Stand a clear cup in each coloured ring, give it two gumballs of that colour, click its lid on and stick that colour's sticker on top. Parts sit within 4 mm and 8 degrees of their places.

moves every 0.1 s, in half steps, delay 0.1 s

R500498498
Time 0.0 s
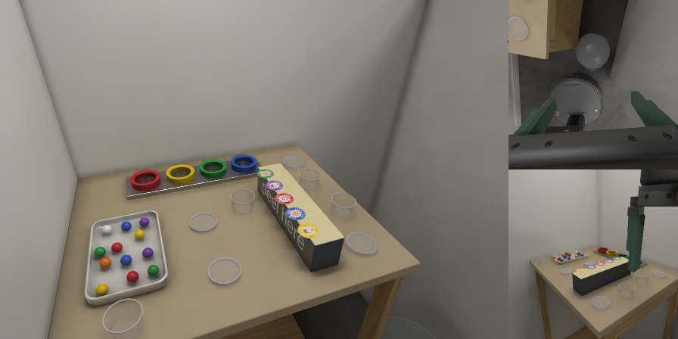C531 R620560366500600500582500557110e624463282

B502502500
B509508500
B517516500
B526525500
B533532500
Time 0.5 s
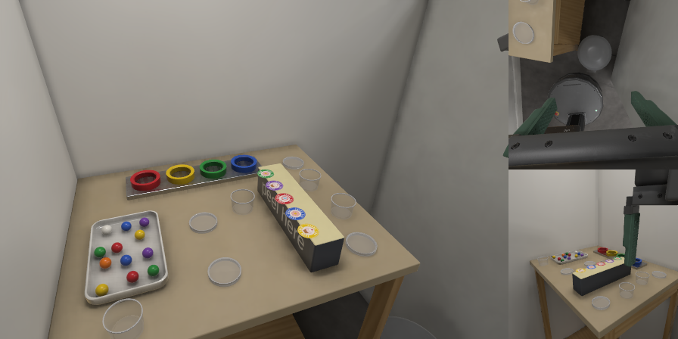C531 R614560367500600500582500557110e620463283

B539537500
B543541500
B546544501
B548545501
B547544500
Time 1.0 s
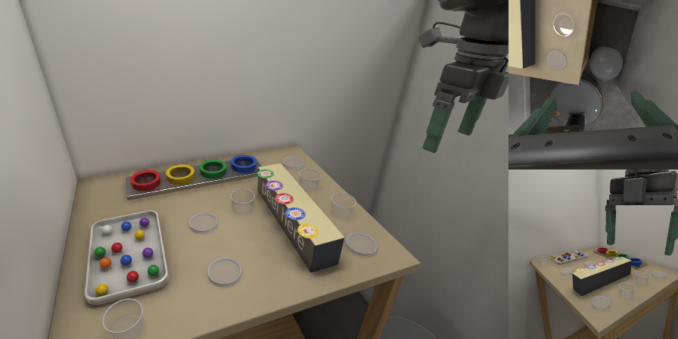C531 R583560374500600500582500557110e591463289

B545543500
B542540500
B537535500
B530529500
B523522500
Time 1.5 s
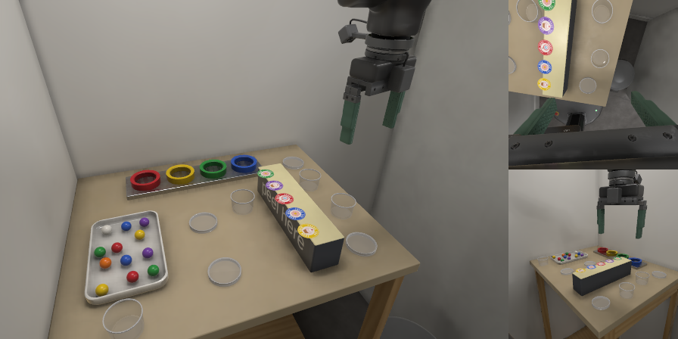C531 R552560380500600500582500557110e559463295

B515514500
hold
hold
hold
hold
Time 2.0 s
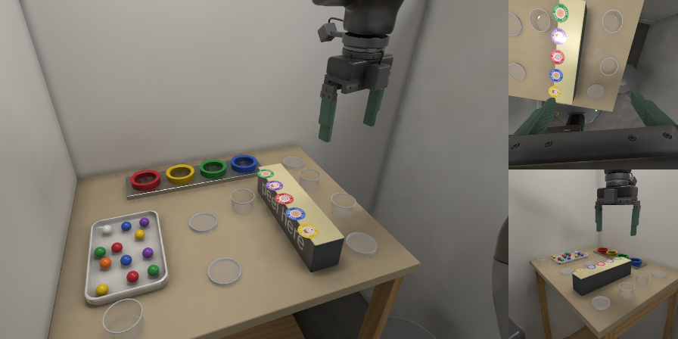C531 R546560381500600500582500557110e550463297

hold
hold
hold
R507516505500504500460
R514536514500508500500
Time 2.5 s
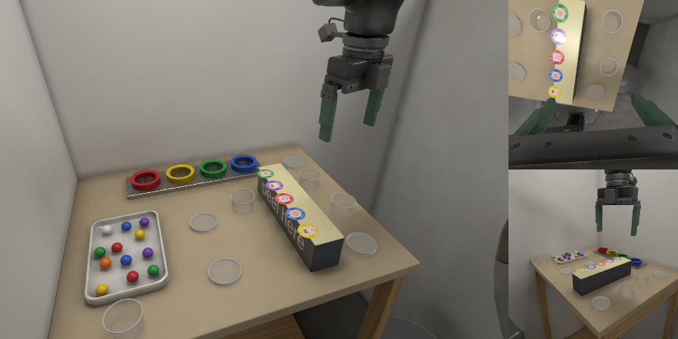C531 R545561382500600500582500557110e550463297

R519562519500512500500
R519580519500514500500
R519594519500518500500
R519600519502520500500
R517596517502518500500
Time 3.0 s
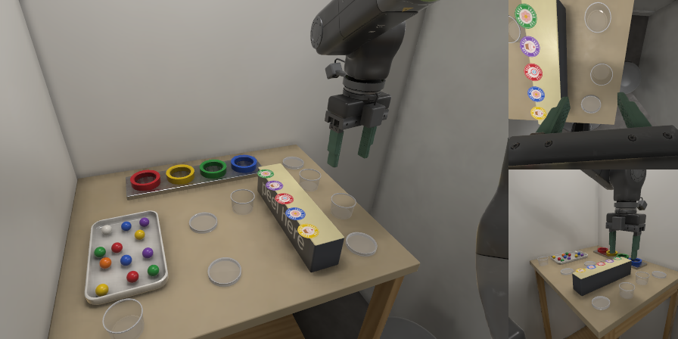C531 R550581387500600499589500545070e548468310

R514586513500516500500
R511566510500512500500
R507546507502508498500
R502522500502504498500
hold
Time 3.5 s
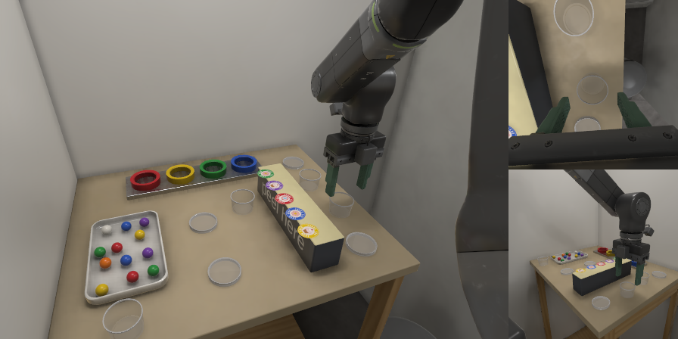C531 R554600391500600500594500535070e547475325

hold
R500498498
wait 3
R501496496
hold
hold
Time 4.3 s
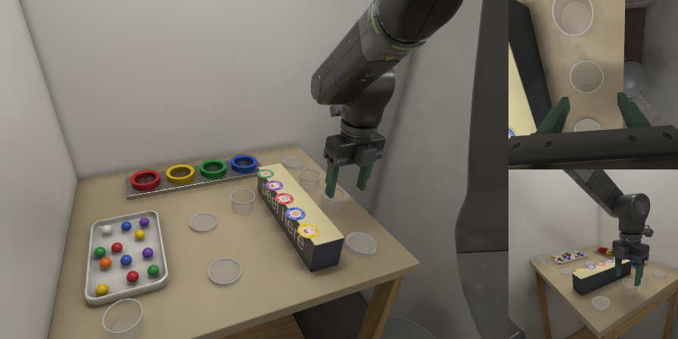C531 R554600390500600500594500535070e547475325

hold
R490498511
R482498525
R479498529
R482500523
R490500512
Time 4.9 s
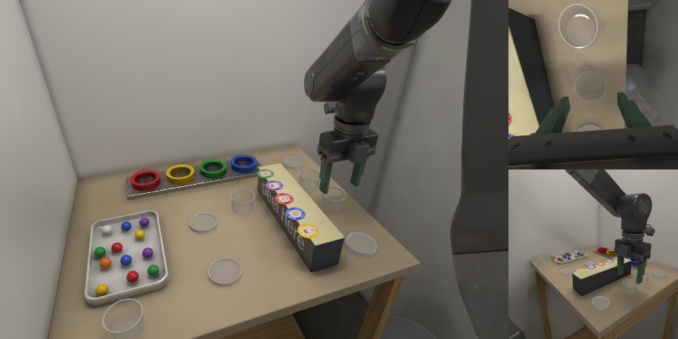C531 R550600395500600500594500535070e546477328

hold
R500498498
hold
R500502498
R500516498
R500532498
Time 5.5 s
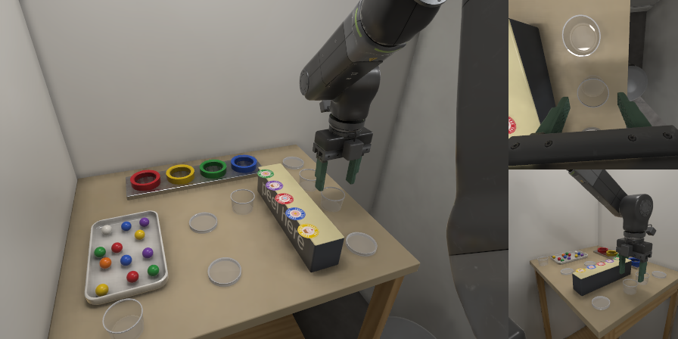C531 R549600397500600500594500535070e545478329

R498534500500500502500
R498526498
R500520498
R500514498
hold
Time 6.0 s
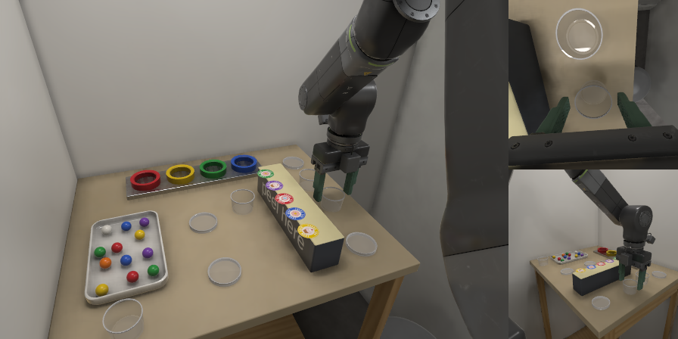C531 R549608397499600500594501535070e545481334

hold
R501498496500500500480
hold
hold
hold
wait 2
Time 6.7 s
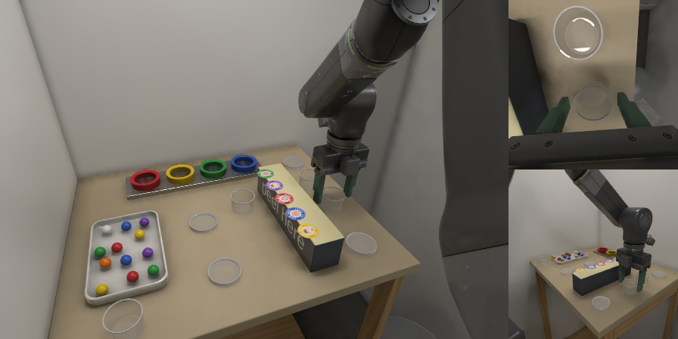C531 R549609397499600500594501535070e544482334

hold
hold
R500496498
R500486498
R498470498
R494448499
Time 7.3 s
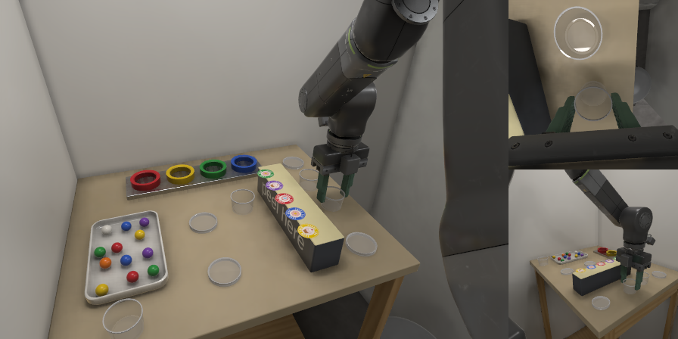C531 R549608397499600500594501535052e545481334

R486432502
R463426504
R438428508
R417442512
R407460513
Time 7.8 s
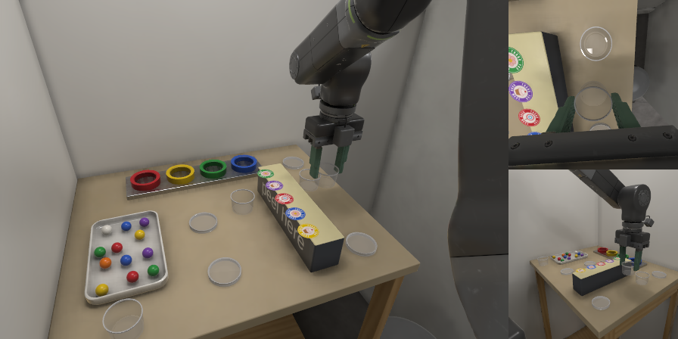C531 R541591398499600500594501534052e543476325

R400476516
R396486515500500500500
R396496515
R396502515
R398508515
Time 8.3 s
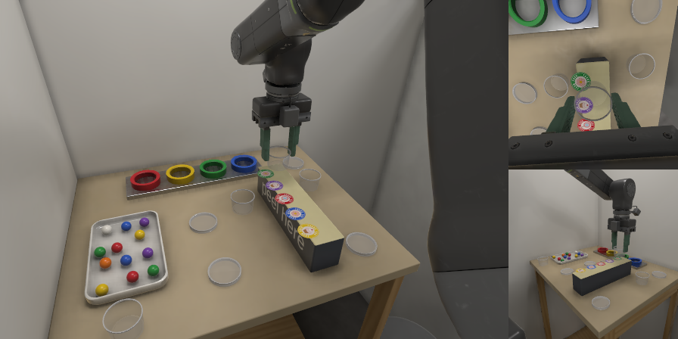C531 R514585402500600500594500534052e531478325

R398510515
R398512515
R398514515
R398516517
R398518515
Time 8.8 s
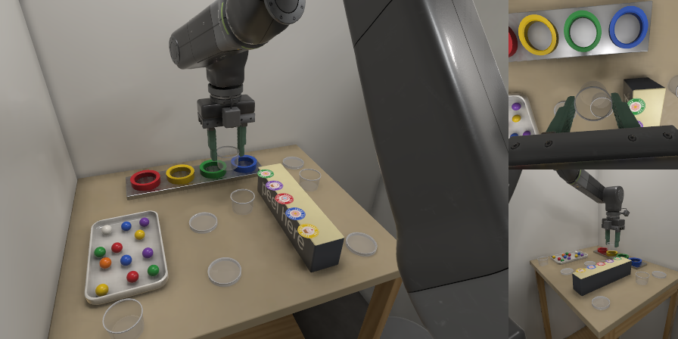C531 R486588407500600500594500534052e517487330

R398520515
R400520516
R400520516
R402520516
R408520515
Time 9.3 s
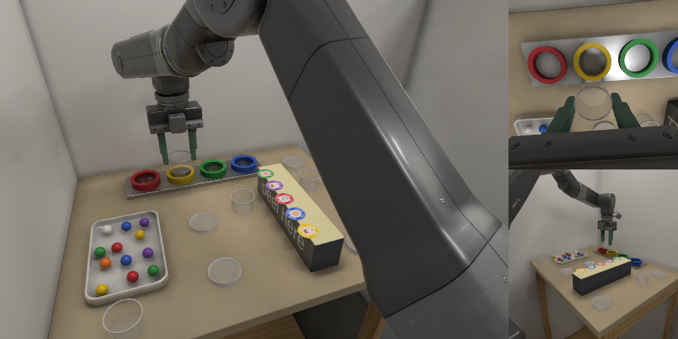C531 R458594411500600500594500534052e501502336

R419518513
R436512509
R456506507
R479502503
hold
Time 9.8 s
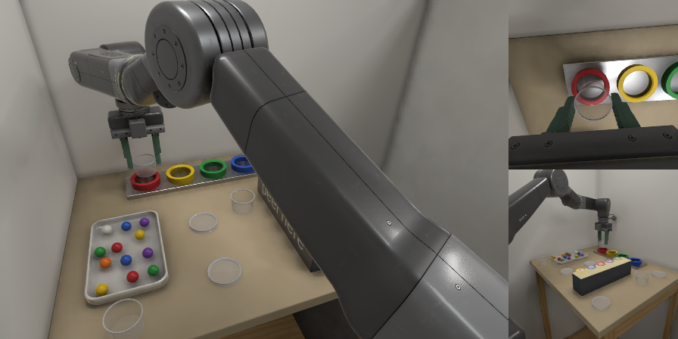C531 R438598415500600500594500534052e489520339

hold
hold
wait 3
R504498501
hold
R502498498
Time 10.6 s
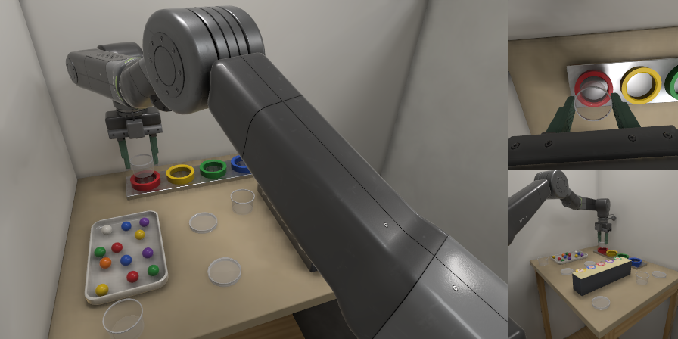C531 R438598415500600500594500535052e489520339

hold
R500506498
R502520500
R502530500
R502526498
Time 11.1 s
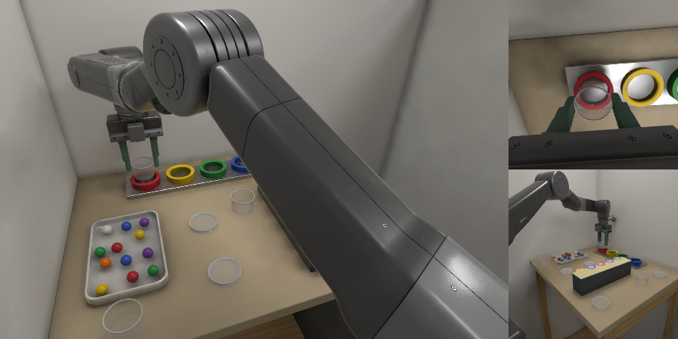C531 R438601415500600500594500534052e488521340

R502518498
R500512498
R500508500500500500512
hold
R502500498
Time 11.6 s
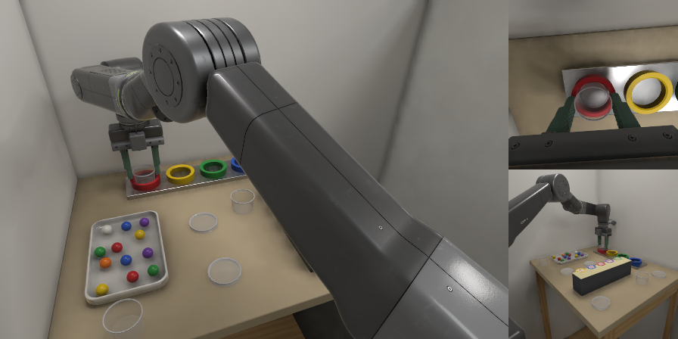C531 R438606415500600500594500535052e488523340

hold
hold
hold
R502486498
R502466498
R505456485
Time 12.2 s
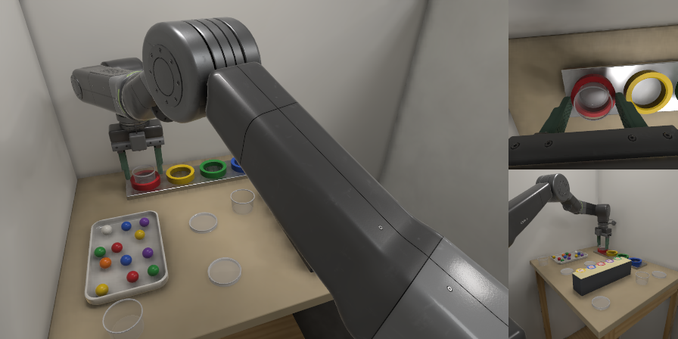C531 R438605415500600499594500535064e488523340

R510464455
R515476423500500500506
R518484402
R522490390
R523494388
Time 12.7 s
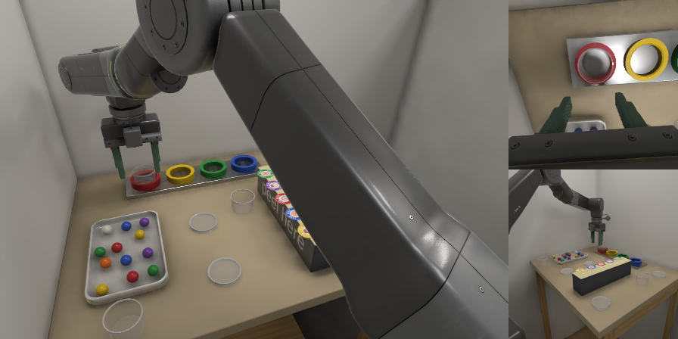C531 R440598401500600500594500535064e492506330

R522496390
R522498390
R523500388
R521500388
R520502390
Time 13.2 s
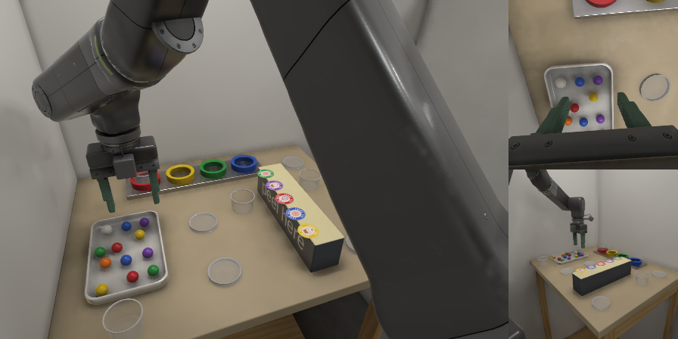C531 R446597371500600500594500535070e498487313

R522502390500500500500
R522502390
R522504390
R522506394
R520506402
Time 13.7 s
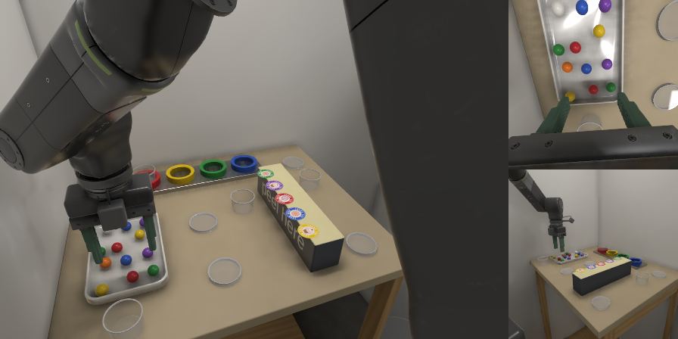C531 R452598341500600501594500535070e504477296

R517506420
R512504441
R508502465
R505500485
R503500496
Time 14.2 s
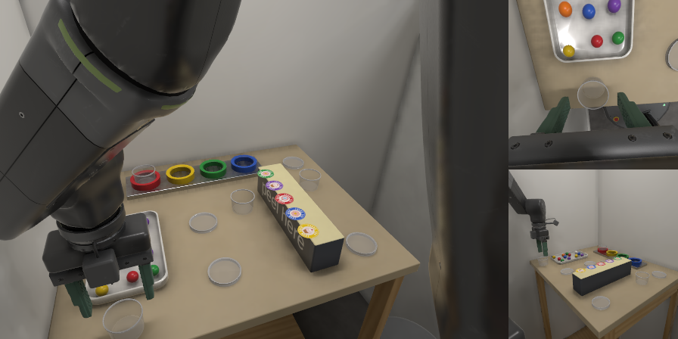C531 R456600322500600500594500534070e508473287

hold
hold
hold
R502516500
R502534500
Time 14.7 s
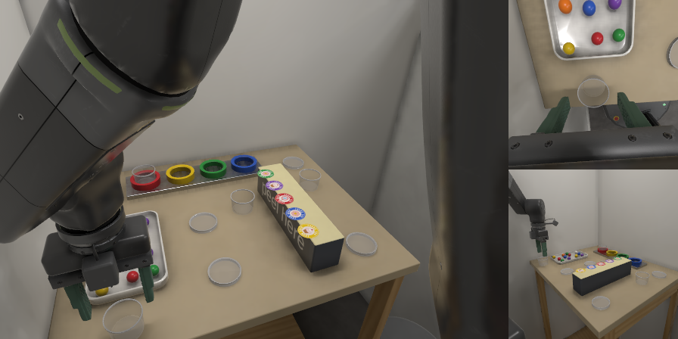C531 R456600321500600500594500534070e508473286

R502536500
R502526500
R502518498
R502514498
R502508500
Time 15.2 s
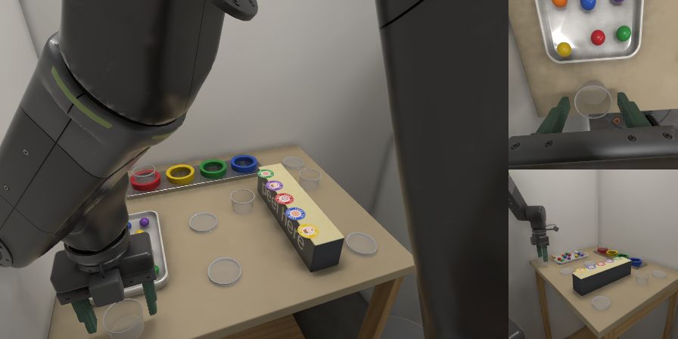C531 R456608322500600500594500534070e502476288

hold
hold
R502498498500500500481
hold
hold
hold
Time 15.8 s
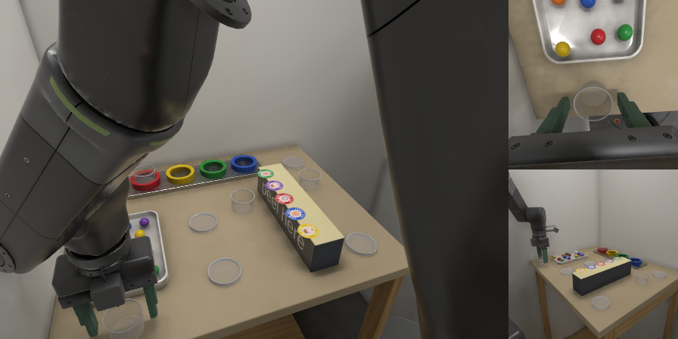C531 R456609321500600500594500535062e501477289

R502496500
R502486500
R501472504
R502462523
R502458547
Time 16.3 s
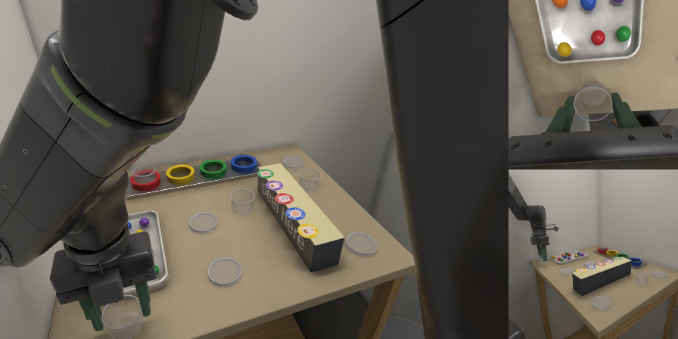C531 R456606322500600500594500535052e503475288

R504464574
R505472594
R507482605
R506486607
R505490606
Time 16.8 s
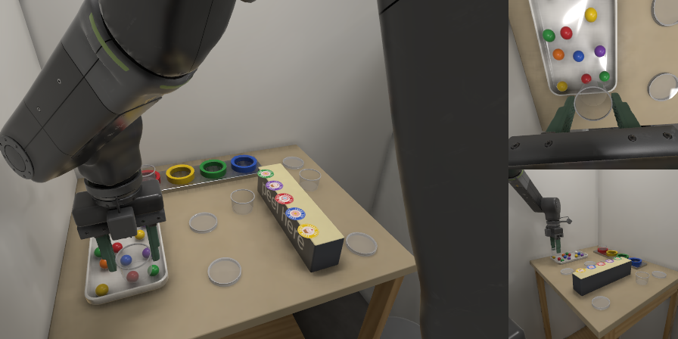C531 R456598342500600500594500534052e506476297

R505492604
R505496604
R505496606
R505498606
R505498604
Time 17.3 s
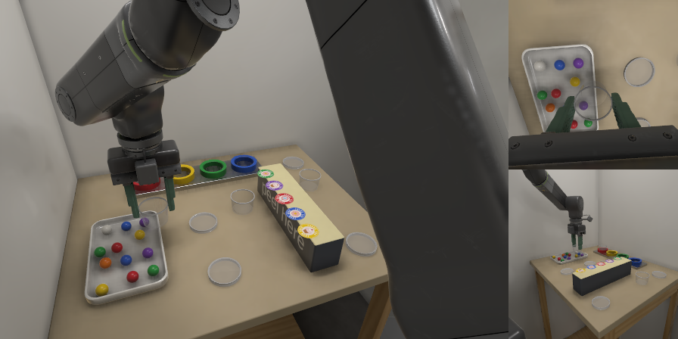C531 R457596371500600499594500535052e504484313

R505500604
R505502606
R505504606
R505504604
R504504596
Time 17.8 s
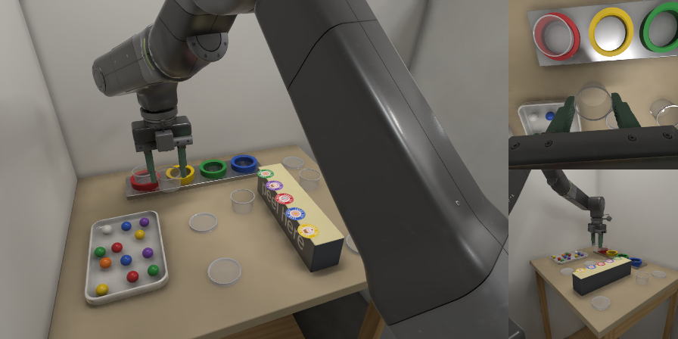C531 R457597400500600499594500535052e501497330

R504504586
R503504565
R503504545
R503502521
R501500504
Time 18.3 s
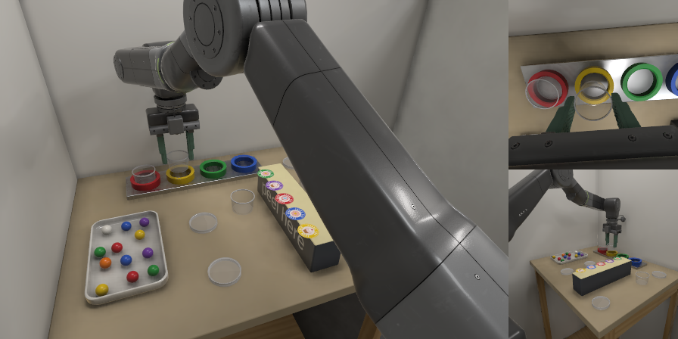C531 R458599421500600500594500534052e499512343

hold
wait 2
R500498498
R498498498
hold
hold
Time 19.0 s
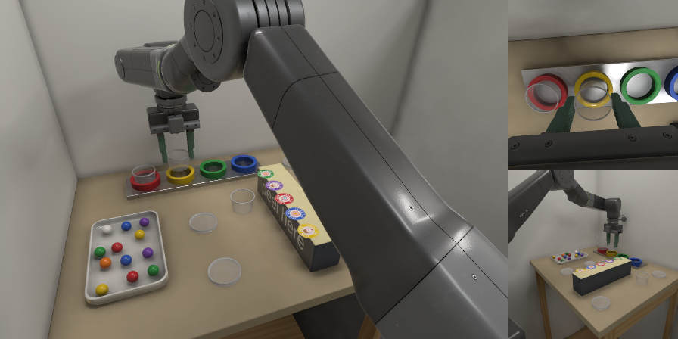C531 R458599422500600500594500534052e499513343

hold
R502512498
R502526498
R502530498
R502522498
R502516498
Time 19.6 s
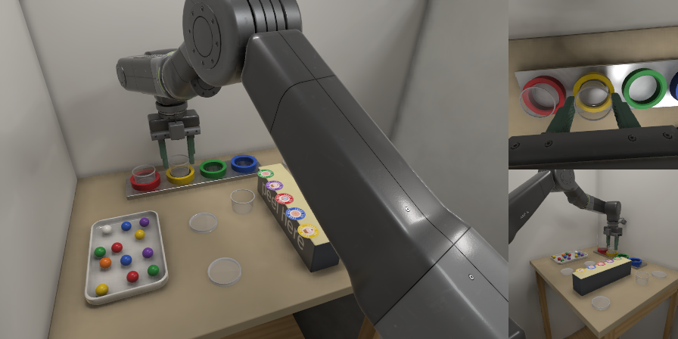C531 R458603422500600500594500534052e498515344

R500512498500500500512
R500506498
hold
hold
R502494498
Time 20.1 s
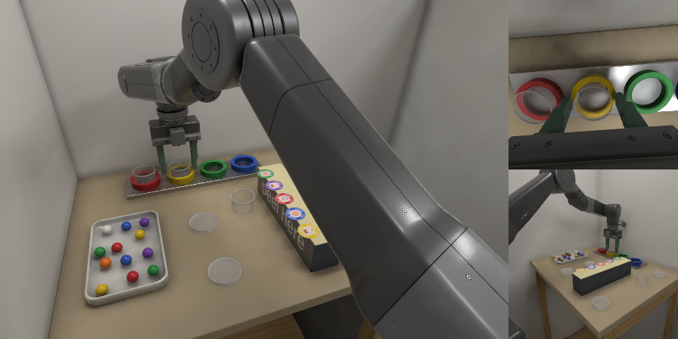C531 R458606422500600500594500534064e498516344

R502478498
R505460497500498500500
R519458485500486500500
R539468470500472500506
R560478455500460500500
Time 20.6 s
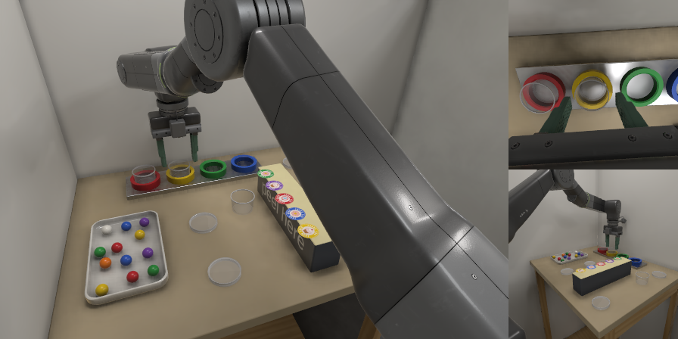C531 R459600421500600500592500539064e500511342

R572488447500452500500
R578494444500450500500
R578500444500452500500
R576502444500452500500
R576504444500450500500
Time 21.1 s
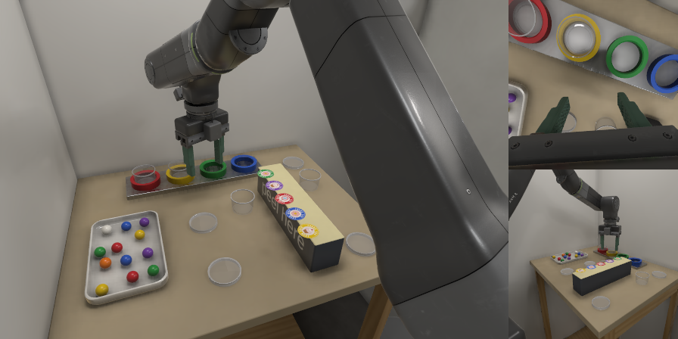C531 R478597408500600500568500573070e511493333

R572506447500454500500
R563508454500460498500
R548508466498468498500
R533506475498478500500
R516504487500488500500
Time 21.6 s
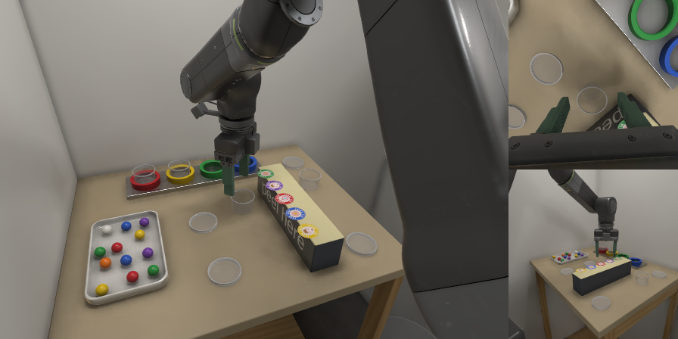C531 R496599395500600500534500594070e520483327

R505500495
hold
hold
R502516498
R502534498
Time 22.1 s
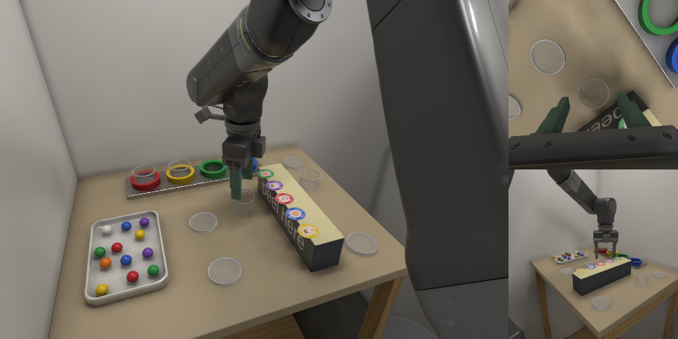C531 R498600394500600500529500596070e521482326

R502536500
R500526500
R500518498
R500514498
R500508498
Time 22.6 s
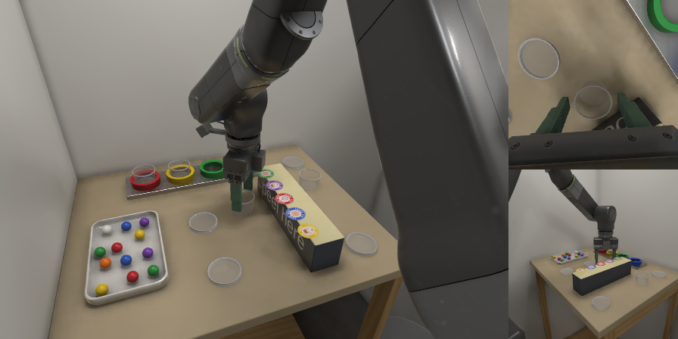C531 R498608394500600500529500596070e519486329

hold
hold
R500498498500502500480
hold
R502498498500500500500
hold
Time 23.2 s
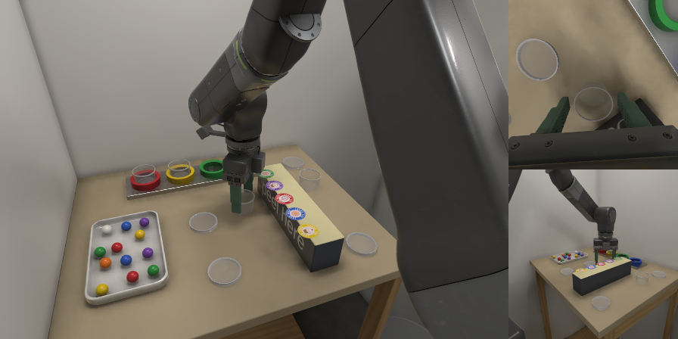C531 R498609394500600500530500595070e519486330

hold
hold
R500492498
R500478498
R494466509500502500500
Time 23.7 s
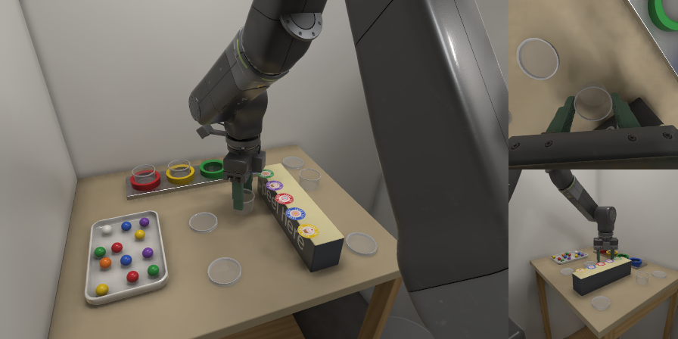C531 R498608394500600500530500595052e519486330

R485460528500508500500
R471462550500512500500
R460468570500516500500
R454478583500518500500
R453486587500518500500
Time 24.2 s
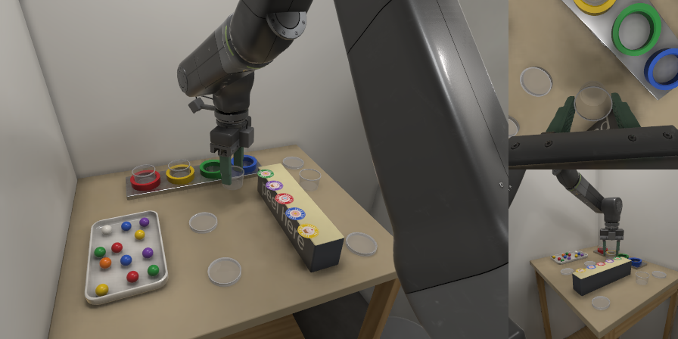C531 R491599406500600500540500592052e518488332

R456492584500516500500
R459496576502516500500
R465502563502514500500
R474504546502510500500
R485504528
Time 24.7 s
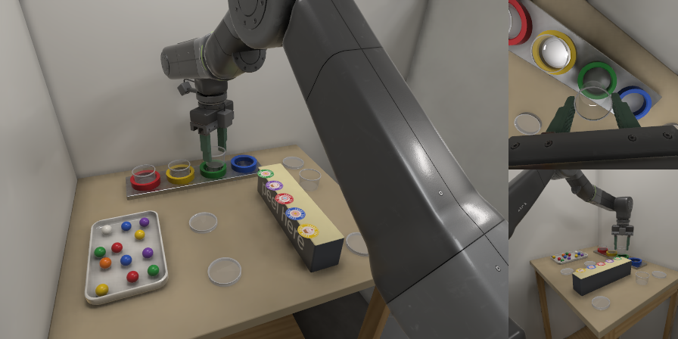C531 R479598427501600500552500585052e510505345

hold
hold
hold
R500500498
hold
R500502498
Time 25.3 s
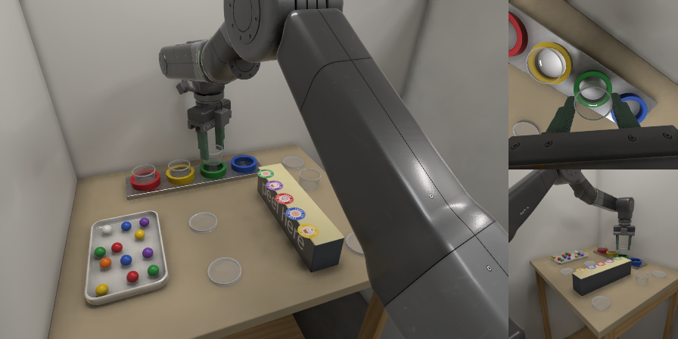C531 R478599429500600500553500585052e509509347

R500514498500502502500
R500526498
R500528498500500500500
R500522498
R500514498
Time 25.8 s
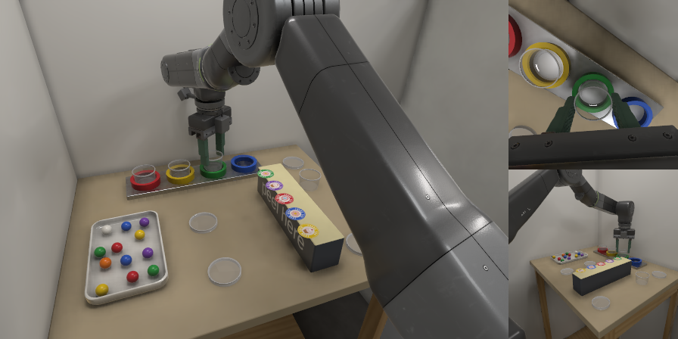C531 R478604429500600500554500584052e508511348

R500510498500500500512
R500506498
hold
hold
R502494498
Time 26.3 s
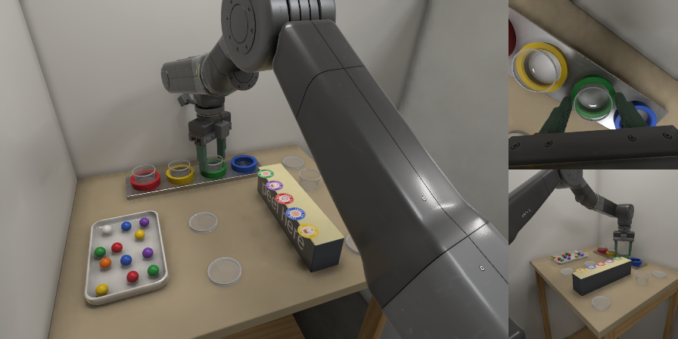C531 R478606429500600500554500584064e508512349

R502476498
R507460497500502500500
R530458491500508500500
R557466485500516500506
R582468481500524500500
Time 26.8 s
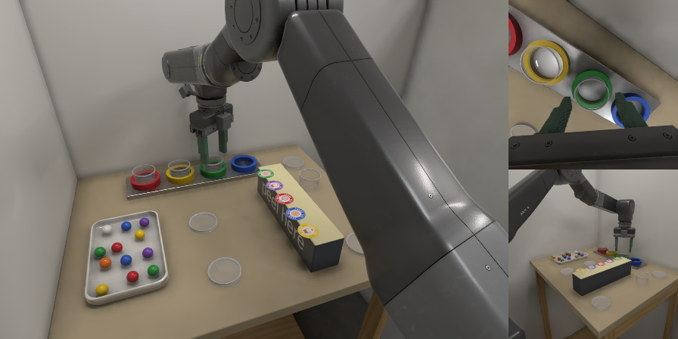C531 R481600429500600500556500583064e510508347

R597468480500528500500
R603470477500530500500
R603474477500530500500
R605478477500528500500
R606482475500528500500
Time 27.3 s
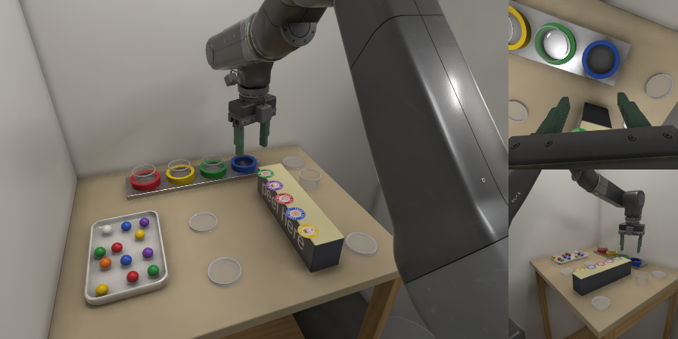C531 R506593424500600500575500566070e525494342

R606492475500530498500
R603502477500530498500
R591522479498526500500
R572536482498524500500
R544544489500520498500
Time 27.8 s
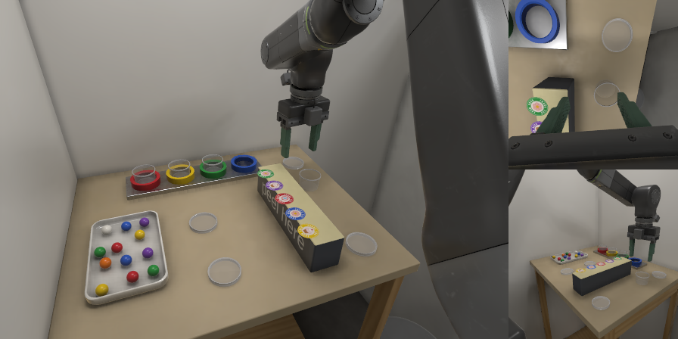C531 R533592418499600500590501544070e538486338

R519538493500512498500
R505520497500506500500
hold
hold
hold
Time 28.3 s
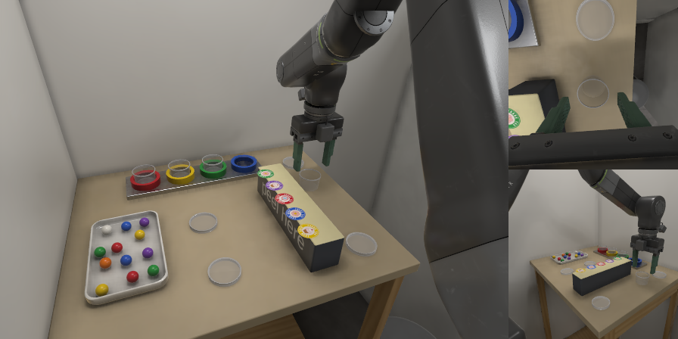C531 R540600417500600500594501534070e540488341

R498500498
R498502498
R498516498
R500532498
R500534498
R500526498
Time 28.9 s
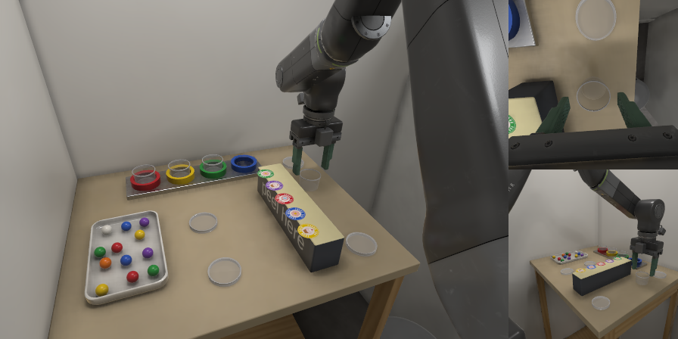C531 R539604417500600499594500534070e540490343

R498518498
R498514498
hold
R500500498
R500498498502500500481
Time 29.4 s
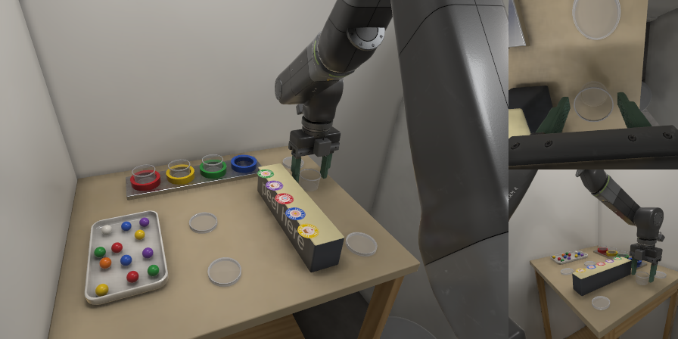C531 R539609417500600499594500534070e539492345

hold
hold
hold
R500496498500500500497
R500484498
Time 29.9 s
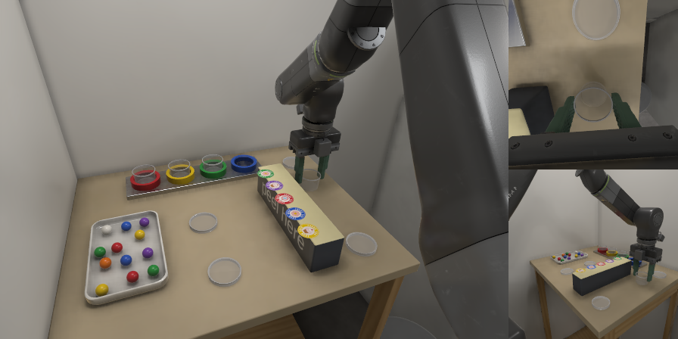C531 R539610417500600500594500534053e539492345

R498468498
R496452499
R489440502
R474428510
R457428517
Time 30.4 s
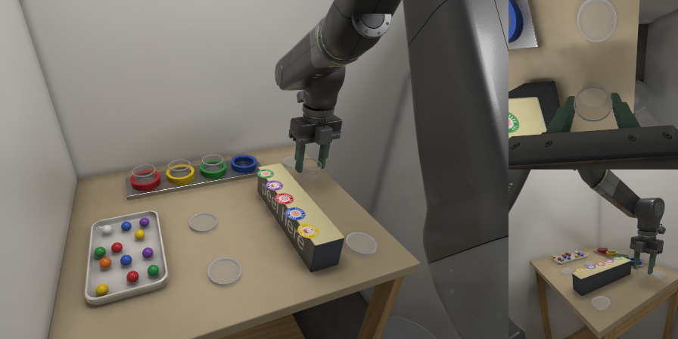C531 R538600417499600500594500534052e540488341

R439442526
R426460532
R417482537
R414498538
R417514537
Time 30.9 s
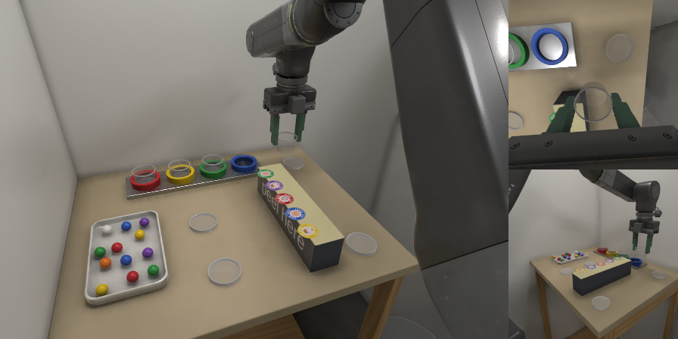C531 R521587425500600500594500534052e532490341

R421526535
R430536531
R441540527
R459536517
R474528510
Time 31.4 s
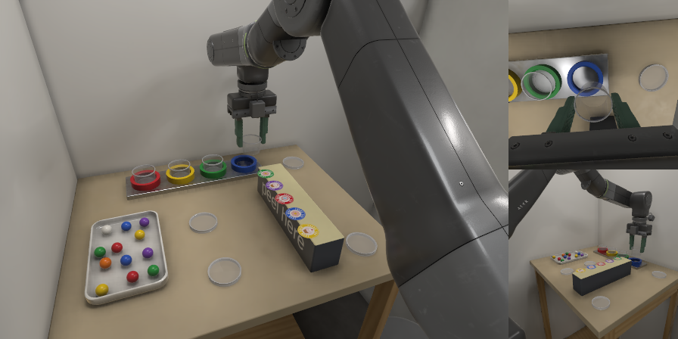C531 R501595434500600500594500534052e521504350

R489514504
hold
hold
hold
R500512498
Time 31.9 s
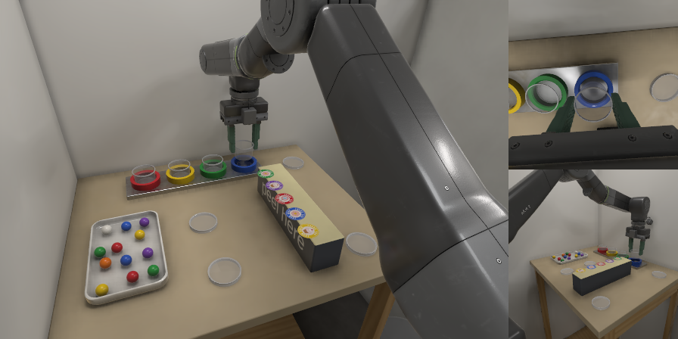C531 R498599436500600500594500534052e519508351

R502526498
R502530498
R500522498
R501516496
R500510498500500498512
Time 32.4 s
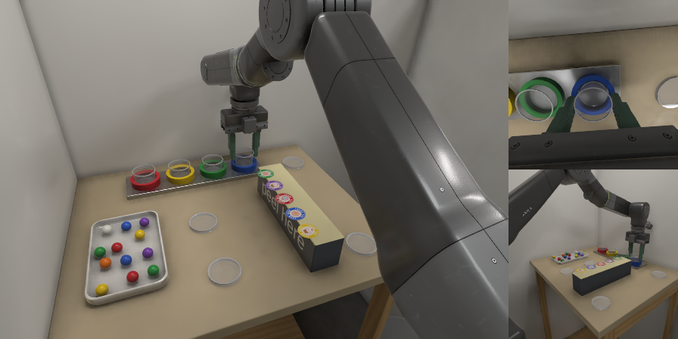C531 R498605436500600500594500534052e518510353

R500504498
hold
hold
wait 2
R500496498
R500478498
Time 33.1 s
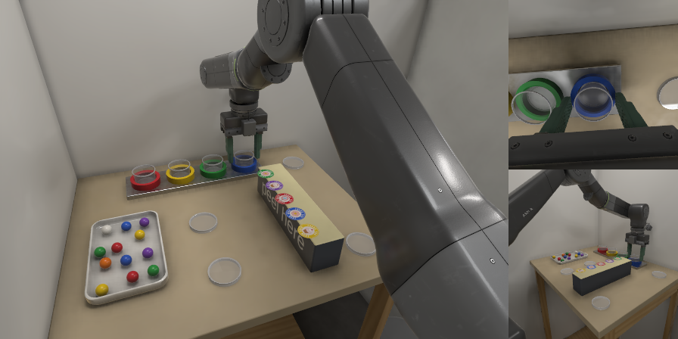C531 R498606436500600500594500534064e518511353

R497458493500498500500
R487458471500494500500
R473472445500488500463
R458484422500484500500
R452490409500482500500
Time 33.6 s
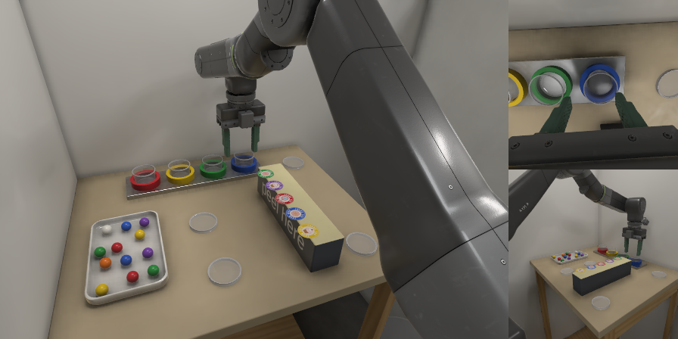C531 R495599430500600500592500538064e518504348

R449492402500480500500
R449494402500480500500
R449498402500480500500
R449498402500480500500
R449500402498482502500
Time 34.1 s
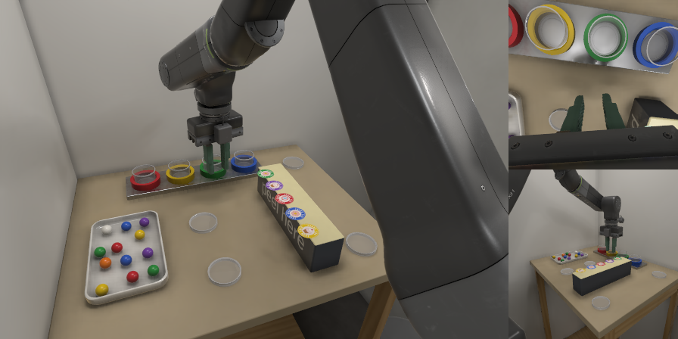C531 R482598405500600501584499554027e513491332

R449502402498482502500
R451502405500480500500
R451502403500480500500
R451504403498480500500
R449508404498480500500
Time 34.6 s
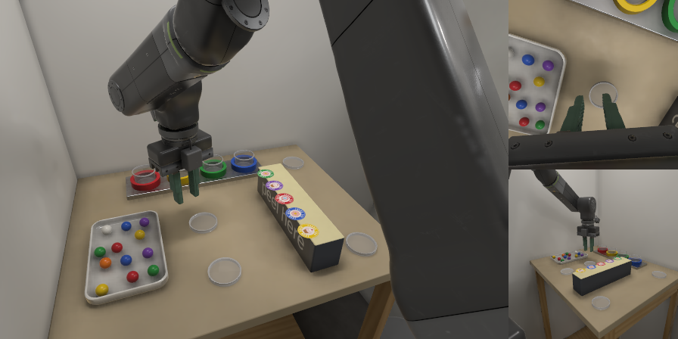C531 R468598379500600501573499569027e508483317

R449510404500482500500
R451512405500482502500
R456512412500482502500
R462514423500484500500
R471514440500488500500
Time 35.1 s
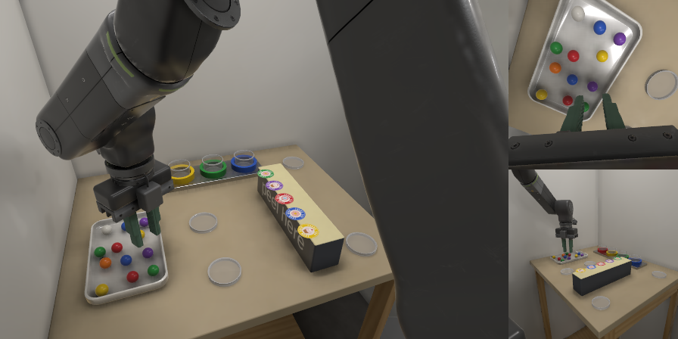C531 R455601353500600501559499581027e503480304

R481512458498492500500
R491506480
R499500494500498502500
hold
hold
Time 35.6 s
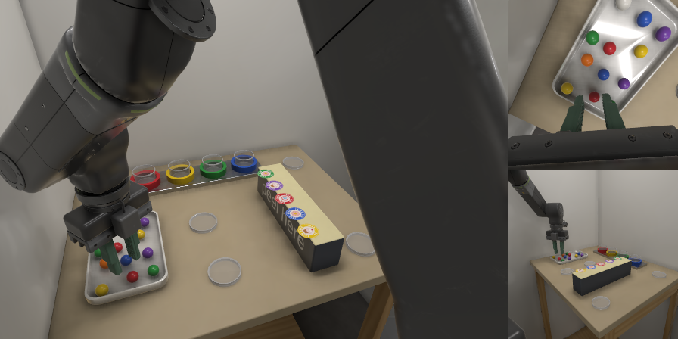C531 R450604344500600500554500584027e499481299

hold
hold
R502498500
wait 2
R504514501
R504530501
R502532500
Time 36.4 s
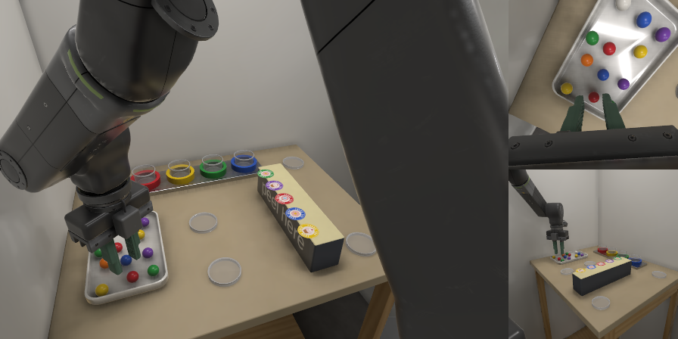C531 R450605344500600500553500584027e499481300

R502524498
R502516498
R502512498
hold
hold
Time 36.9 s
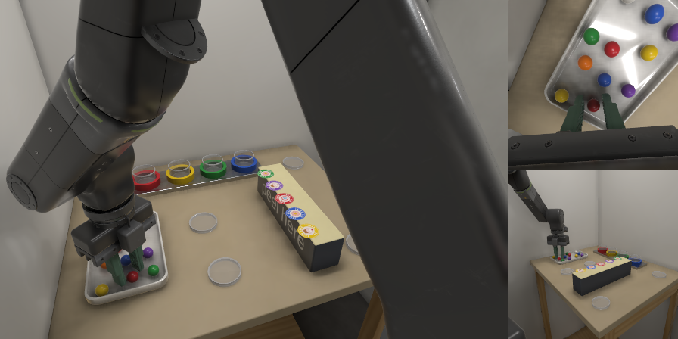C531 R450612344500600500554500584027e496484302

R502498500500500500490
hold
hold
hold
hold
hold
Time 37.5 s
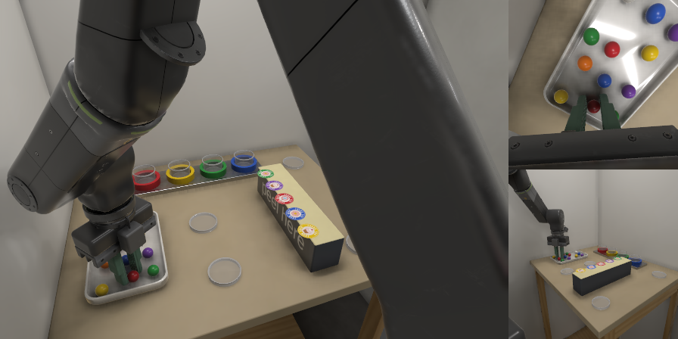C531 R450612344500600500554500584019e495484302

R502496498
R502480498500500500497
R502464502500498500500
R499454520500490500500
R495454542500480500500
R491458567500472500500
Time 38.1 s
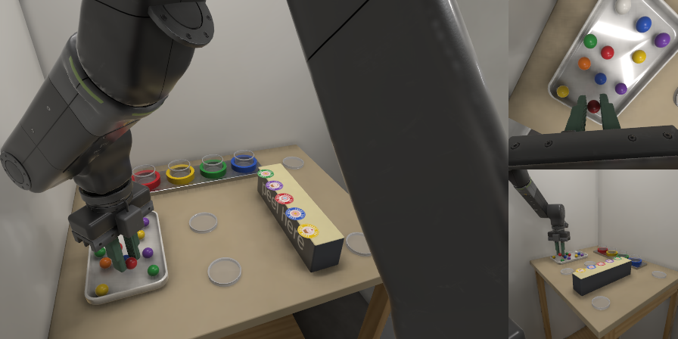C531 R450604347500600500549500587019e498482301

R488464585500468500500
R486472595500466500500
R486476597500464500500
R488482597500464500500
R488484597500466500500
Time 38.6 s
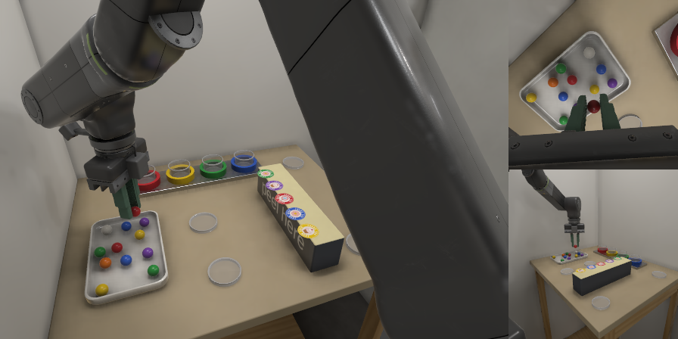C531 R445596371500600500520500598019e498487311

R486488597500466500500
R483492599502466502500
R485498599502466502500
R488500597502466500500
R487506591500468500500
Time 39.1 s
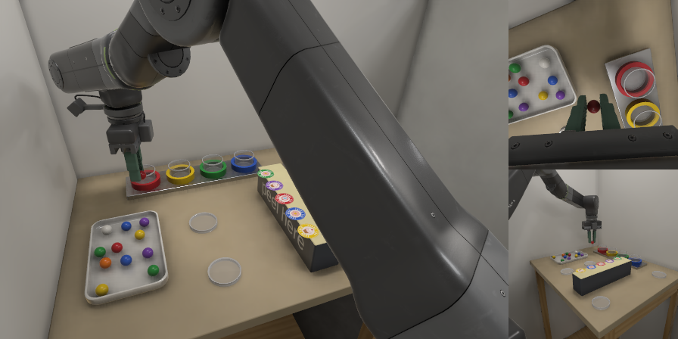C531 R441595398500600500488500599019e493501327

R487510579500472500500
R492512561502478500500
R493510539502484502500
R499506520
hold
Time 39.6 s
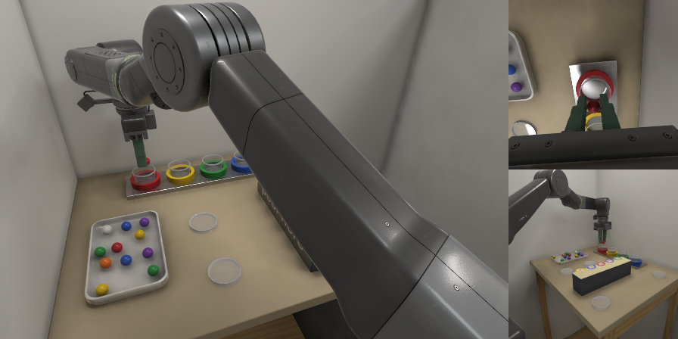C531 R438598415500600499467501594019e489520339

R500498498502500500500
hold
R500500498
R502510498
R502522498
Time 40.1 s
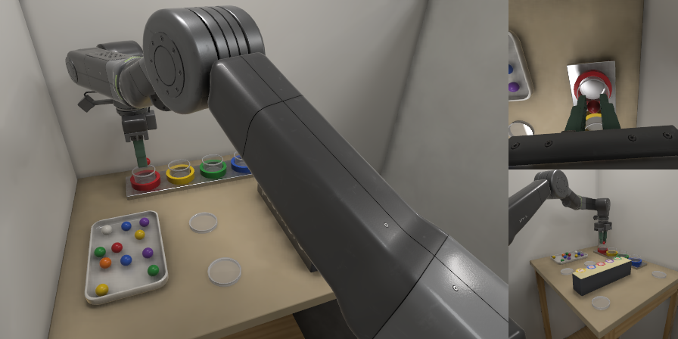C531 R438598415500600500467500594019e489520339

R500524498
R500520498
R502514498
R502508498500500500503
hold
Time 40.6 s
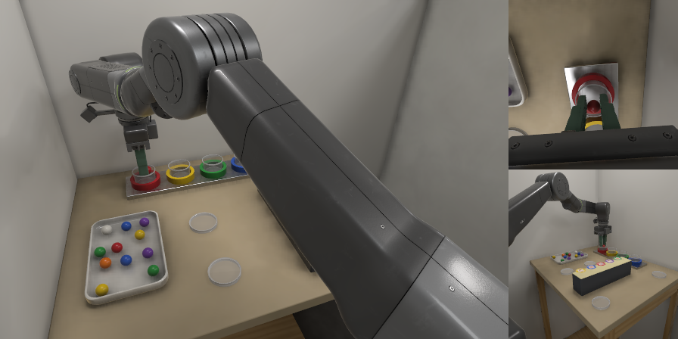C531 R438604415500600500467500594019e488522340

R502496500
R502478498
R501460494
R503466468
R504486438500500500505
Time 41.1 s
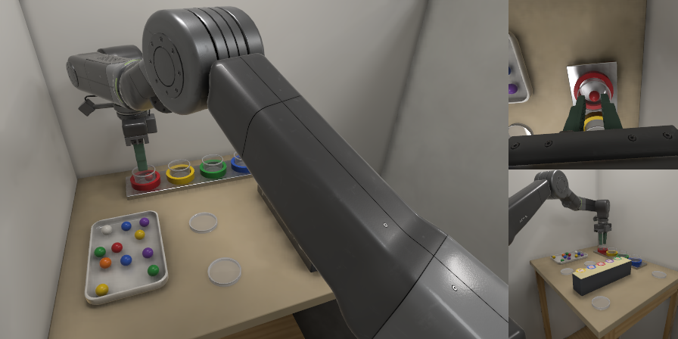C531 R438599414500600500467500594022e488521339

R507494412
R507498400500498500500
R508500394
R506502393
R507504396
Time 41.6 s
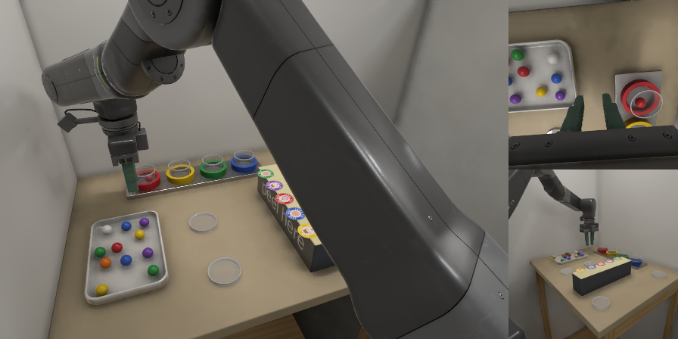C531 R439599389500600500466500594027e492501325

R507508398
R506512404
R506516416
R507518436
R505516458
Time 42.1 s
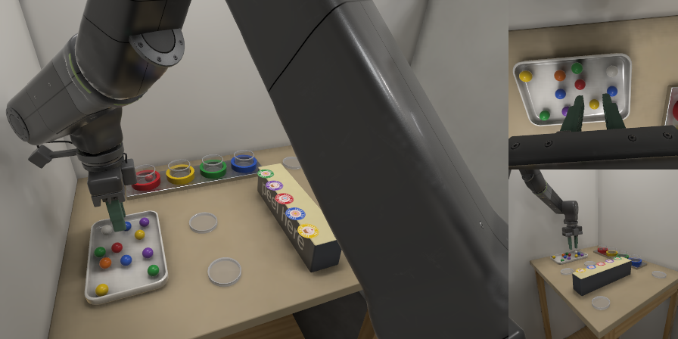C531 R441602364500600500466500594027e494490311

R504508478
hold
hold
hold
R502514500500498500500
R502530500
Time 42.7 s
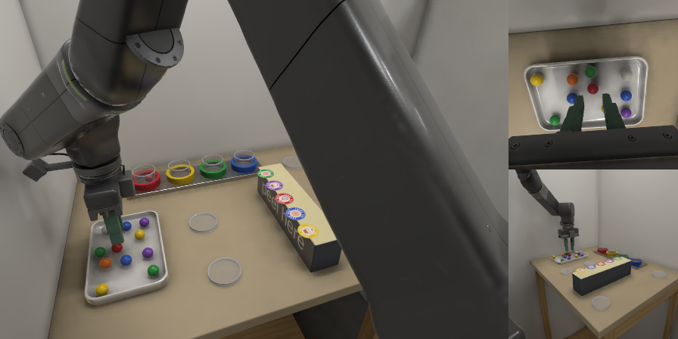C531 R441604360500600500466500594027e494489309

R502532500
R502522500
R502516498
R502512498
hold
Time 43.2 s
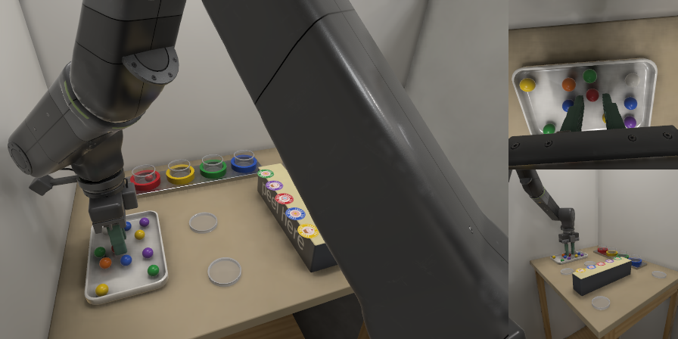C531 R441611360500600500465500594027e491492310

hold
R502498500500500500490
hold
hold
hold
hold
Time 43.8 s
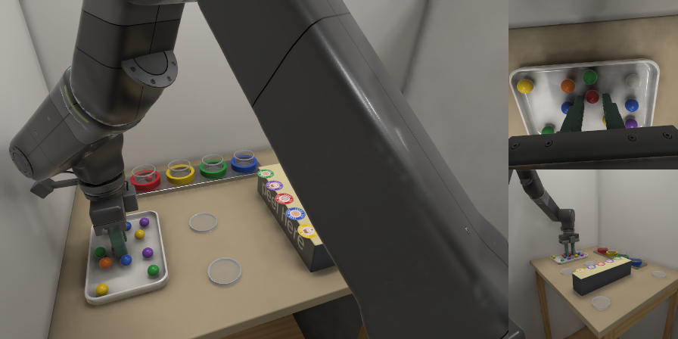C531 R441612360500600500465500594019e490492311

hold
R500496498
R500480498500500500497
R502464502
R503450521
R501448545
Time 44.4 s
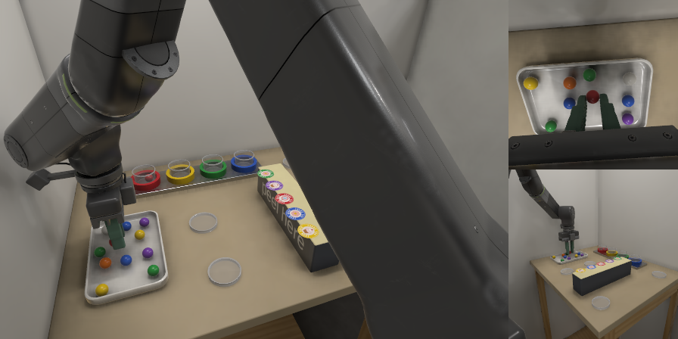C531 R441607361500600500465500594019e492491310

R498452573
R496460595
R497468605500502500500
R496476609
R496484609
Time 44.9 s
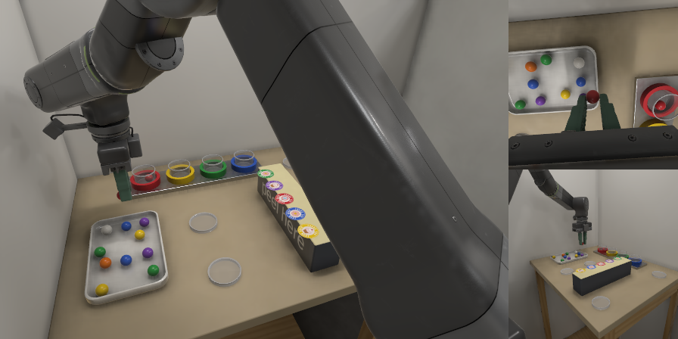C531 R439596384501600500466500594019e493495319

R496492609
R497500601
R497508589
R499512567
R501514545
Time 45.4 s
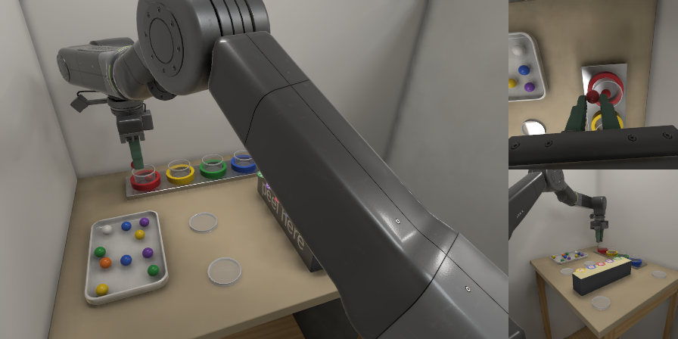C531 R438596411501600500466501594019e489514335

R500508522
hold
hold
hold
hold
hold
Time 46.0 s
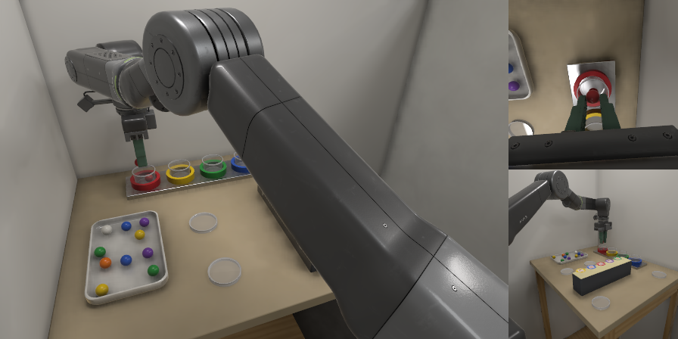C531 R438598415501600500466500594019e488521340

R500512498500502502500
R502524498
R502524498
R502518498
R502514498
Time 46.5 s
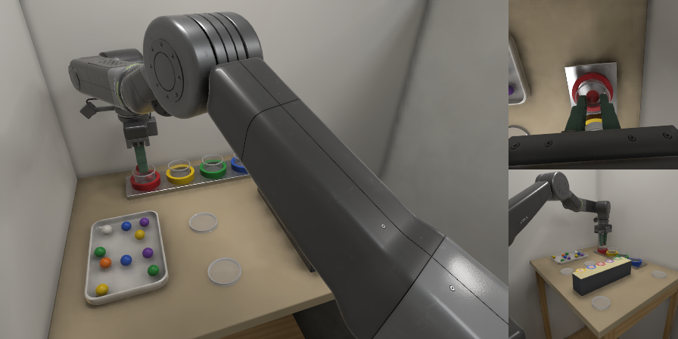C531 R438602415500600500467500594019e488522340

R502510498500500500503
hold
R500496498
R500476498
R503460494
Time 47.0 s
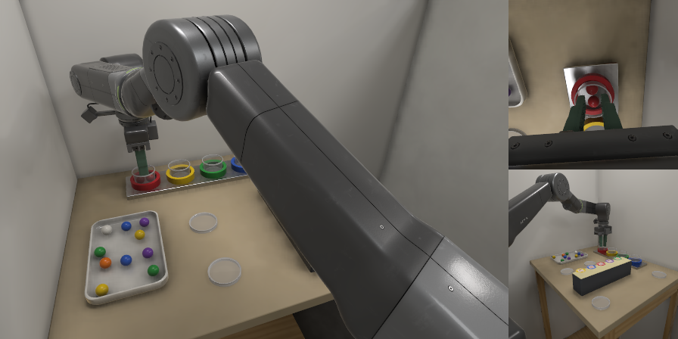C531 R438604415500600500467500594022e488523340

R507466473500498500500
R511486445500496500505
R513494423500494500500
R515496411500492500500
R516498407500492500500
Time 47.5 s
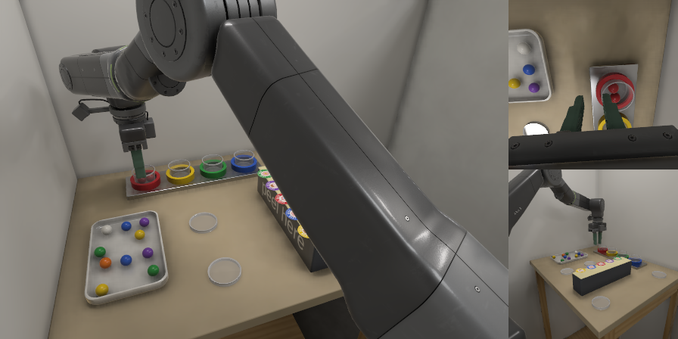C531 R440598403500600500464500593027e491510333

R516502407500492500500
R515506409500492500500
R517508410500492500500
R516512417498492500500
R512516427498494500500
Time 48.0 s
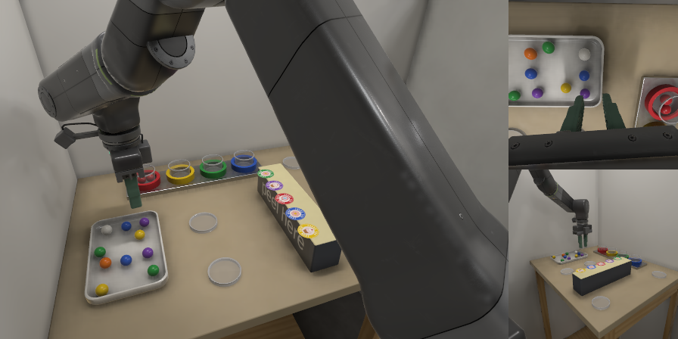C531 R444600378500600500457499590027e495494319

R509518445500496500500
R508516463500496500500
R505508483
hold
hold
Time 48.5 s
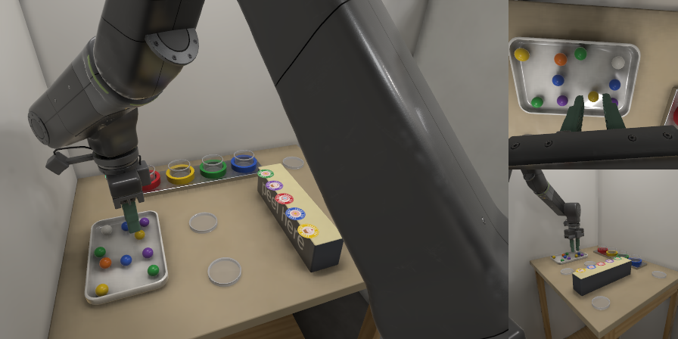C531 R446604368500600500453500589027e495489313

R502514498
R502530498
R502530498
R504522499
R502516498
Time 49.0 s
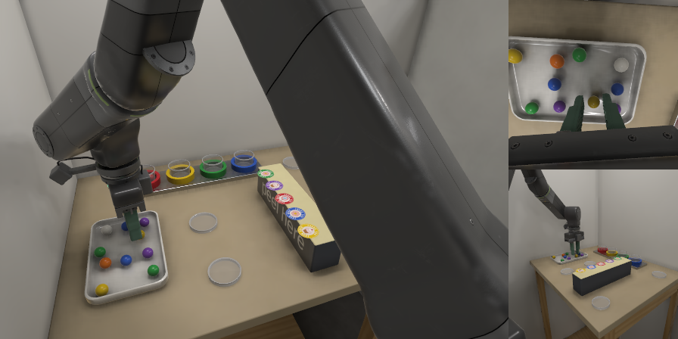C531 R446609367500600500453500589027e494491314

R502514500
hold
hold
R502498498500500500490
hold
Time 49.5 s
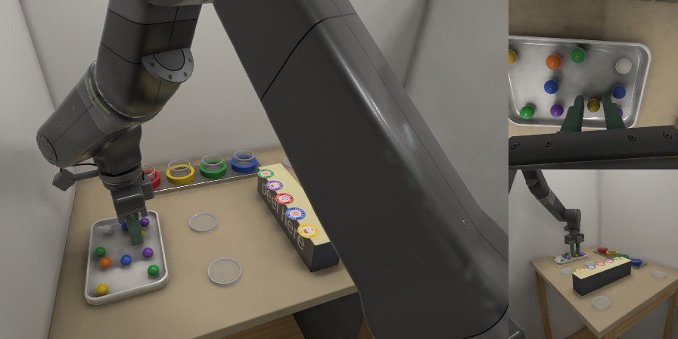C531 R446612368500600500453500589027e493493315

hold
hold
R502496500
R502480500500500500497
R502464500
R504450511500502500500
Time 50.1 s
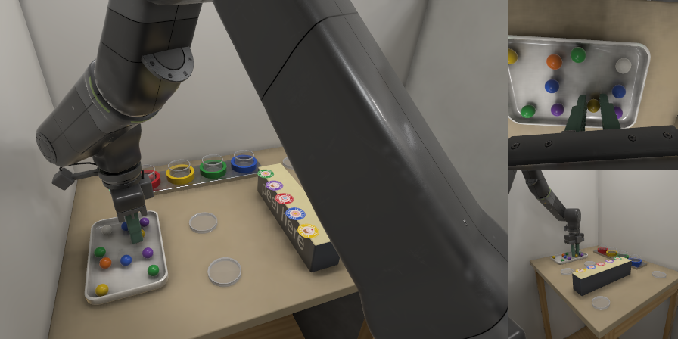C531 R446611368500600500453500589019e493492314

R508444528500504500500
R514446551500506500500
R518454572500506500500
R522464587500506500500
R523474591500506500500
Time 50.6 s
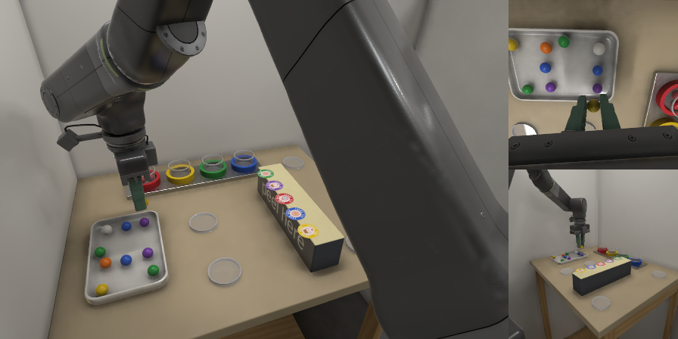C531 R448597378500600500457500590019e498490317

R525484591500508500500
R523490593502506500500
R523498593502506500500
R523504591500506500500
R522510585500506500500
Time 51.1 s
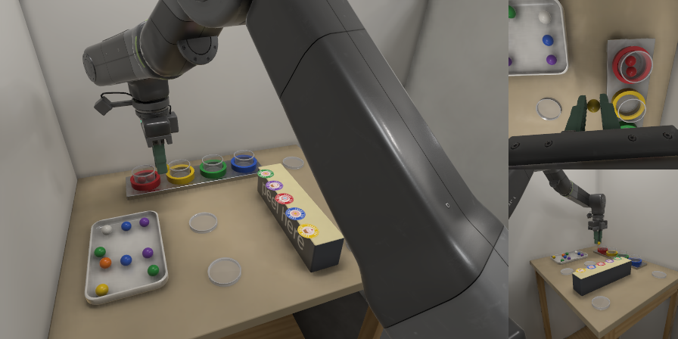C531 R454593403500600500462500593019e499499331

R520514574502506500500
R515516555
R508514536500502500500
R505508517500502500500
hold
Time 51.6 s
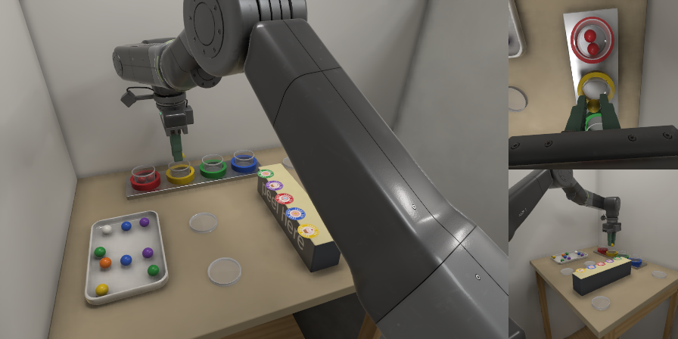C531 R458597421500600499466501594019e499512343

hold
hold
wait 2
R500498498
R498498498
hold
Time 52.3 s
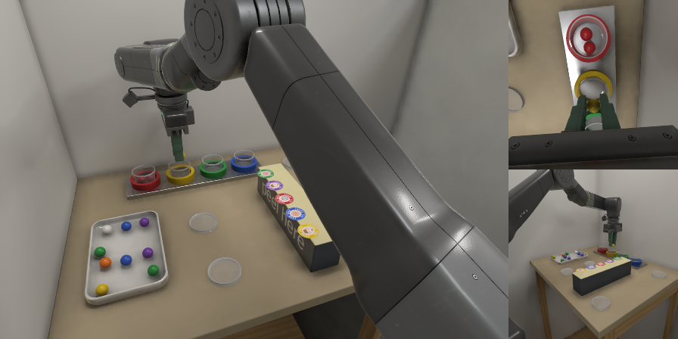C531 R458598422500600500467500594019e499513343

hold
hold
R502512498
R502524498
R502524498
R502518498
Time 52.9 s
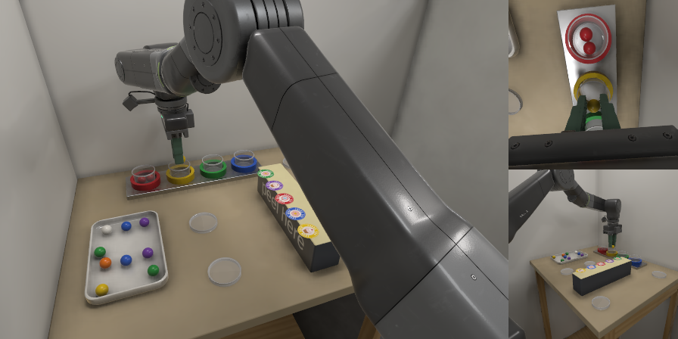C531 R458601422500600500467500594019e499514343

R502514498
R502510498500500500503
hold
R500496498
R500478498
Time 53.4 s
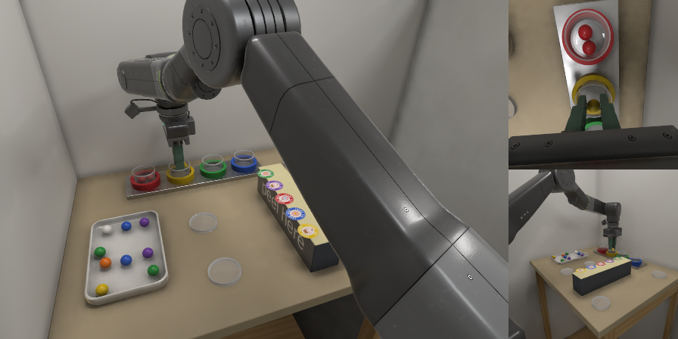C531 R458604422500600500467500594020e498515344

R499460494
R495466469500500502500
R488484439499500506500
R484496414499500506500
R482496404499500506503
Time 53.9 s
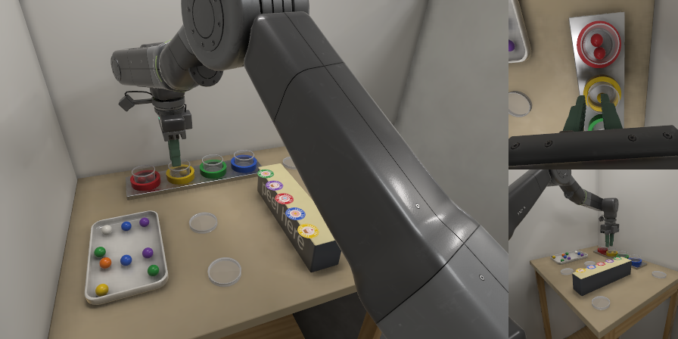C531 R456598415498600499467500594022e499508339

R479496397497500508500
R479496397497500508500
R480498399497498508500
R479498397497498508500
R479500397497500506500
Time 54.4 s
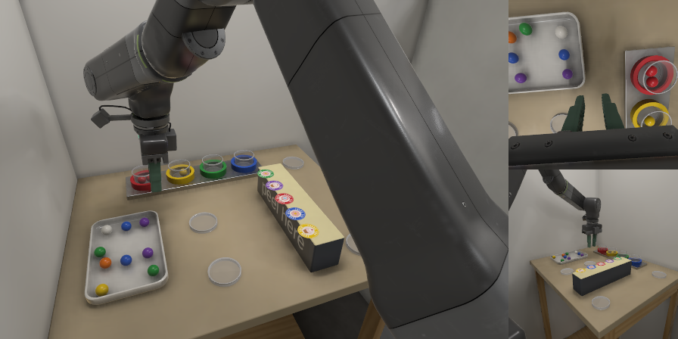C531 R451598389492600497466500594025e501492324

R479500397497500506500
R480502399497500508500
R480504399497500508500
R480506399497500508500
R480508401497498508500
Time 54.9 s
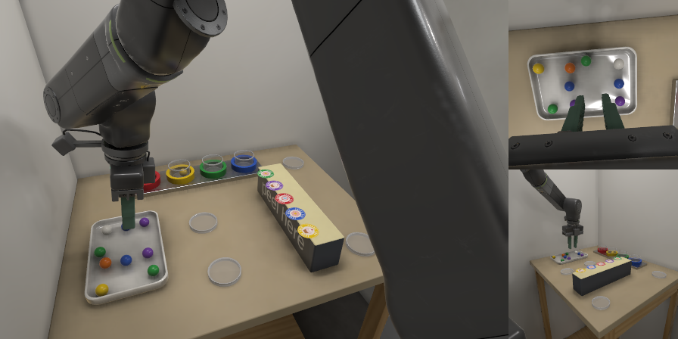C531 R445599361486599495466500594025e502483309

R483510408497498508500
R483512418497500506500
R488512437497500504500
R493512456
R498506477500500502500
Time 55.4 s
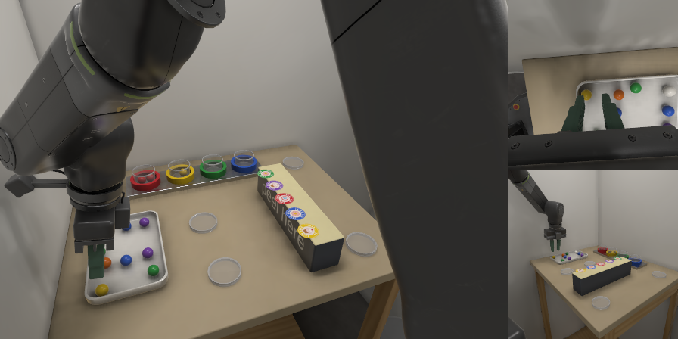C531 R440602338481598493466500594025e501479298

R501500492500500502500
hold
hold
R502498500
hold
R502498500
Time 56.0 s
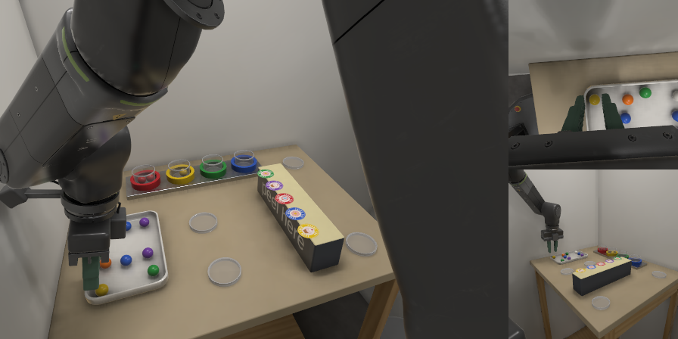C531 R440603335480598493466500594025e501479297

R504498501
R504498501
hold
hold
R502510500
R500522500
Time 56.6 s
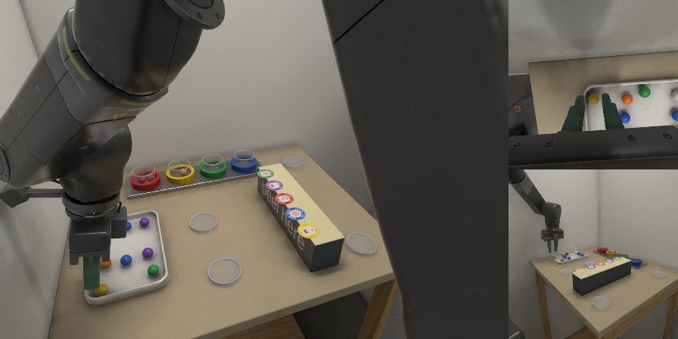C531 R440603336480598493466500594025e501479297

R500522498
R502516498
R502512498
R502510500
R501504504
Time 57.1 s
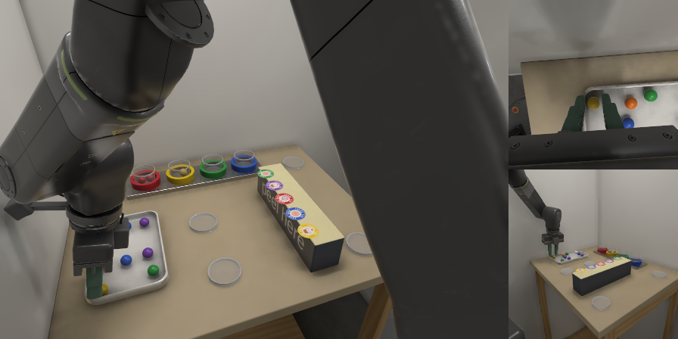C531 R440609336480598493466500594025e498481299

R500500510
R498498512
R498498514
R498498514
R498498512
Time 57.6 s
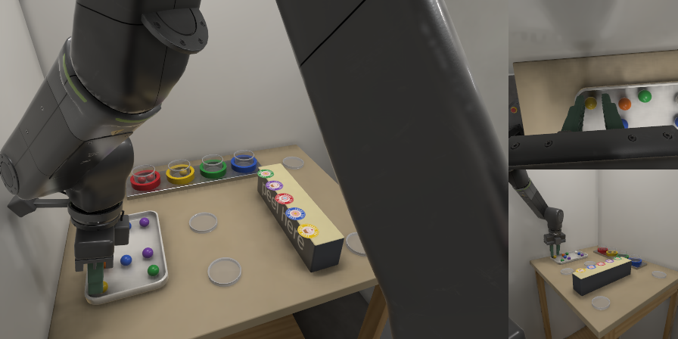C531 R439609339480598492466500594025e497483301

hold
R502496498
R503486496
R502476498500500500503
R508478501501500494500
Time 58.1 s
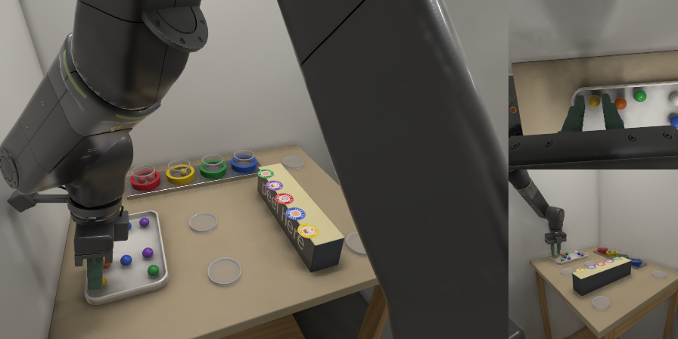C531 R438607339480598493466500594025e497483301

R515484505504500490500
R517490505506500489500
R515492505504500488503
R510494502
hold
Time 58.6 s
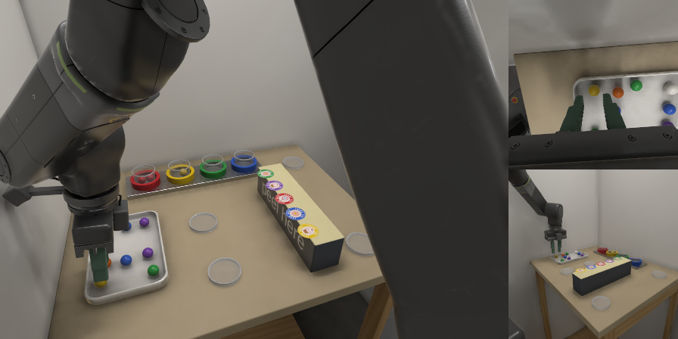C531 R441604341488599495465500594028e499481299

R502498498502500500500
hold
R502498500
hold
hold
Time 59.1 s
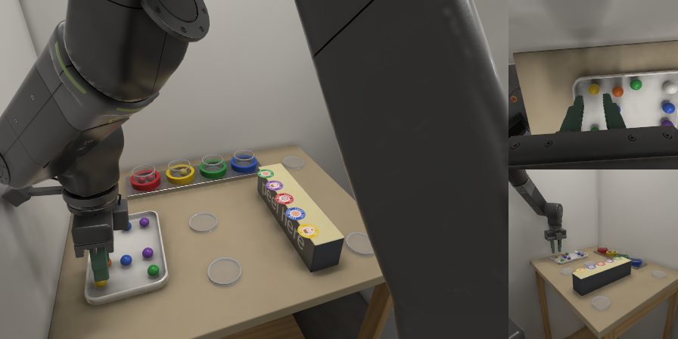C531 R442604341489599496465500594028e499481299

hold
R500514500
R498530500
R498532500
R500524500
R502516498
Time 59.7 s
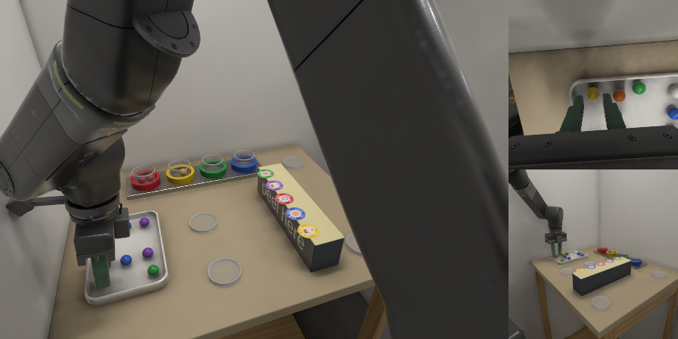C531 R441609341489599496465500594028e496484300

R504512499
R502506498
hold
hold
R502498500500500500489
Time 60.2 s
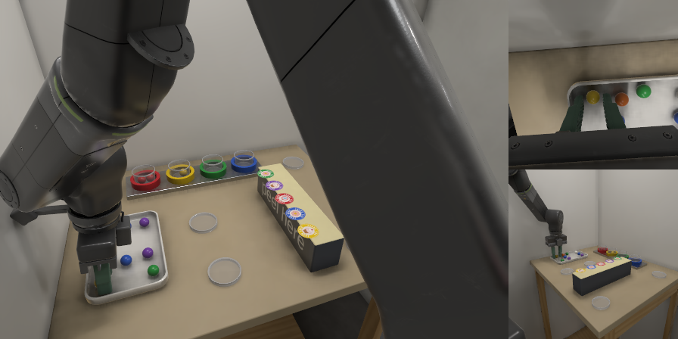C531 R441612341489599496465500594028e494485301

hold
hold
hold
R502496498
R502480498500500500497
R504462503
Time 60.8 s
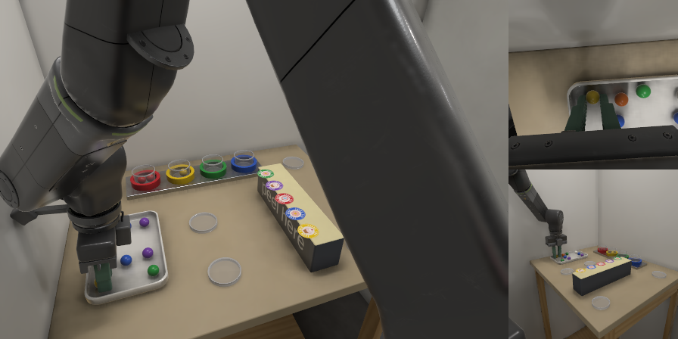C531 R441612341489599496465500594019e494485301

R506450515
R510444534500500498500
R516446561501500496500
R521452583501500496500
R523462593501502496500
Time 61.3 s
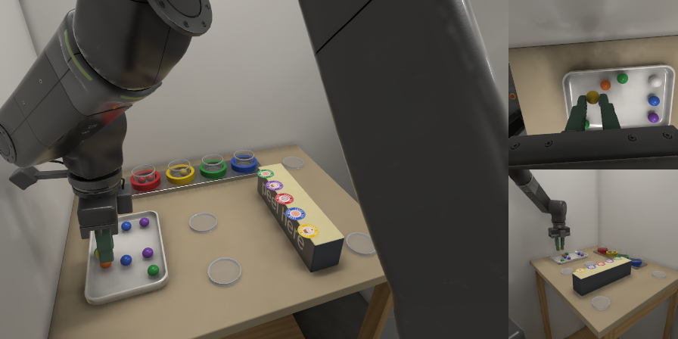C531 R443600348490599496465500594019e500481302

R522468597501502496500
R522476597503500496500
R524480599503500496500
R524486599503500496500
R524490601503500496500
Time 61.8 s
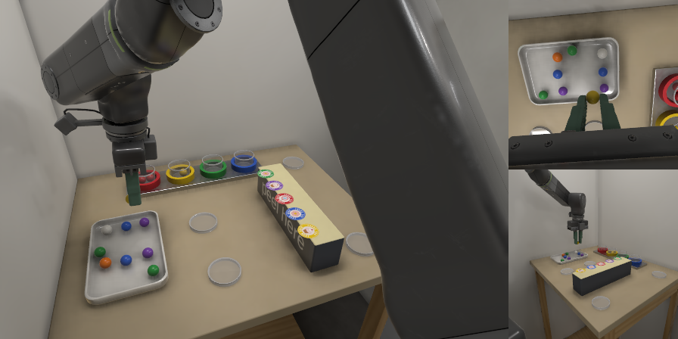C531 R448592375494600497466500594019e502486314

R524496601503500496500
R524500601503502496500
R524506599503502496500
R524510597503500496500
R521518591
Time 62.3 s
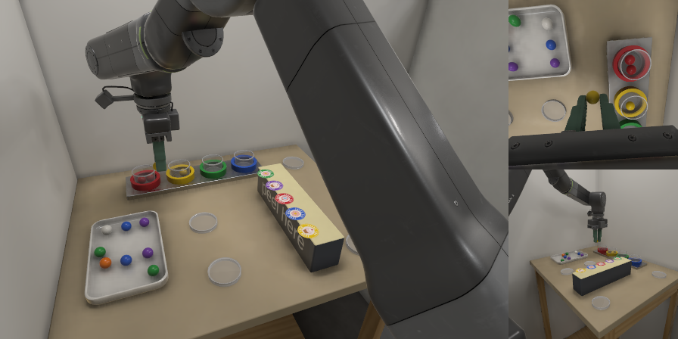C531 R454591402497600499467500594019e501497330

R519524580500500498500
R514524559
R510520538502500498500
R506510515
R502502502
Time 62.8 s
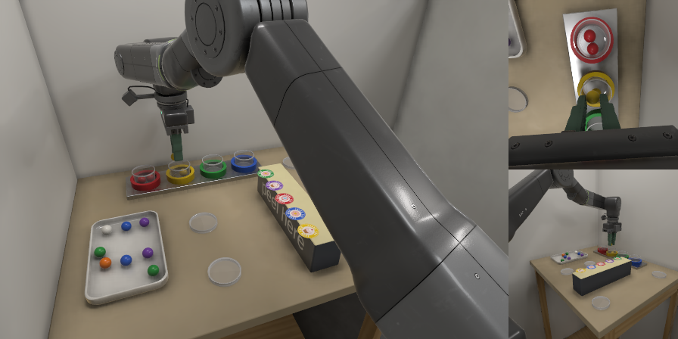C531 R458597422500600499467501594019e499512343

hold
hold
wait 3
R499498496
hold
hold
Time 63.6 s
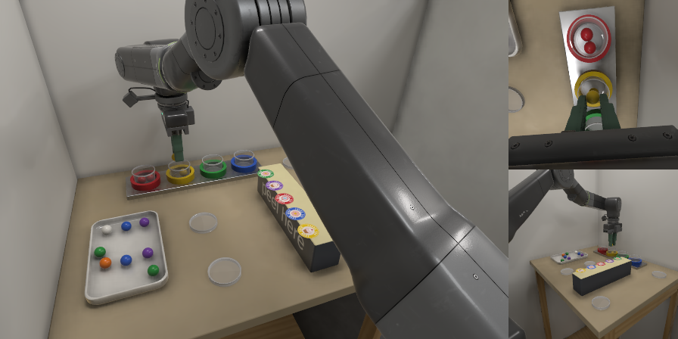C531 R458598422500600500466500594019e499512343

hold
R502512500
R502524500
R502526498
R502518498
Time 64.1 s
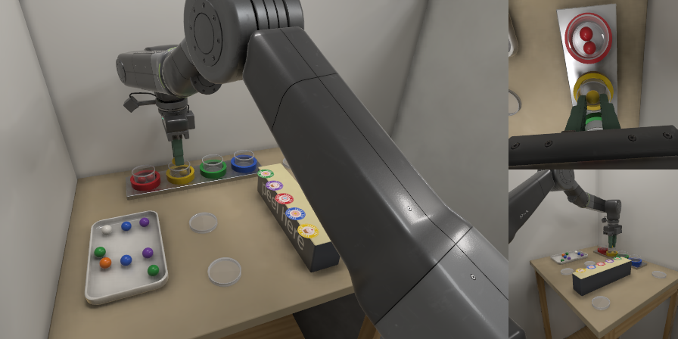C531 R458601422500600500466500594019e499514343

R500512498
R500510498500500500503
hold
R502496498
R502476498
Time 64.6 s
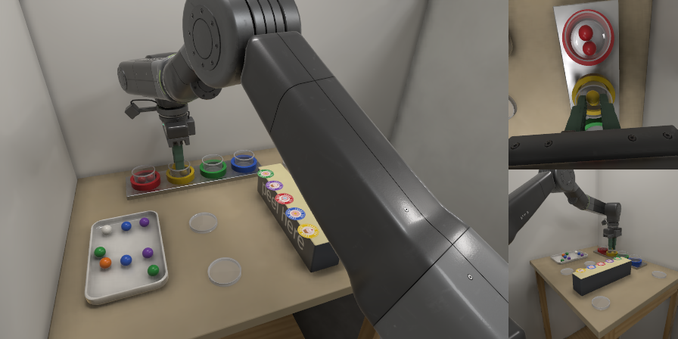C531 R458604422500600500466500594021e498515344

R501462494
R501468470
R500484439500500500503
R500494413
R500496401
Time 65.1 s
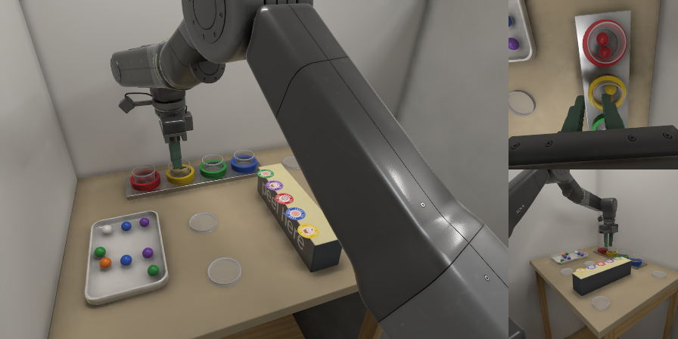C531 R458598413500600500466500594025e500507339

R499498396
R499500396
R501500397
R501500397
R501502397
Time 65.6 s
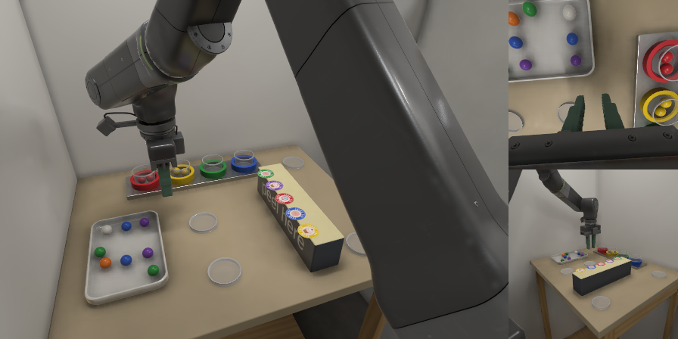C531 R458599386500600500466500594025e502491323

R499504396
R499506396500498500500
R501508399
R501512407
R502516417
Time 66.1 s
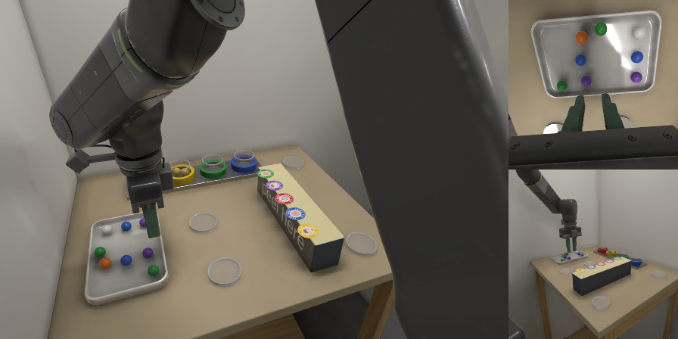C531 R458601358500600500466500594025e504481307

R501516435
R501512456
R502506478
hold
hold
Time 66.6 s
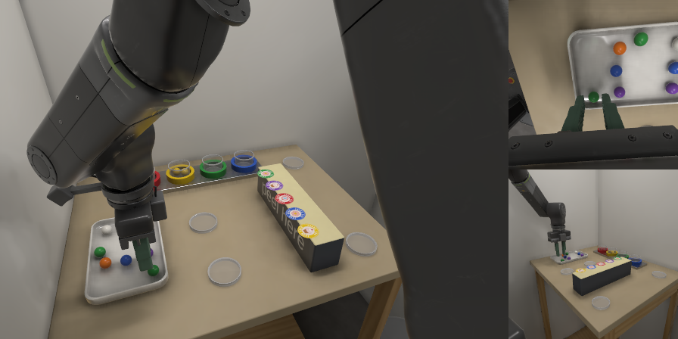C531 R458604345500600500466500594025e503479300

hold
hold
hold
R504498501
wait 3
R500514498
R500528498
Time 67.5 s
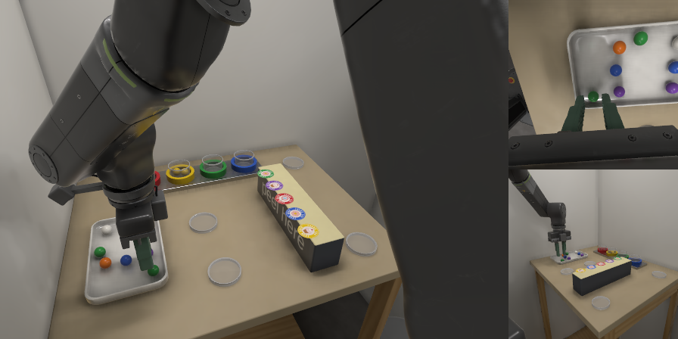C531 R458604346500600500466500594025e504479300

R502530498
R502524498
R502518498
R502512498
R502506500
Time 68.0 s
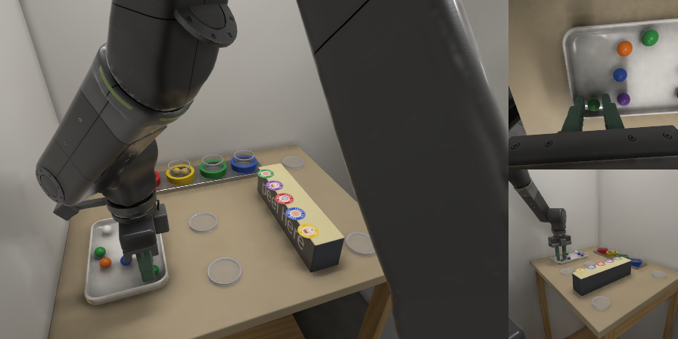C531 R458611346500600500466500594025e500482302

hold
hold
R502498498500500500492
hold
hold
hold
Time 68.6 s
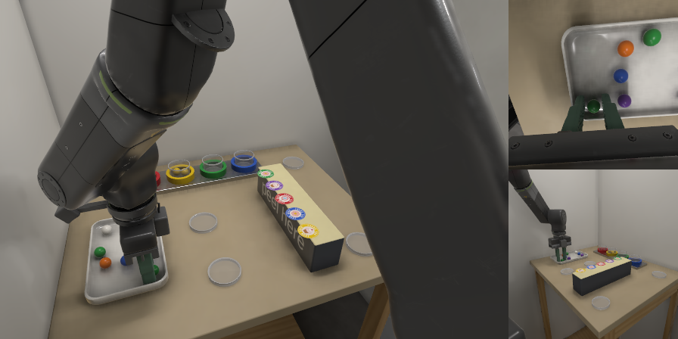C531 R458612346500600500466500594019e499482303

R502496500
R502482500500500500497
R504464503
R508450515
R512446537
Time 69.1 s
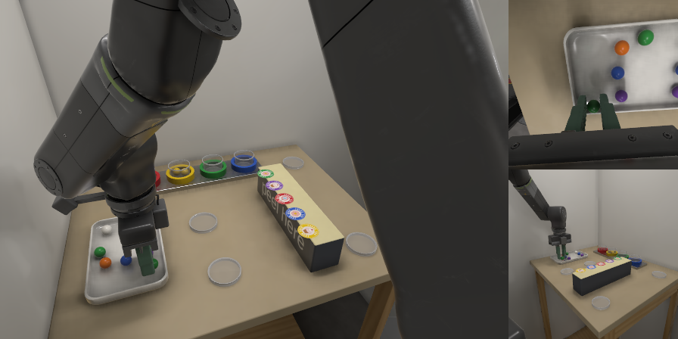C531 R458607346500600500466500594019e501480302

R518452564
R522458585
R527468596
R528476600
R528482600
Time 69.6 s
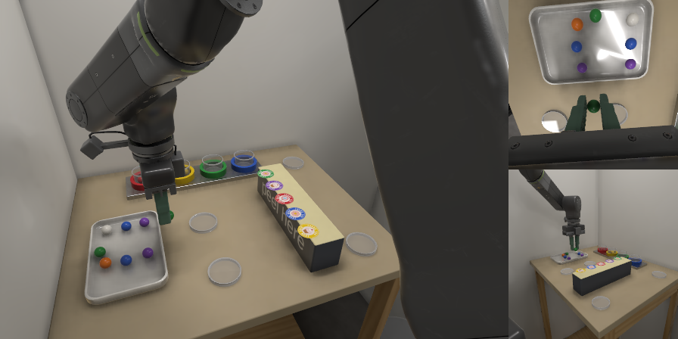C531 R463596367500600500466500594019e507479308

R528488600
R526490602
R526494602502502500500
R528496602
R528500600
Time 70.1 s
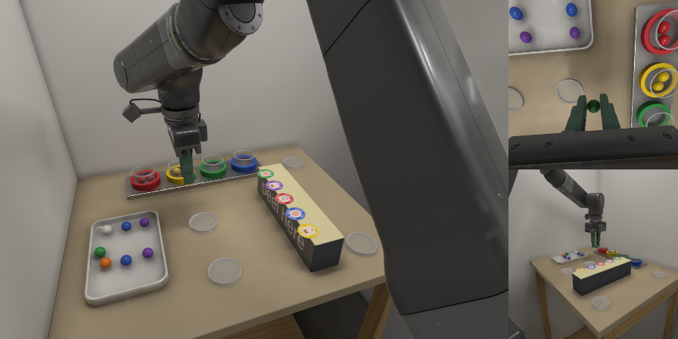C531 R470593395500600500466500594019e509487323

R528504600
R526506600
R525510593
R523514581
R516514561
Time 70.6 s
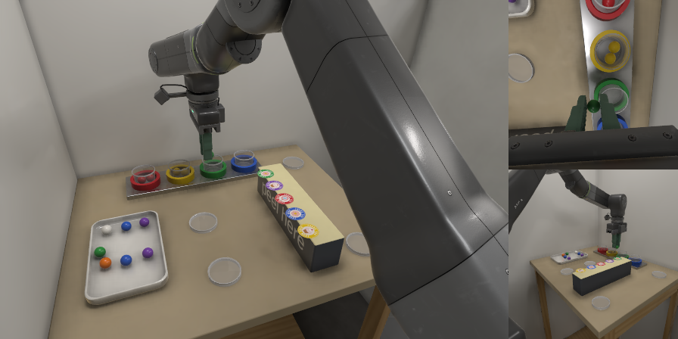C531 R476595421500600500466500594019e509501340

R511510540
R505506519
hold
R500498498
hold
hold
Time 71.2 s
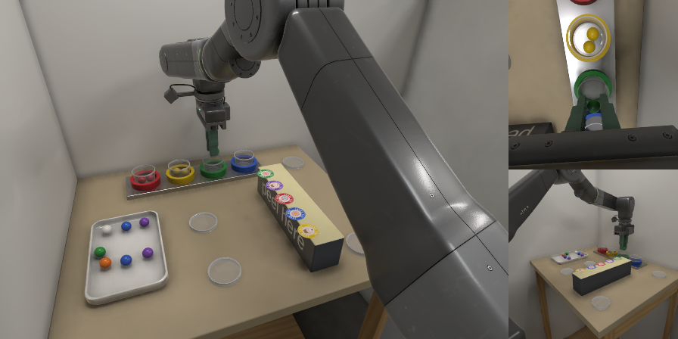C531 R478598429500600500466500594019e509509347

hold
hold
R499498496
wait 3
R500512500
R500524500
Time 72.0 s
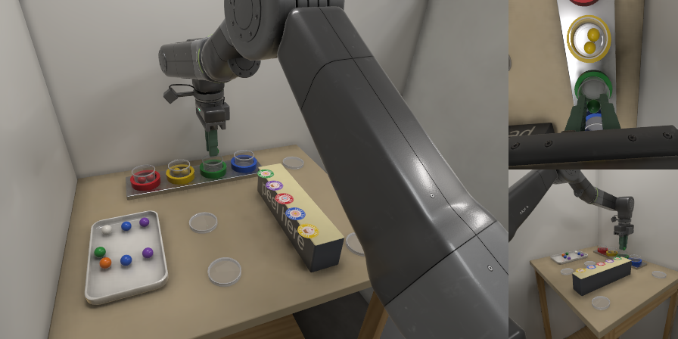C531 R478598429500600500466500594019e509508347

R502526498
R502518498
R500512498
R500510498500500500503
R500504498
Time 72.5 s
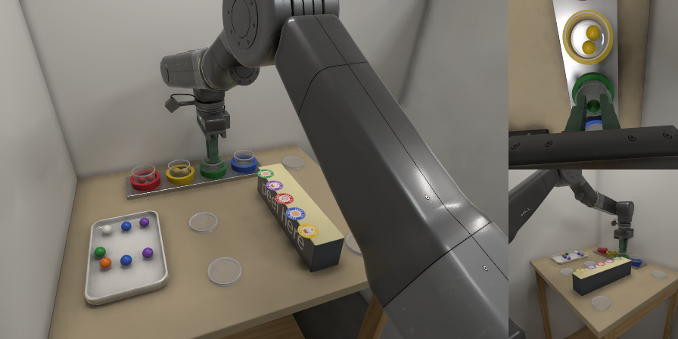C531 R478603429500600500466500594019e508511348

R500496498
R500476498
R497460493
R483468471500498502500
R465488443497494504504
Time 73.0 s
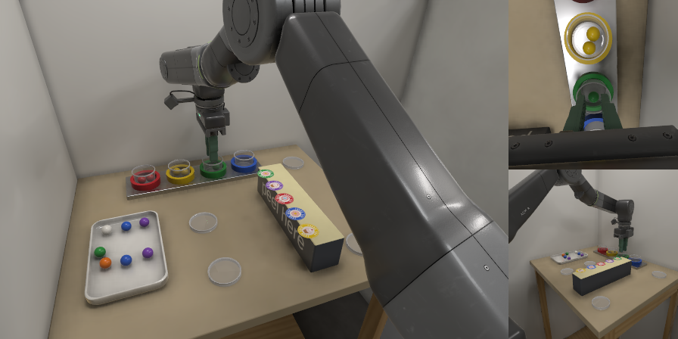C531 R478600429500600500467500594022e509509347

R450496421497492506500
R442496409497490508500
R439496403496490510500
R441500403497490508500
R441500403497488508500
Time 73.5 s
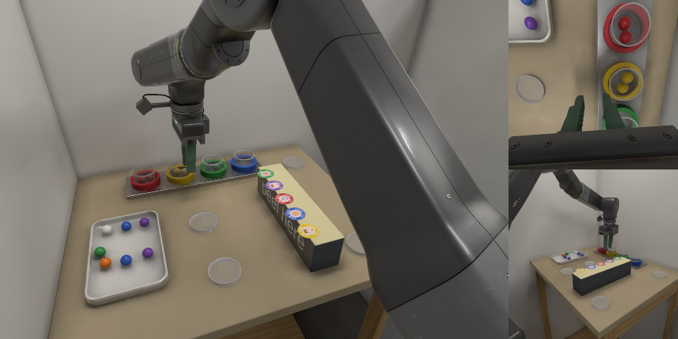C531 R464598408494600497460500591026e505498335

R439502405497488508500
R439502403495490507500
R441504403495490507500
R441506405494490509500
R443510407494490509500
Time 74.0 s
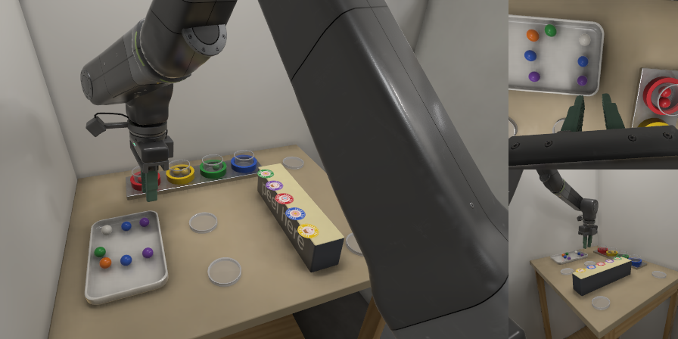C531 R448599382488599493451500587026e500491322

R448514412497490508500
R452514421497492506500
R464512439497494506500
R476512460497494504500
R491506480
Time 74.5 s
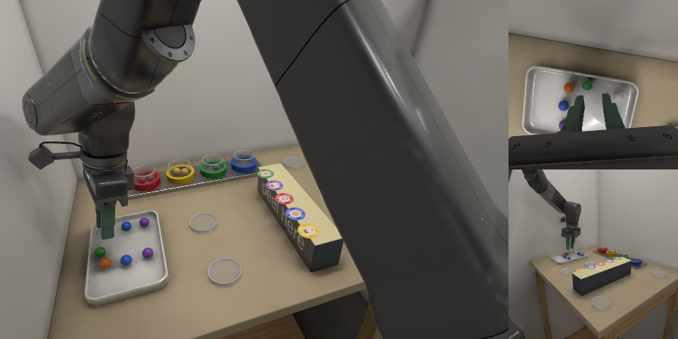C531 R434603360483598489444500583026e495489312

hold
R502498500
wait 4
R504498501
hold
hold
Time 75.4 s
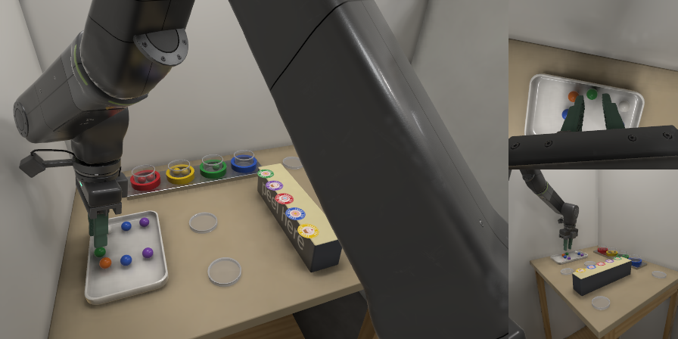C531 R433604358483598488442500582026e494490312

hold
R502514498
R502528498
R502532498
R502524500
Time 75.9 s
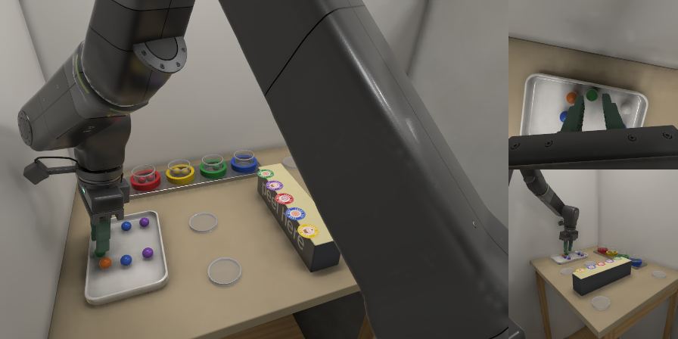C531 R433608358483598488442500582026e493491312

R502516500500500502500
R502512498
hold
hold
R502498500500500500491
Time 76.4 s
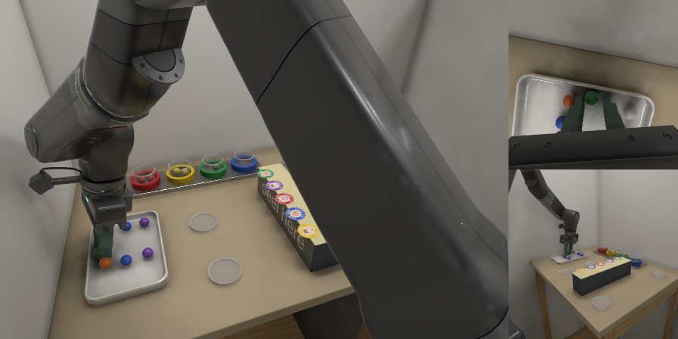C531 R433612358482598488442500582026e492493314

hold
hold
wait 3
R502496498
R502482498500500500497
R504464503
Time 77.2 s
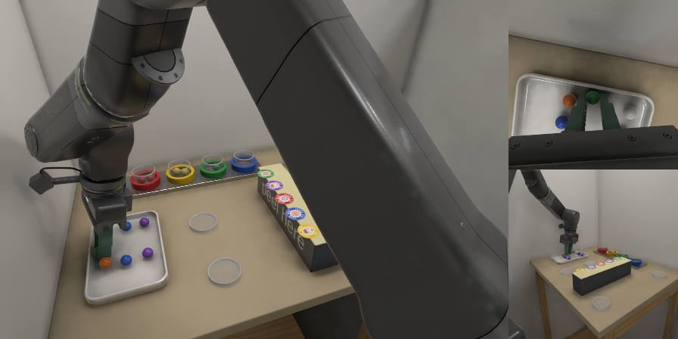C531 R433612358482598487442500582019e492493314

R513456518500504498500
R526456539503506496500
R541462560503508494500
R550468575503508494500
R555474584505508495500
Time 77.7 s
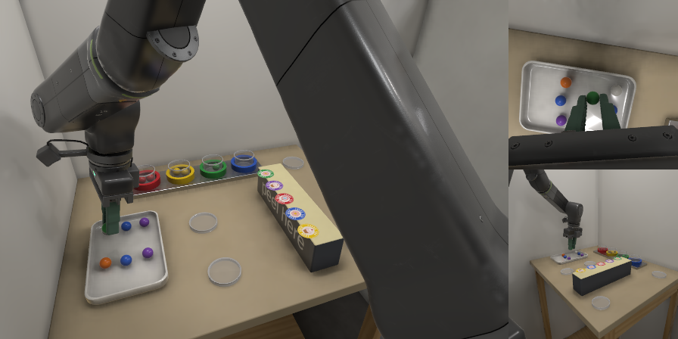C531 R438602366484598489446500584019e497490315

R557478585505510495500
R557480583503510492500
R557484585503510492500
R557488585503508492500
R557488585505508493500
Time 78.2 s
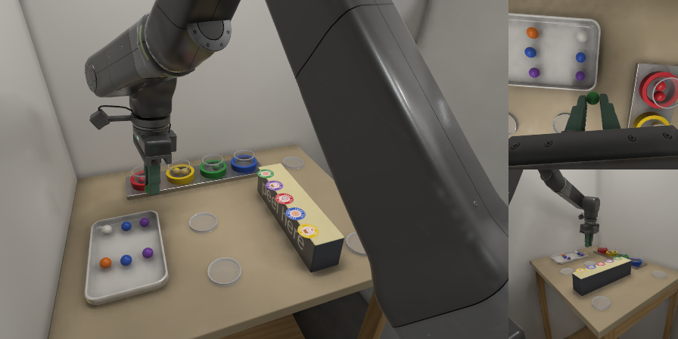C531 R452597389489599494453501588019e503492325

R557490585505510495500
R557492585503510494500
R557496585503508492500
R555500582503508492500
R552502578503510494500
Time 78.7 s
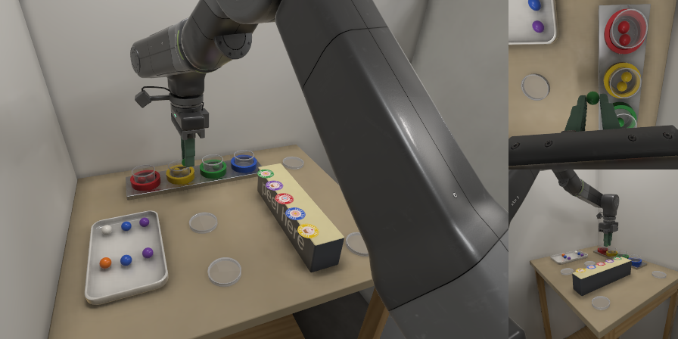C531 R467594413495600497461500592019e507499337

R547506569503508494500
R534512548503506494500
R519516530503504496500
R510510514
hold
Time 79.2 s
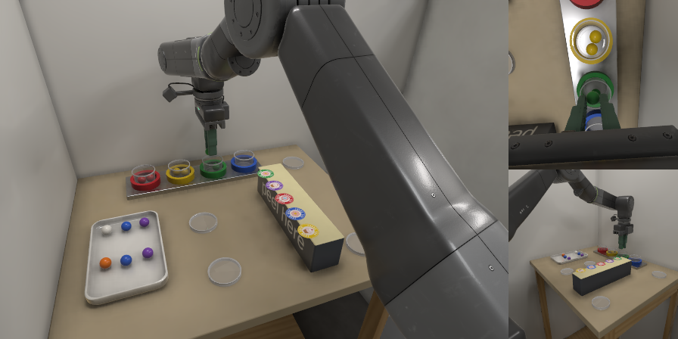C531 R478597429500600499467501594019e509508347

hold
hold
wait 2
R499498496
hold
hold
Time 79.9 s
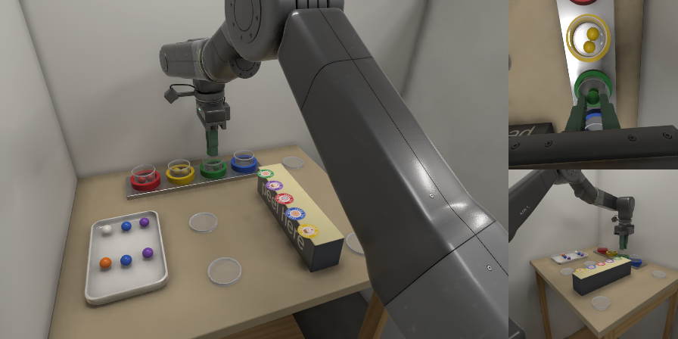C531 R478598429500600500467500594019e509509347

R500498498
hold
R500500498
R500512498
R500524498
R500524498
R502518498
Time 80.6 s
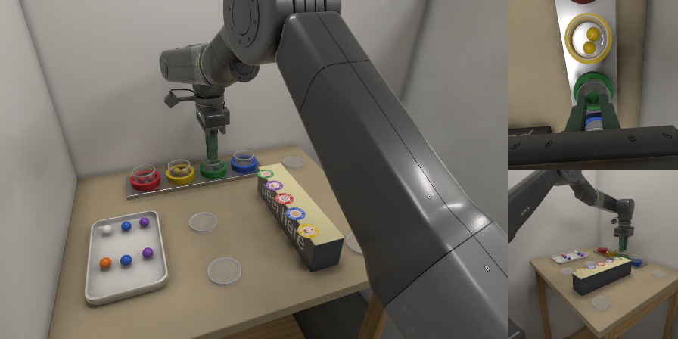C531 R478601429500600500467500594019e509510347

R502512498
R500508500500500500503
R500504500
R500496498
R500478498
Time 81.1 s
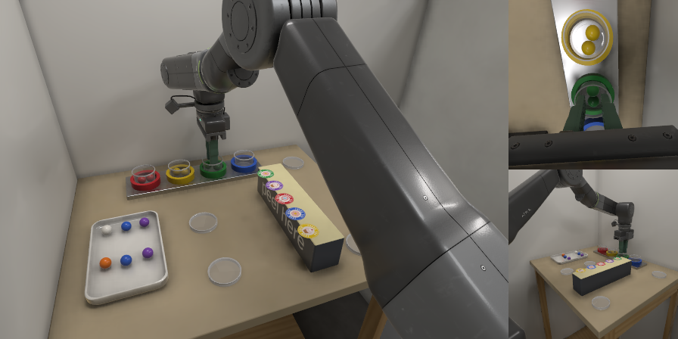C531 R478604429500600499467501594022e508511348

R497460493
R482468473
R462486447502500500505
R445496428
R439496417
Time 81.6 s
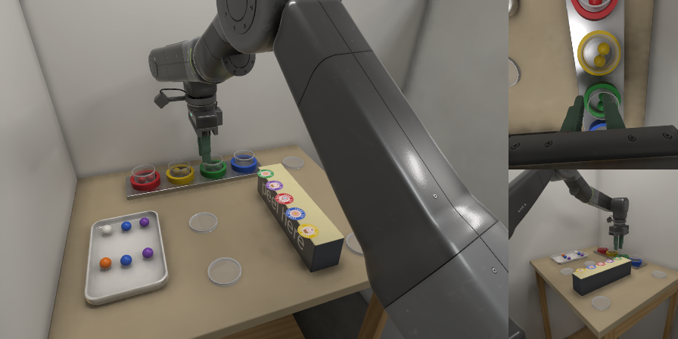C531 R472599422500600500467500594027e507506344

R436498412
R436498410
R436502412498498500500
R436502412
R436506412
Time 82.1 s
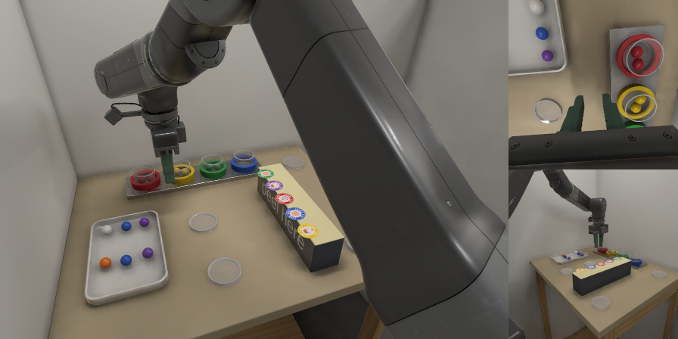C531 R455599398500600500466500594027e500498330

R437508414
R442514421
R449516431
R462516447
R476514463
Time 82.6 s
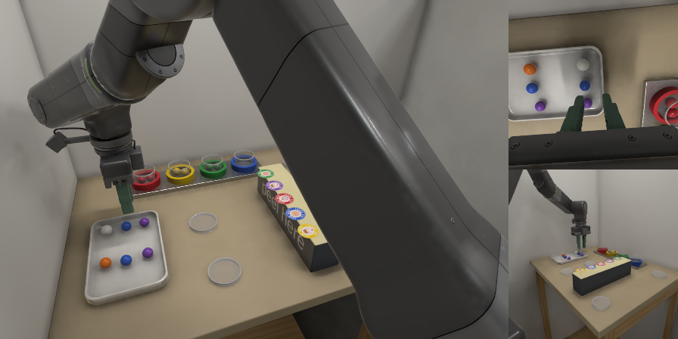C531 R439602377500600500466500594027e492495318

R489508482
hold
R502498498
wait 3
R504498501
hold
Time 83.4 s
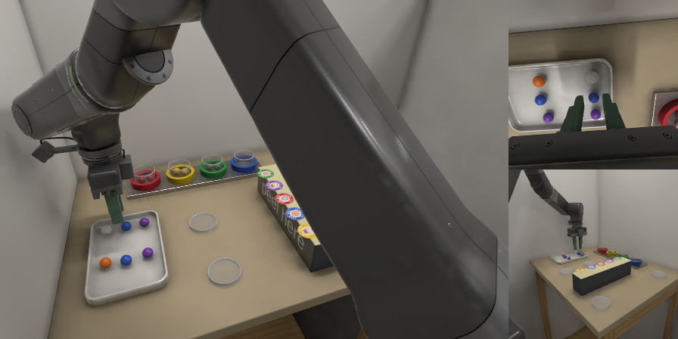C531 R437604374500600500466500594027e490496316

R504498501
hold
hold
hold
R502514498
R502530498
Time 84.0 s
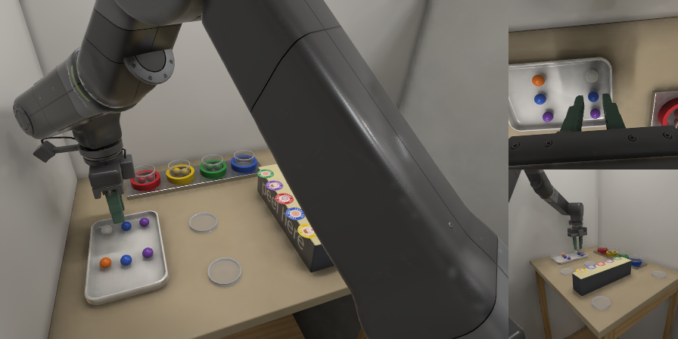C531 R437604374500600500466500594027e490496316

R502532498
R502522500
R502516500
R502512500
R502506498
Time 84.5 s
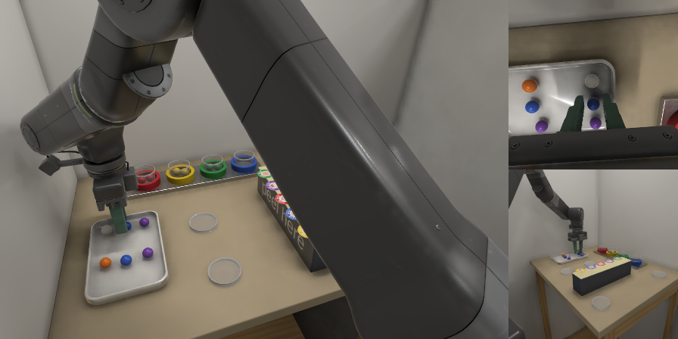C531 R437611374500600500466500594027e488499318

hold
hold
R502498500502500500490
R502498500
hold
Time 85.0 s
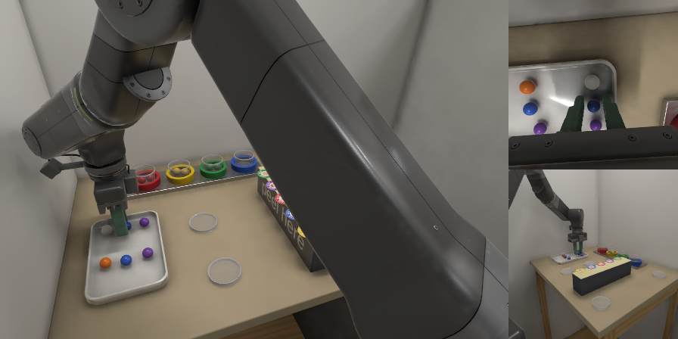C531 R437612374500600500466500594027e488499318

hold
hold
hold
R502494498
R502480498500500500497
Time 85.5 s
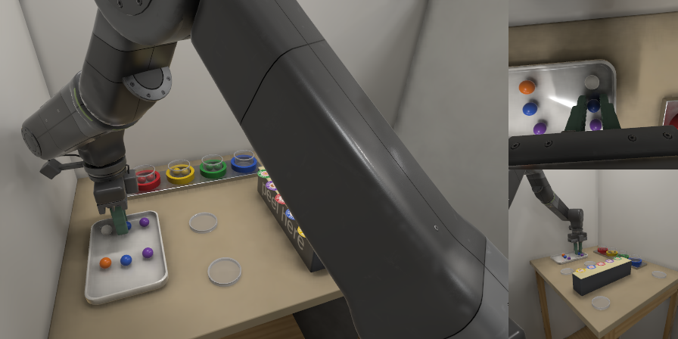C531 R437612374500600500466500594019e488499318

R504464501
R514452513
R530446527
R549450549
R566458564
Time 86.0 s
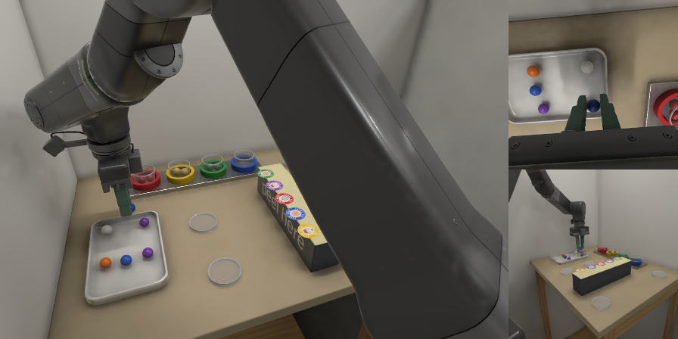C531 R441601378500600501466500594019e492495317

R575468571
R575476573
R575484573
R577488574
R579490574
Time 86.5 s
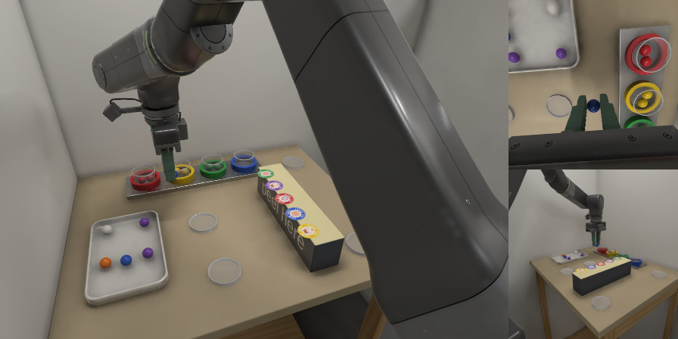C531 R461594398500600500466500594019e502493326

R577492574500500500500
R577496576
R577500574
R577504574500502500500
R575506573
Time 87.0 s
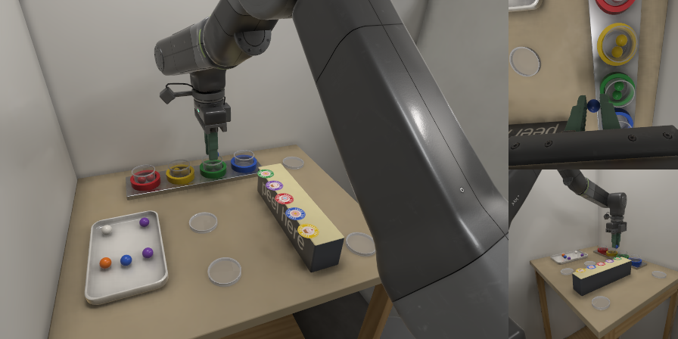C531 R481594419500600500466500594019e511497338

R570510568
R561512559
R547514544
R532512530
R516506515
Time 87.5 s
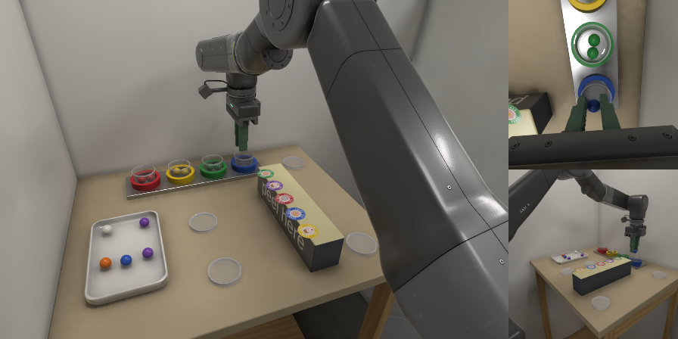C531 R497597435500600499467500594019e518506350

hold
hold
hold
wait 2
R497496495
hold
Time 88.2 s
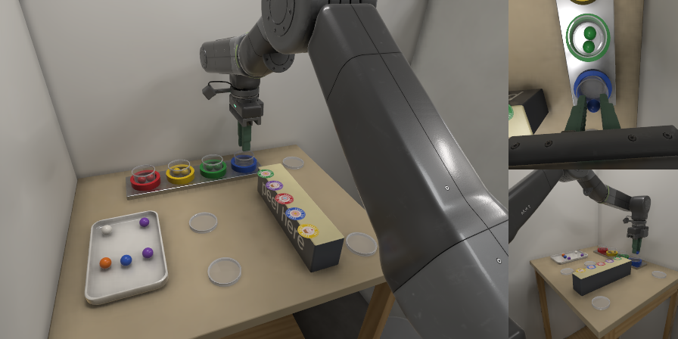C531 R498598436500600500467500594019e519508351

hold
hold
R502512498
R503524496
R503526496
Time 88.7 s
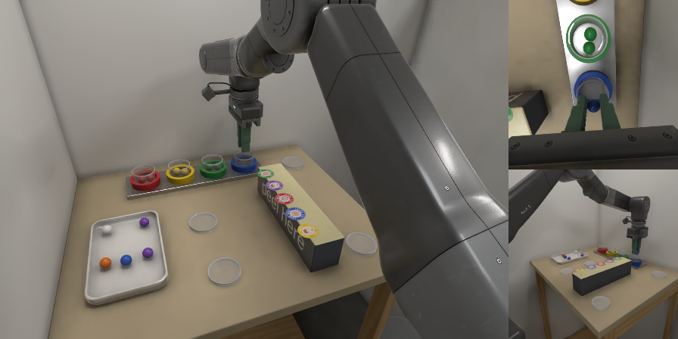C531 R498599436500600500467500594019e519508351

R500518498
R500514498
R500510498500500500503
R500506498
R500496498
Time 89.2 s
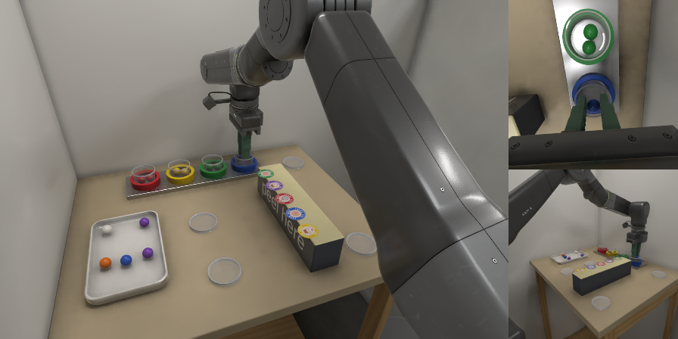C531 R498604436500600500467500594019e518510353

R500476498
R497460493
R484468473
R468486448500500500505
R455496428
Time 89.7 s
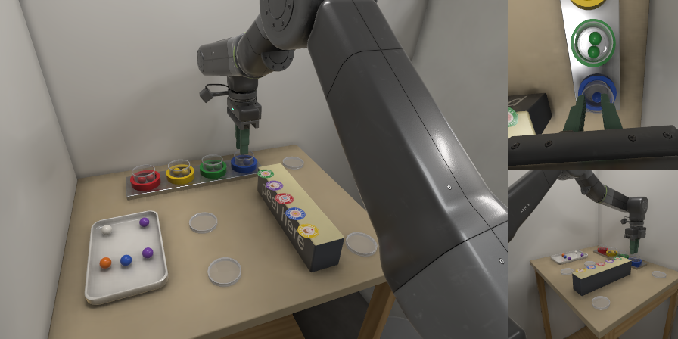C531 R496599432500600500467500594027e518506350

R449496414
R448496410
R448498412
R448498412
R448498412500498500500
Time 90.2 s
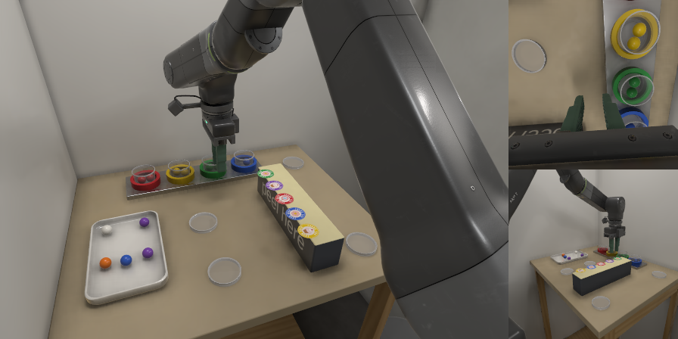C531 R482598410500600500467500594027e513495337

R448500412
R448502412
R448502412
R447502414
R447502414
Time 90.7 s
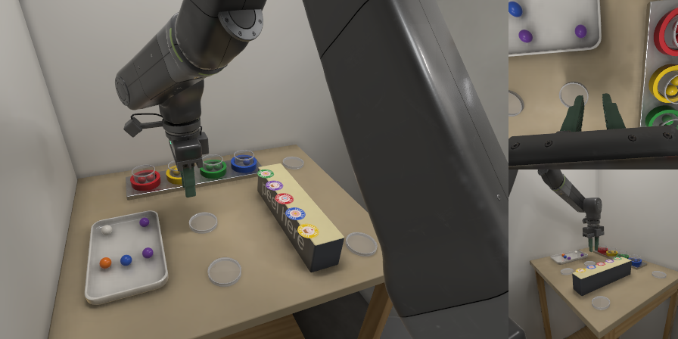C531 R468599386500600500466500594027e508487323

R448506412
R450508412
R449508414
R452512421
R459514430
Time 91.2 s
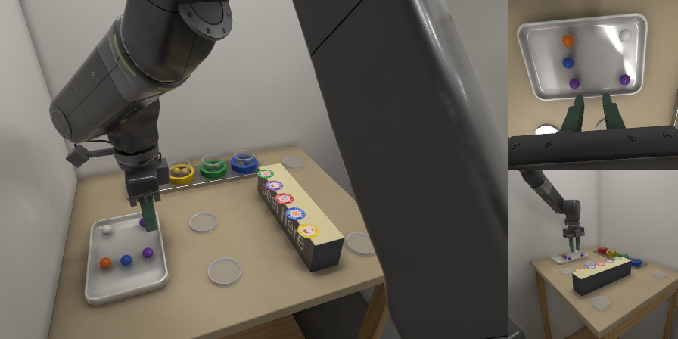C531 R454601363500600500466500594027e502484310

R470512446
R480510462
R489506480
hold
hold
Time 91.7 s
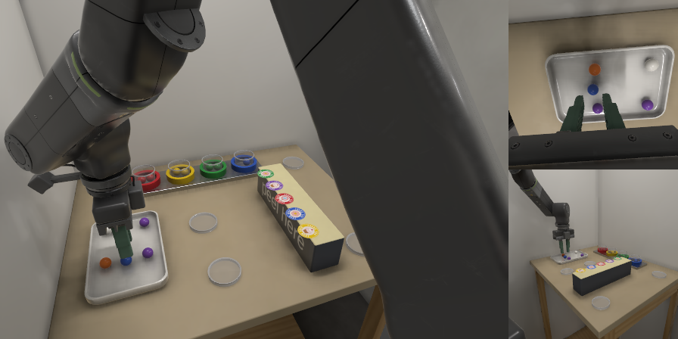C531 R447604352500600500466500594027e497484304

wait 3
R504498503
hold
R504498501
hold
hold
R502514498
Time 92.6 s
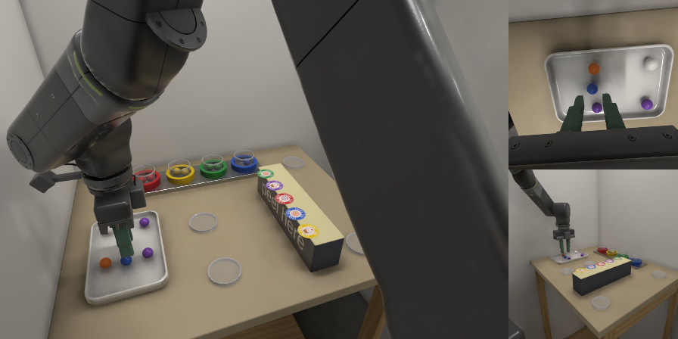C531 R448604353500600500466500594027e498484304

R502530498
R502532498
R502522498
R504516499
R502512498
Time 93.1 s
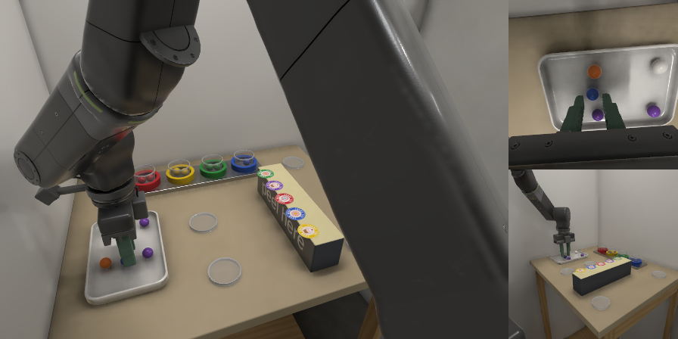C531 R448610353500600500466500594027e495486306

R502506500
hold
hold
R502498498500498500490
hold
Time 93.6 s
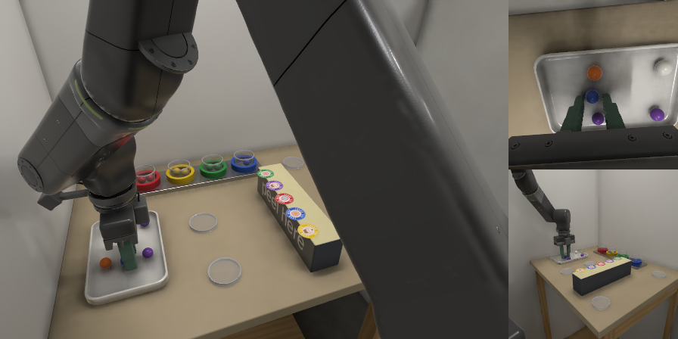C531 R448612353500600500466500594027e494487307

hold
hold
hold
hold
R502496500
R502482500500500500497
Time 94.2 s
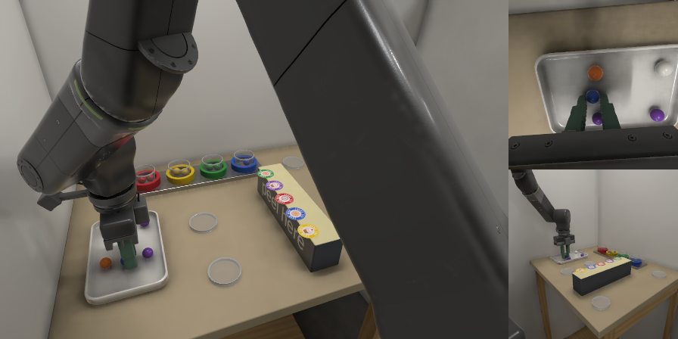C531 R448612353500600500465500594019e494487306

R504464503
R512450514
R523446532
R537448557
R548454575500502500500
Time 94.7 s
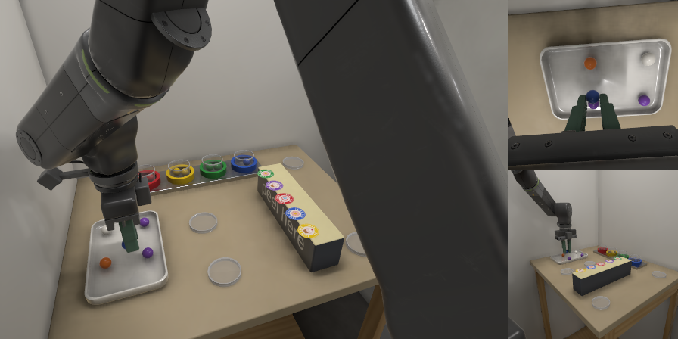C531 R450603356500600500465500594019e499483306

R553462584
R555470586
R556478588
R558482589
R558484589
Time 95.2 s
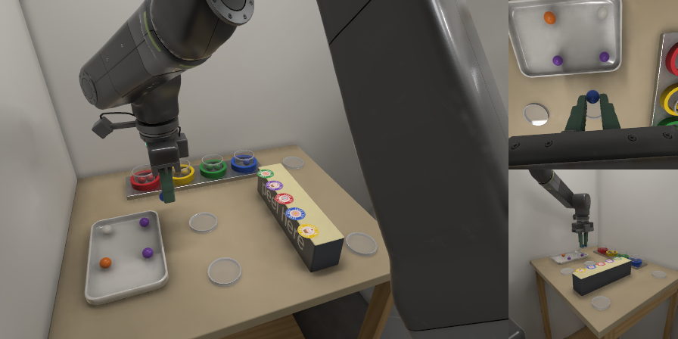C531 R463593379500600500466500594019e507483316

R558488589
R556492588
R556494590
R556498590
R558502589
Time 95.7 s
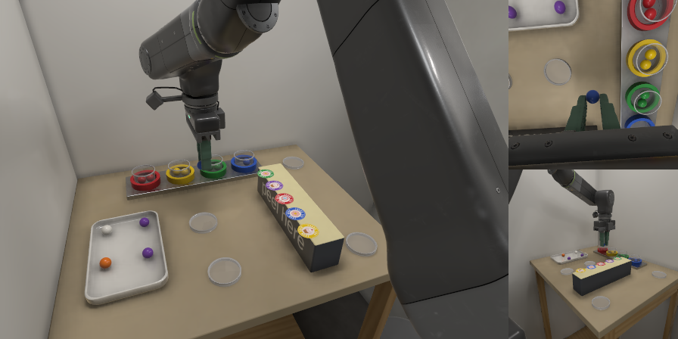C531 R478591404500600500466500594019e513489329

R556508588502502500500
R555512586
R552518580
R545522570
R534522552
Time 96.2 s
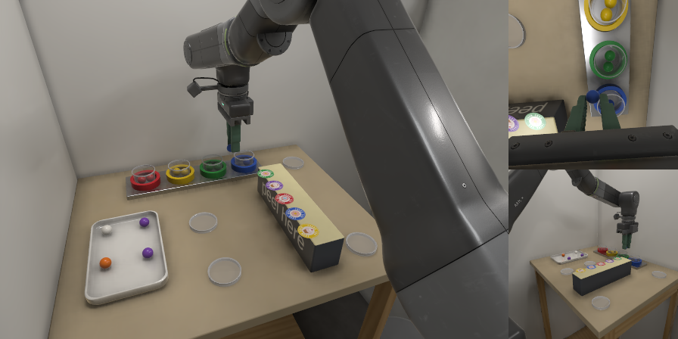C531 R493594428500600500467500594019e518500345

R523518534
R510508516
hold
R500498498
hold
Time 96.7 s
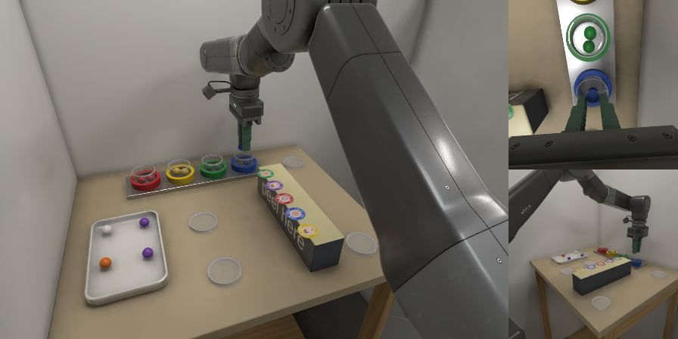C531 R498598436500600500467500594019e519507351

hold
hold
R499498496
R497498495
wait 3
R502512498
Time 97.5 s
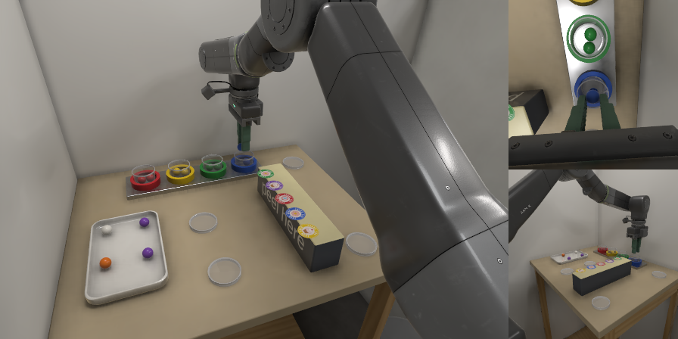C531 R498598436500600500467500594019e519507351

R503524496
R503524496
R500518498
R500514498
R500510498500500500503
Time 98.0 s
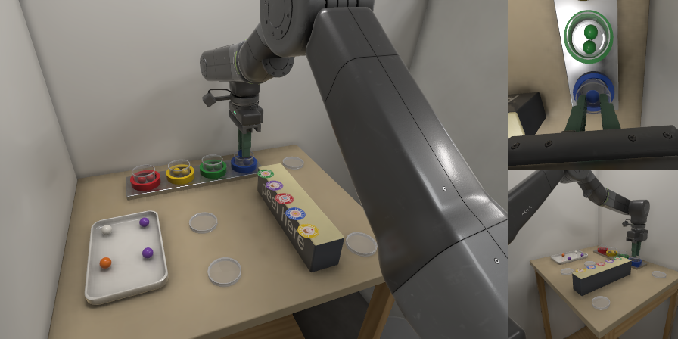C531 R498603436500600500467500594019e519509352

hold
R500496498
R500476498
R503458494500502500500
R516456476500514500500
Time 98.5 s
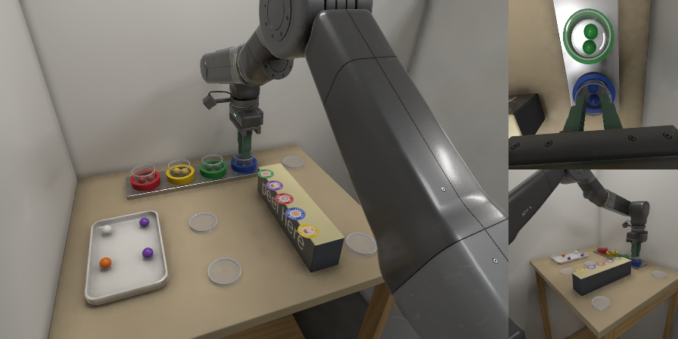C531 R498602436500600500467500594022e519509352

R534462455500526500540
R551466436500538500540
R562468423500544500533
R567472416500546500500
R567478416500546500500
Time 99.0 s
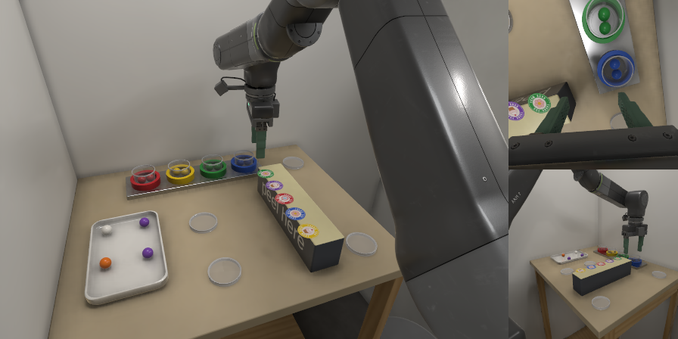C531 R509593424500600500493500600076e526493342

R567482416498546500500
R567484416498546500500
R569486416500546500500
R569490414500546500500
R567496414498546500500
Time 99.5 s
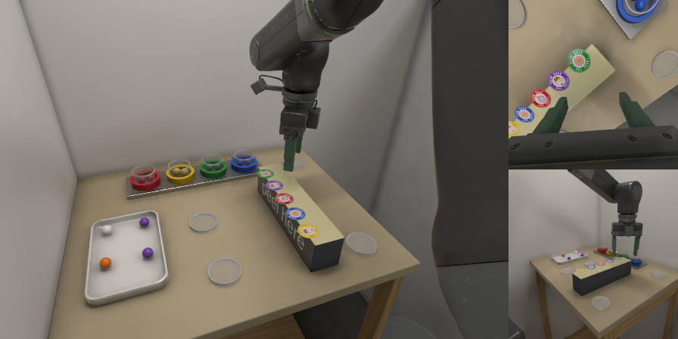C531 R527588401499600501536500593076e537477325

R567502416498546498500
R566508418498546498500
R566516418500546500500
R564530419500546500500
R559542425500544500500
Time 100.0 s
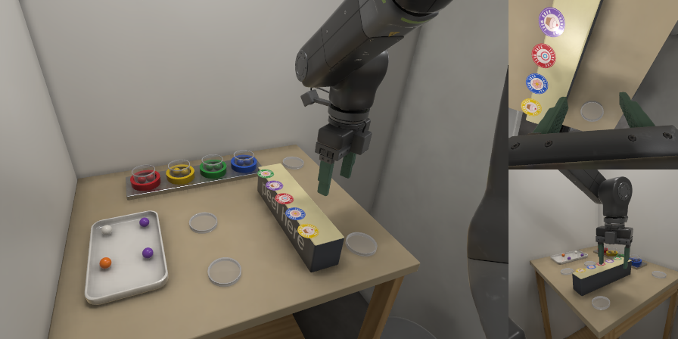C531 R546590379500600500572500569076e546468311

R546556441498542500500
R534564457498538500500
R518560477500530498500
R508544489500520498500
R501522496500510500500
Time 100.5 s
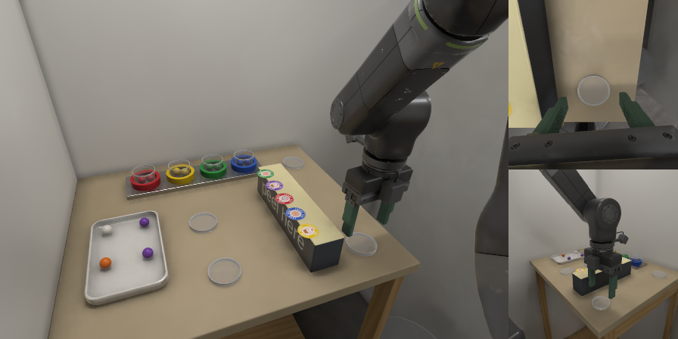C531 R557605365500600500592500539076e549469314

hold
hold
R498512500
R498526500
R500528498
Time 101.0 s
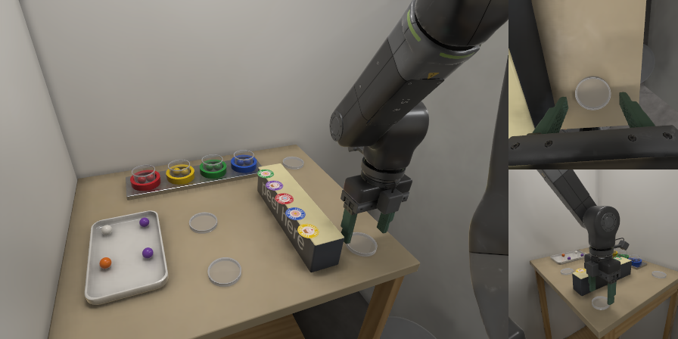C531 R557608365500600500594500534076e549471317

R500520498
R500514498
R500510500
hold
R498500498
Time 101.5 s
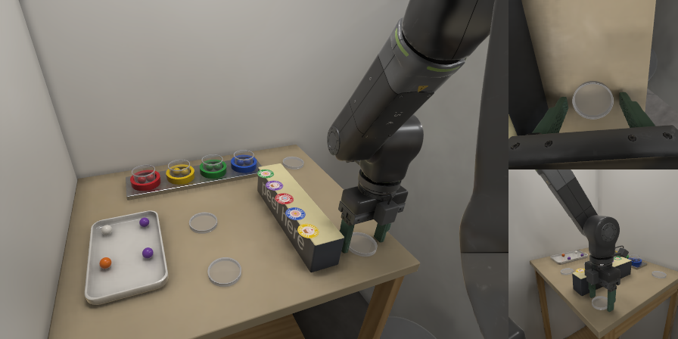C531 R557614365500600500594500534076e548474323

R498500498500500500476
hold
hold
hold
R500496498
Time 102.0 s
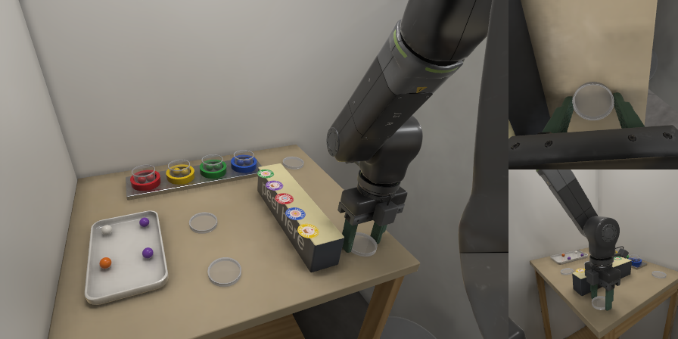C531 R557614365500600500594500534058e548474323

R500484498
R500470498500500500491
R494448501
R487432504
R468420511
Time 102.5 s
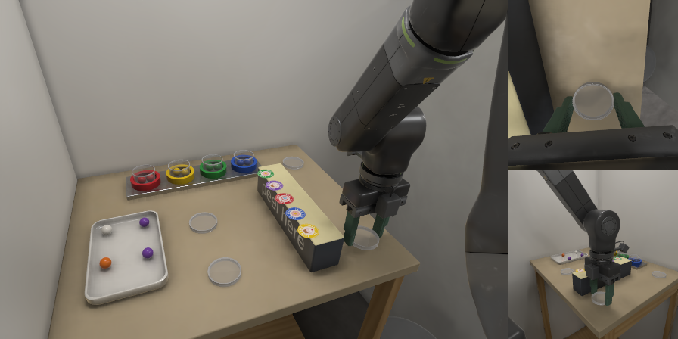C531 R557608366500600500594500534058e548471317

R446418521
R424432530
R411450536
R404466541
R400478542
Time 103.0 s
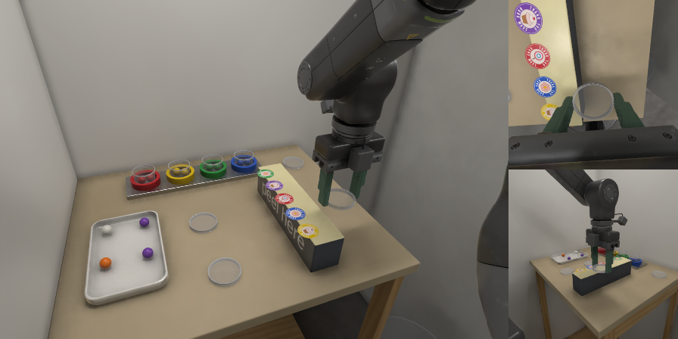C531 R541589372500600500594500535058e545466306

R398488542
R398494542
R400500542
R400504542
R400506542
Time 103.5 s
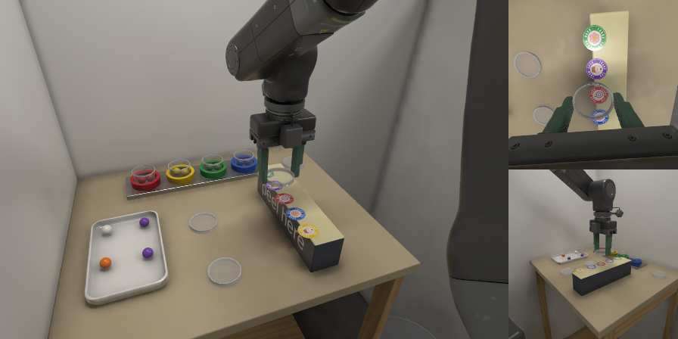C531 R513586383500600500594500534058e533471313

R400508542
R400512542
R400514540
R400514540
R402516542
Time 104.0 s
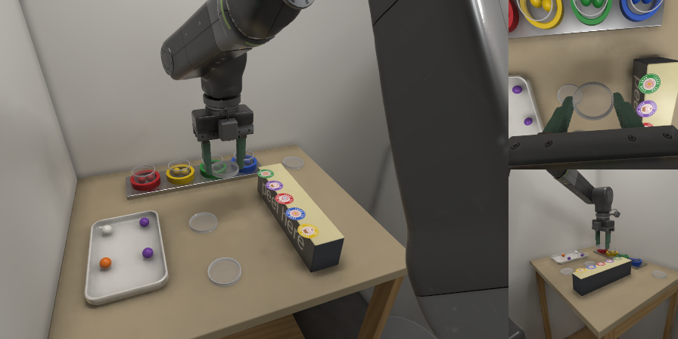C531 R485589395500600500594500534058e518482323

R402518542
R402518540
R402518540
R402520540
R408518539
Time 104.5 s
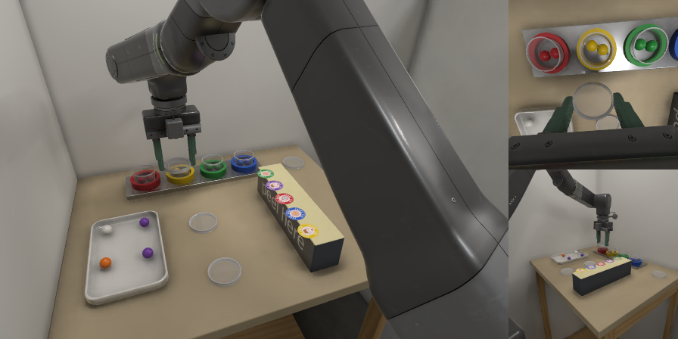C531 R458594406500600500594500535058e501499333

R417516533
R439510526
R459506517
R480500509
hold
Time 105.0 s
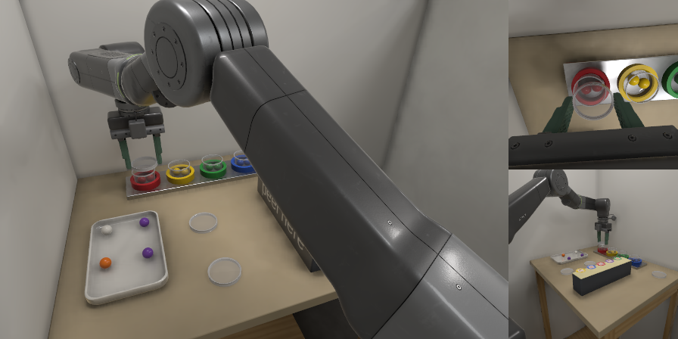C531 R438598414500600500594500534058e489519339

hold
R502498498
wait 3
R502500500
hold
hold
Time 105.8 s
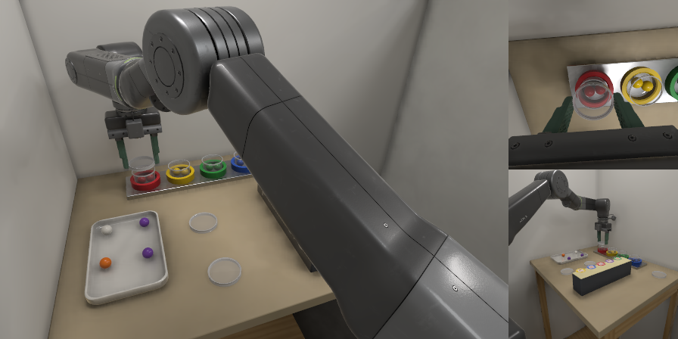C531 R437599415500600500594500534058e488521339

hold
R502510498
R502520498
R502522498
R502518500
R502514498
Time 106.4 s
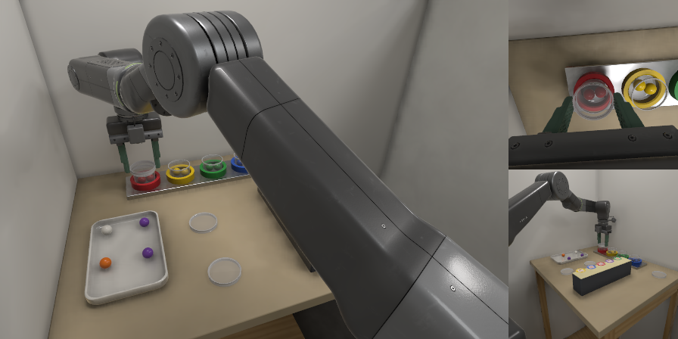C531 R438602415500600500594500534058e488522340

R502512498
R502512498
R502516498
R502516498
hold
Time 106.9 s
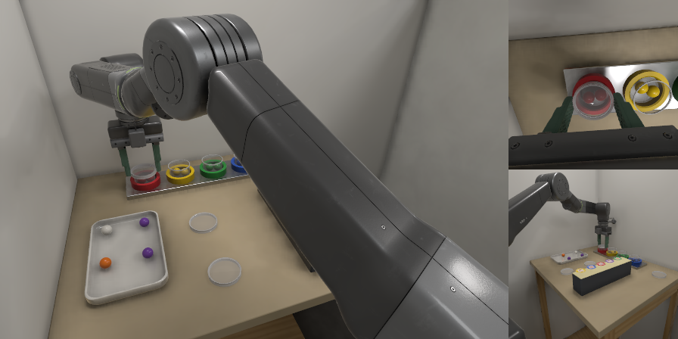C531 R438604415499600500594500535058e488523340

hold
R502506498
R502500498500500498512
R502498498
R502498498500500500500
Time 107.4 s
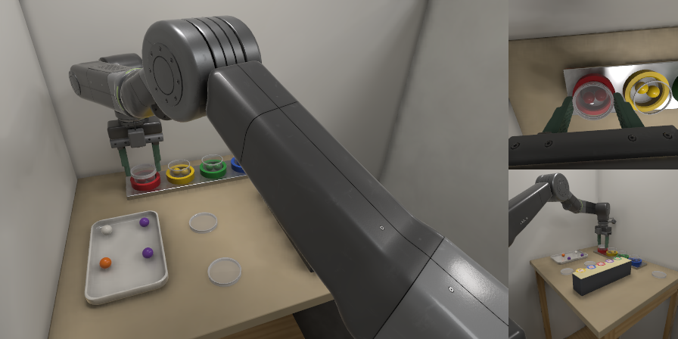C531 R437604415500600500594500535058e488523340

hold
R502494498
R502480498
R505466495
R516460478
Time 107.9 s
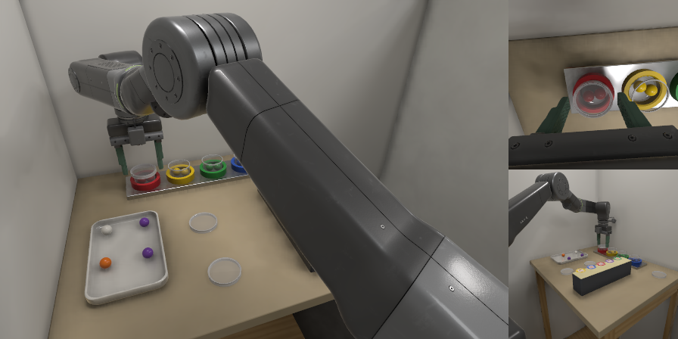C531 R438602415500600500594500534070e488522340

R531466459500500500506
R547476439
R559492425
R564502419
R565506418
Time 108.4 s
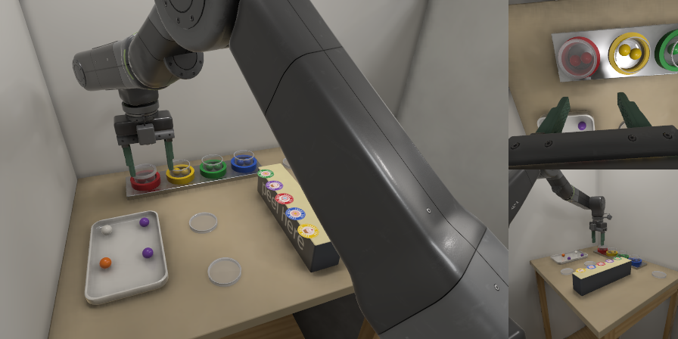C531 R449596401500600500594500535070e495503331

R565510418
R565514418
R564516419
R562516419
R562516419
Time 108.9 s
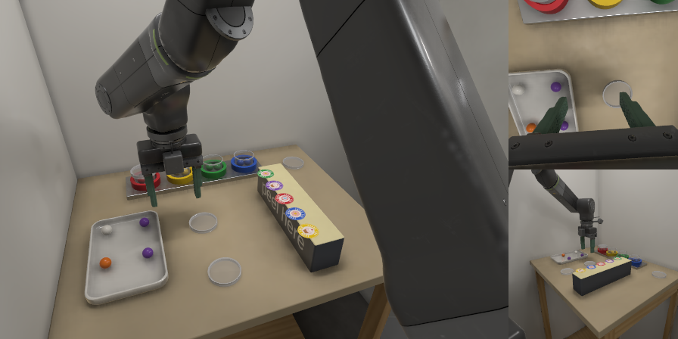C531 R466600379500600500594500535076e506486319

R564516419
R564518419
R562518419
R557518424
R552516434
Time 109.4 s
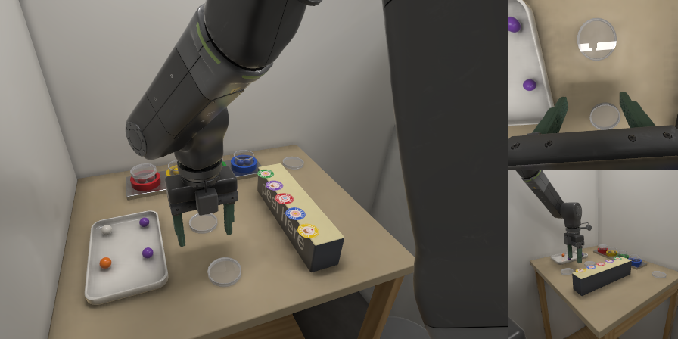C531 R483605358500600500594500535076e514476308

R541512450
R528506464
R513502480
R505500493
hold
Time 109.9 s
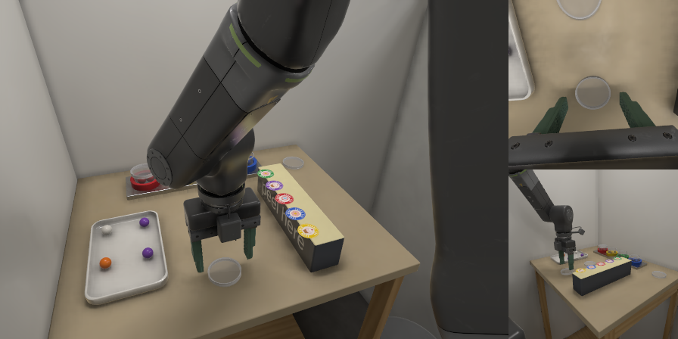C531 R490607348500600500594500535076e518472303

hold
R500514500
R500528500
R500528500
R500520500
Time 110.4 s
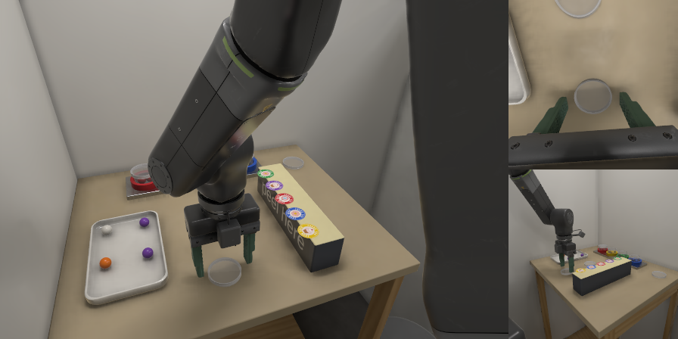C531 R490611348500600500594500535076e516474305

R502516498
R502512498
hold
hold
R500498498500500500476
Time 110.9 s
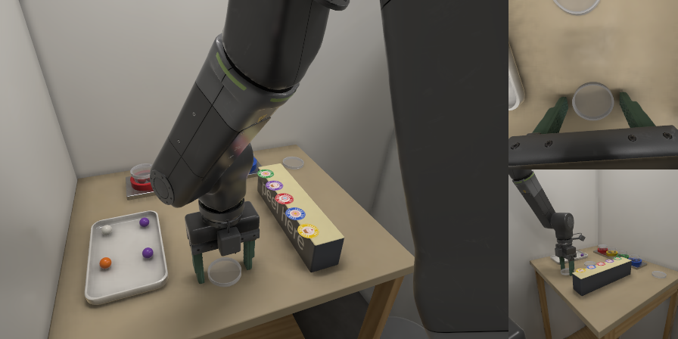C531 R490615348500600500594500535076e513476307

hold
hold
hold
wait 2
R502498500500500500492
R502486500
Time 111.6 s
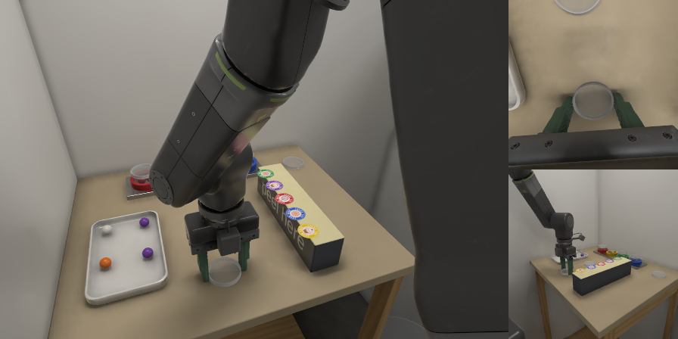C531 R490614348500600500594500535058e513476307

R502472502
R495458515
R486452534
R474458557
R467466576
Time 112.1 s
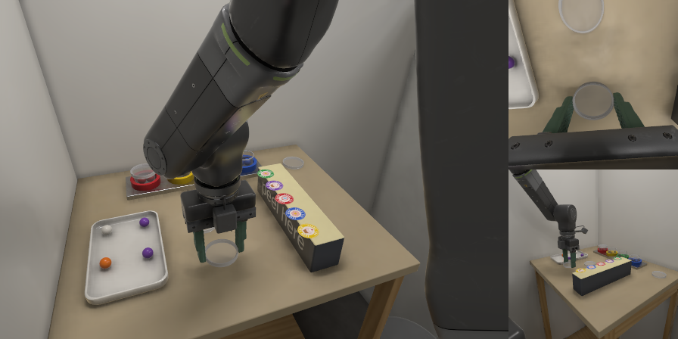C531 R488605353500600500594500535058e517473305

R463474585
R463478589
R463482589
R463486589
R463488589
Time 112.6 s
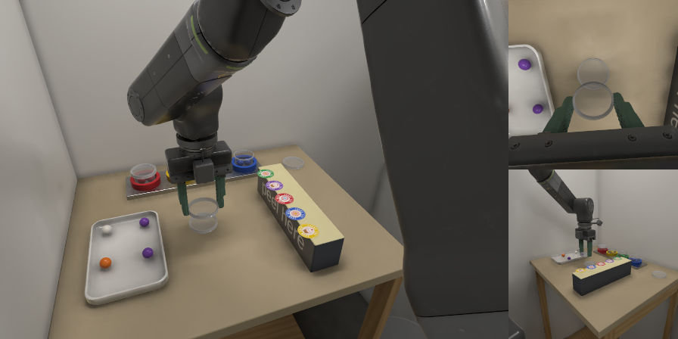C531 R478599377501600499594500534058e513479315

R463490589
R463492589
R463496587
R463498589
R463498589
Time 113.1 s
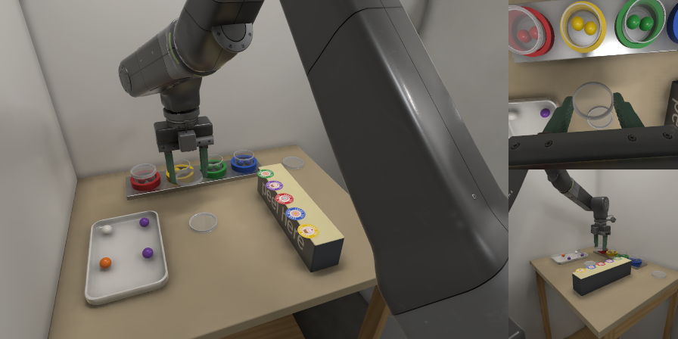C531 R467598401501600499594500534058e506492329

R464500581
R470502572
R477502555
R484502538
R493502519
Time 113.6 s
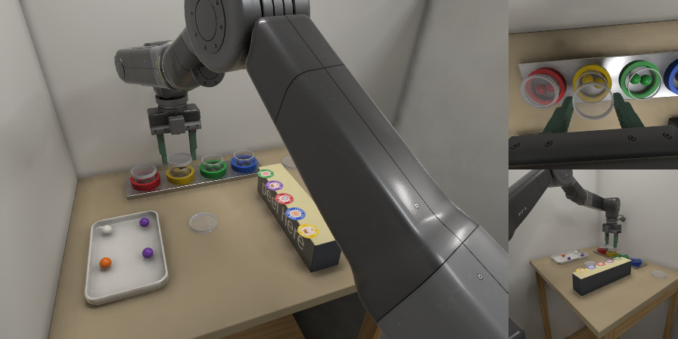C531 R458598420501600500594500534058e500510341

hold
R500498498
hold
hold
hold
R500508498
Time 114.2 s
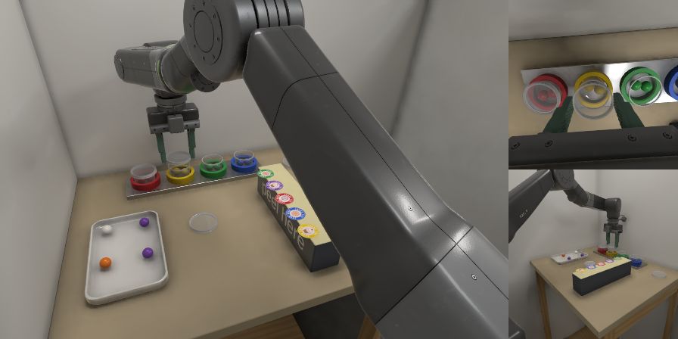C531 R458599422500600500594500534058e499513343

R500518498
R502520498
R502514498
R502508498
R500508498
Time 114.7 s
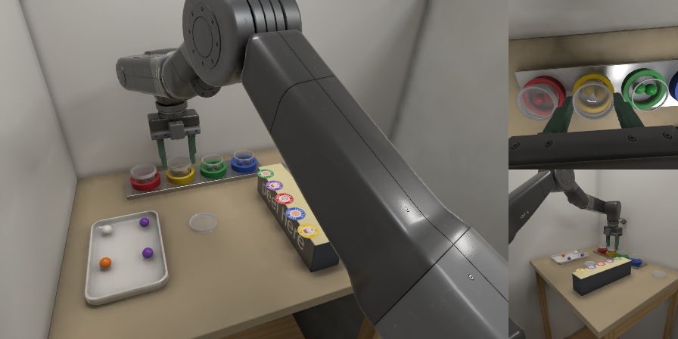C531 R458603422500600500594500535058e498515344

R500510498
R500510498
R500512498
R502518498
hold
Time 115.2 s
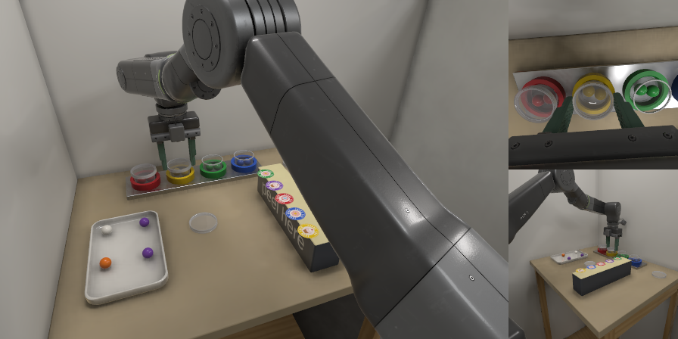C531 R458604422500600500594500535058e498515344

hold
R502520498500500500490
R502524498
hold
hold
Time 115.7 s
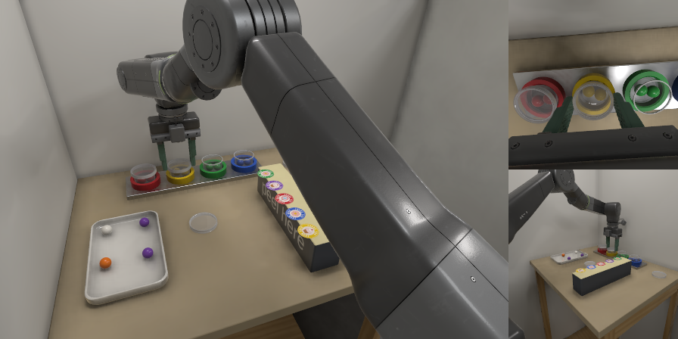C531 R458604422500600501594500535058e498515344

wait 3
R500512498
R502502498498500500512
R502498498
hold
hold
R500494498
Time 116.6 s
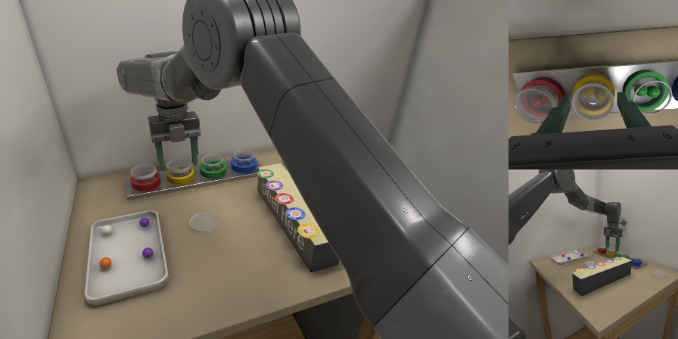C531 R458604422500600500594500535070e498515344

R500480498
R503468494
R512468476
R522478455500500500506
R529488434
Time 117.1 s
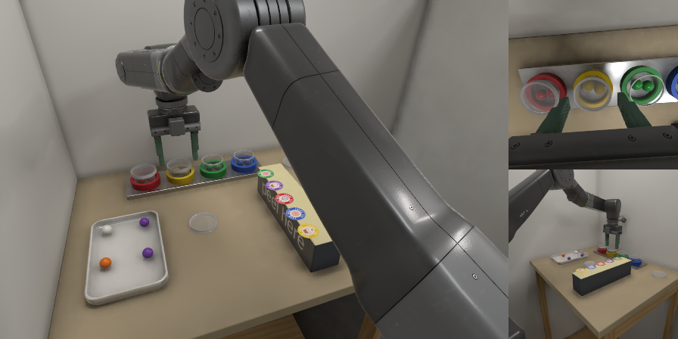C531 R459599420500600500594500535070e500511342

R535500423
R538508417
R538512417
R538516417
R538520419
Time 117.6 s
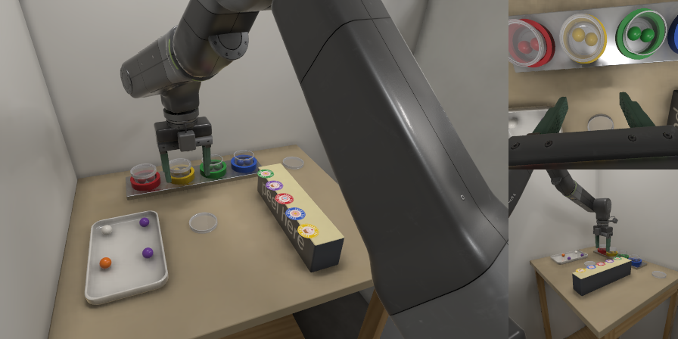C531 R468600400500600500594500535076e506494330

R535524427
R531524436
R522522451
R514518468
R507512483
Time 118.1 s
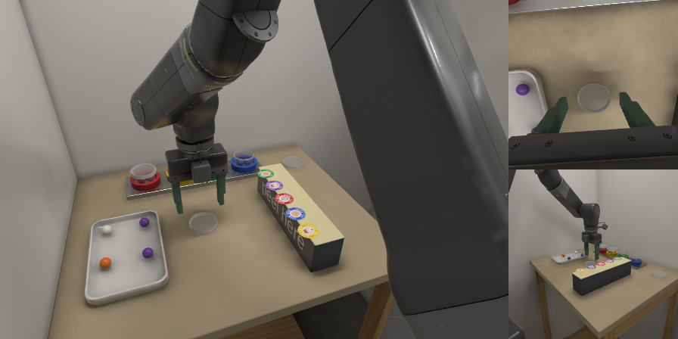C531 R476606382500600500594500535076e509485322

hold
R502498498
hold
R502500500
R502512500
R502524500
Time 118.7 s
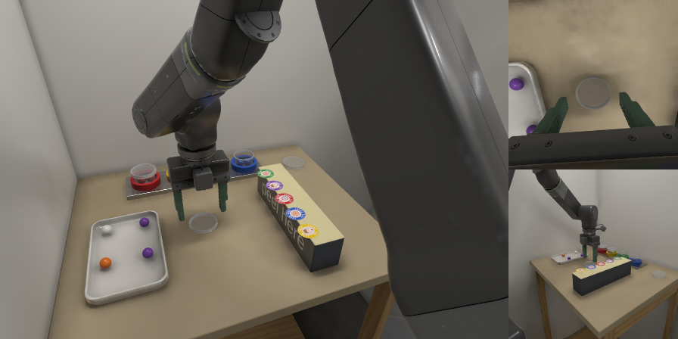C531 R477608381500600500594500535076e509485321

R500526500
R500522498
R500516498
R502510498
hold
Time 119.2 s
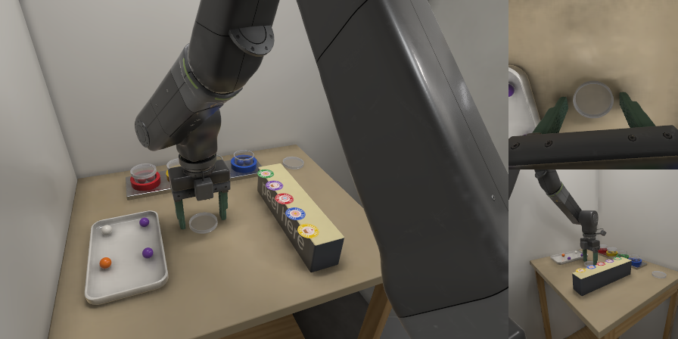C531 R477614381500600500594500535076e507488324

hold
R500500498500500500476
hold
hold
hold
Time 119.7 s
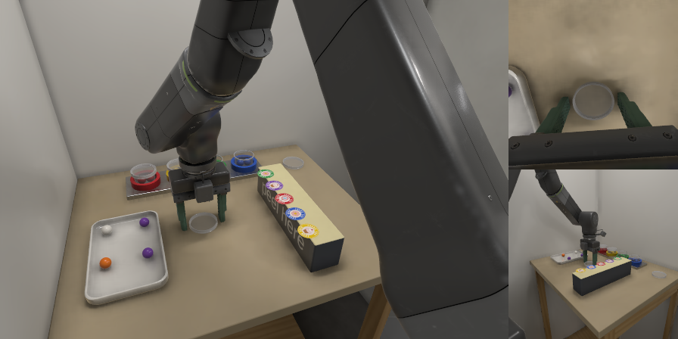C531 R477614381500600500594500535060e507489324

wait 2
R502496500
R502484500502500500490
R502470502
R502456512
R501448531
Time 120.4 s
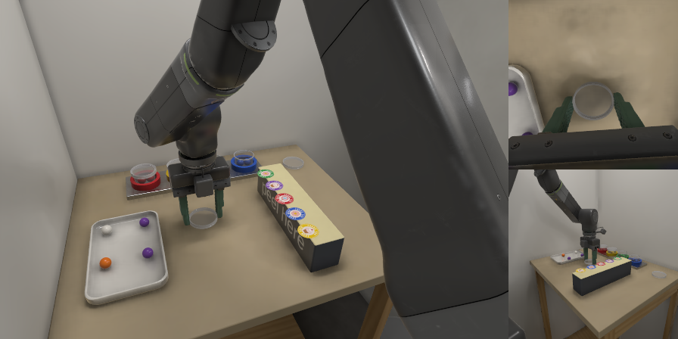C531 R477610381500600501594500535058e508487323

R503450557
R503458582
R505468594
R504476596
R504484598
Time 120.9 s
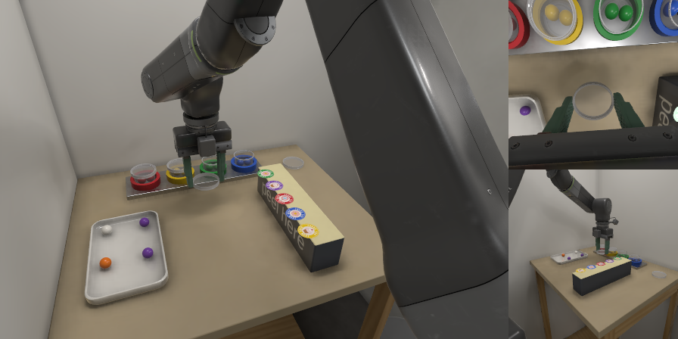C531 R477599401500600500594500535058e511489328

R504490598
R503496590
R503500580
R504502561
R501504543
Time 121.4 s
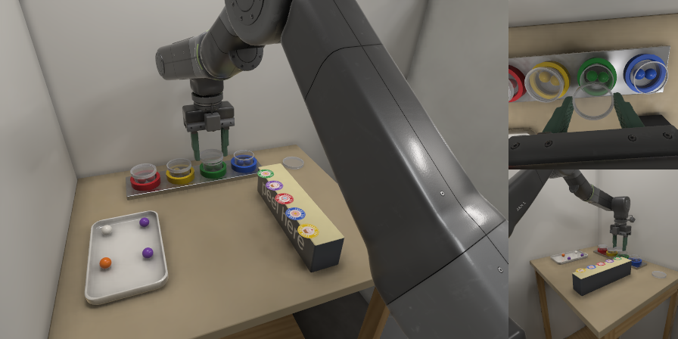C531 R478598425500600500594500535058e509504343

R501502520
hold
hold
hold
R500508498
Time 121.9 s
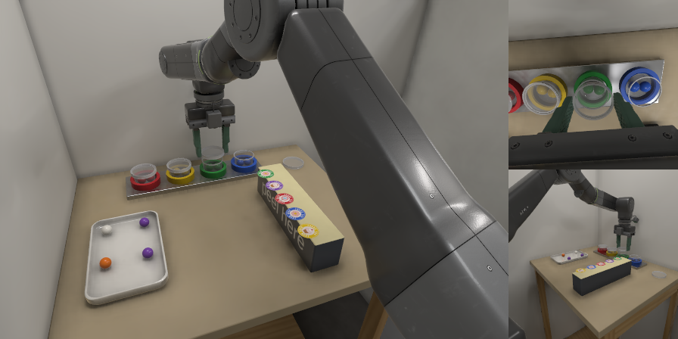C531 R478598429500600500594500535058e509509347

R500518498
R500520498
R500514498
R500510498
R500508498
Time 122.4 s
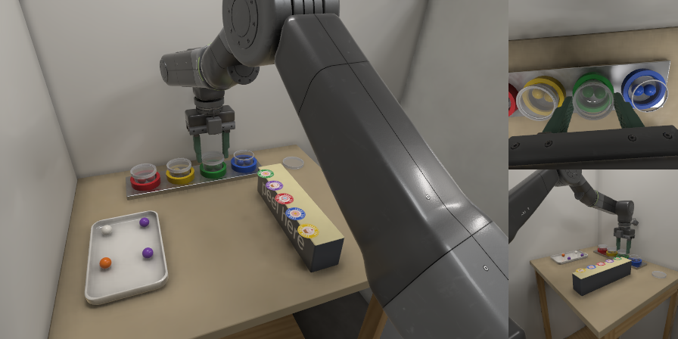C531 R478603429500600500594500535058e509510348

R500510498
R500512498
R500518498
R500524498
R500524498498500500500
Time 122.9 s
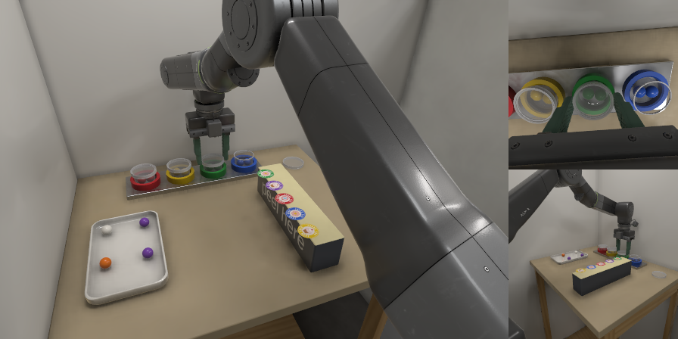C531 R478604429500600501594500535058e508511348

hold
hold
R502512498
R502500498498500500512
R502498498
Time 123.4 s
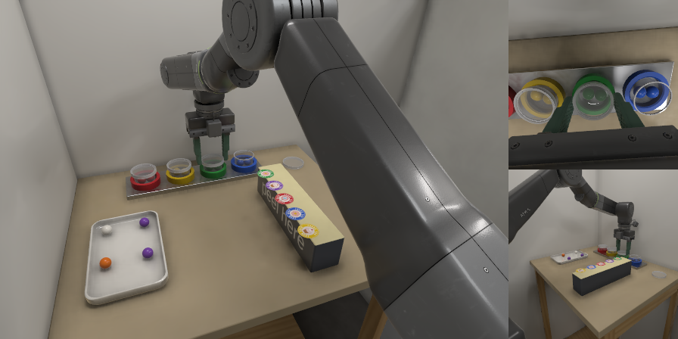C531 R478604429500600500594500535058e508512348

hold
hold
R501494496
R500480498
R504468499
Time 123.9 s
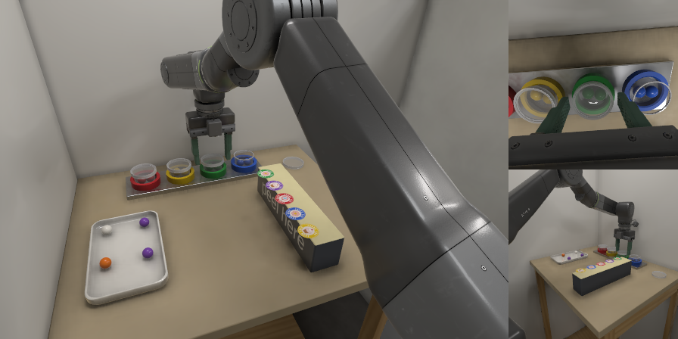C531 R478603429500600500594500535070e508511348

R526466504
R551472511500500500506
R574482518
R587488523
R593494524
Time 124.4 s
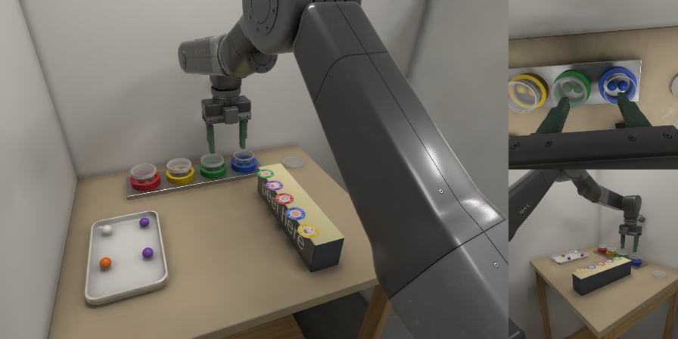C531 R490597433500600500594500535072e514507349

R593498524
R593504524
R593506524
R593512524
R589518523
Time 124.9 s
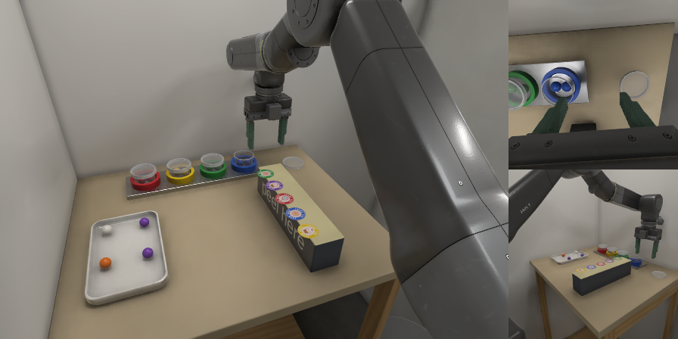C531 R515597440500600500594500535076e526506353

R580528519
R566534515
R543534509
R522530504
R506518499
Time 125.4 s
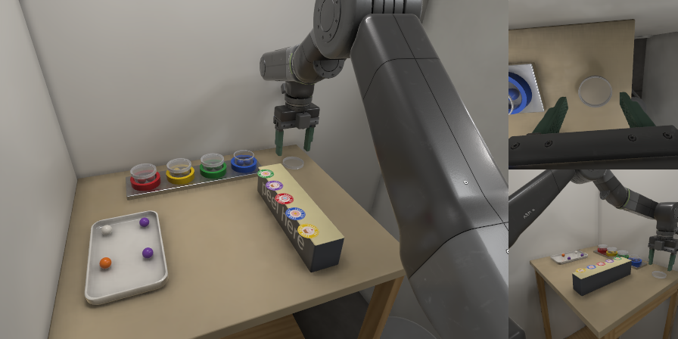C531 R533606445500600499594500535076e535511359

hold
hold
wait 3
R499496496
hold
hold
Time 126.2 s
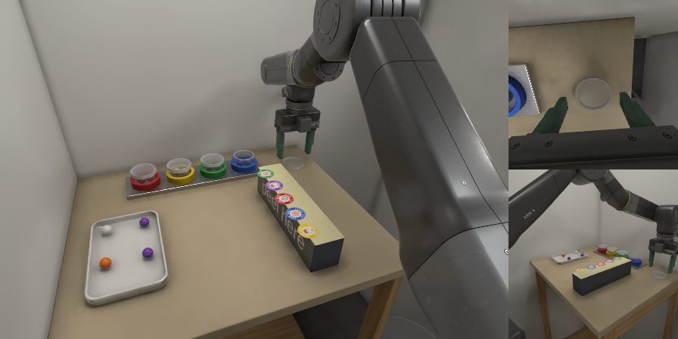C531 R533607445500600500594500535076e536512360

hold
R498512498
R498526498
R500528498
R500520498
R500512498502500500500
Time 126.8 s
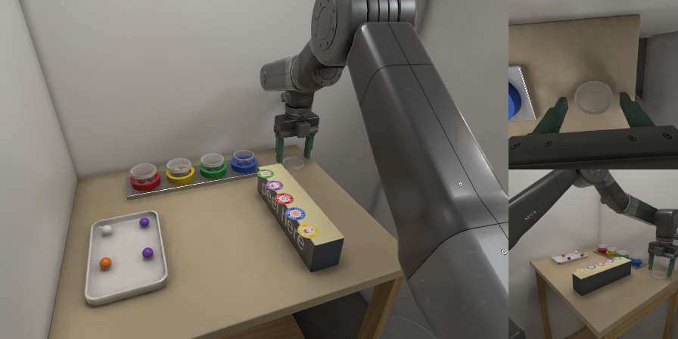C531 R533612445500600499594500535076e535514361

R498508498
R499504496
hold
R500498498
R500498498500500500476
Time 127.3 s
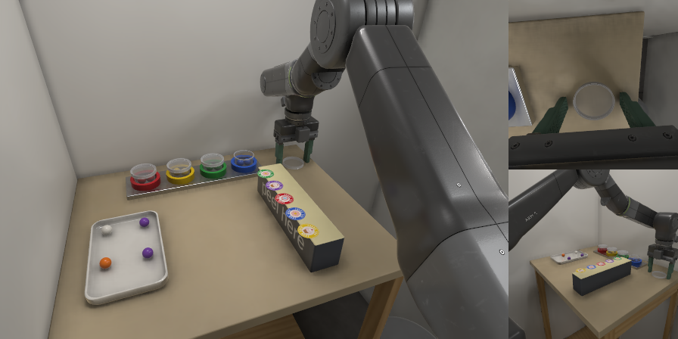C531 R533614445500600500594500535076e535514361

hold
hold
hold
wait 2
R500496498
R500484498500500500490
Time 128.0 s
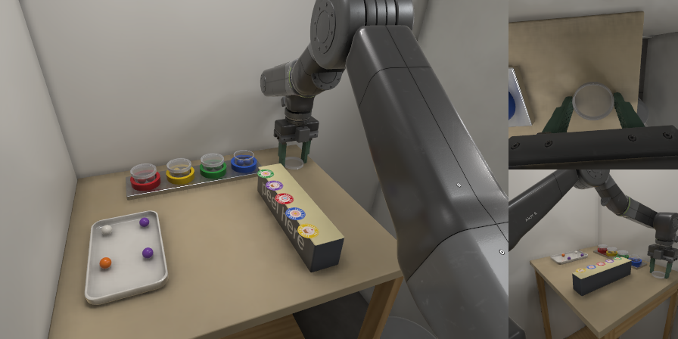C531 R533615445500600500594500535059e535514361

R498470498
R487452494
R471442491
R448444485
R426452480
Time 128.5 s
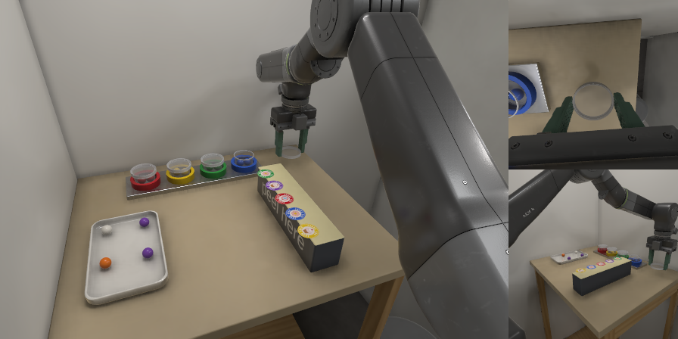C531 R529604444500600500594500535059e534510359

R411466477
R407476476
R413488477
R422494479
R440502482
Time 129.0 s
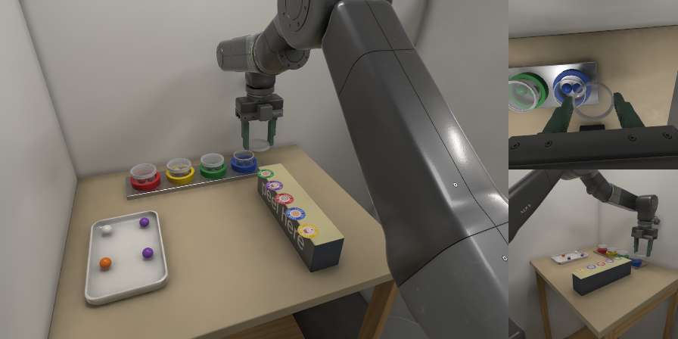C531 R505598438500600500594500535059e524507353

R458504487
R479504492
R494500497
hold
hold
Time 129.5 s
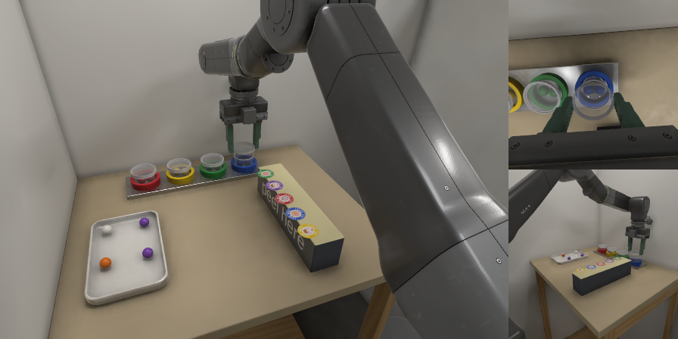C531 R498598436500600500594500535059e519508351

hold
hold
R502498498
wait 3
R500508498
R500518498
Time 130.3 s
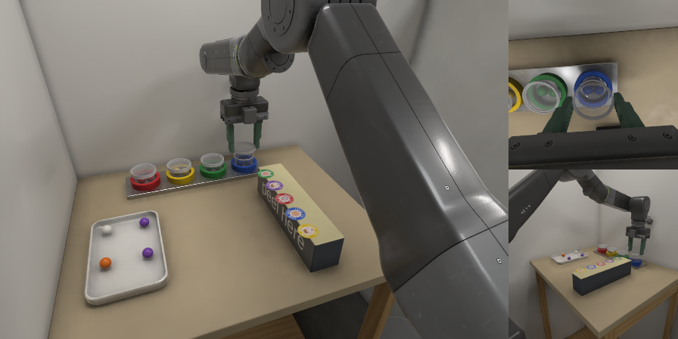C531 R498599436500600500594500535059e519507351

R500520498
R500514498
R500510498
R500508498
R500510498
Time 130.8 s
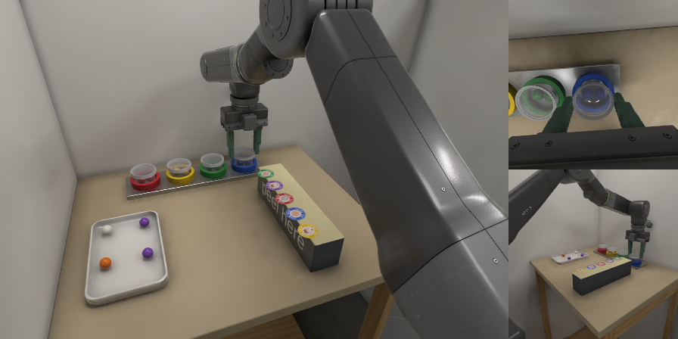C531 R498603436500600500594500535059e519509352

R500514498
R498518498
R498524498
hold
R500522498
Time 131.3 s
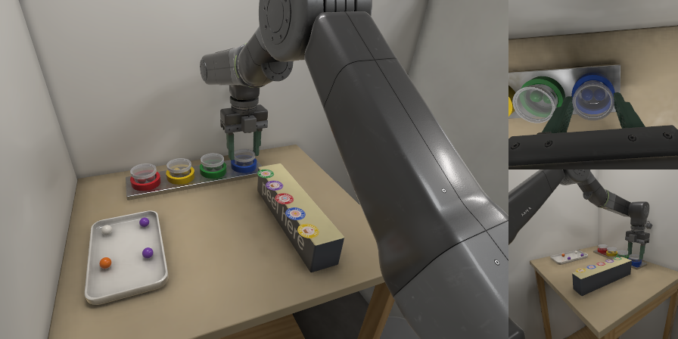C531 R498604436500600500594500535059e518510353

hold
hold
R500510498
R500500498500500500511
R500498498
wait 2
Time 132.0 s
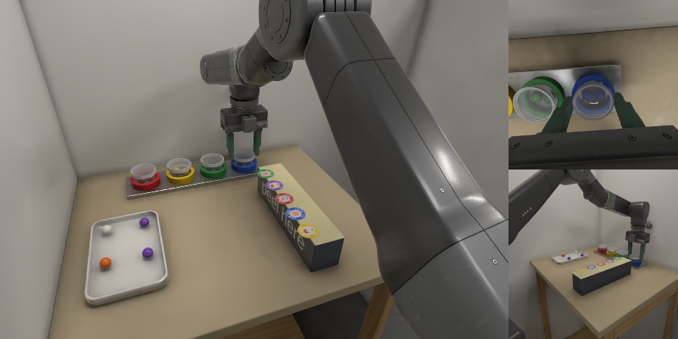C531 R498604436500600500594500535069e518510353

R501492496
R501478496
R501466494502500498500
R503460480508498487500
R508460463514496476460
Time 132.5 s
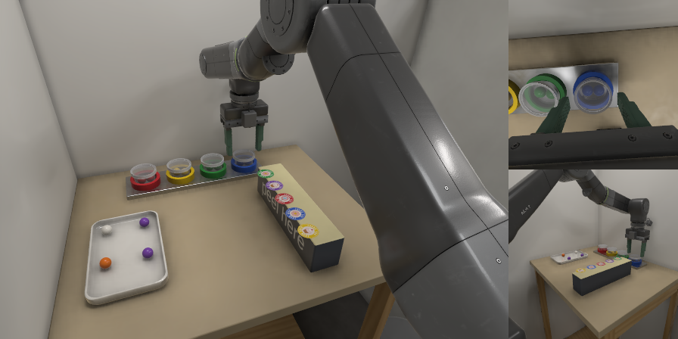C531 R498600435501600501594498535070e519508351

R510464439522496467460
R513472423527496460460
R514478415529494458500
R514484415527496460500
R513490421526498464466
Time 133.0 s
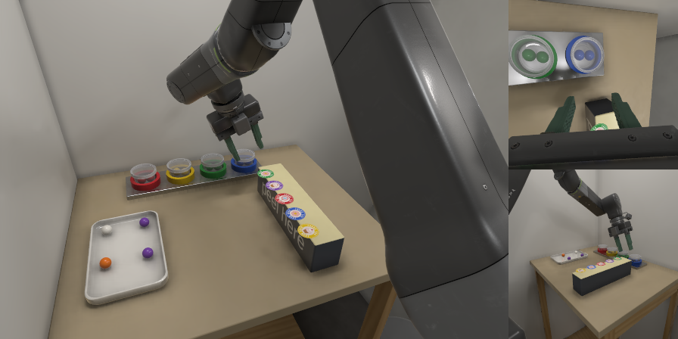C531 R502592417533591524585460534042e514491334

R510496431524498467500
R509500447518498475500
R508502463513500482500
R505502481508500491500
hold
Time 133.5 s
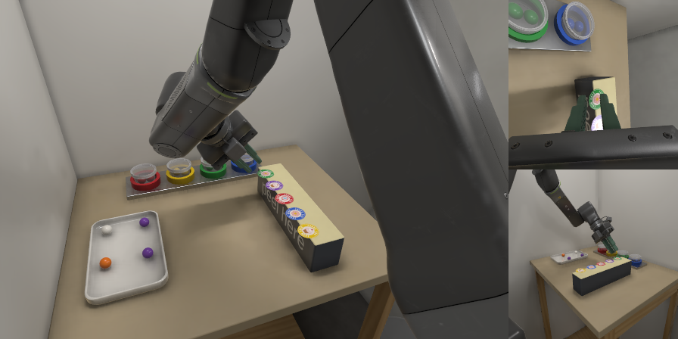C531 R504591403552575540573436526019e510486323

hold
hold
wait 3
R508510501
R513520506
R517522509
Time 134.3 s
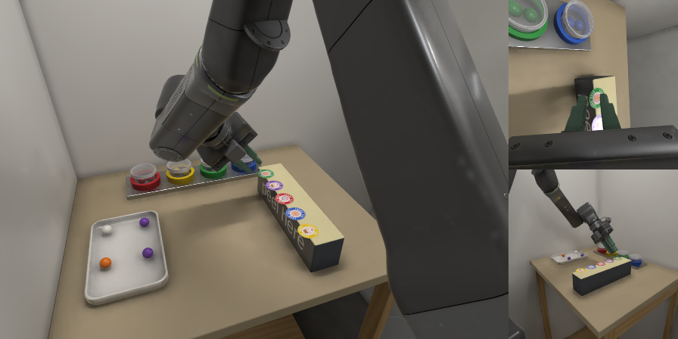C531 R504592403552575540572436525019e509486323

R515518509500502500500
R513512506
R507508505
R506498501
R504488499
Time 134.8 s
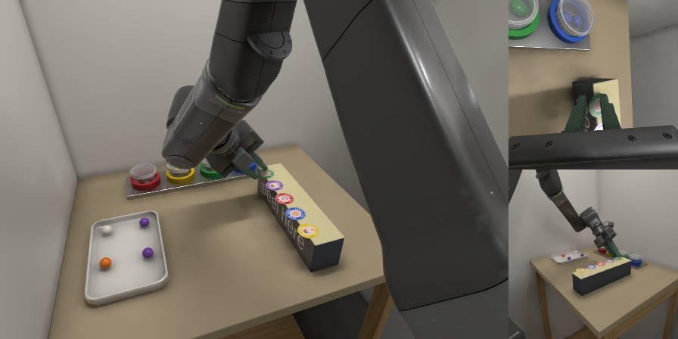C531 R508597405553575540573436525019e509489326

R504478499
R506474501
R510472502
R514474502
R512482502
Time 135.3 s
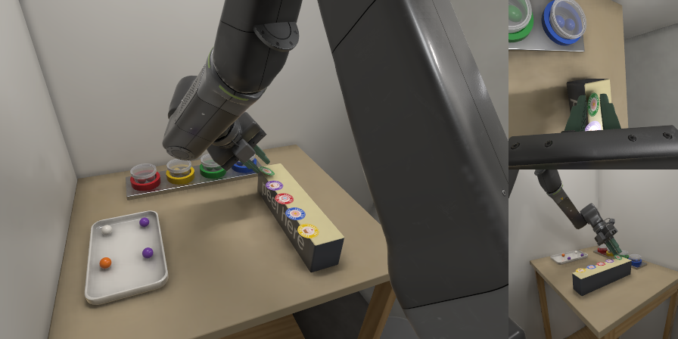C531 R509592406553575540573436525019e512486324

hold
hold
R500500498500500500481
hold
hold
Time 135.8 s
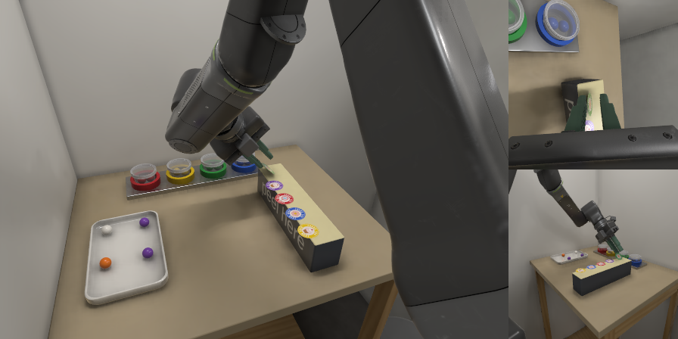C531 R510590406553575540573436525019e513485324

hold
hold
hold
R500496498
R500488498
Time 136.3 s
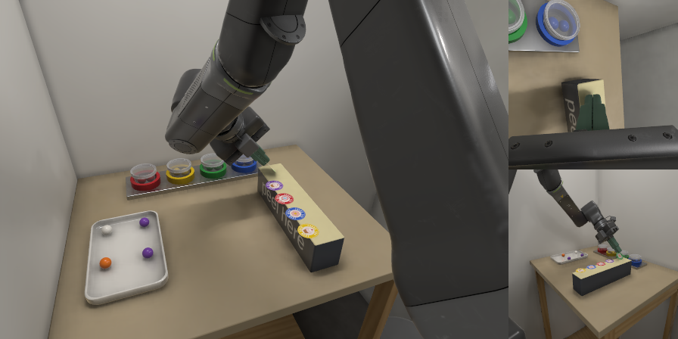C531 R510590406553575540573436525000e513485324

R498480502
R481480517
R458484534
R437494548500498498500
R428504557
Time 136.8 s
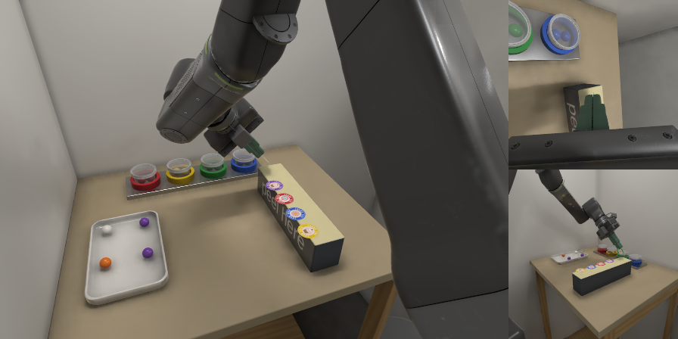C531 R506586410553575539573436525000e511486325

R423510562
R425514562
R430516557500498502500
R439518551
R453516537
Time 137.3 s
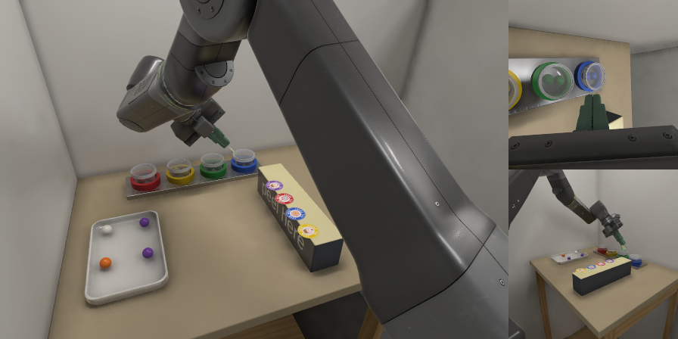C531 R485589426553575540572436526000e499503335

R470516523
R486508510
hold
hold
hold
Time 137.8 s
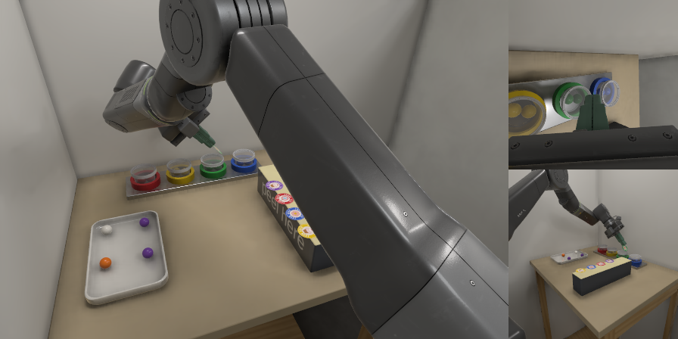C531 R478593432552575540572436526000e494512339

R502508500
R502516500
R502516500
R500508498500500500528
R500504498
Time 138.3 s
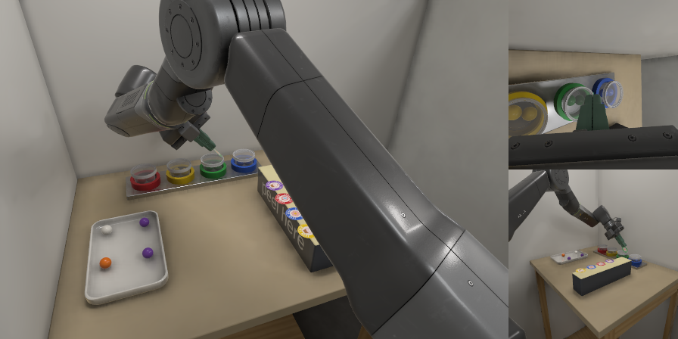C531 R478595432552575540572436526000e494514339

hold
hold
hold
R502498498
hold
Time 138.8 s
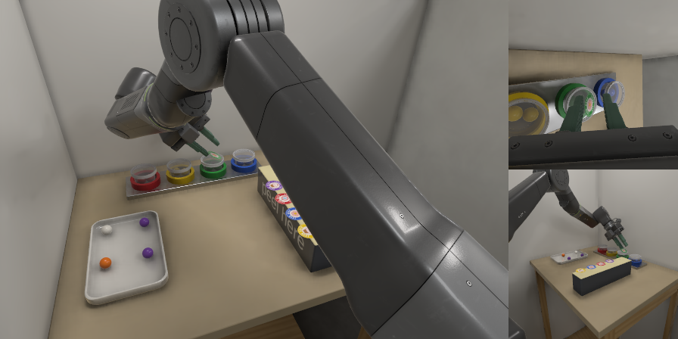C531 R477596432552575540572436526028e493514339

R500500498494500509500
R498502498488502520500
R498504498481506531500
R498506498475506540500
R498510498470506546500
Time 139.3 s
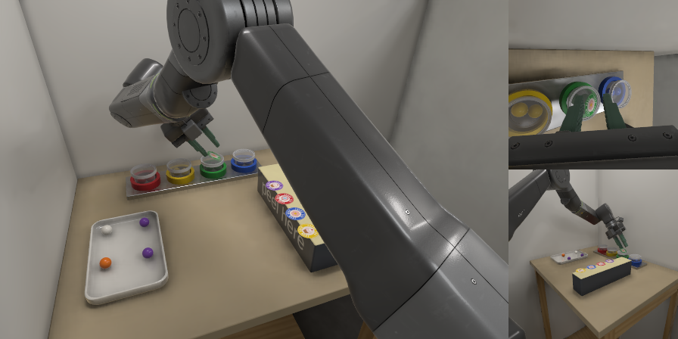C531 R477597432542585532580448530028e496512340

R499508496470506548500
R499508496470504546500
R499506496471502542500
R496506497478500533500
R496502497486500524500
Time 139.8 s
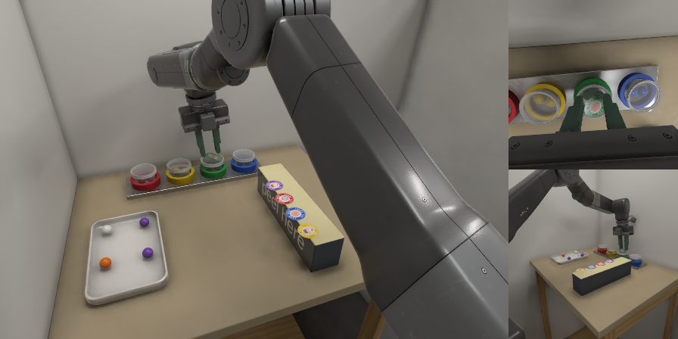C531 R476600431505600505594494534028e507511347

R499500496492500513500
hold
hold
hold
R500498500
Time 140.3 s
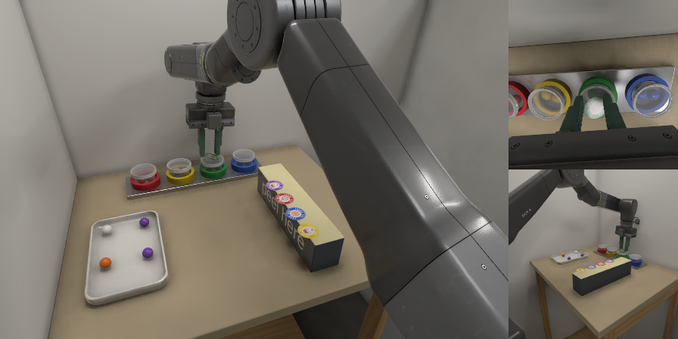C531 R476600431493600498594507534028e510512349

R499500504
R499502504
R502506502
R500506500
R500506498
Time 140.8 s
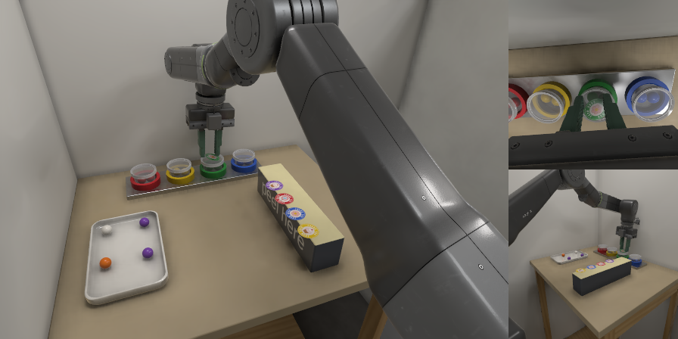C531 R476601432494600498594507534028e509513350

R500506498
R500508498500500500504
hold
hold
hold
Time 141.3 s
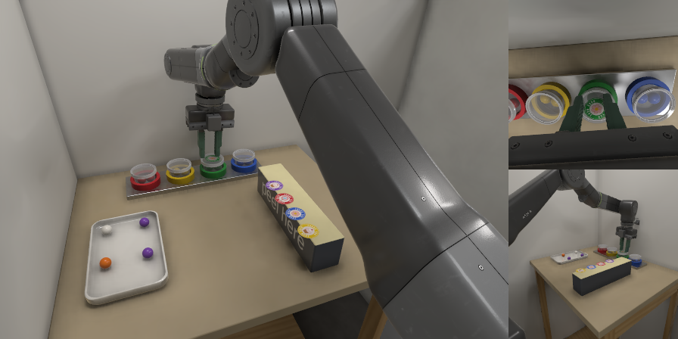C531 R476602432494600498594506534029e509514350

R500504498
R501498496
R497492491
R491492480
R485494471
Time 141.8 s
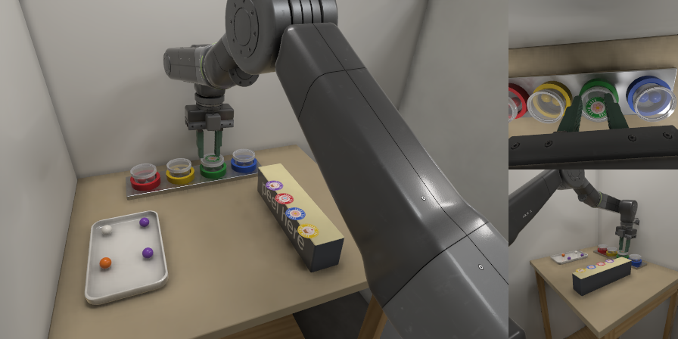C531 R475601431494600498594507534032e509513350

R488502476
R494506489
R499508496
R500508498
R500510498
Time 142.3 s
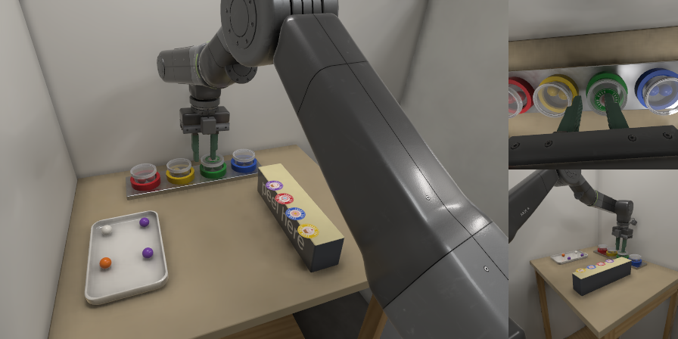C531 R473602428494600498594506534032e508510347

hold
hold
R500492498
R503474494
R516464474503498494500
R532468453508498487487
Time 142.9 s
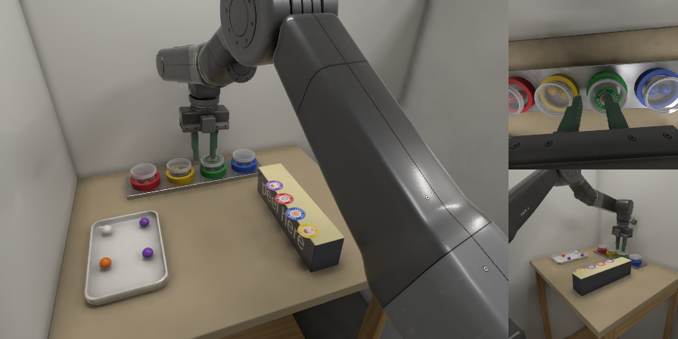C531 R473600427494600498594506534032e508509347

R544476432511498482500
R552482419513496480500
R555486414514496478500
R557488412514498476500
R557490412514498476500
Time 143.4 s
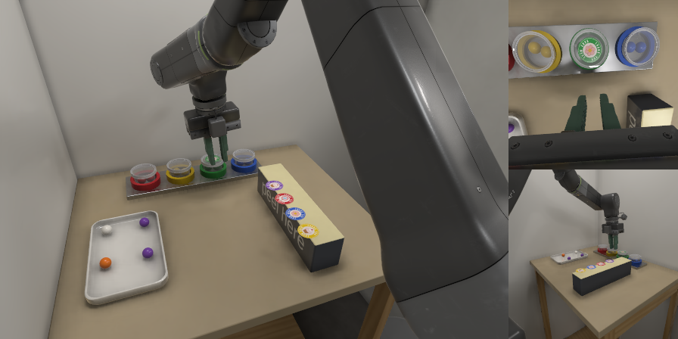C531 R485594410510599509592488537019e512490331

R557490412514498476500
R557492414514498478500
R555494414514498478500
R555494414514498478500
R557494414516500478500
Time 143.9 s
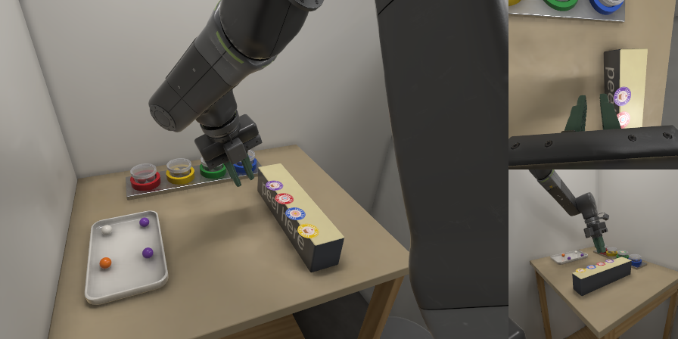C531 R500592387530593522586464535019e517477313

R557496414516500478500
R555498414514500478500
R552498419513500480500
R546500429513500482500
R538502445509500485500
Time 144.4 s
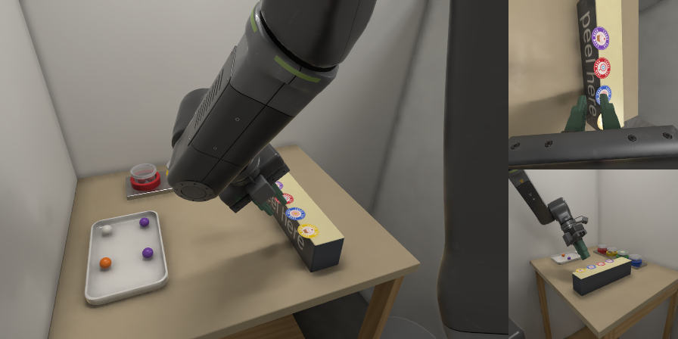C531 R515591364547581536577443529019e520470300

R525502462506500491500
R513502480
R505500493500500498500
hold
hold
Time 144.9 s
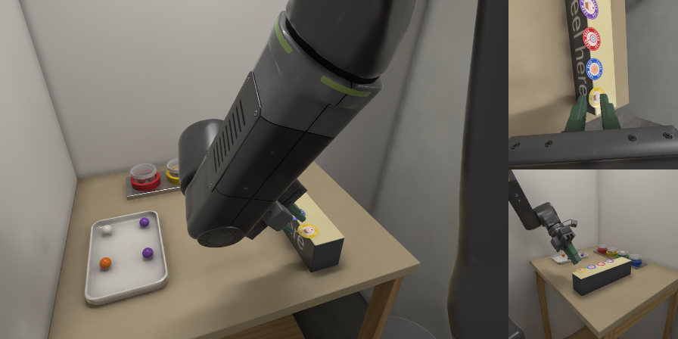C531 R521591355553575540572436526019e520469296

hold
hold
R502500500
R502502500
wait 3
R505508505
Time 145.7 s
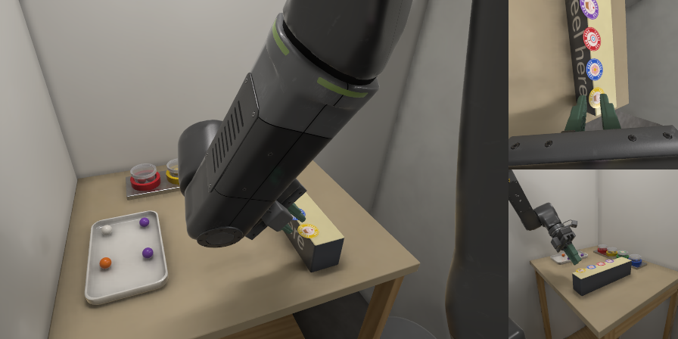C531 R521592355553575540572436526019e520470297

R513518508
R517522509
R515520509
R511514506
R507508505
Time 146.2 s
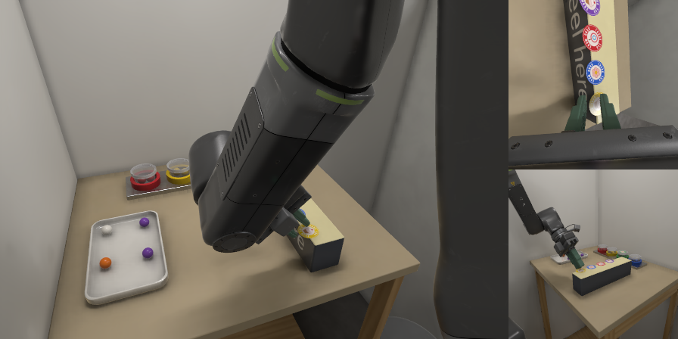C531 R524597358553575540572435526019e518472301

R504498503
R504488501
R504478499
R508474499
R512472502
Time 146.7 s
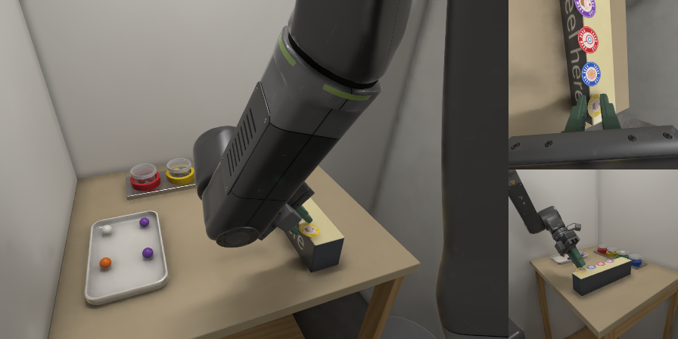C531 R525594358553575540572436526019e519471301

R513474504
R510484502
hold
hold
R500500500500502500481
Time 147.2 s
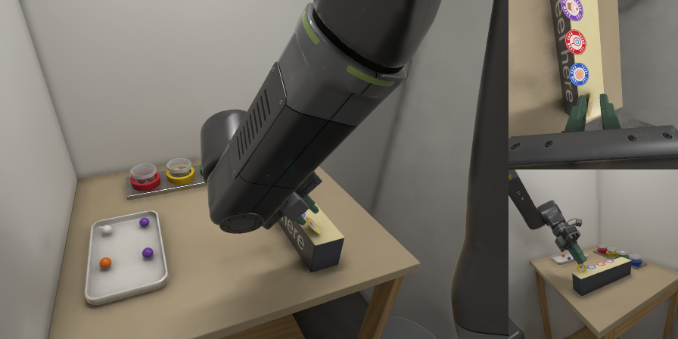C531 R527590359553575540572436526019e524468298

hold
hold
hold
hold
hold
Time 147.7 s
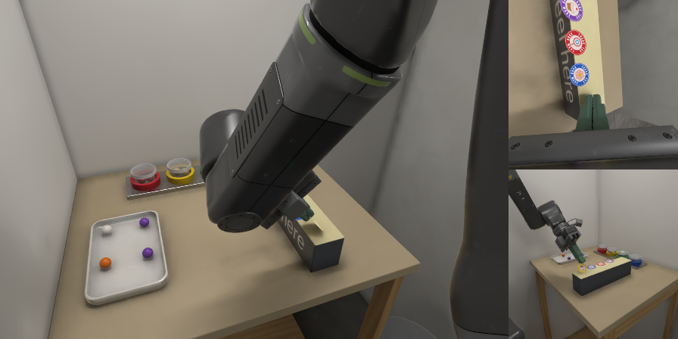C531 R527590359553575539572436525000e524469298

R502498498
R502490498
R498482502
R476482522
R454488545
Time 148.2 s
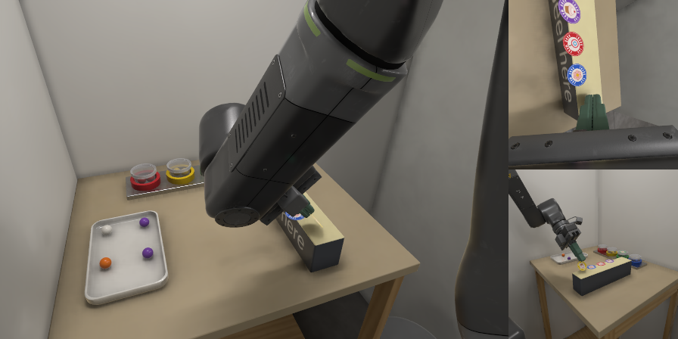C531 R526588360553575539572436525000e525468297

R435492564500498500500
R425490575
R420492578
R420492578
R420494578
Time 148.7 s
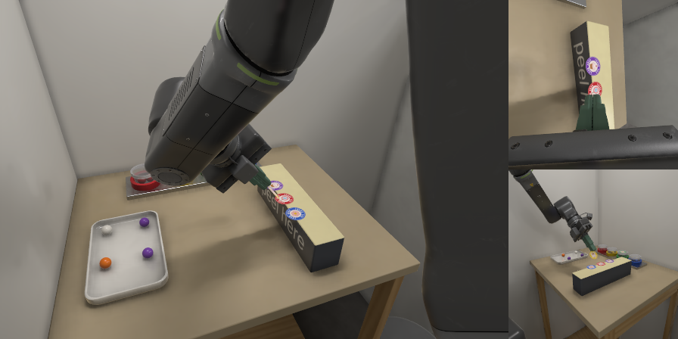C531 R507585378553575539572436526000e516474305

R422496578
R422498578
R420498578
R420502576
R422506576
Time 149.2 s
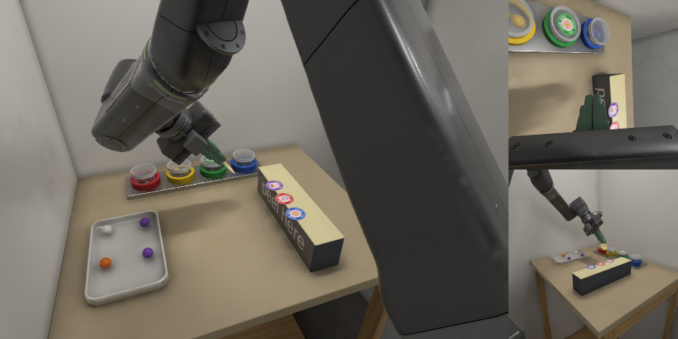C531 R484585399553575539572436526000e502487317

R422510578502498500500
R422514576
R429520571
R439522563
R454522545
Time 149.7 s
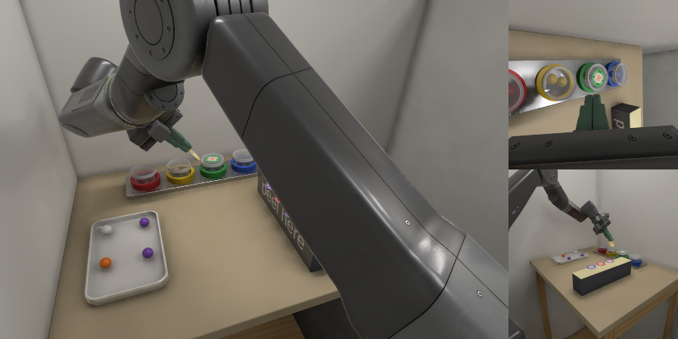C531 R464589419553575540572435526000e488509330

R471518530
R487510514
R497502506
hold
R502498498
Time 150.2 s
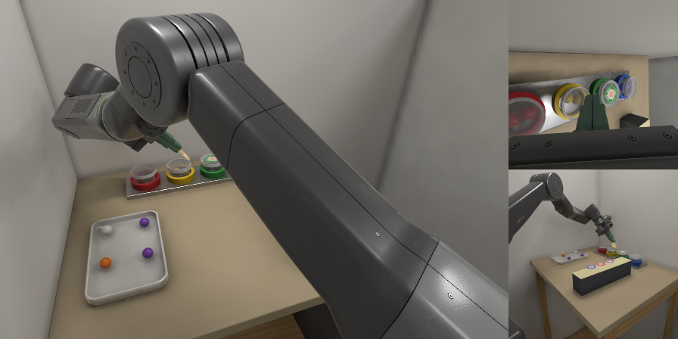C531 R458593425553575540572435526000e483522335

R502500498
R500508498
R500516498500498500500
R500514498
R502508498500500502528
hold
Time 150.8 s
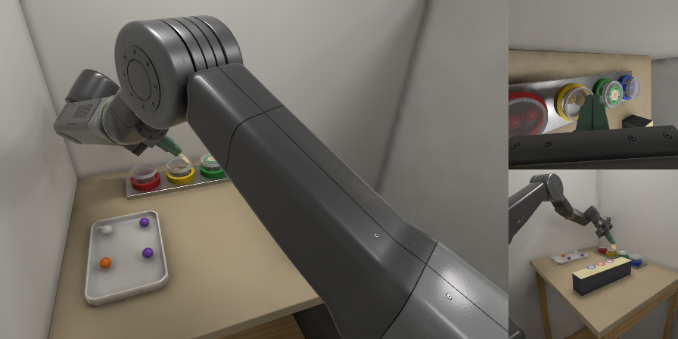C531 R457595425553575541572435526000e483523335

hold
R502500498500500500500
R502498498
hold
R500498500500500502500
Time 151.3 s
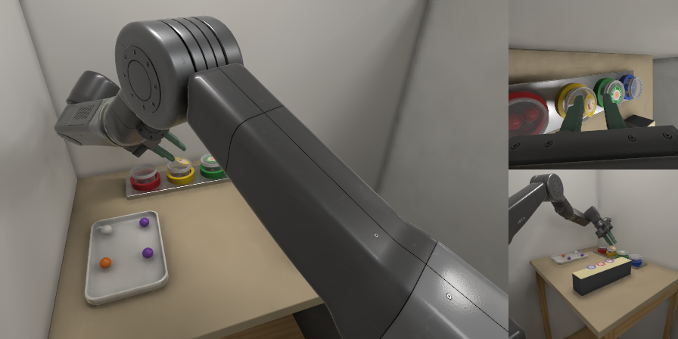C531 R458596425552575540572436526028e483523335

R500500498494502509500
R498502498488504520500
R500504498481504531500
R500508498475506538500
R499508496470506546500
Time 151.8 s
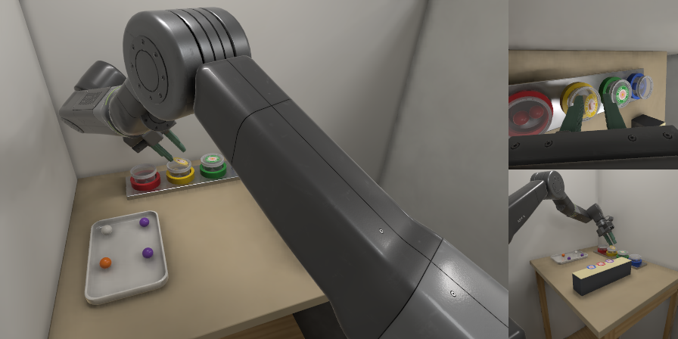C531 R457597425542585533580449530028e486520336

R498508498467504549500
R498508498468502547500
R499508496471502542500
R499504496478502533500
R498502498486500522500
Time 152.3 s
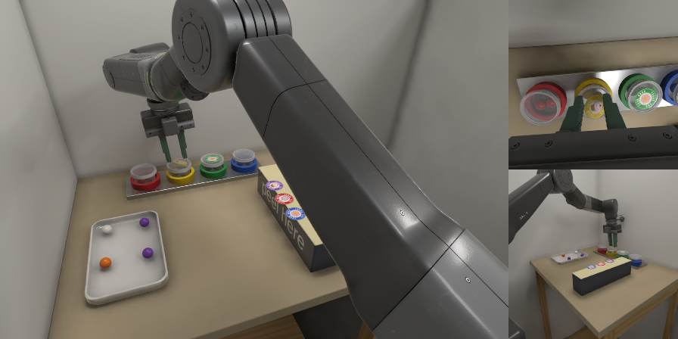C531 R456600424504600505594495535028e497516343

R498500498492500513500
hold
hold
hold
hold
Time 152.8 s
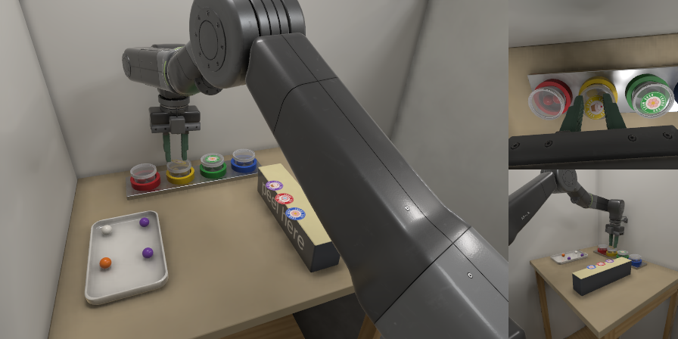C531 R456600424493600497594507534028e500516346

hold
R503498496
hold
hold
hold
R500502502
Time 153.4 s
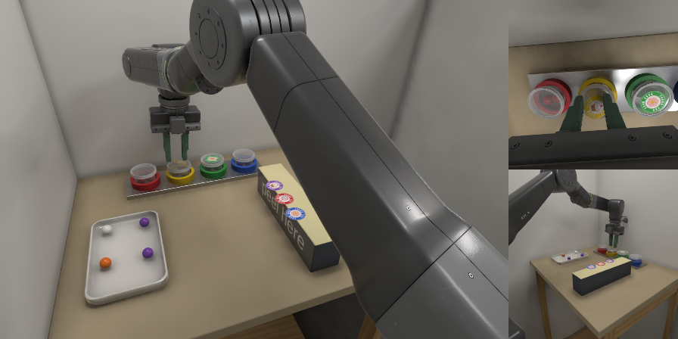C531 R456600424493600498594507534028e500515345

R497506504
R499508504
R500506500
R502506498
R500506498500500500504
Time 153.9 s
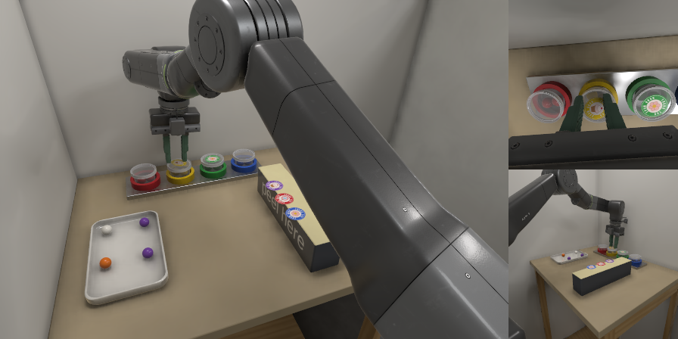C531 R456602425493600498594507534028e499517346

hold
hold
R502506498
R502504498
R501498496
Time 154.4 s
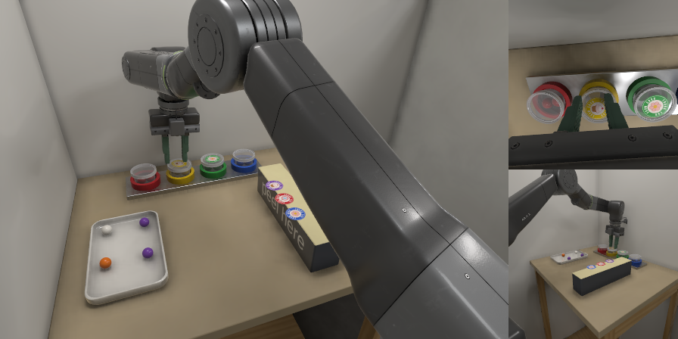C531 R455602425493600498594507534032e499517346

R497492491
R491492480
R486494473
R489500478
R496508489
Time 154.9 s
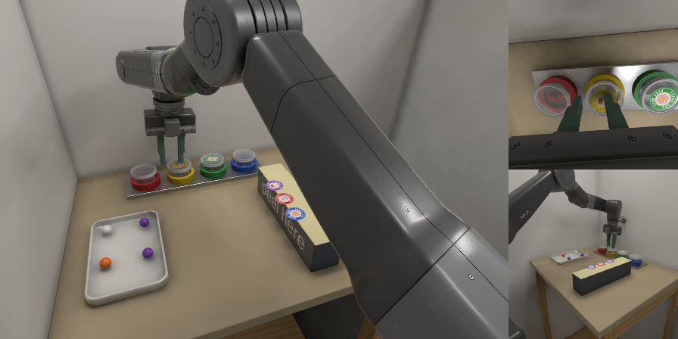C531 R453601421493600497594507534032e499515344

R499510496
R501508496
R501510496
hold
hold
R500492498
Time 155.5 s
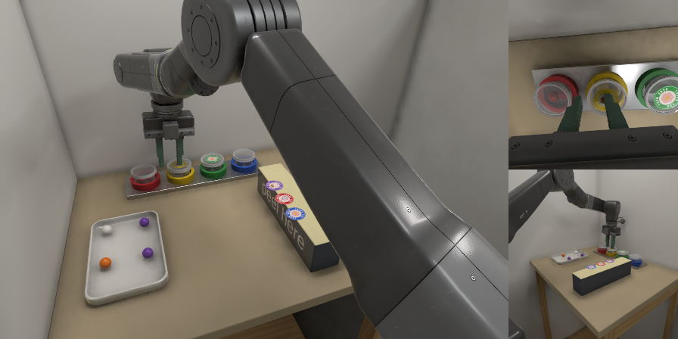C531 R453602420494600498594507534032e498514343

R505474495500498500500
R524464478505498493500
R548466457509498485487
R568474443512498480500
R582480433514496476500
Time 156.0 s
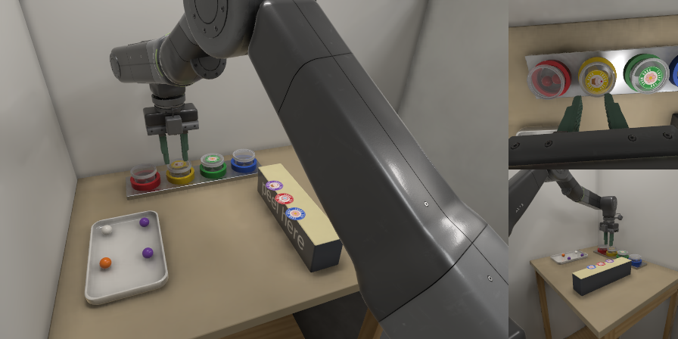C531 R460596414501600502593498536032e500506338

R585484427516496474500
R585488427517496472500
R587490427517498472500
R587492427516498474500
R588492425516498474500
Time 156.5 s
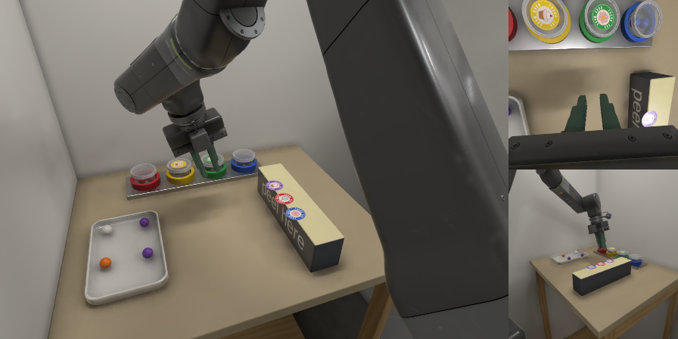C531 R483592396524595518589471536019e508486322

R586492425516498474500
R585494427518500475500
R585496427518500475500
R580498432516500476500
R573500439513500480500
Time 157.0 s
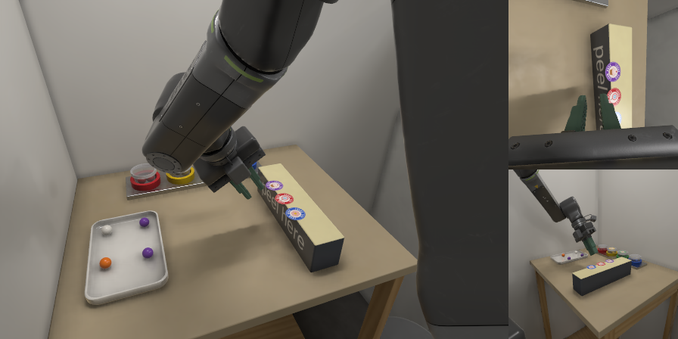C531 R506591376544583534579446530019e515475308

R557502453511500484500
R538502466508500489500
R519502483503500494500
R507500495
hold
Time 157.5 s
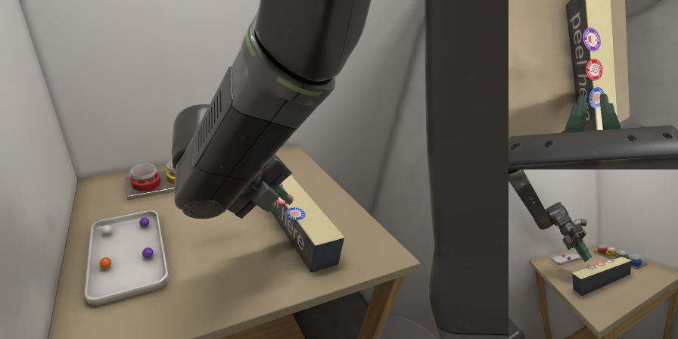C531 R517591367552575540572436526019e517472303

hold
R508510503
R513520508
R515522509
R515518509
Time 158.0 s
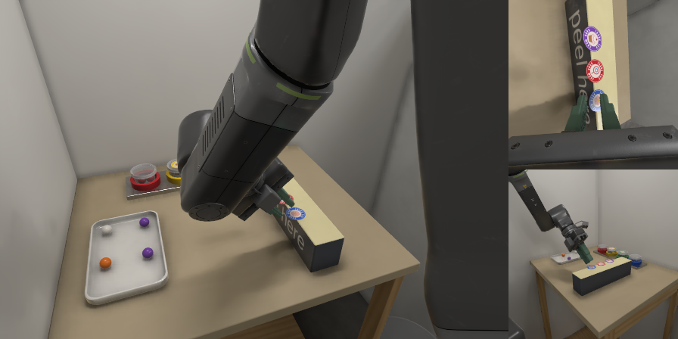C531 R518594369553575540572436526019e517474305

R513514506
R508508503
R504498501
R504488499
R506480499
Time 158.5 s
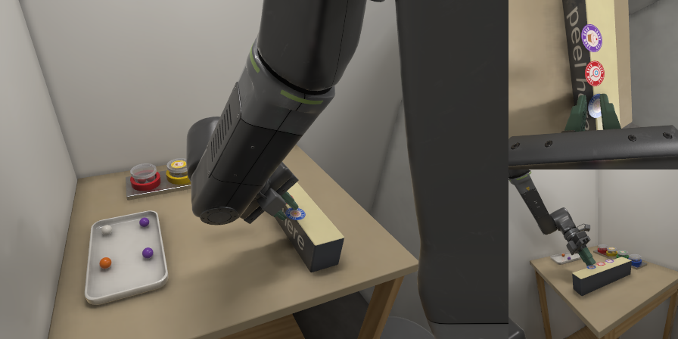C531 R520597370553575540572436526019e516475308

R508474501
R512472502
R514474502
R510484502
hold
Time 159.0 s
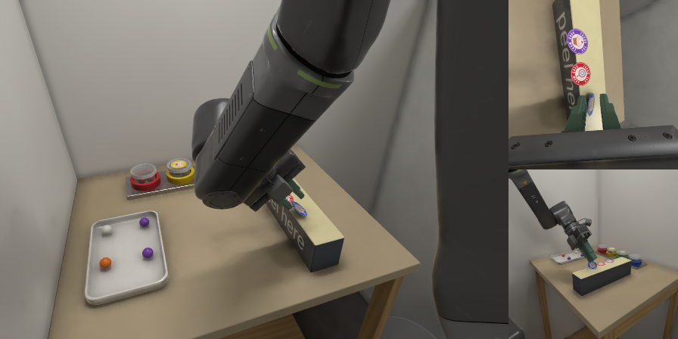C531 R523590371552575540572436526019e521472305

hold
R500498498500500498481
hold
hold
hold
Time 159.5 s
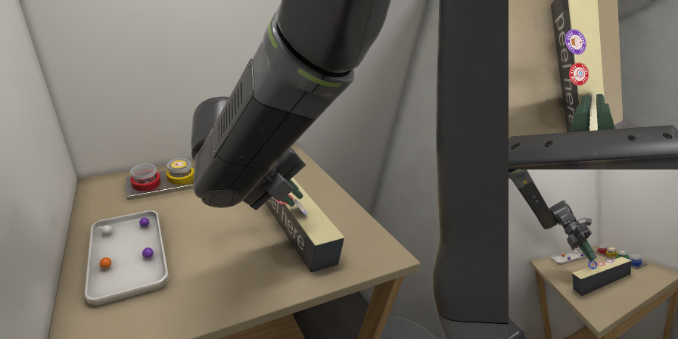C531 R523590371553575540572435526000e521472304

hold
R502490500
R499480504
R492476523
R484480548
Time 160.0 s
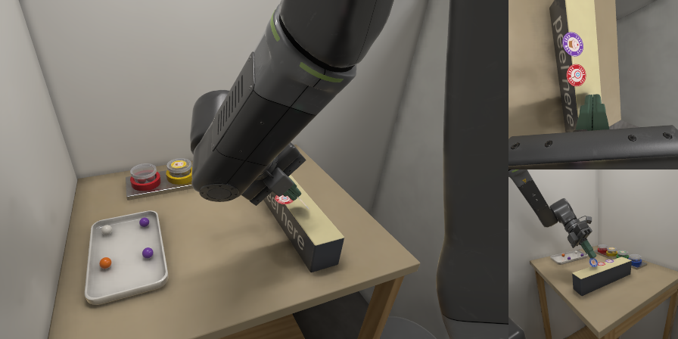C531 R522587372553575540572435526000e522471303

R476486573
R469492586
R468498592
R468500592
R468502592
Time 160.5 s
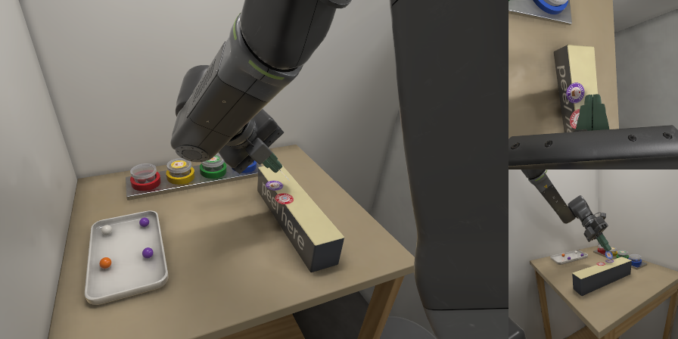C531 R515585393553575539572435526000e518476313

R469504590
R469508590502498502500
R469510590
R469512590
R469514590
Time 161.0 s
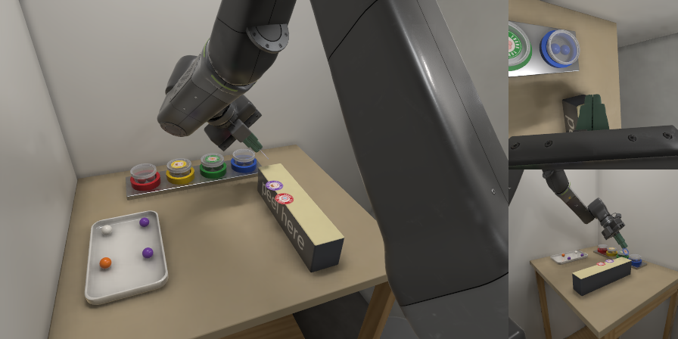C531 R505587418552575540572436526000e511489328

R472516583
R476518573
R481516554
R488512536
R495506517
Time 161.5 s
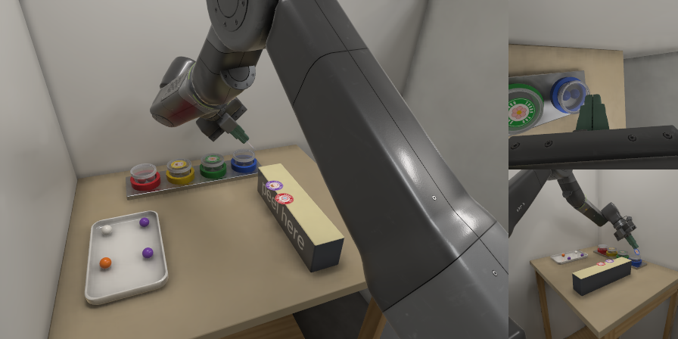C531 R498592437552575540572436526000e505505341

R499502504
hold
R500496498500498500500
R500498498
hold
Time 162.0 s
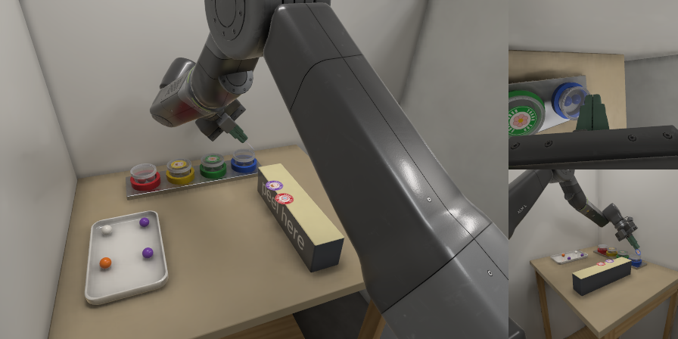C531 R498593439552575540572436527000e505507343

R500500498
R500508498
R500516498
R500516498
R500508498500500500528
R500504498
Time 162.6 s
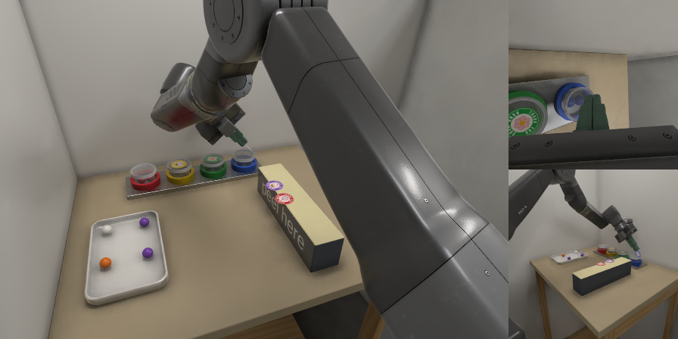C531 R498595439552575540572436527000e504508343

hold
hold
hold
hold
hold
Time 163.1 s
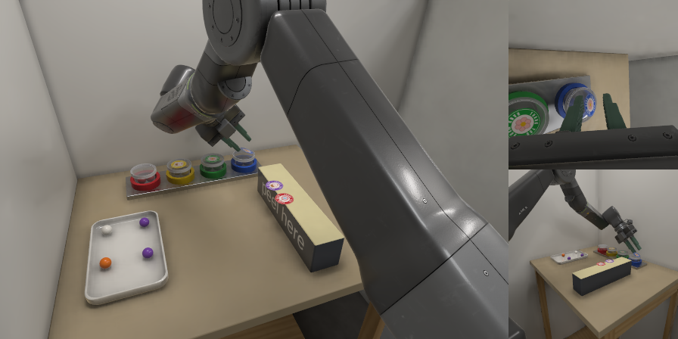C531 R498596439552575540572436527028e504509344

R498500498496502510500
R497502495488504520500
R499504496481506531500
R498506498475506538500
R498508498470506546500
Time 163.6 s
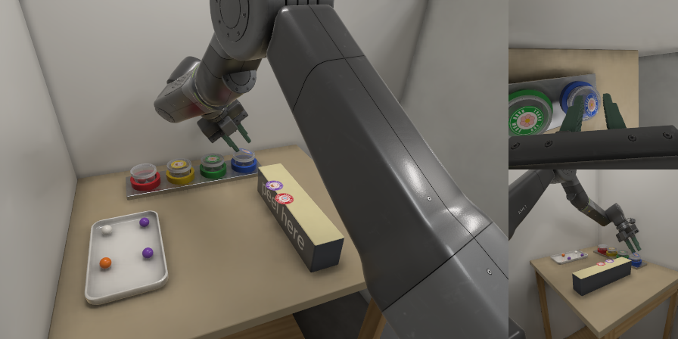C531 R497597438542585532580448530028e507507344

R498510498467504549500
R498508498470502548500
R497506495473502542500
R495504495478502533500
R496504497484500522500
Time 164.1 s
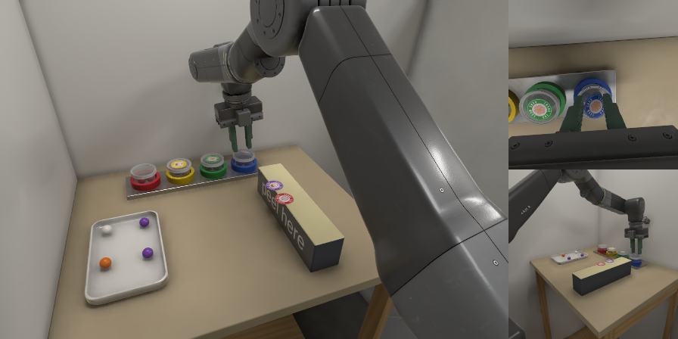C531 R497600438504600505594494535028e517509351

R498502498492500511500
R500498498497500504500
hold
hold
hold
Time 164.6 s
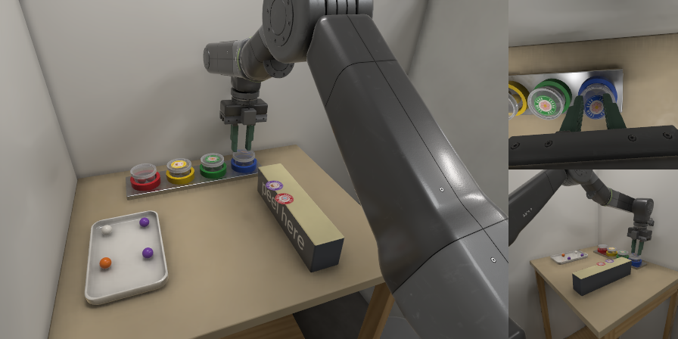C531 R496600438494600498594507535028e520511354

R500502500
R500506502
R500508502
R500506500
R500506498
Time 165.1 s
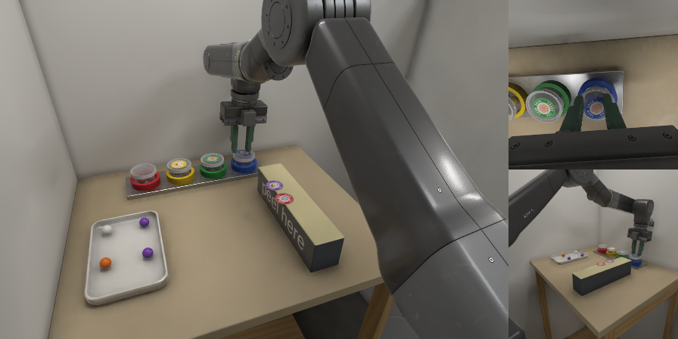C531 R496601439494600498594507534028e519512355

R498506498500500500504
R498506498
hold
hold
hold
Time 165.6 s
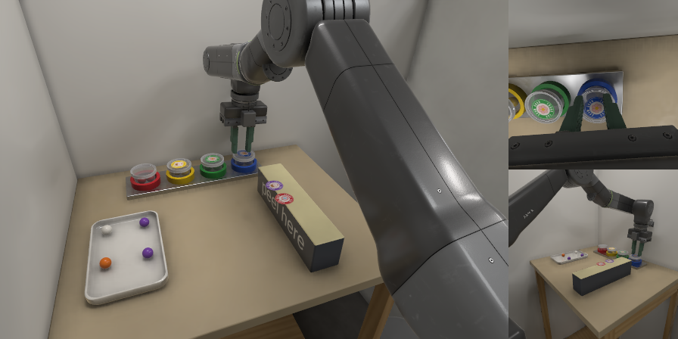C531 R496602439494600498594506534030e519512355

hold
hold
R499498496
R497492491
R491492480
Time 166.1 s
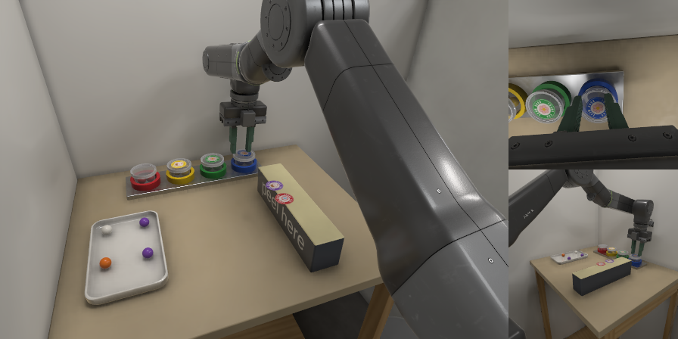C531 R496602439494600498594506534032e519512355

R484494473
R488500478
R494506489
R499510496
R501510496
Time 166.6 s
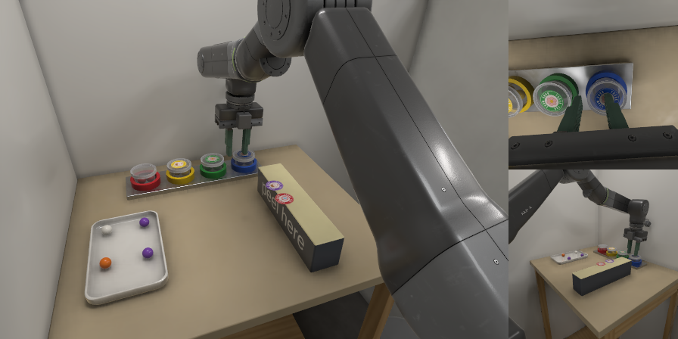C531 R493602434494600498594506534032e518509352

hold
hold
R500492498
R501476492
R509464473501500492500
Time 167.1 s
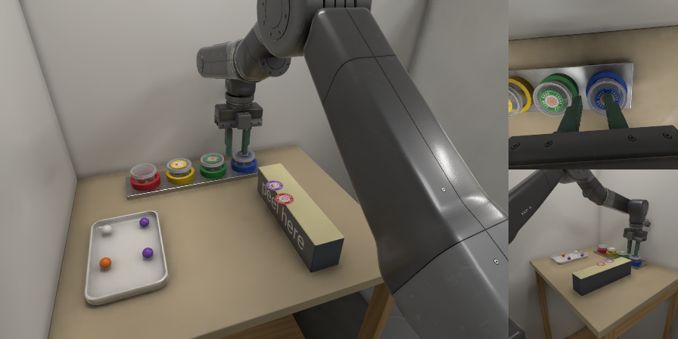C531 R493601434494600498594506534032e518509352

R519464448503500480487
R524472427505498470500
R531480412506498466500
R532484404506496464500
R532486404506496464500
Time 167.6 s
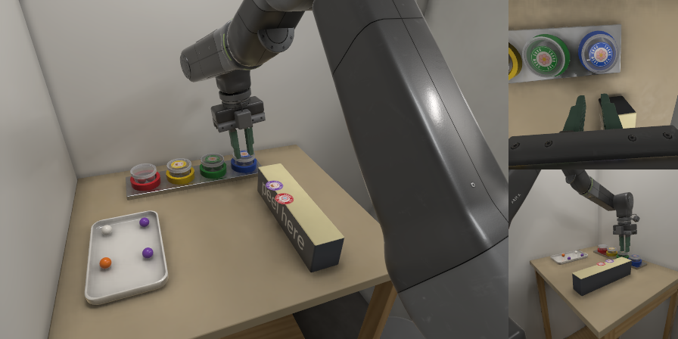C531 R499594417516599502592484535019e517496340

R532490406504496464500
R534490404504496464500
R534492404506496464500
R532494406506496464500
R529496414506496466500
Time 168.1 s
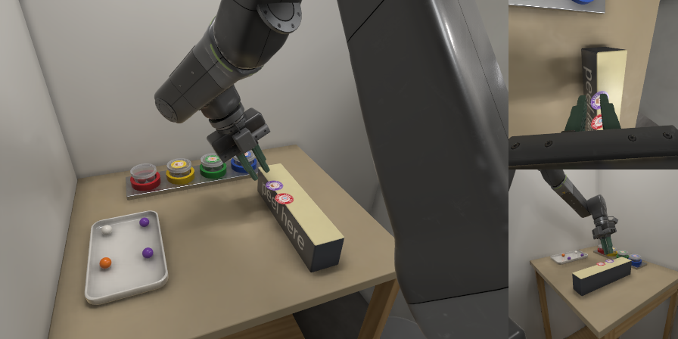C531 R508591392547588509580453537019e514484324

R525498423505496470500
R520500439504496478500
R515502458501498484500
R510502479
R503500492500500498500
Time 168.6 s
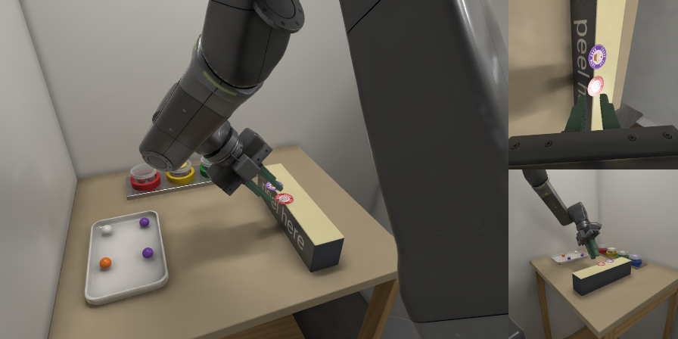C531 R514592376565575514567436538019e510481315

hold
hold
R510510502
R518520503
R520522503
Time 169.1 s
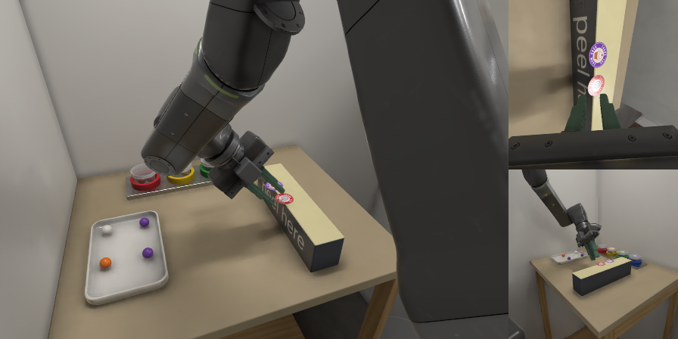C531 R515593376565575514567435537019e510481315

R518518501
R514514500
R510508500
R506498501
R504488501
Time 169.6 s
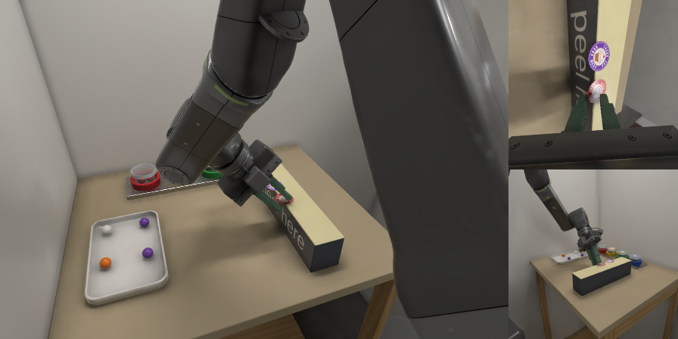C531 R519597376565575514567436537019e510483318

R504480501
R506474503
R510472504
R513474504
R510484504
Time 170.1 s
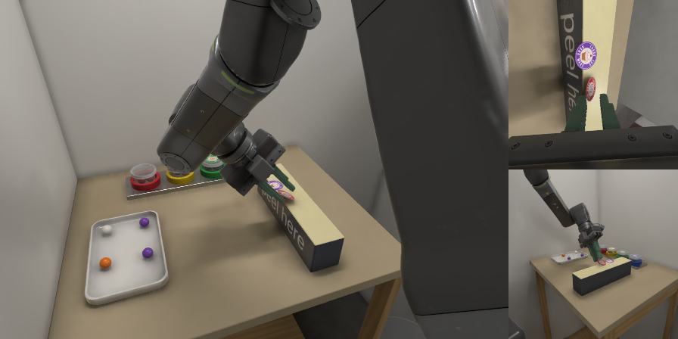C531 R520591377565575514567436537019e513480316

R504494501
hold
R502498498500500500481
hold
hold
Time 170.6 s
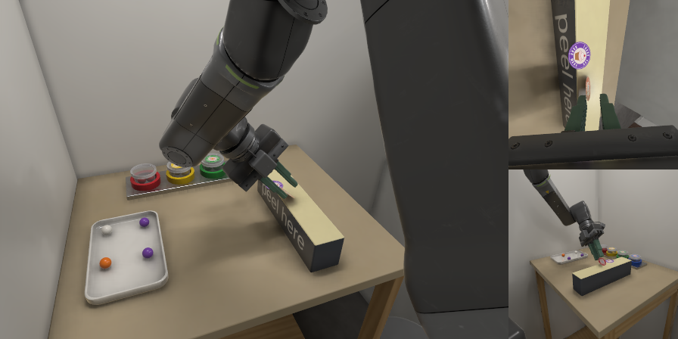C531 R521590378565575514567436537019e514479316

R500500498
hold
hold
R502498498
R502490498
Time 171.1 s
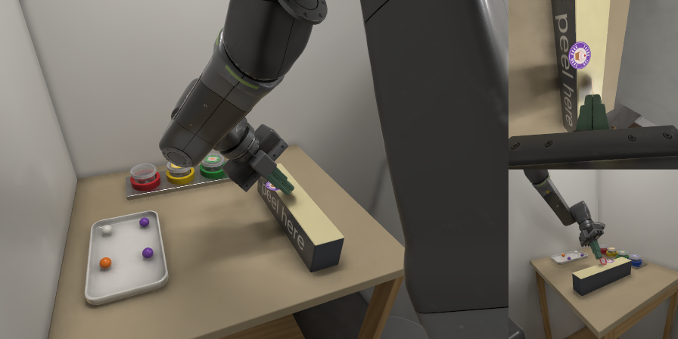C531 R521590378565575514567436537000e514479316

R498480502500498500500
R476476512500490500500
R451478524500478500500
R427486536500468500500
R414492542500464500500
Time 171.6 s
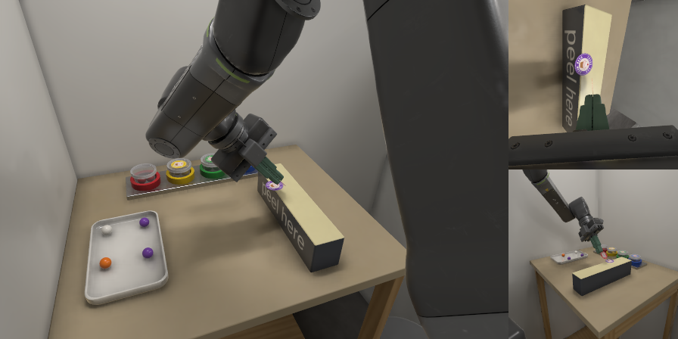C531 R513585382563575521562436545000e514479314

R409496548500462500500
R409500548500460500500
R407502545500460500500
R407502545502462502500
R407504545502462502500
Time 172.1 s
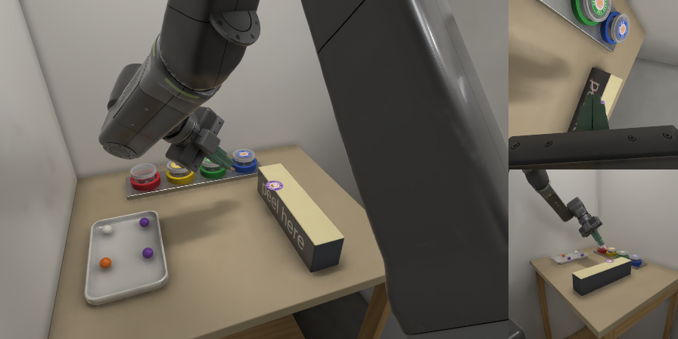C531 R488585394552575541542436564000e505484315

R407506545500460500500
R407508545500460500500
R407510545500462502500
R407510545502462502500
R408514543502460502500
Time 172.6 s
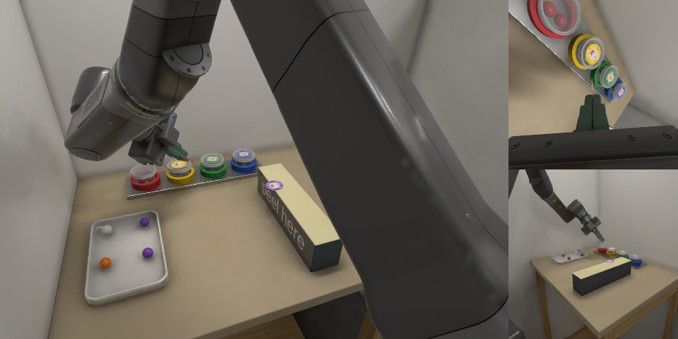C531 R462588406534575556517436575000e496492318

R414516538500462502500
R425516536500468500500
R443516527502476500500
R461514518502482502500
R483506507500490502500
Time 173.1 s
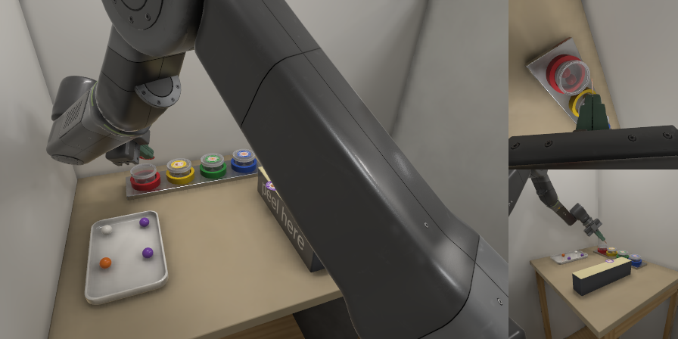C531 R442592415517575564495436576000e488502322

hold
R502498500
hold
hold
R502508498
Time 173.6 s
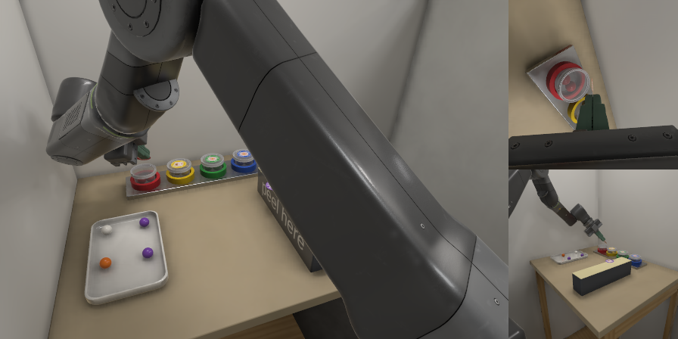C531 R440593416514575564493436576000e488503322

R502516498
R502516498
R502508498500500500528
R502502498
hold
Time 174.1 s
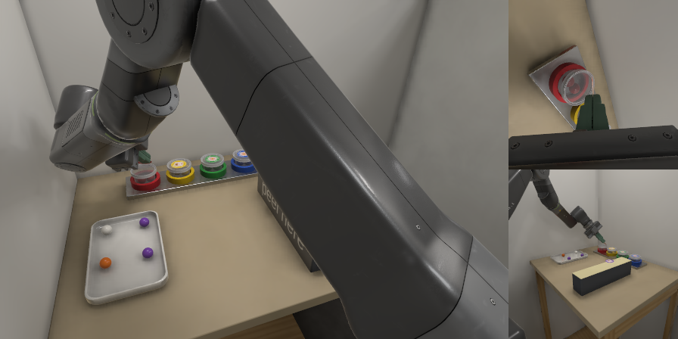C531 R440596416515575564493436576000e487504323

hold
hold
hold
hold
R502500498489498502500
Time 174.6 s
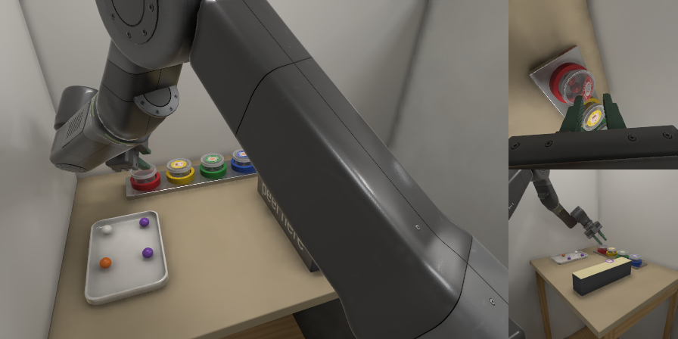C531 R440596416515575564493436577028e487505323

R503502496477496504500
R503504496465496504500
R503506496454494507500
R503510496446494509500
R501510494441496510500
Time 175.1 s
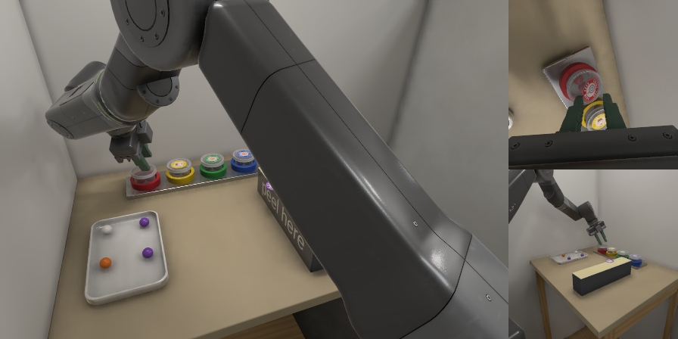C531 R440598416509591540492461592028e488506326

R501510494444496509500
R501508494450496510500
R501506494462498508500
R501502494473500506500
hold
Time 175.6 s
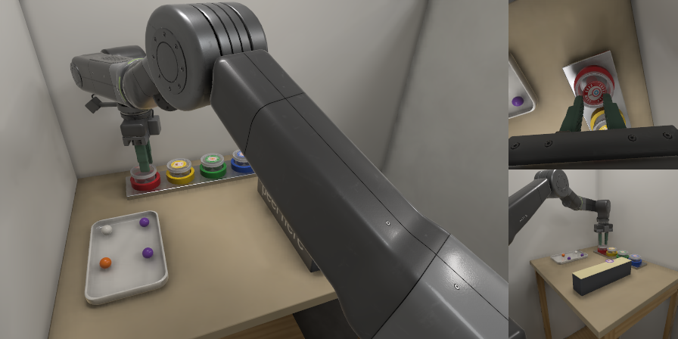C531 R440600414501600497491503600028e489520339

R502500498496500501500
hold
hold
hold
R504502499
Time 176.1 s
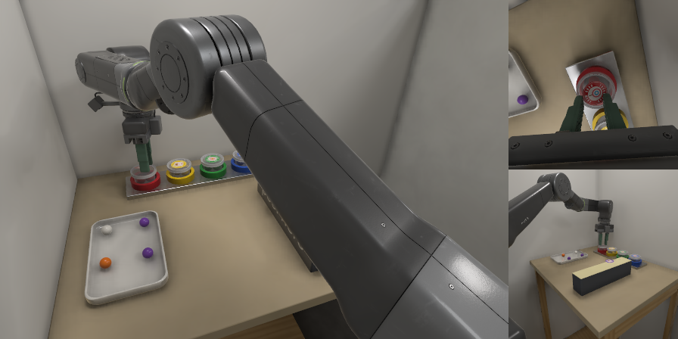C531 R440600414500600493491507599028e489523342

R504504499
R504506499
R504506499
R502506498
R502508498500502498504
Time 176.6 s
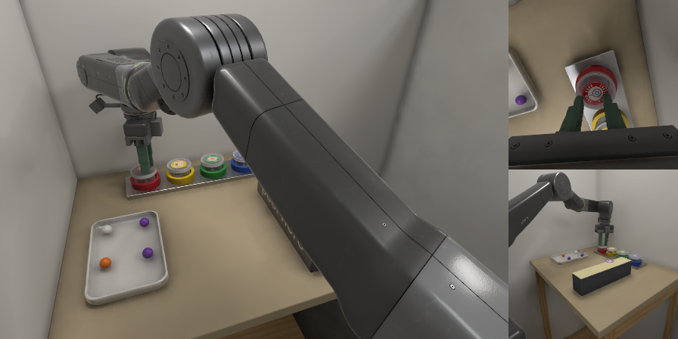C531 R441601414500600493491507599028e490523342

hold
R502504498498500500500
R501496496
R499492492
R491492480
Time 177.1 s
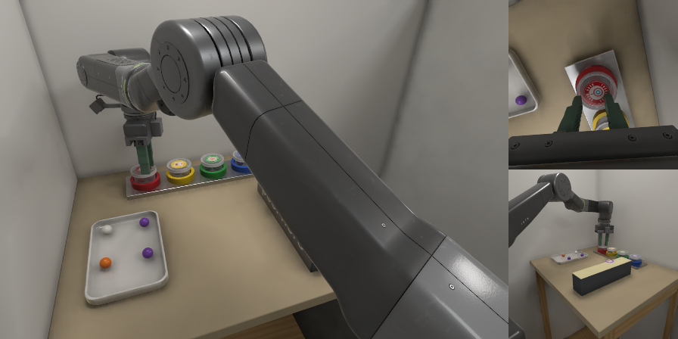C531 R441602414500600493491507599032e489523342

R488494474
R489500480
R496508489
R501510496
R502508498
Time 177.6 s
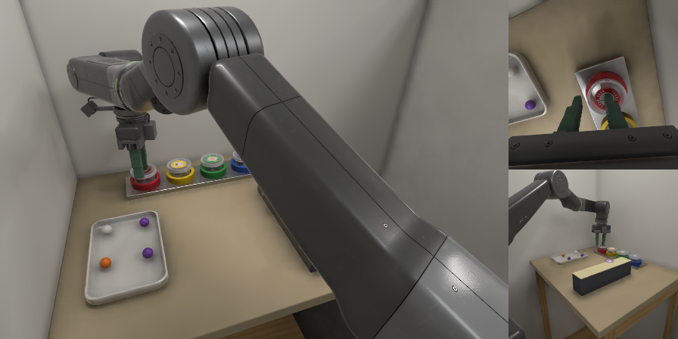C531 R438602410501600493491507599032e488521339

R502510498
hold
hold
R502492498
R503472496
R505448497500500500500
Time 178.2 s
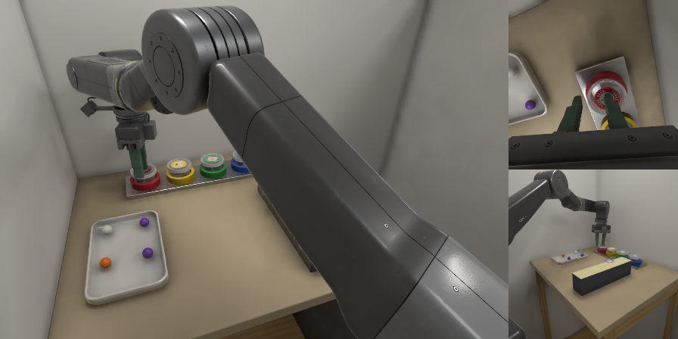C531 R438601410501600493491507599032e488520339

R507434495502500500540
R510424489504500501540
R517418481504500501540
R527416470504500501540
R535424461504500501540
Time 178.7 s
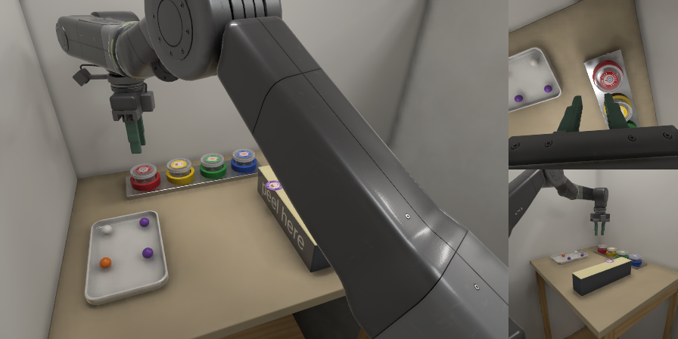C531 R441582407500600496491504600042e492510335

R543438450504500501540
R550452443502500498538
R552470442502500498500
R550486445504500501500
R538496456
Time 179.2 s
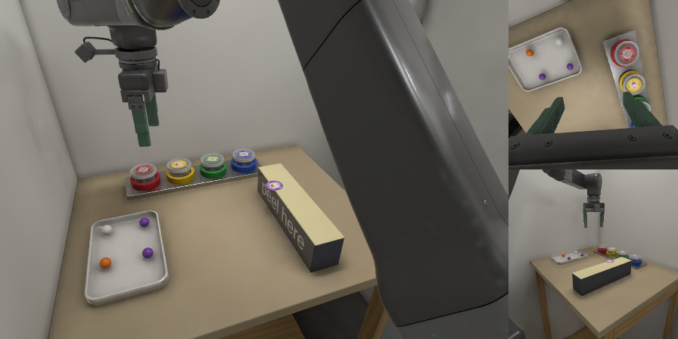C531 R453569393500600499491501600097e504489322

R527502470
R515504484
hold
hold
hold
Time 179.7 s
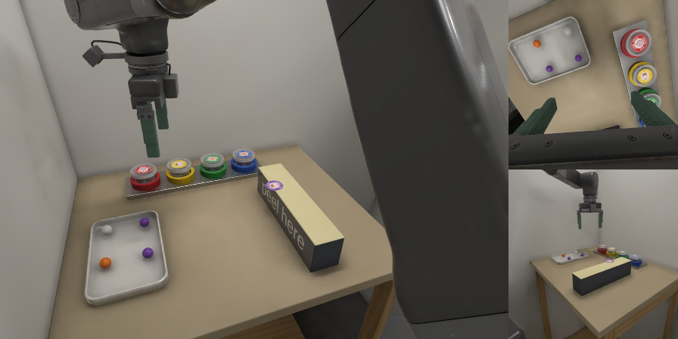C531 R458570388500600500491500600110e509482316

hold
hold
hold
hold
hold
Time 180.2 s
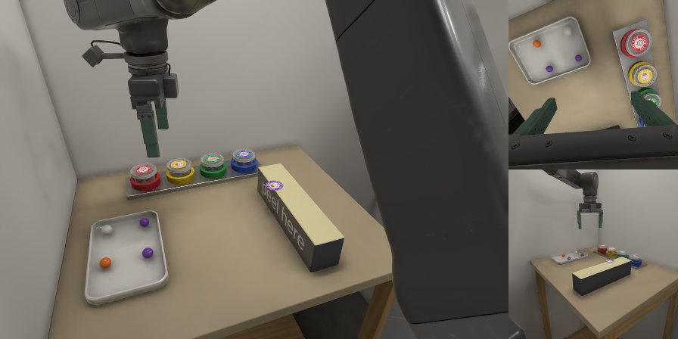C531 R458570388500600500491500600110e509482316

hold
hold
hold
hold
hold
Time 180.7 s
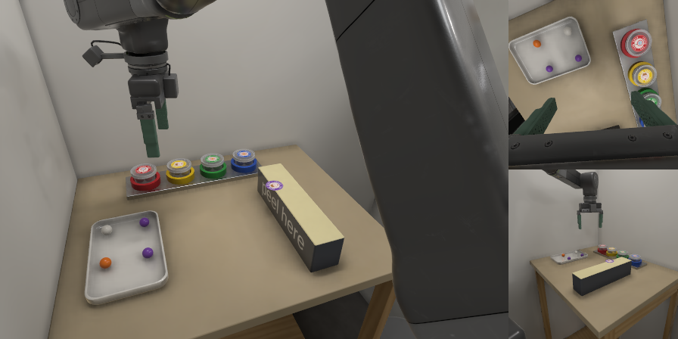C531 R458570388500600500491500600110e509482316

done
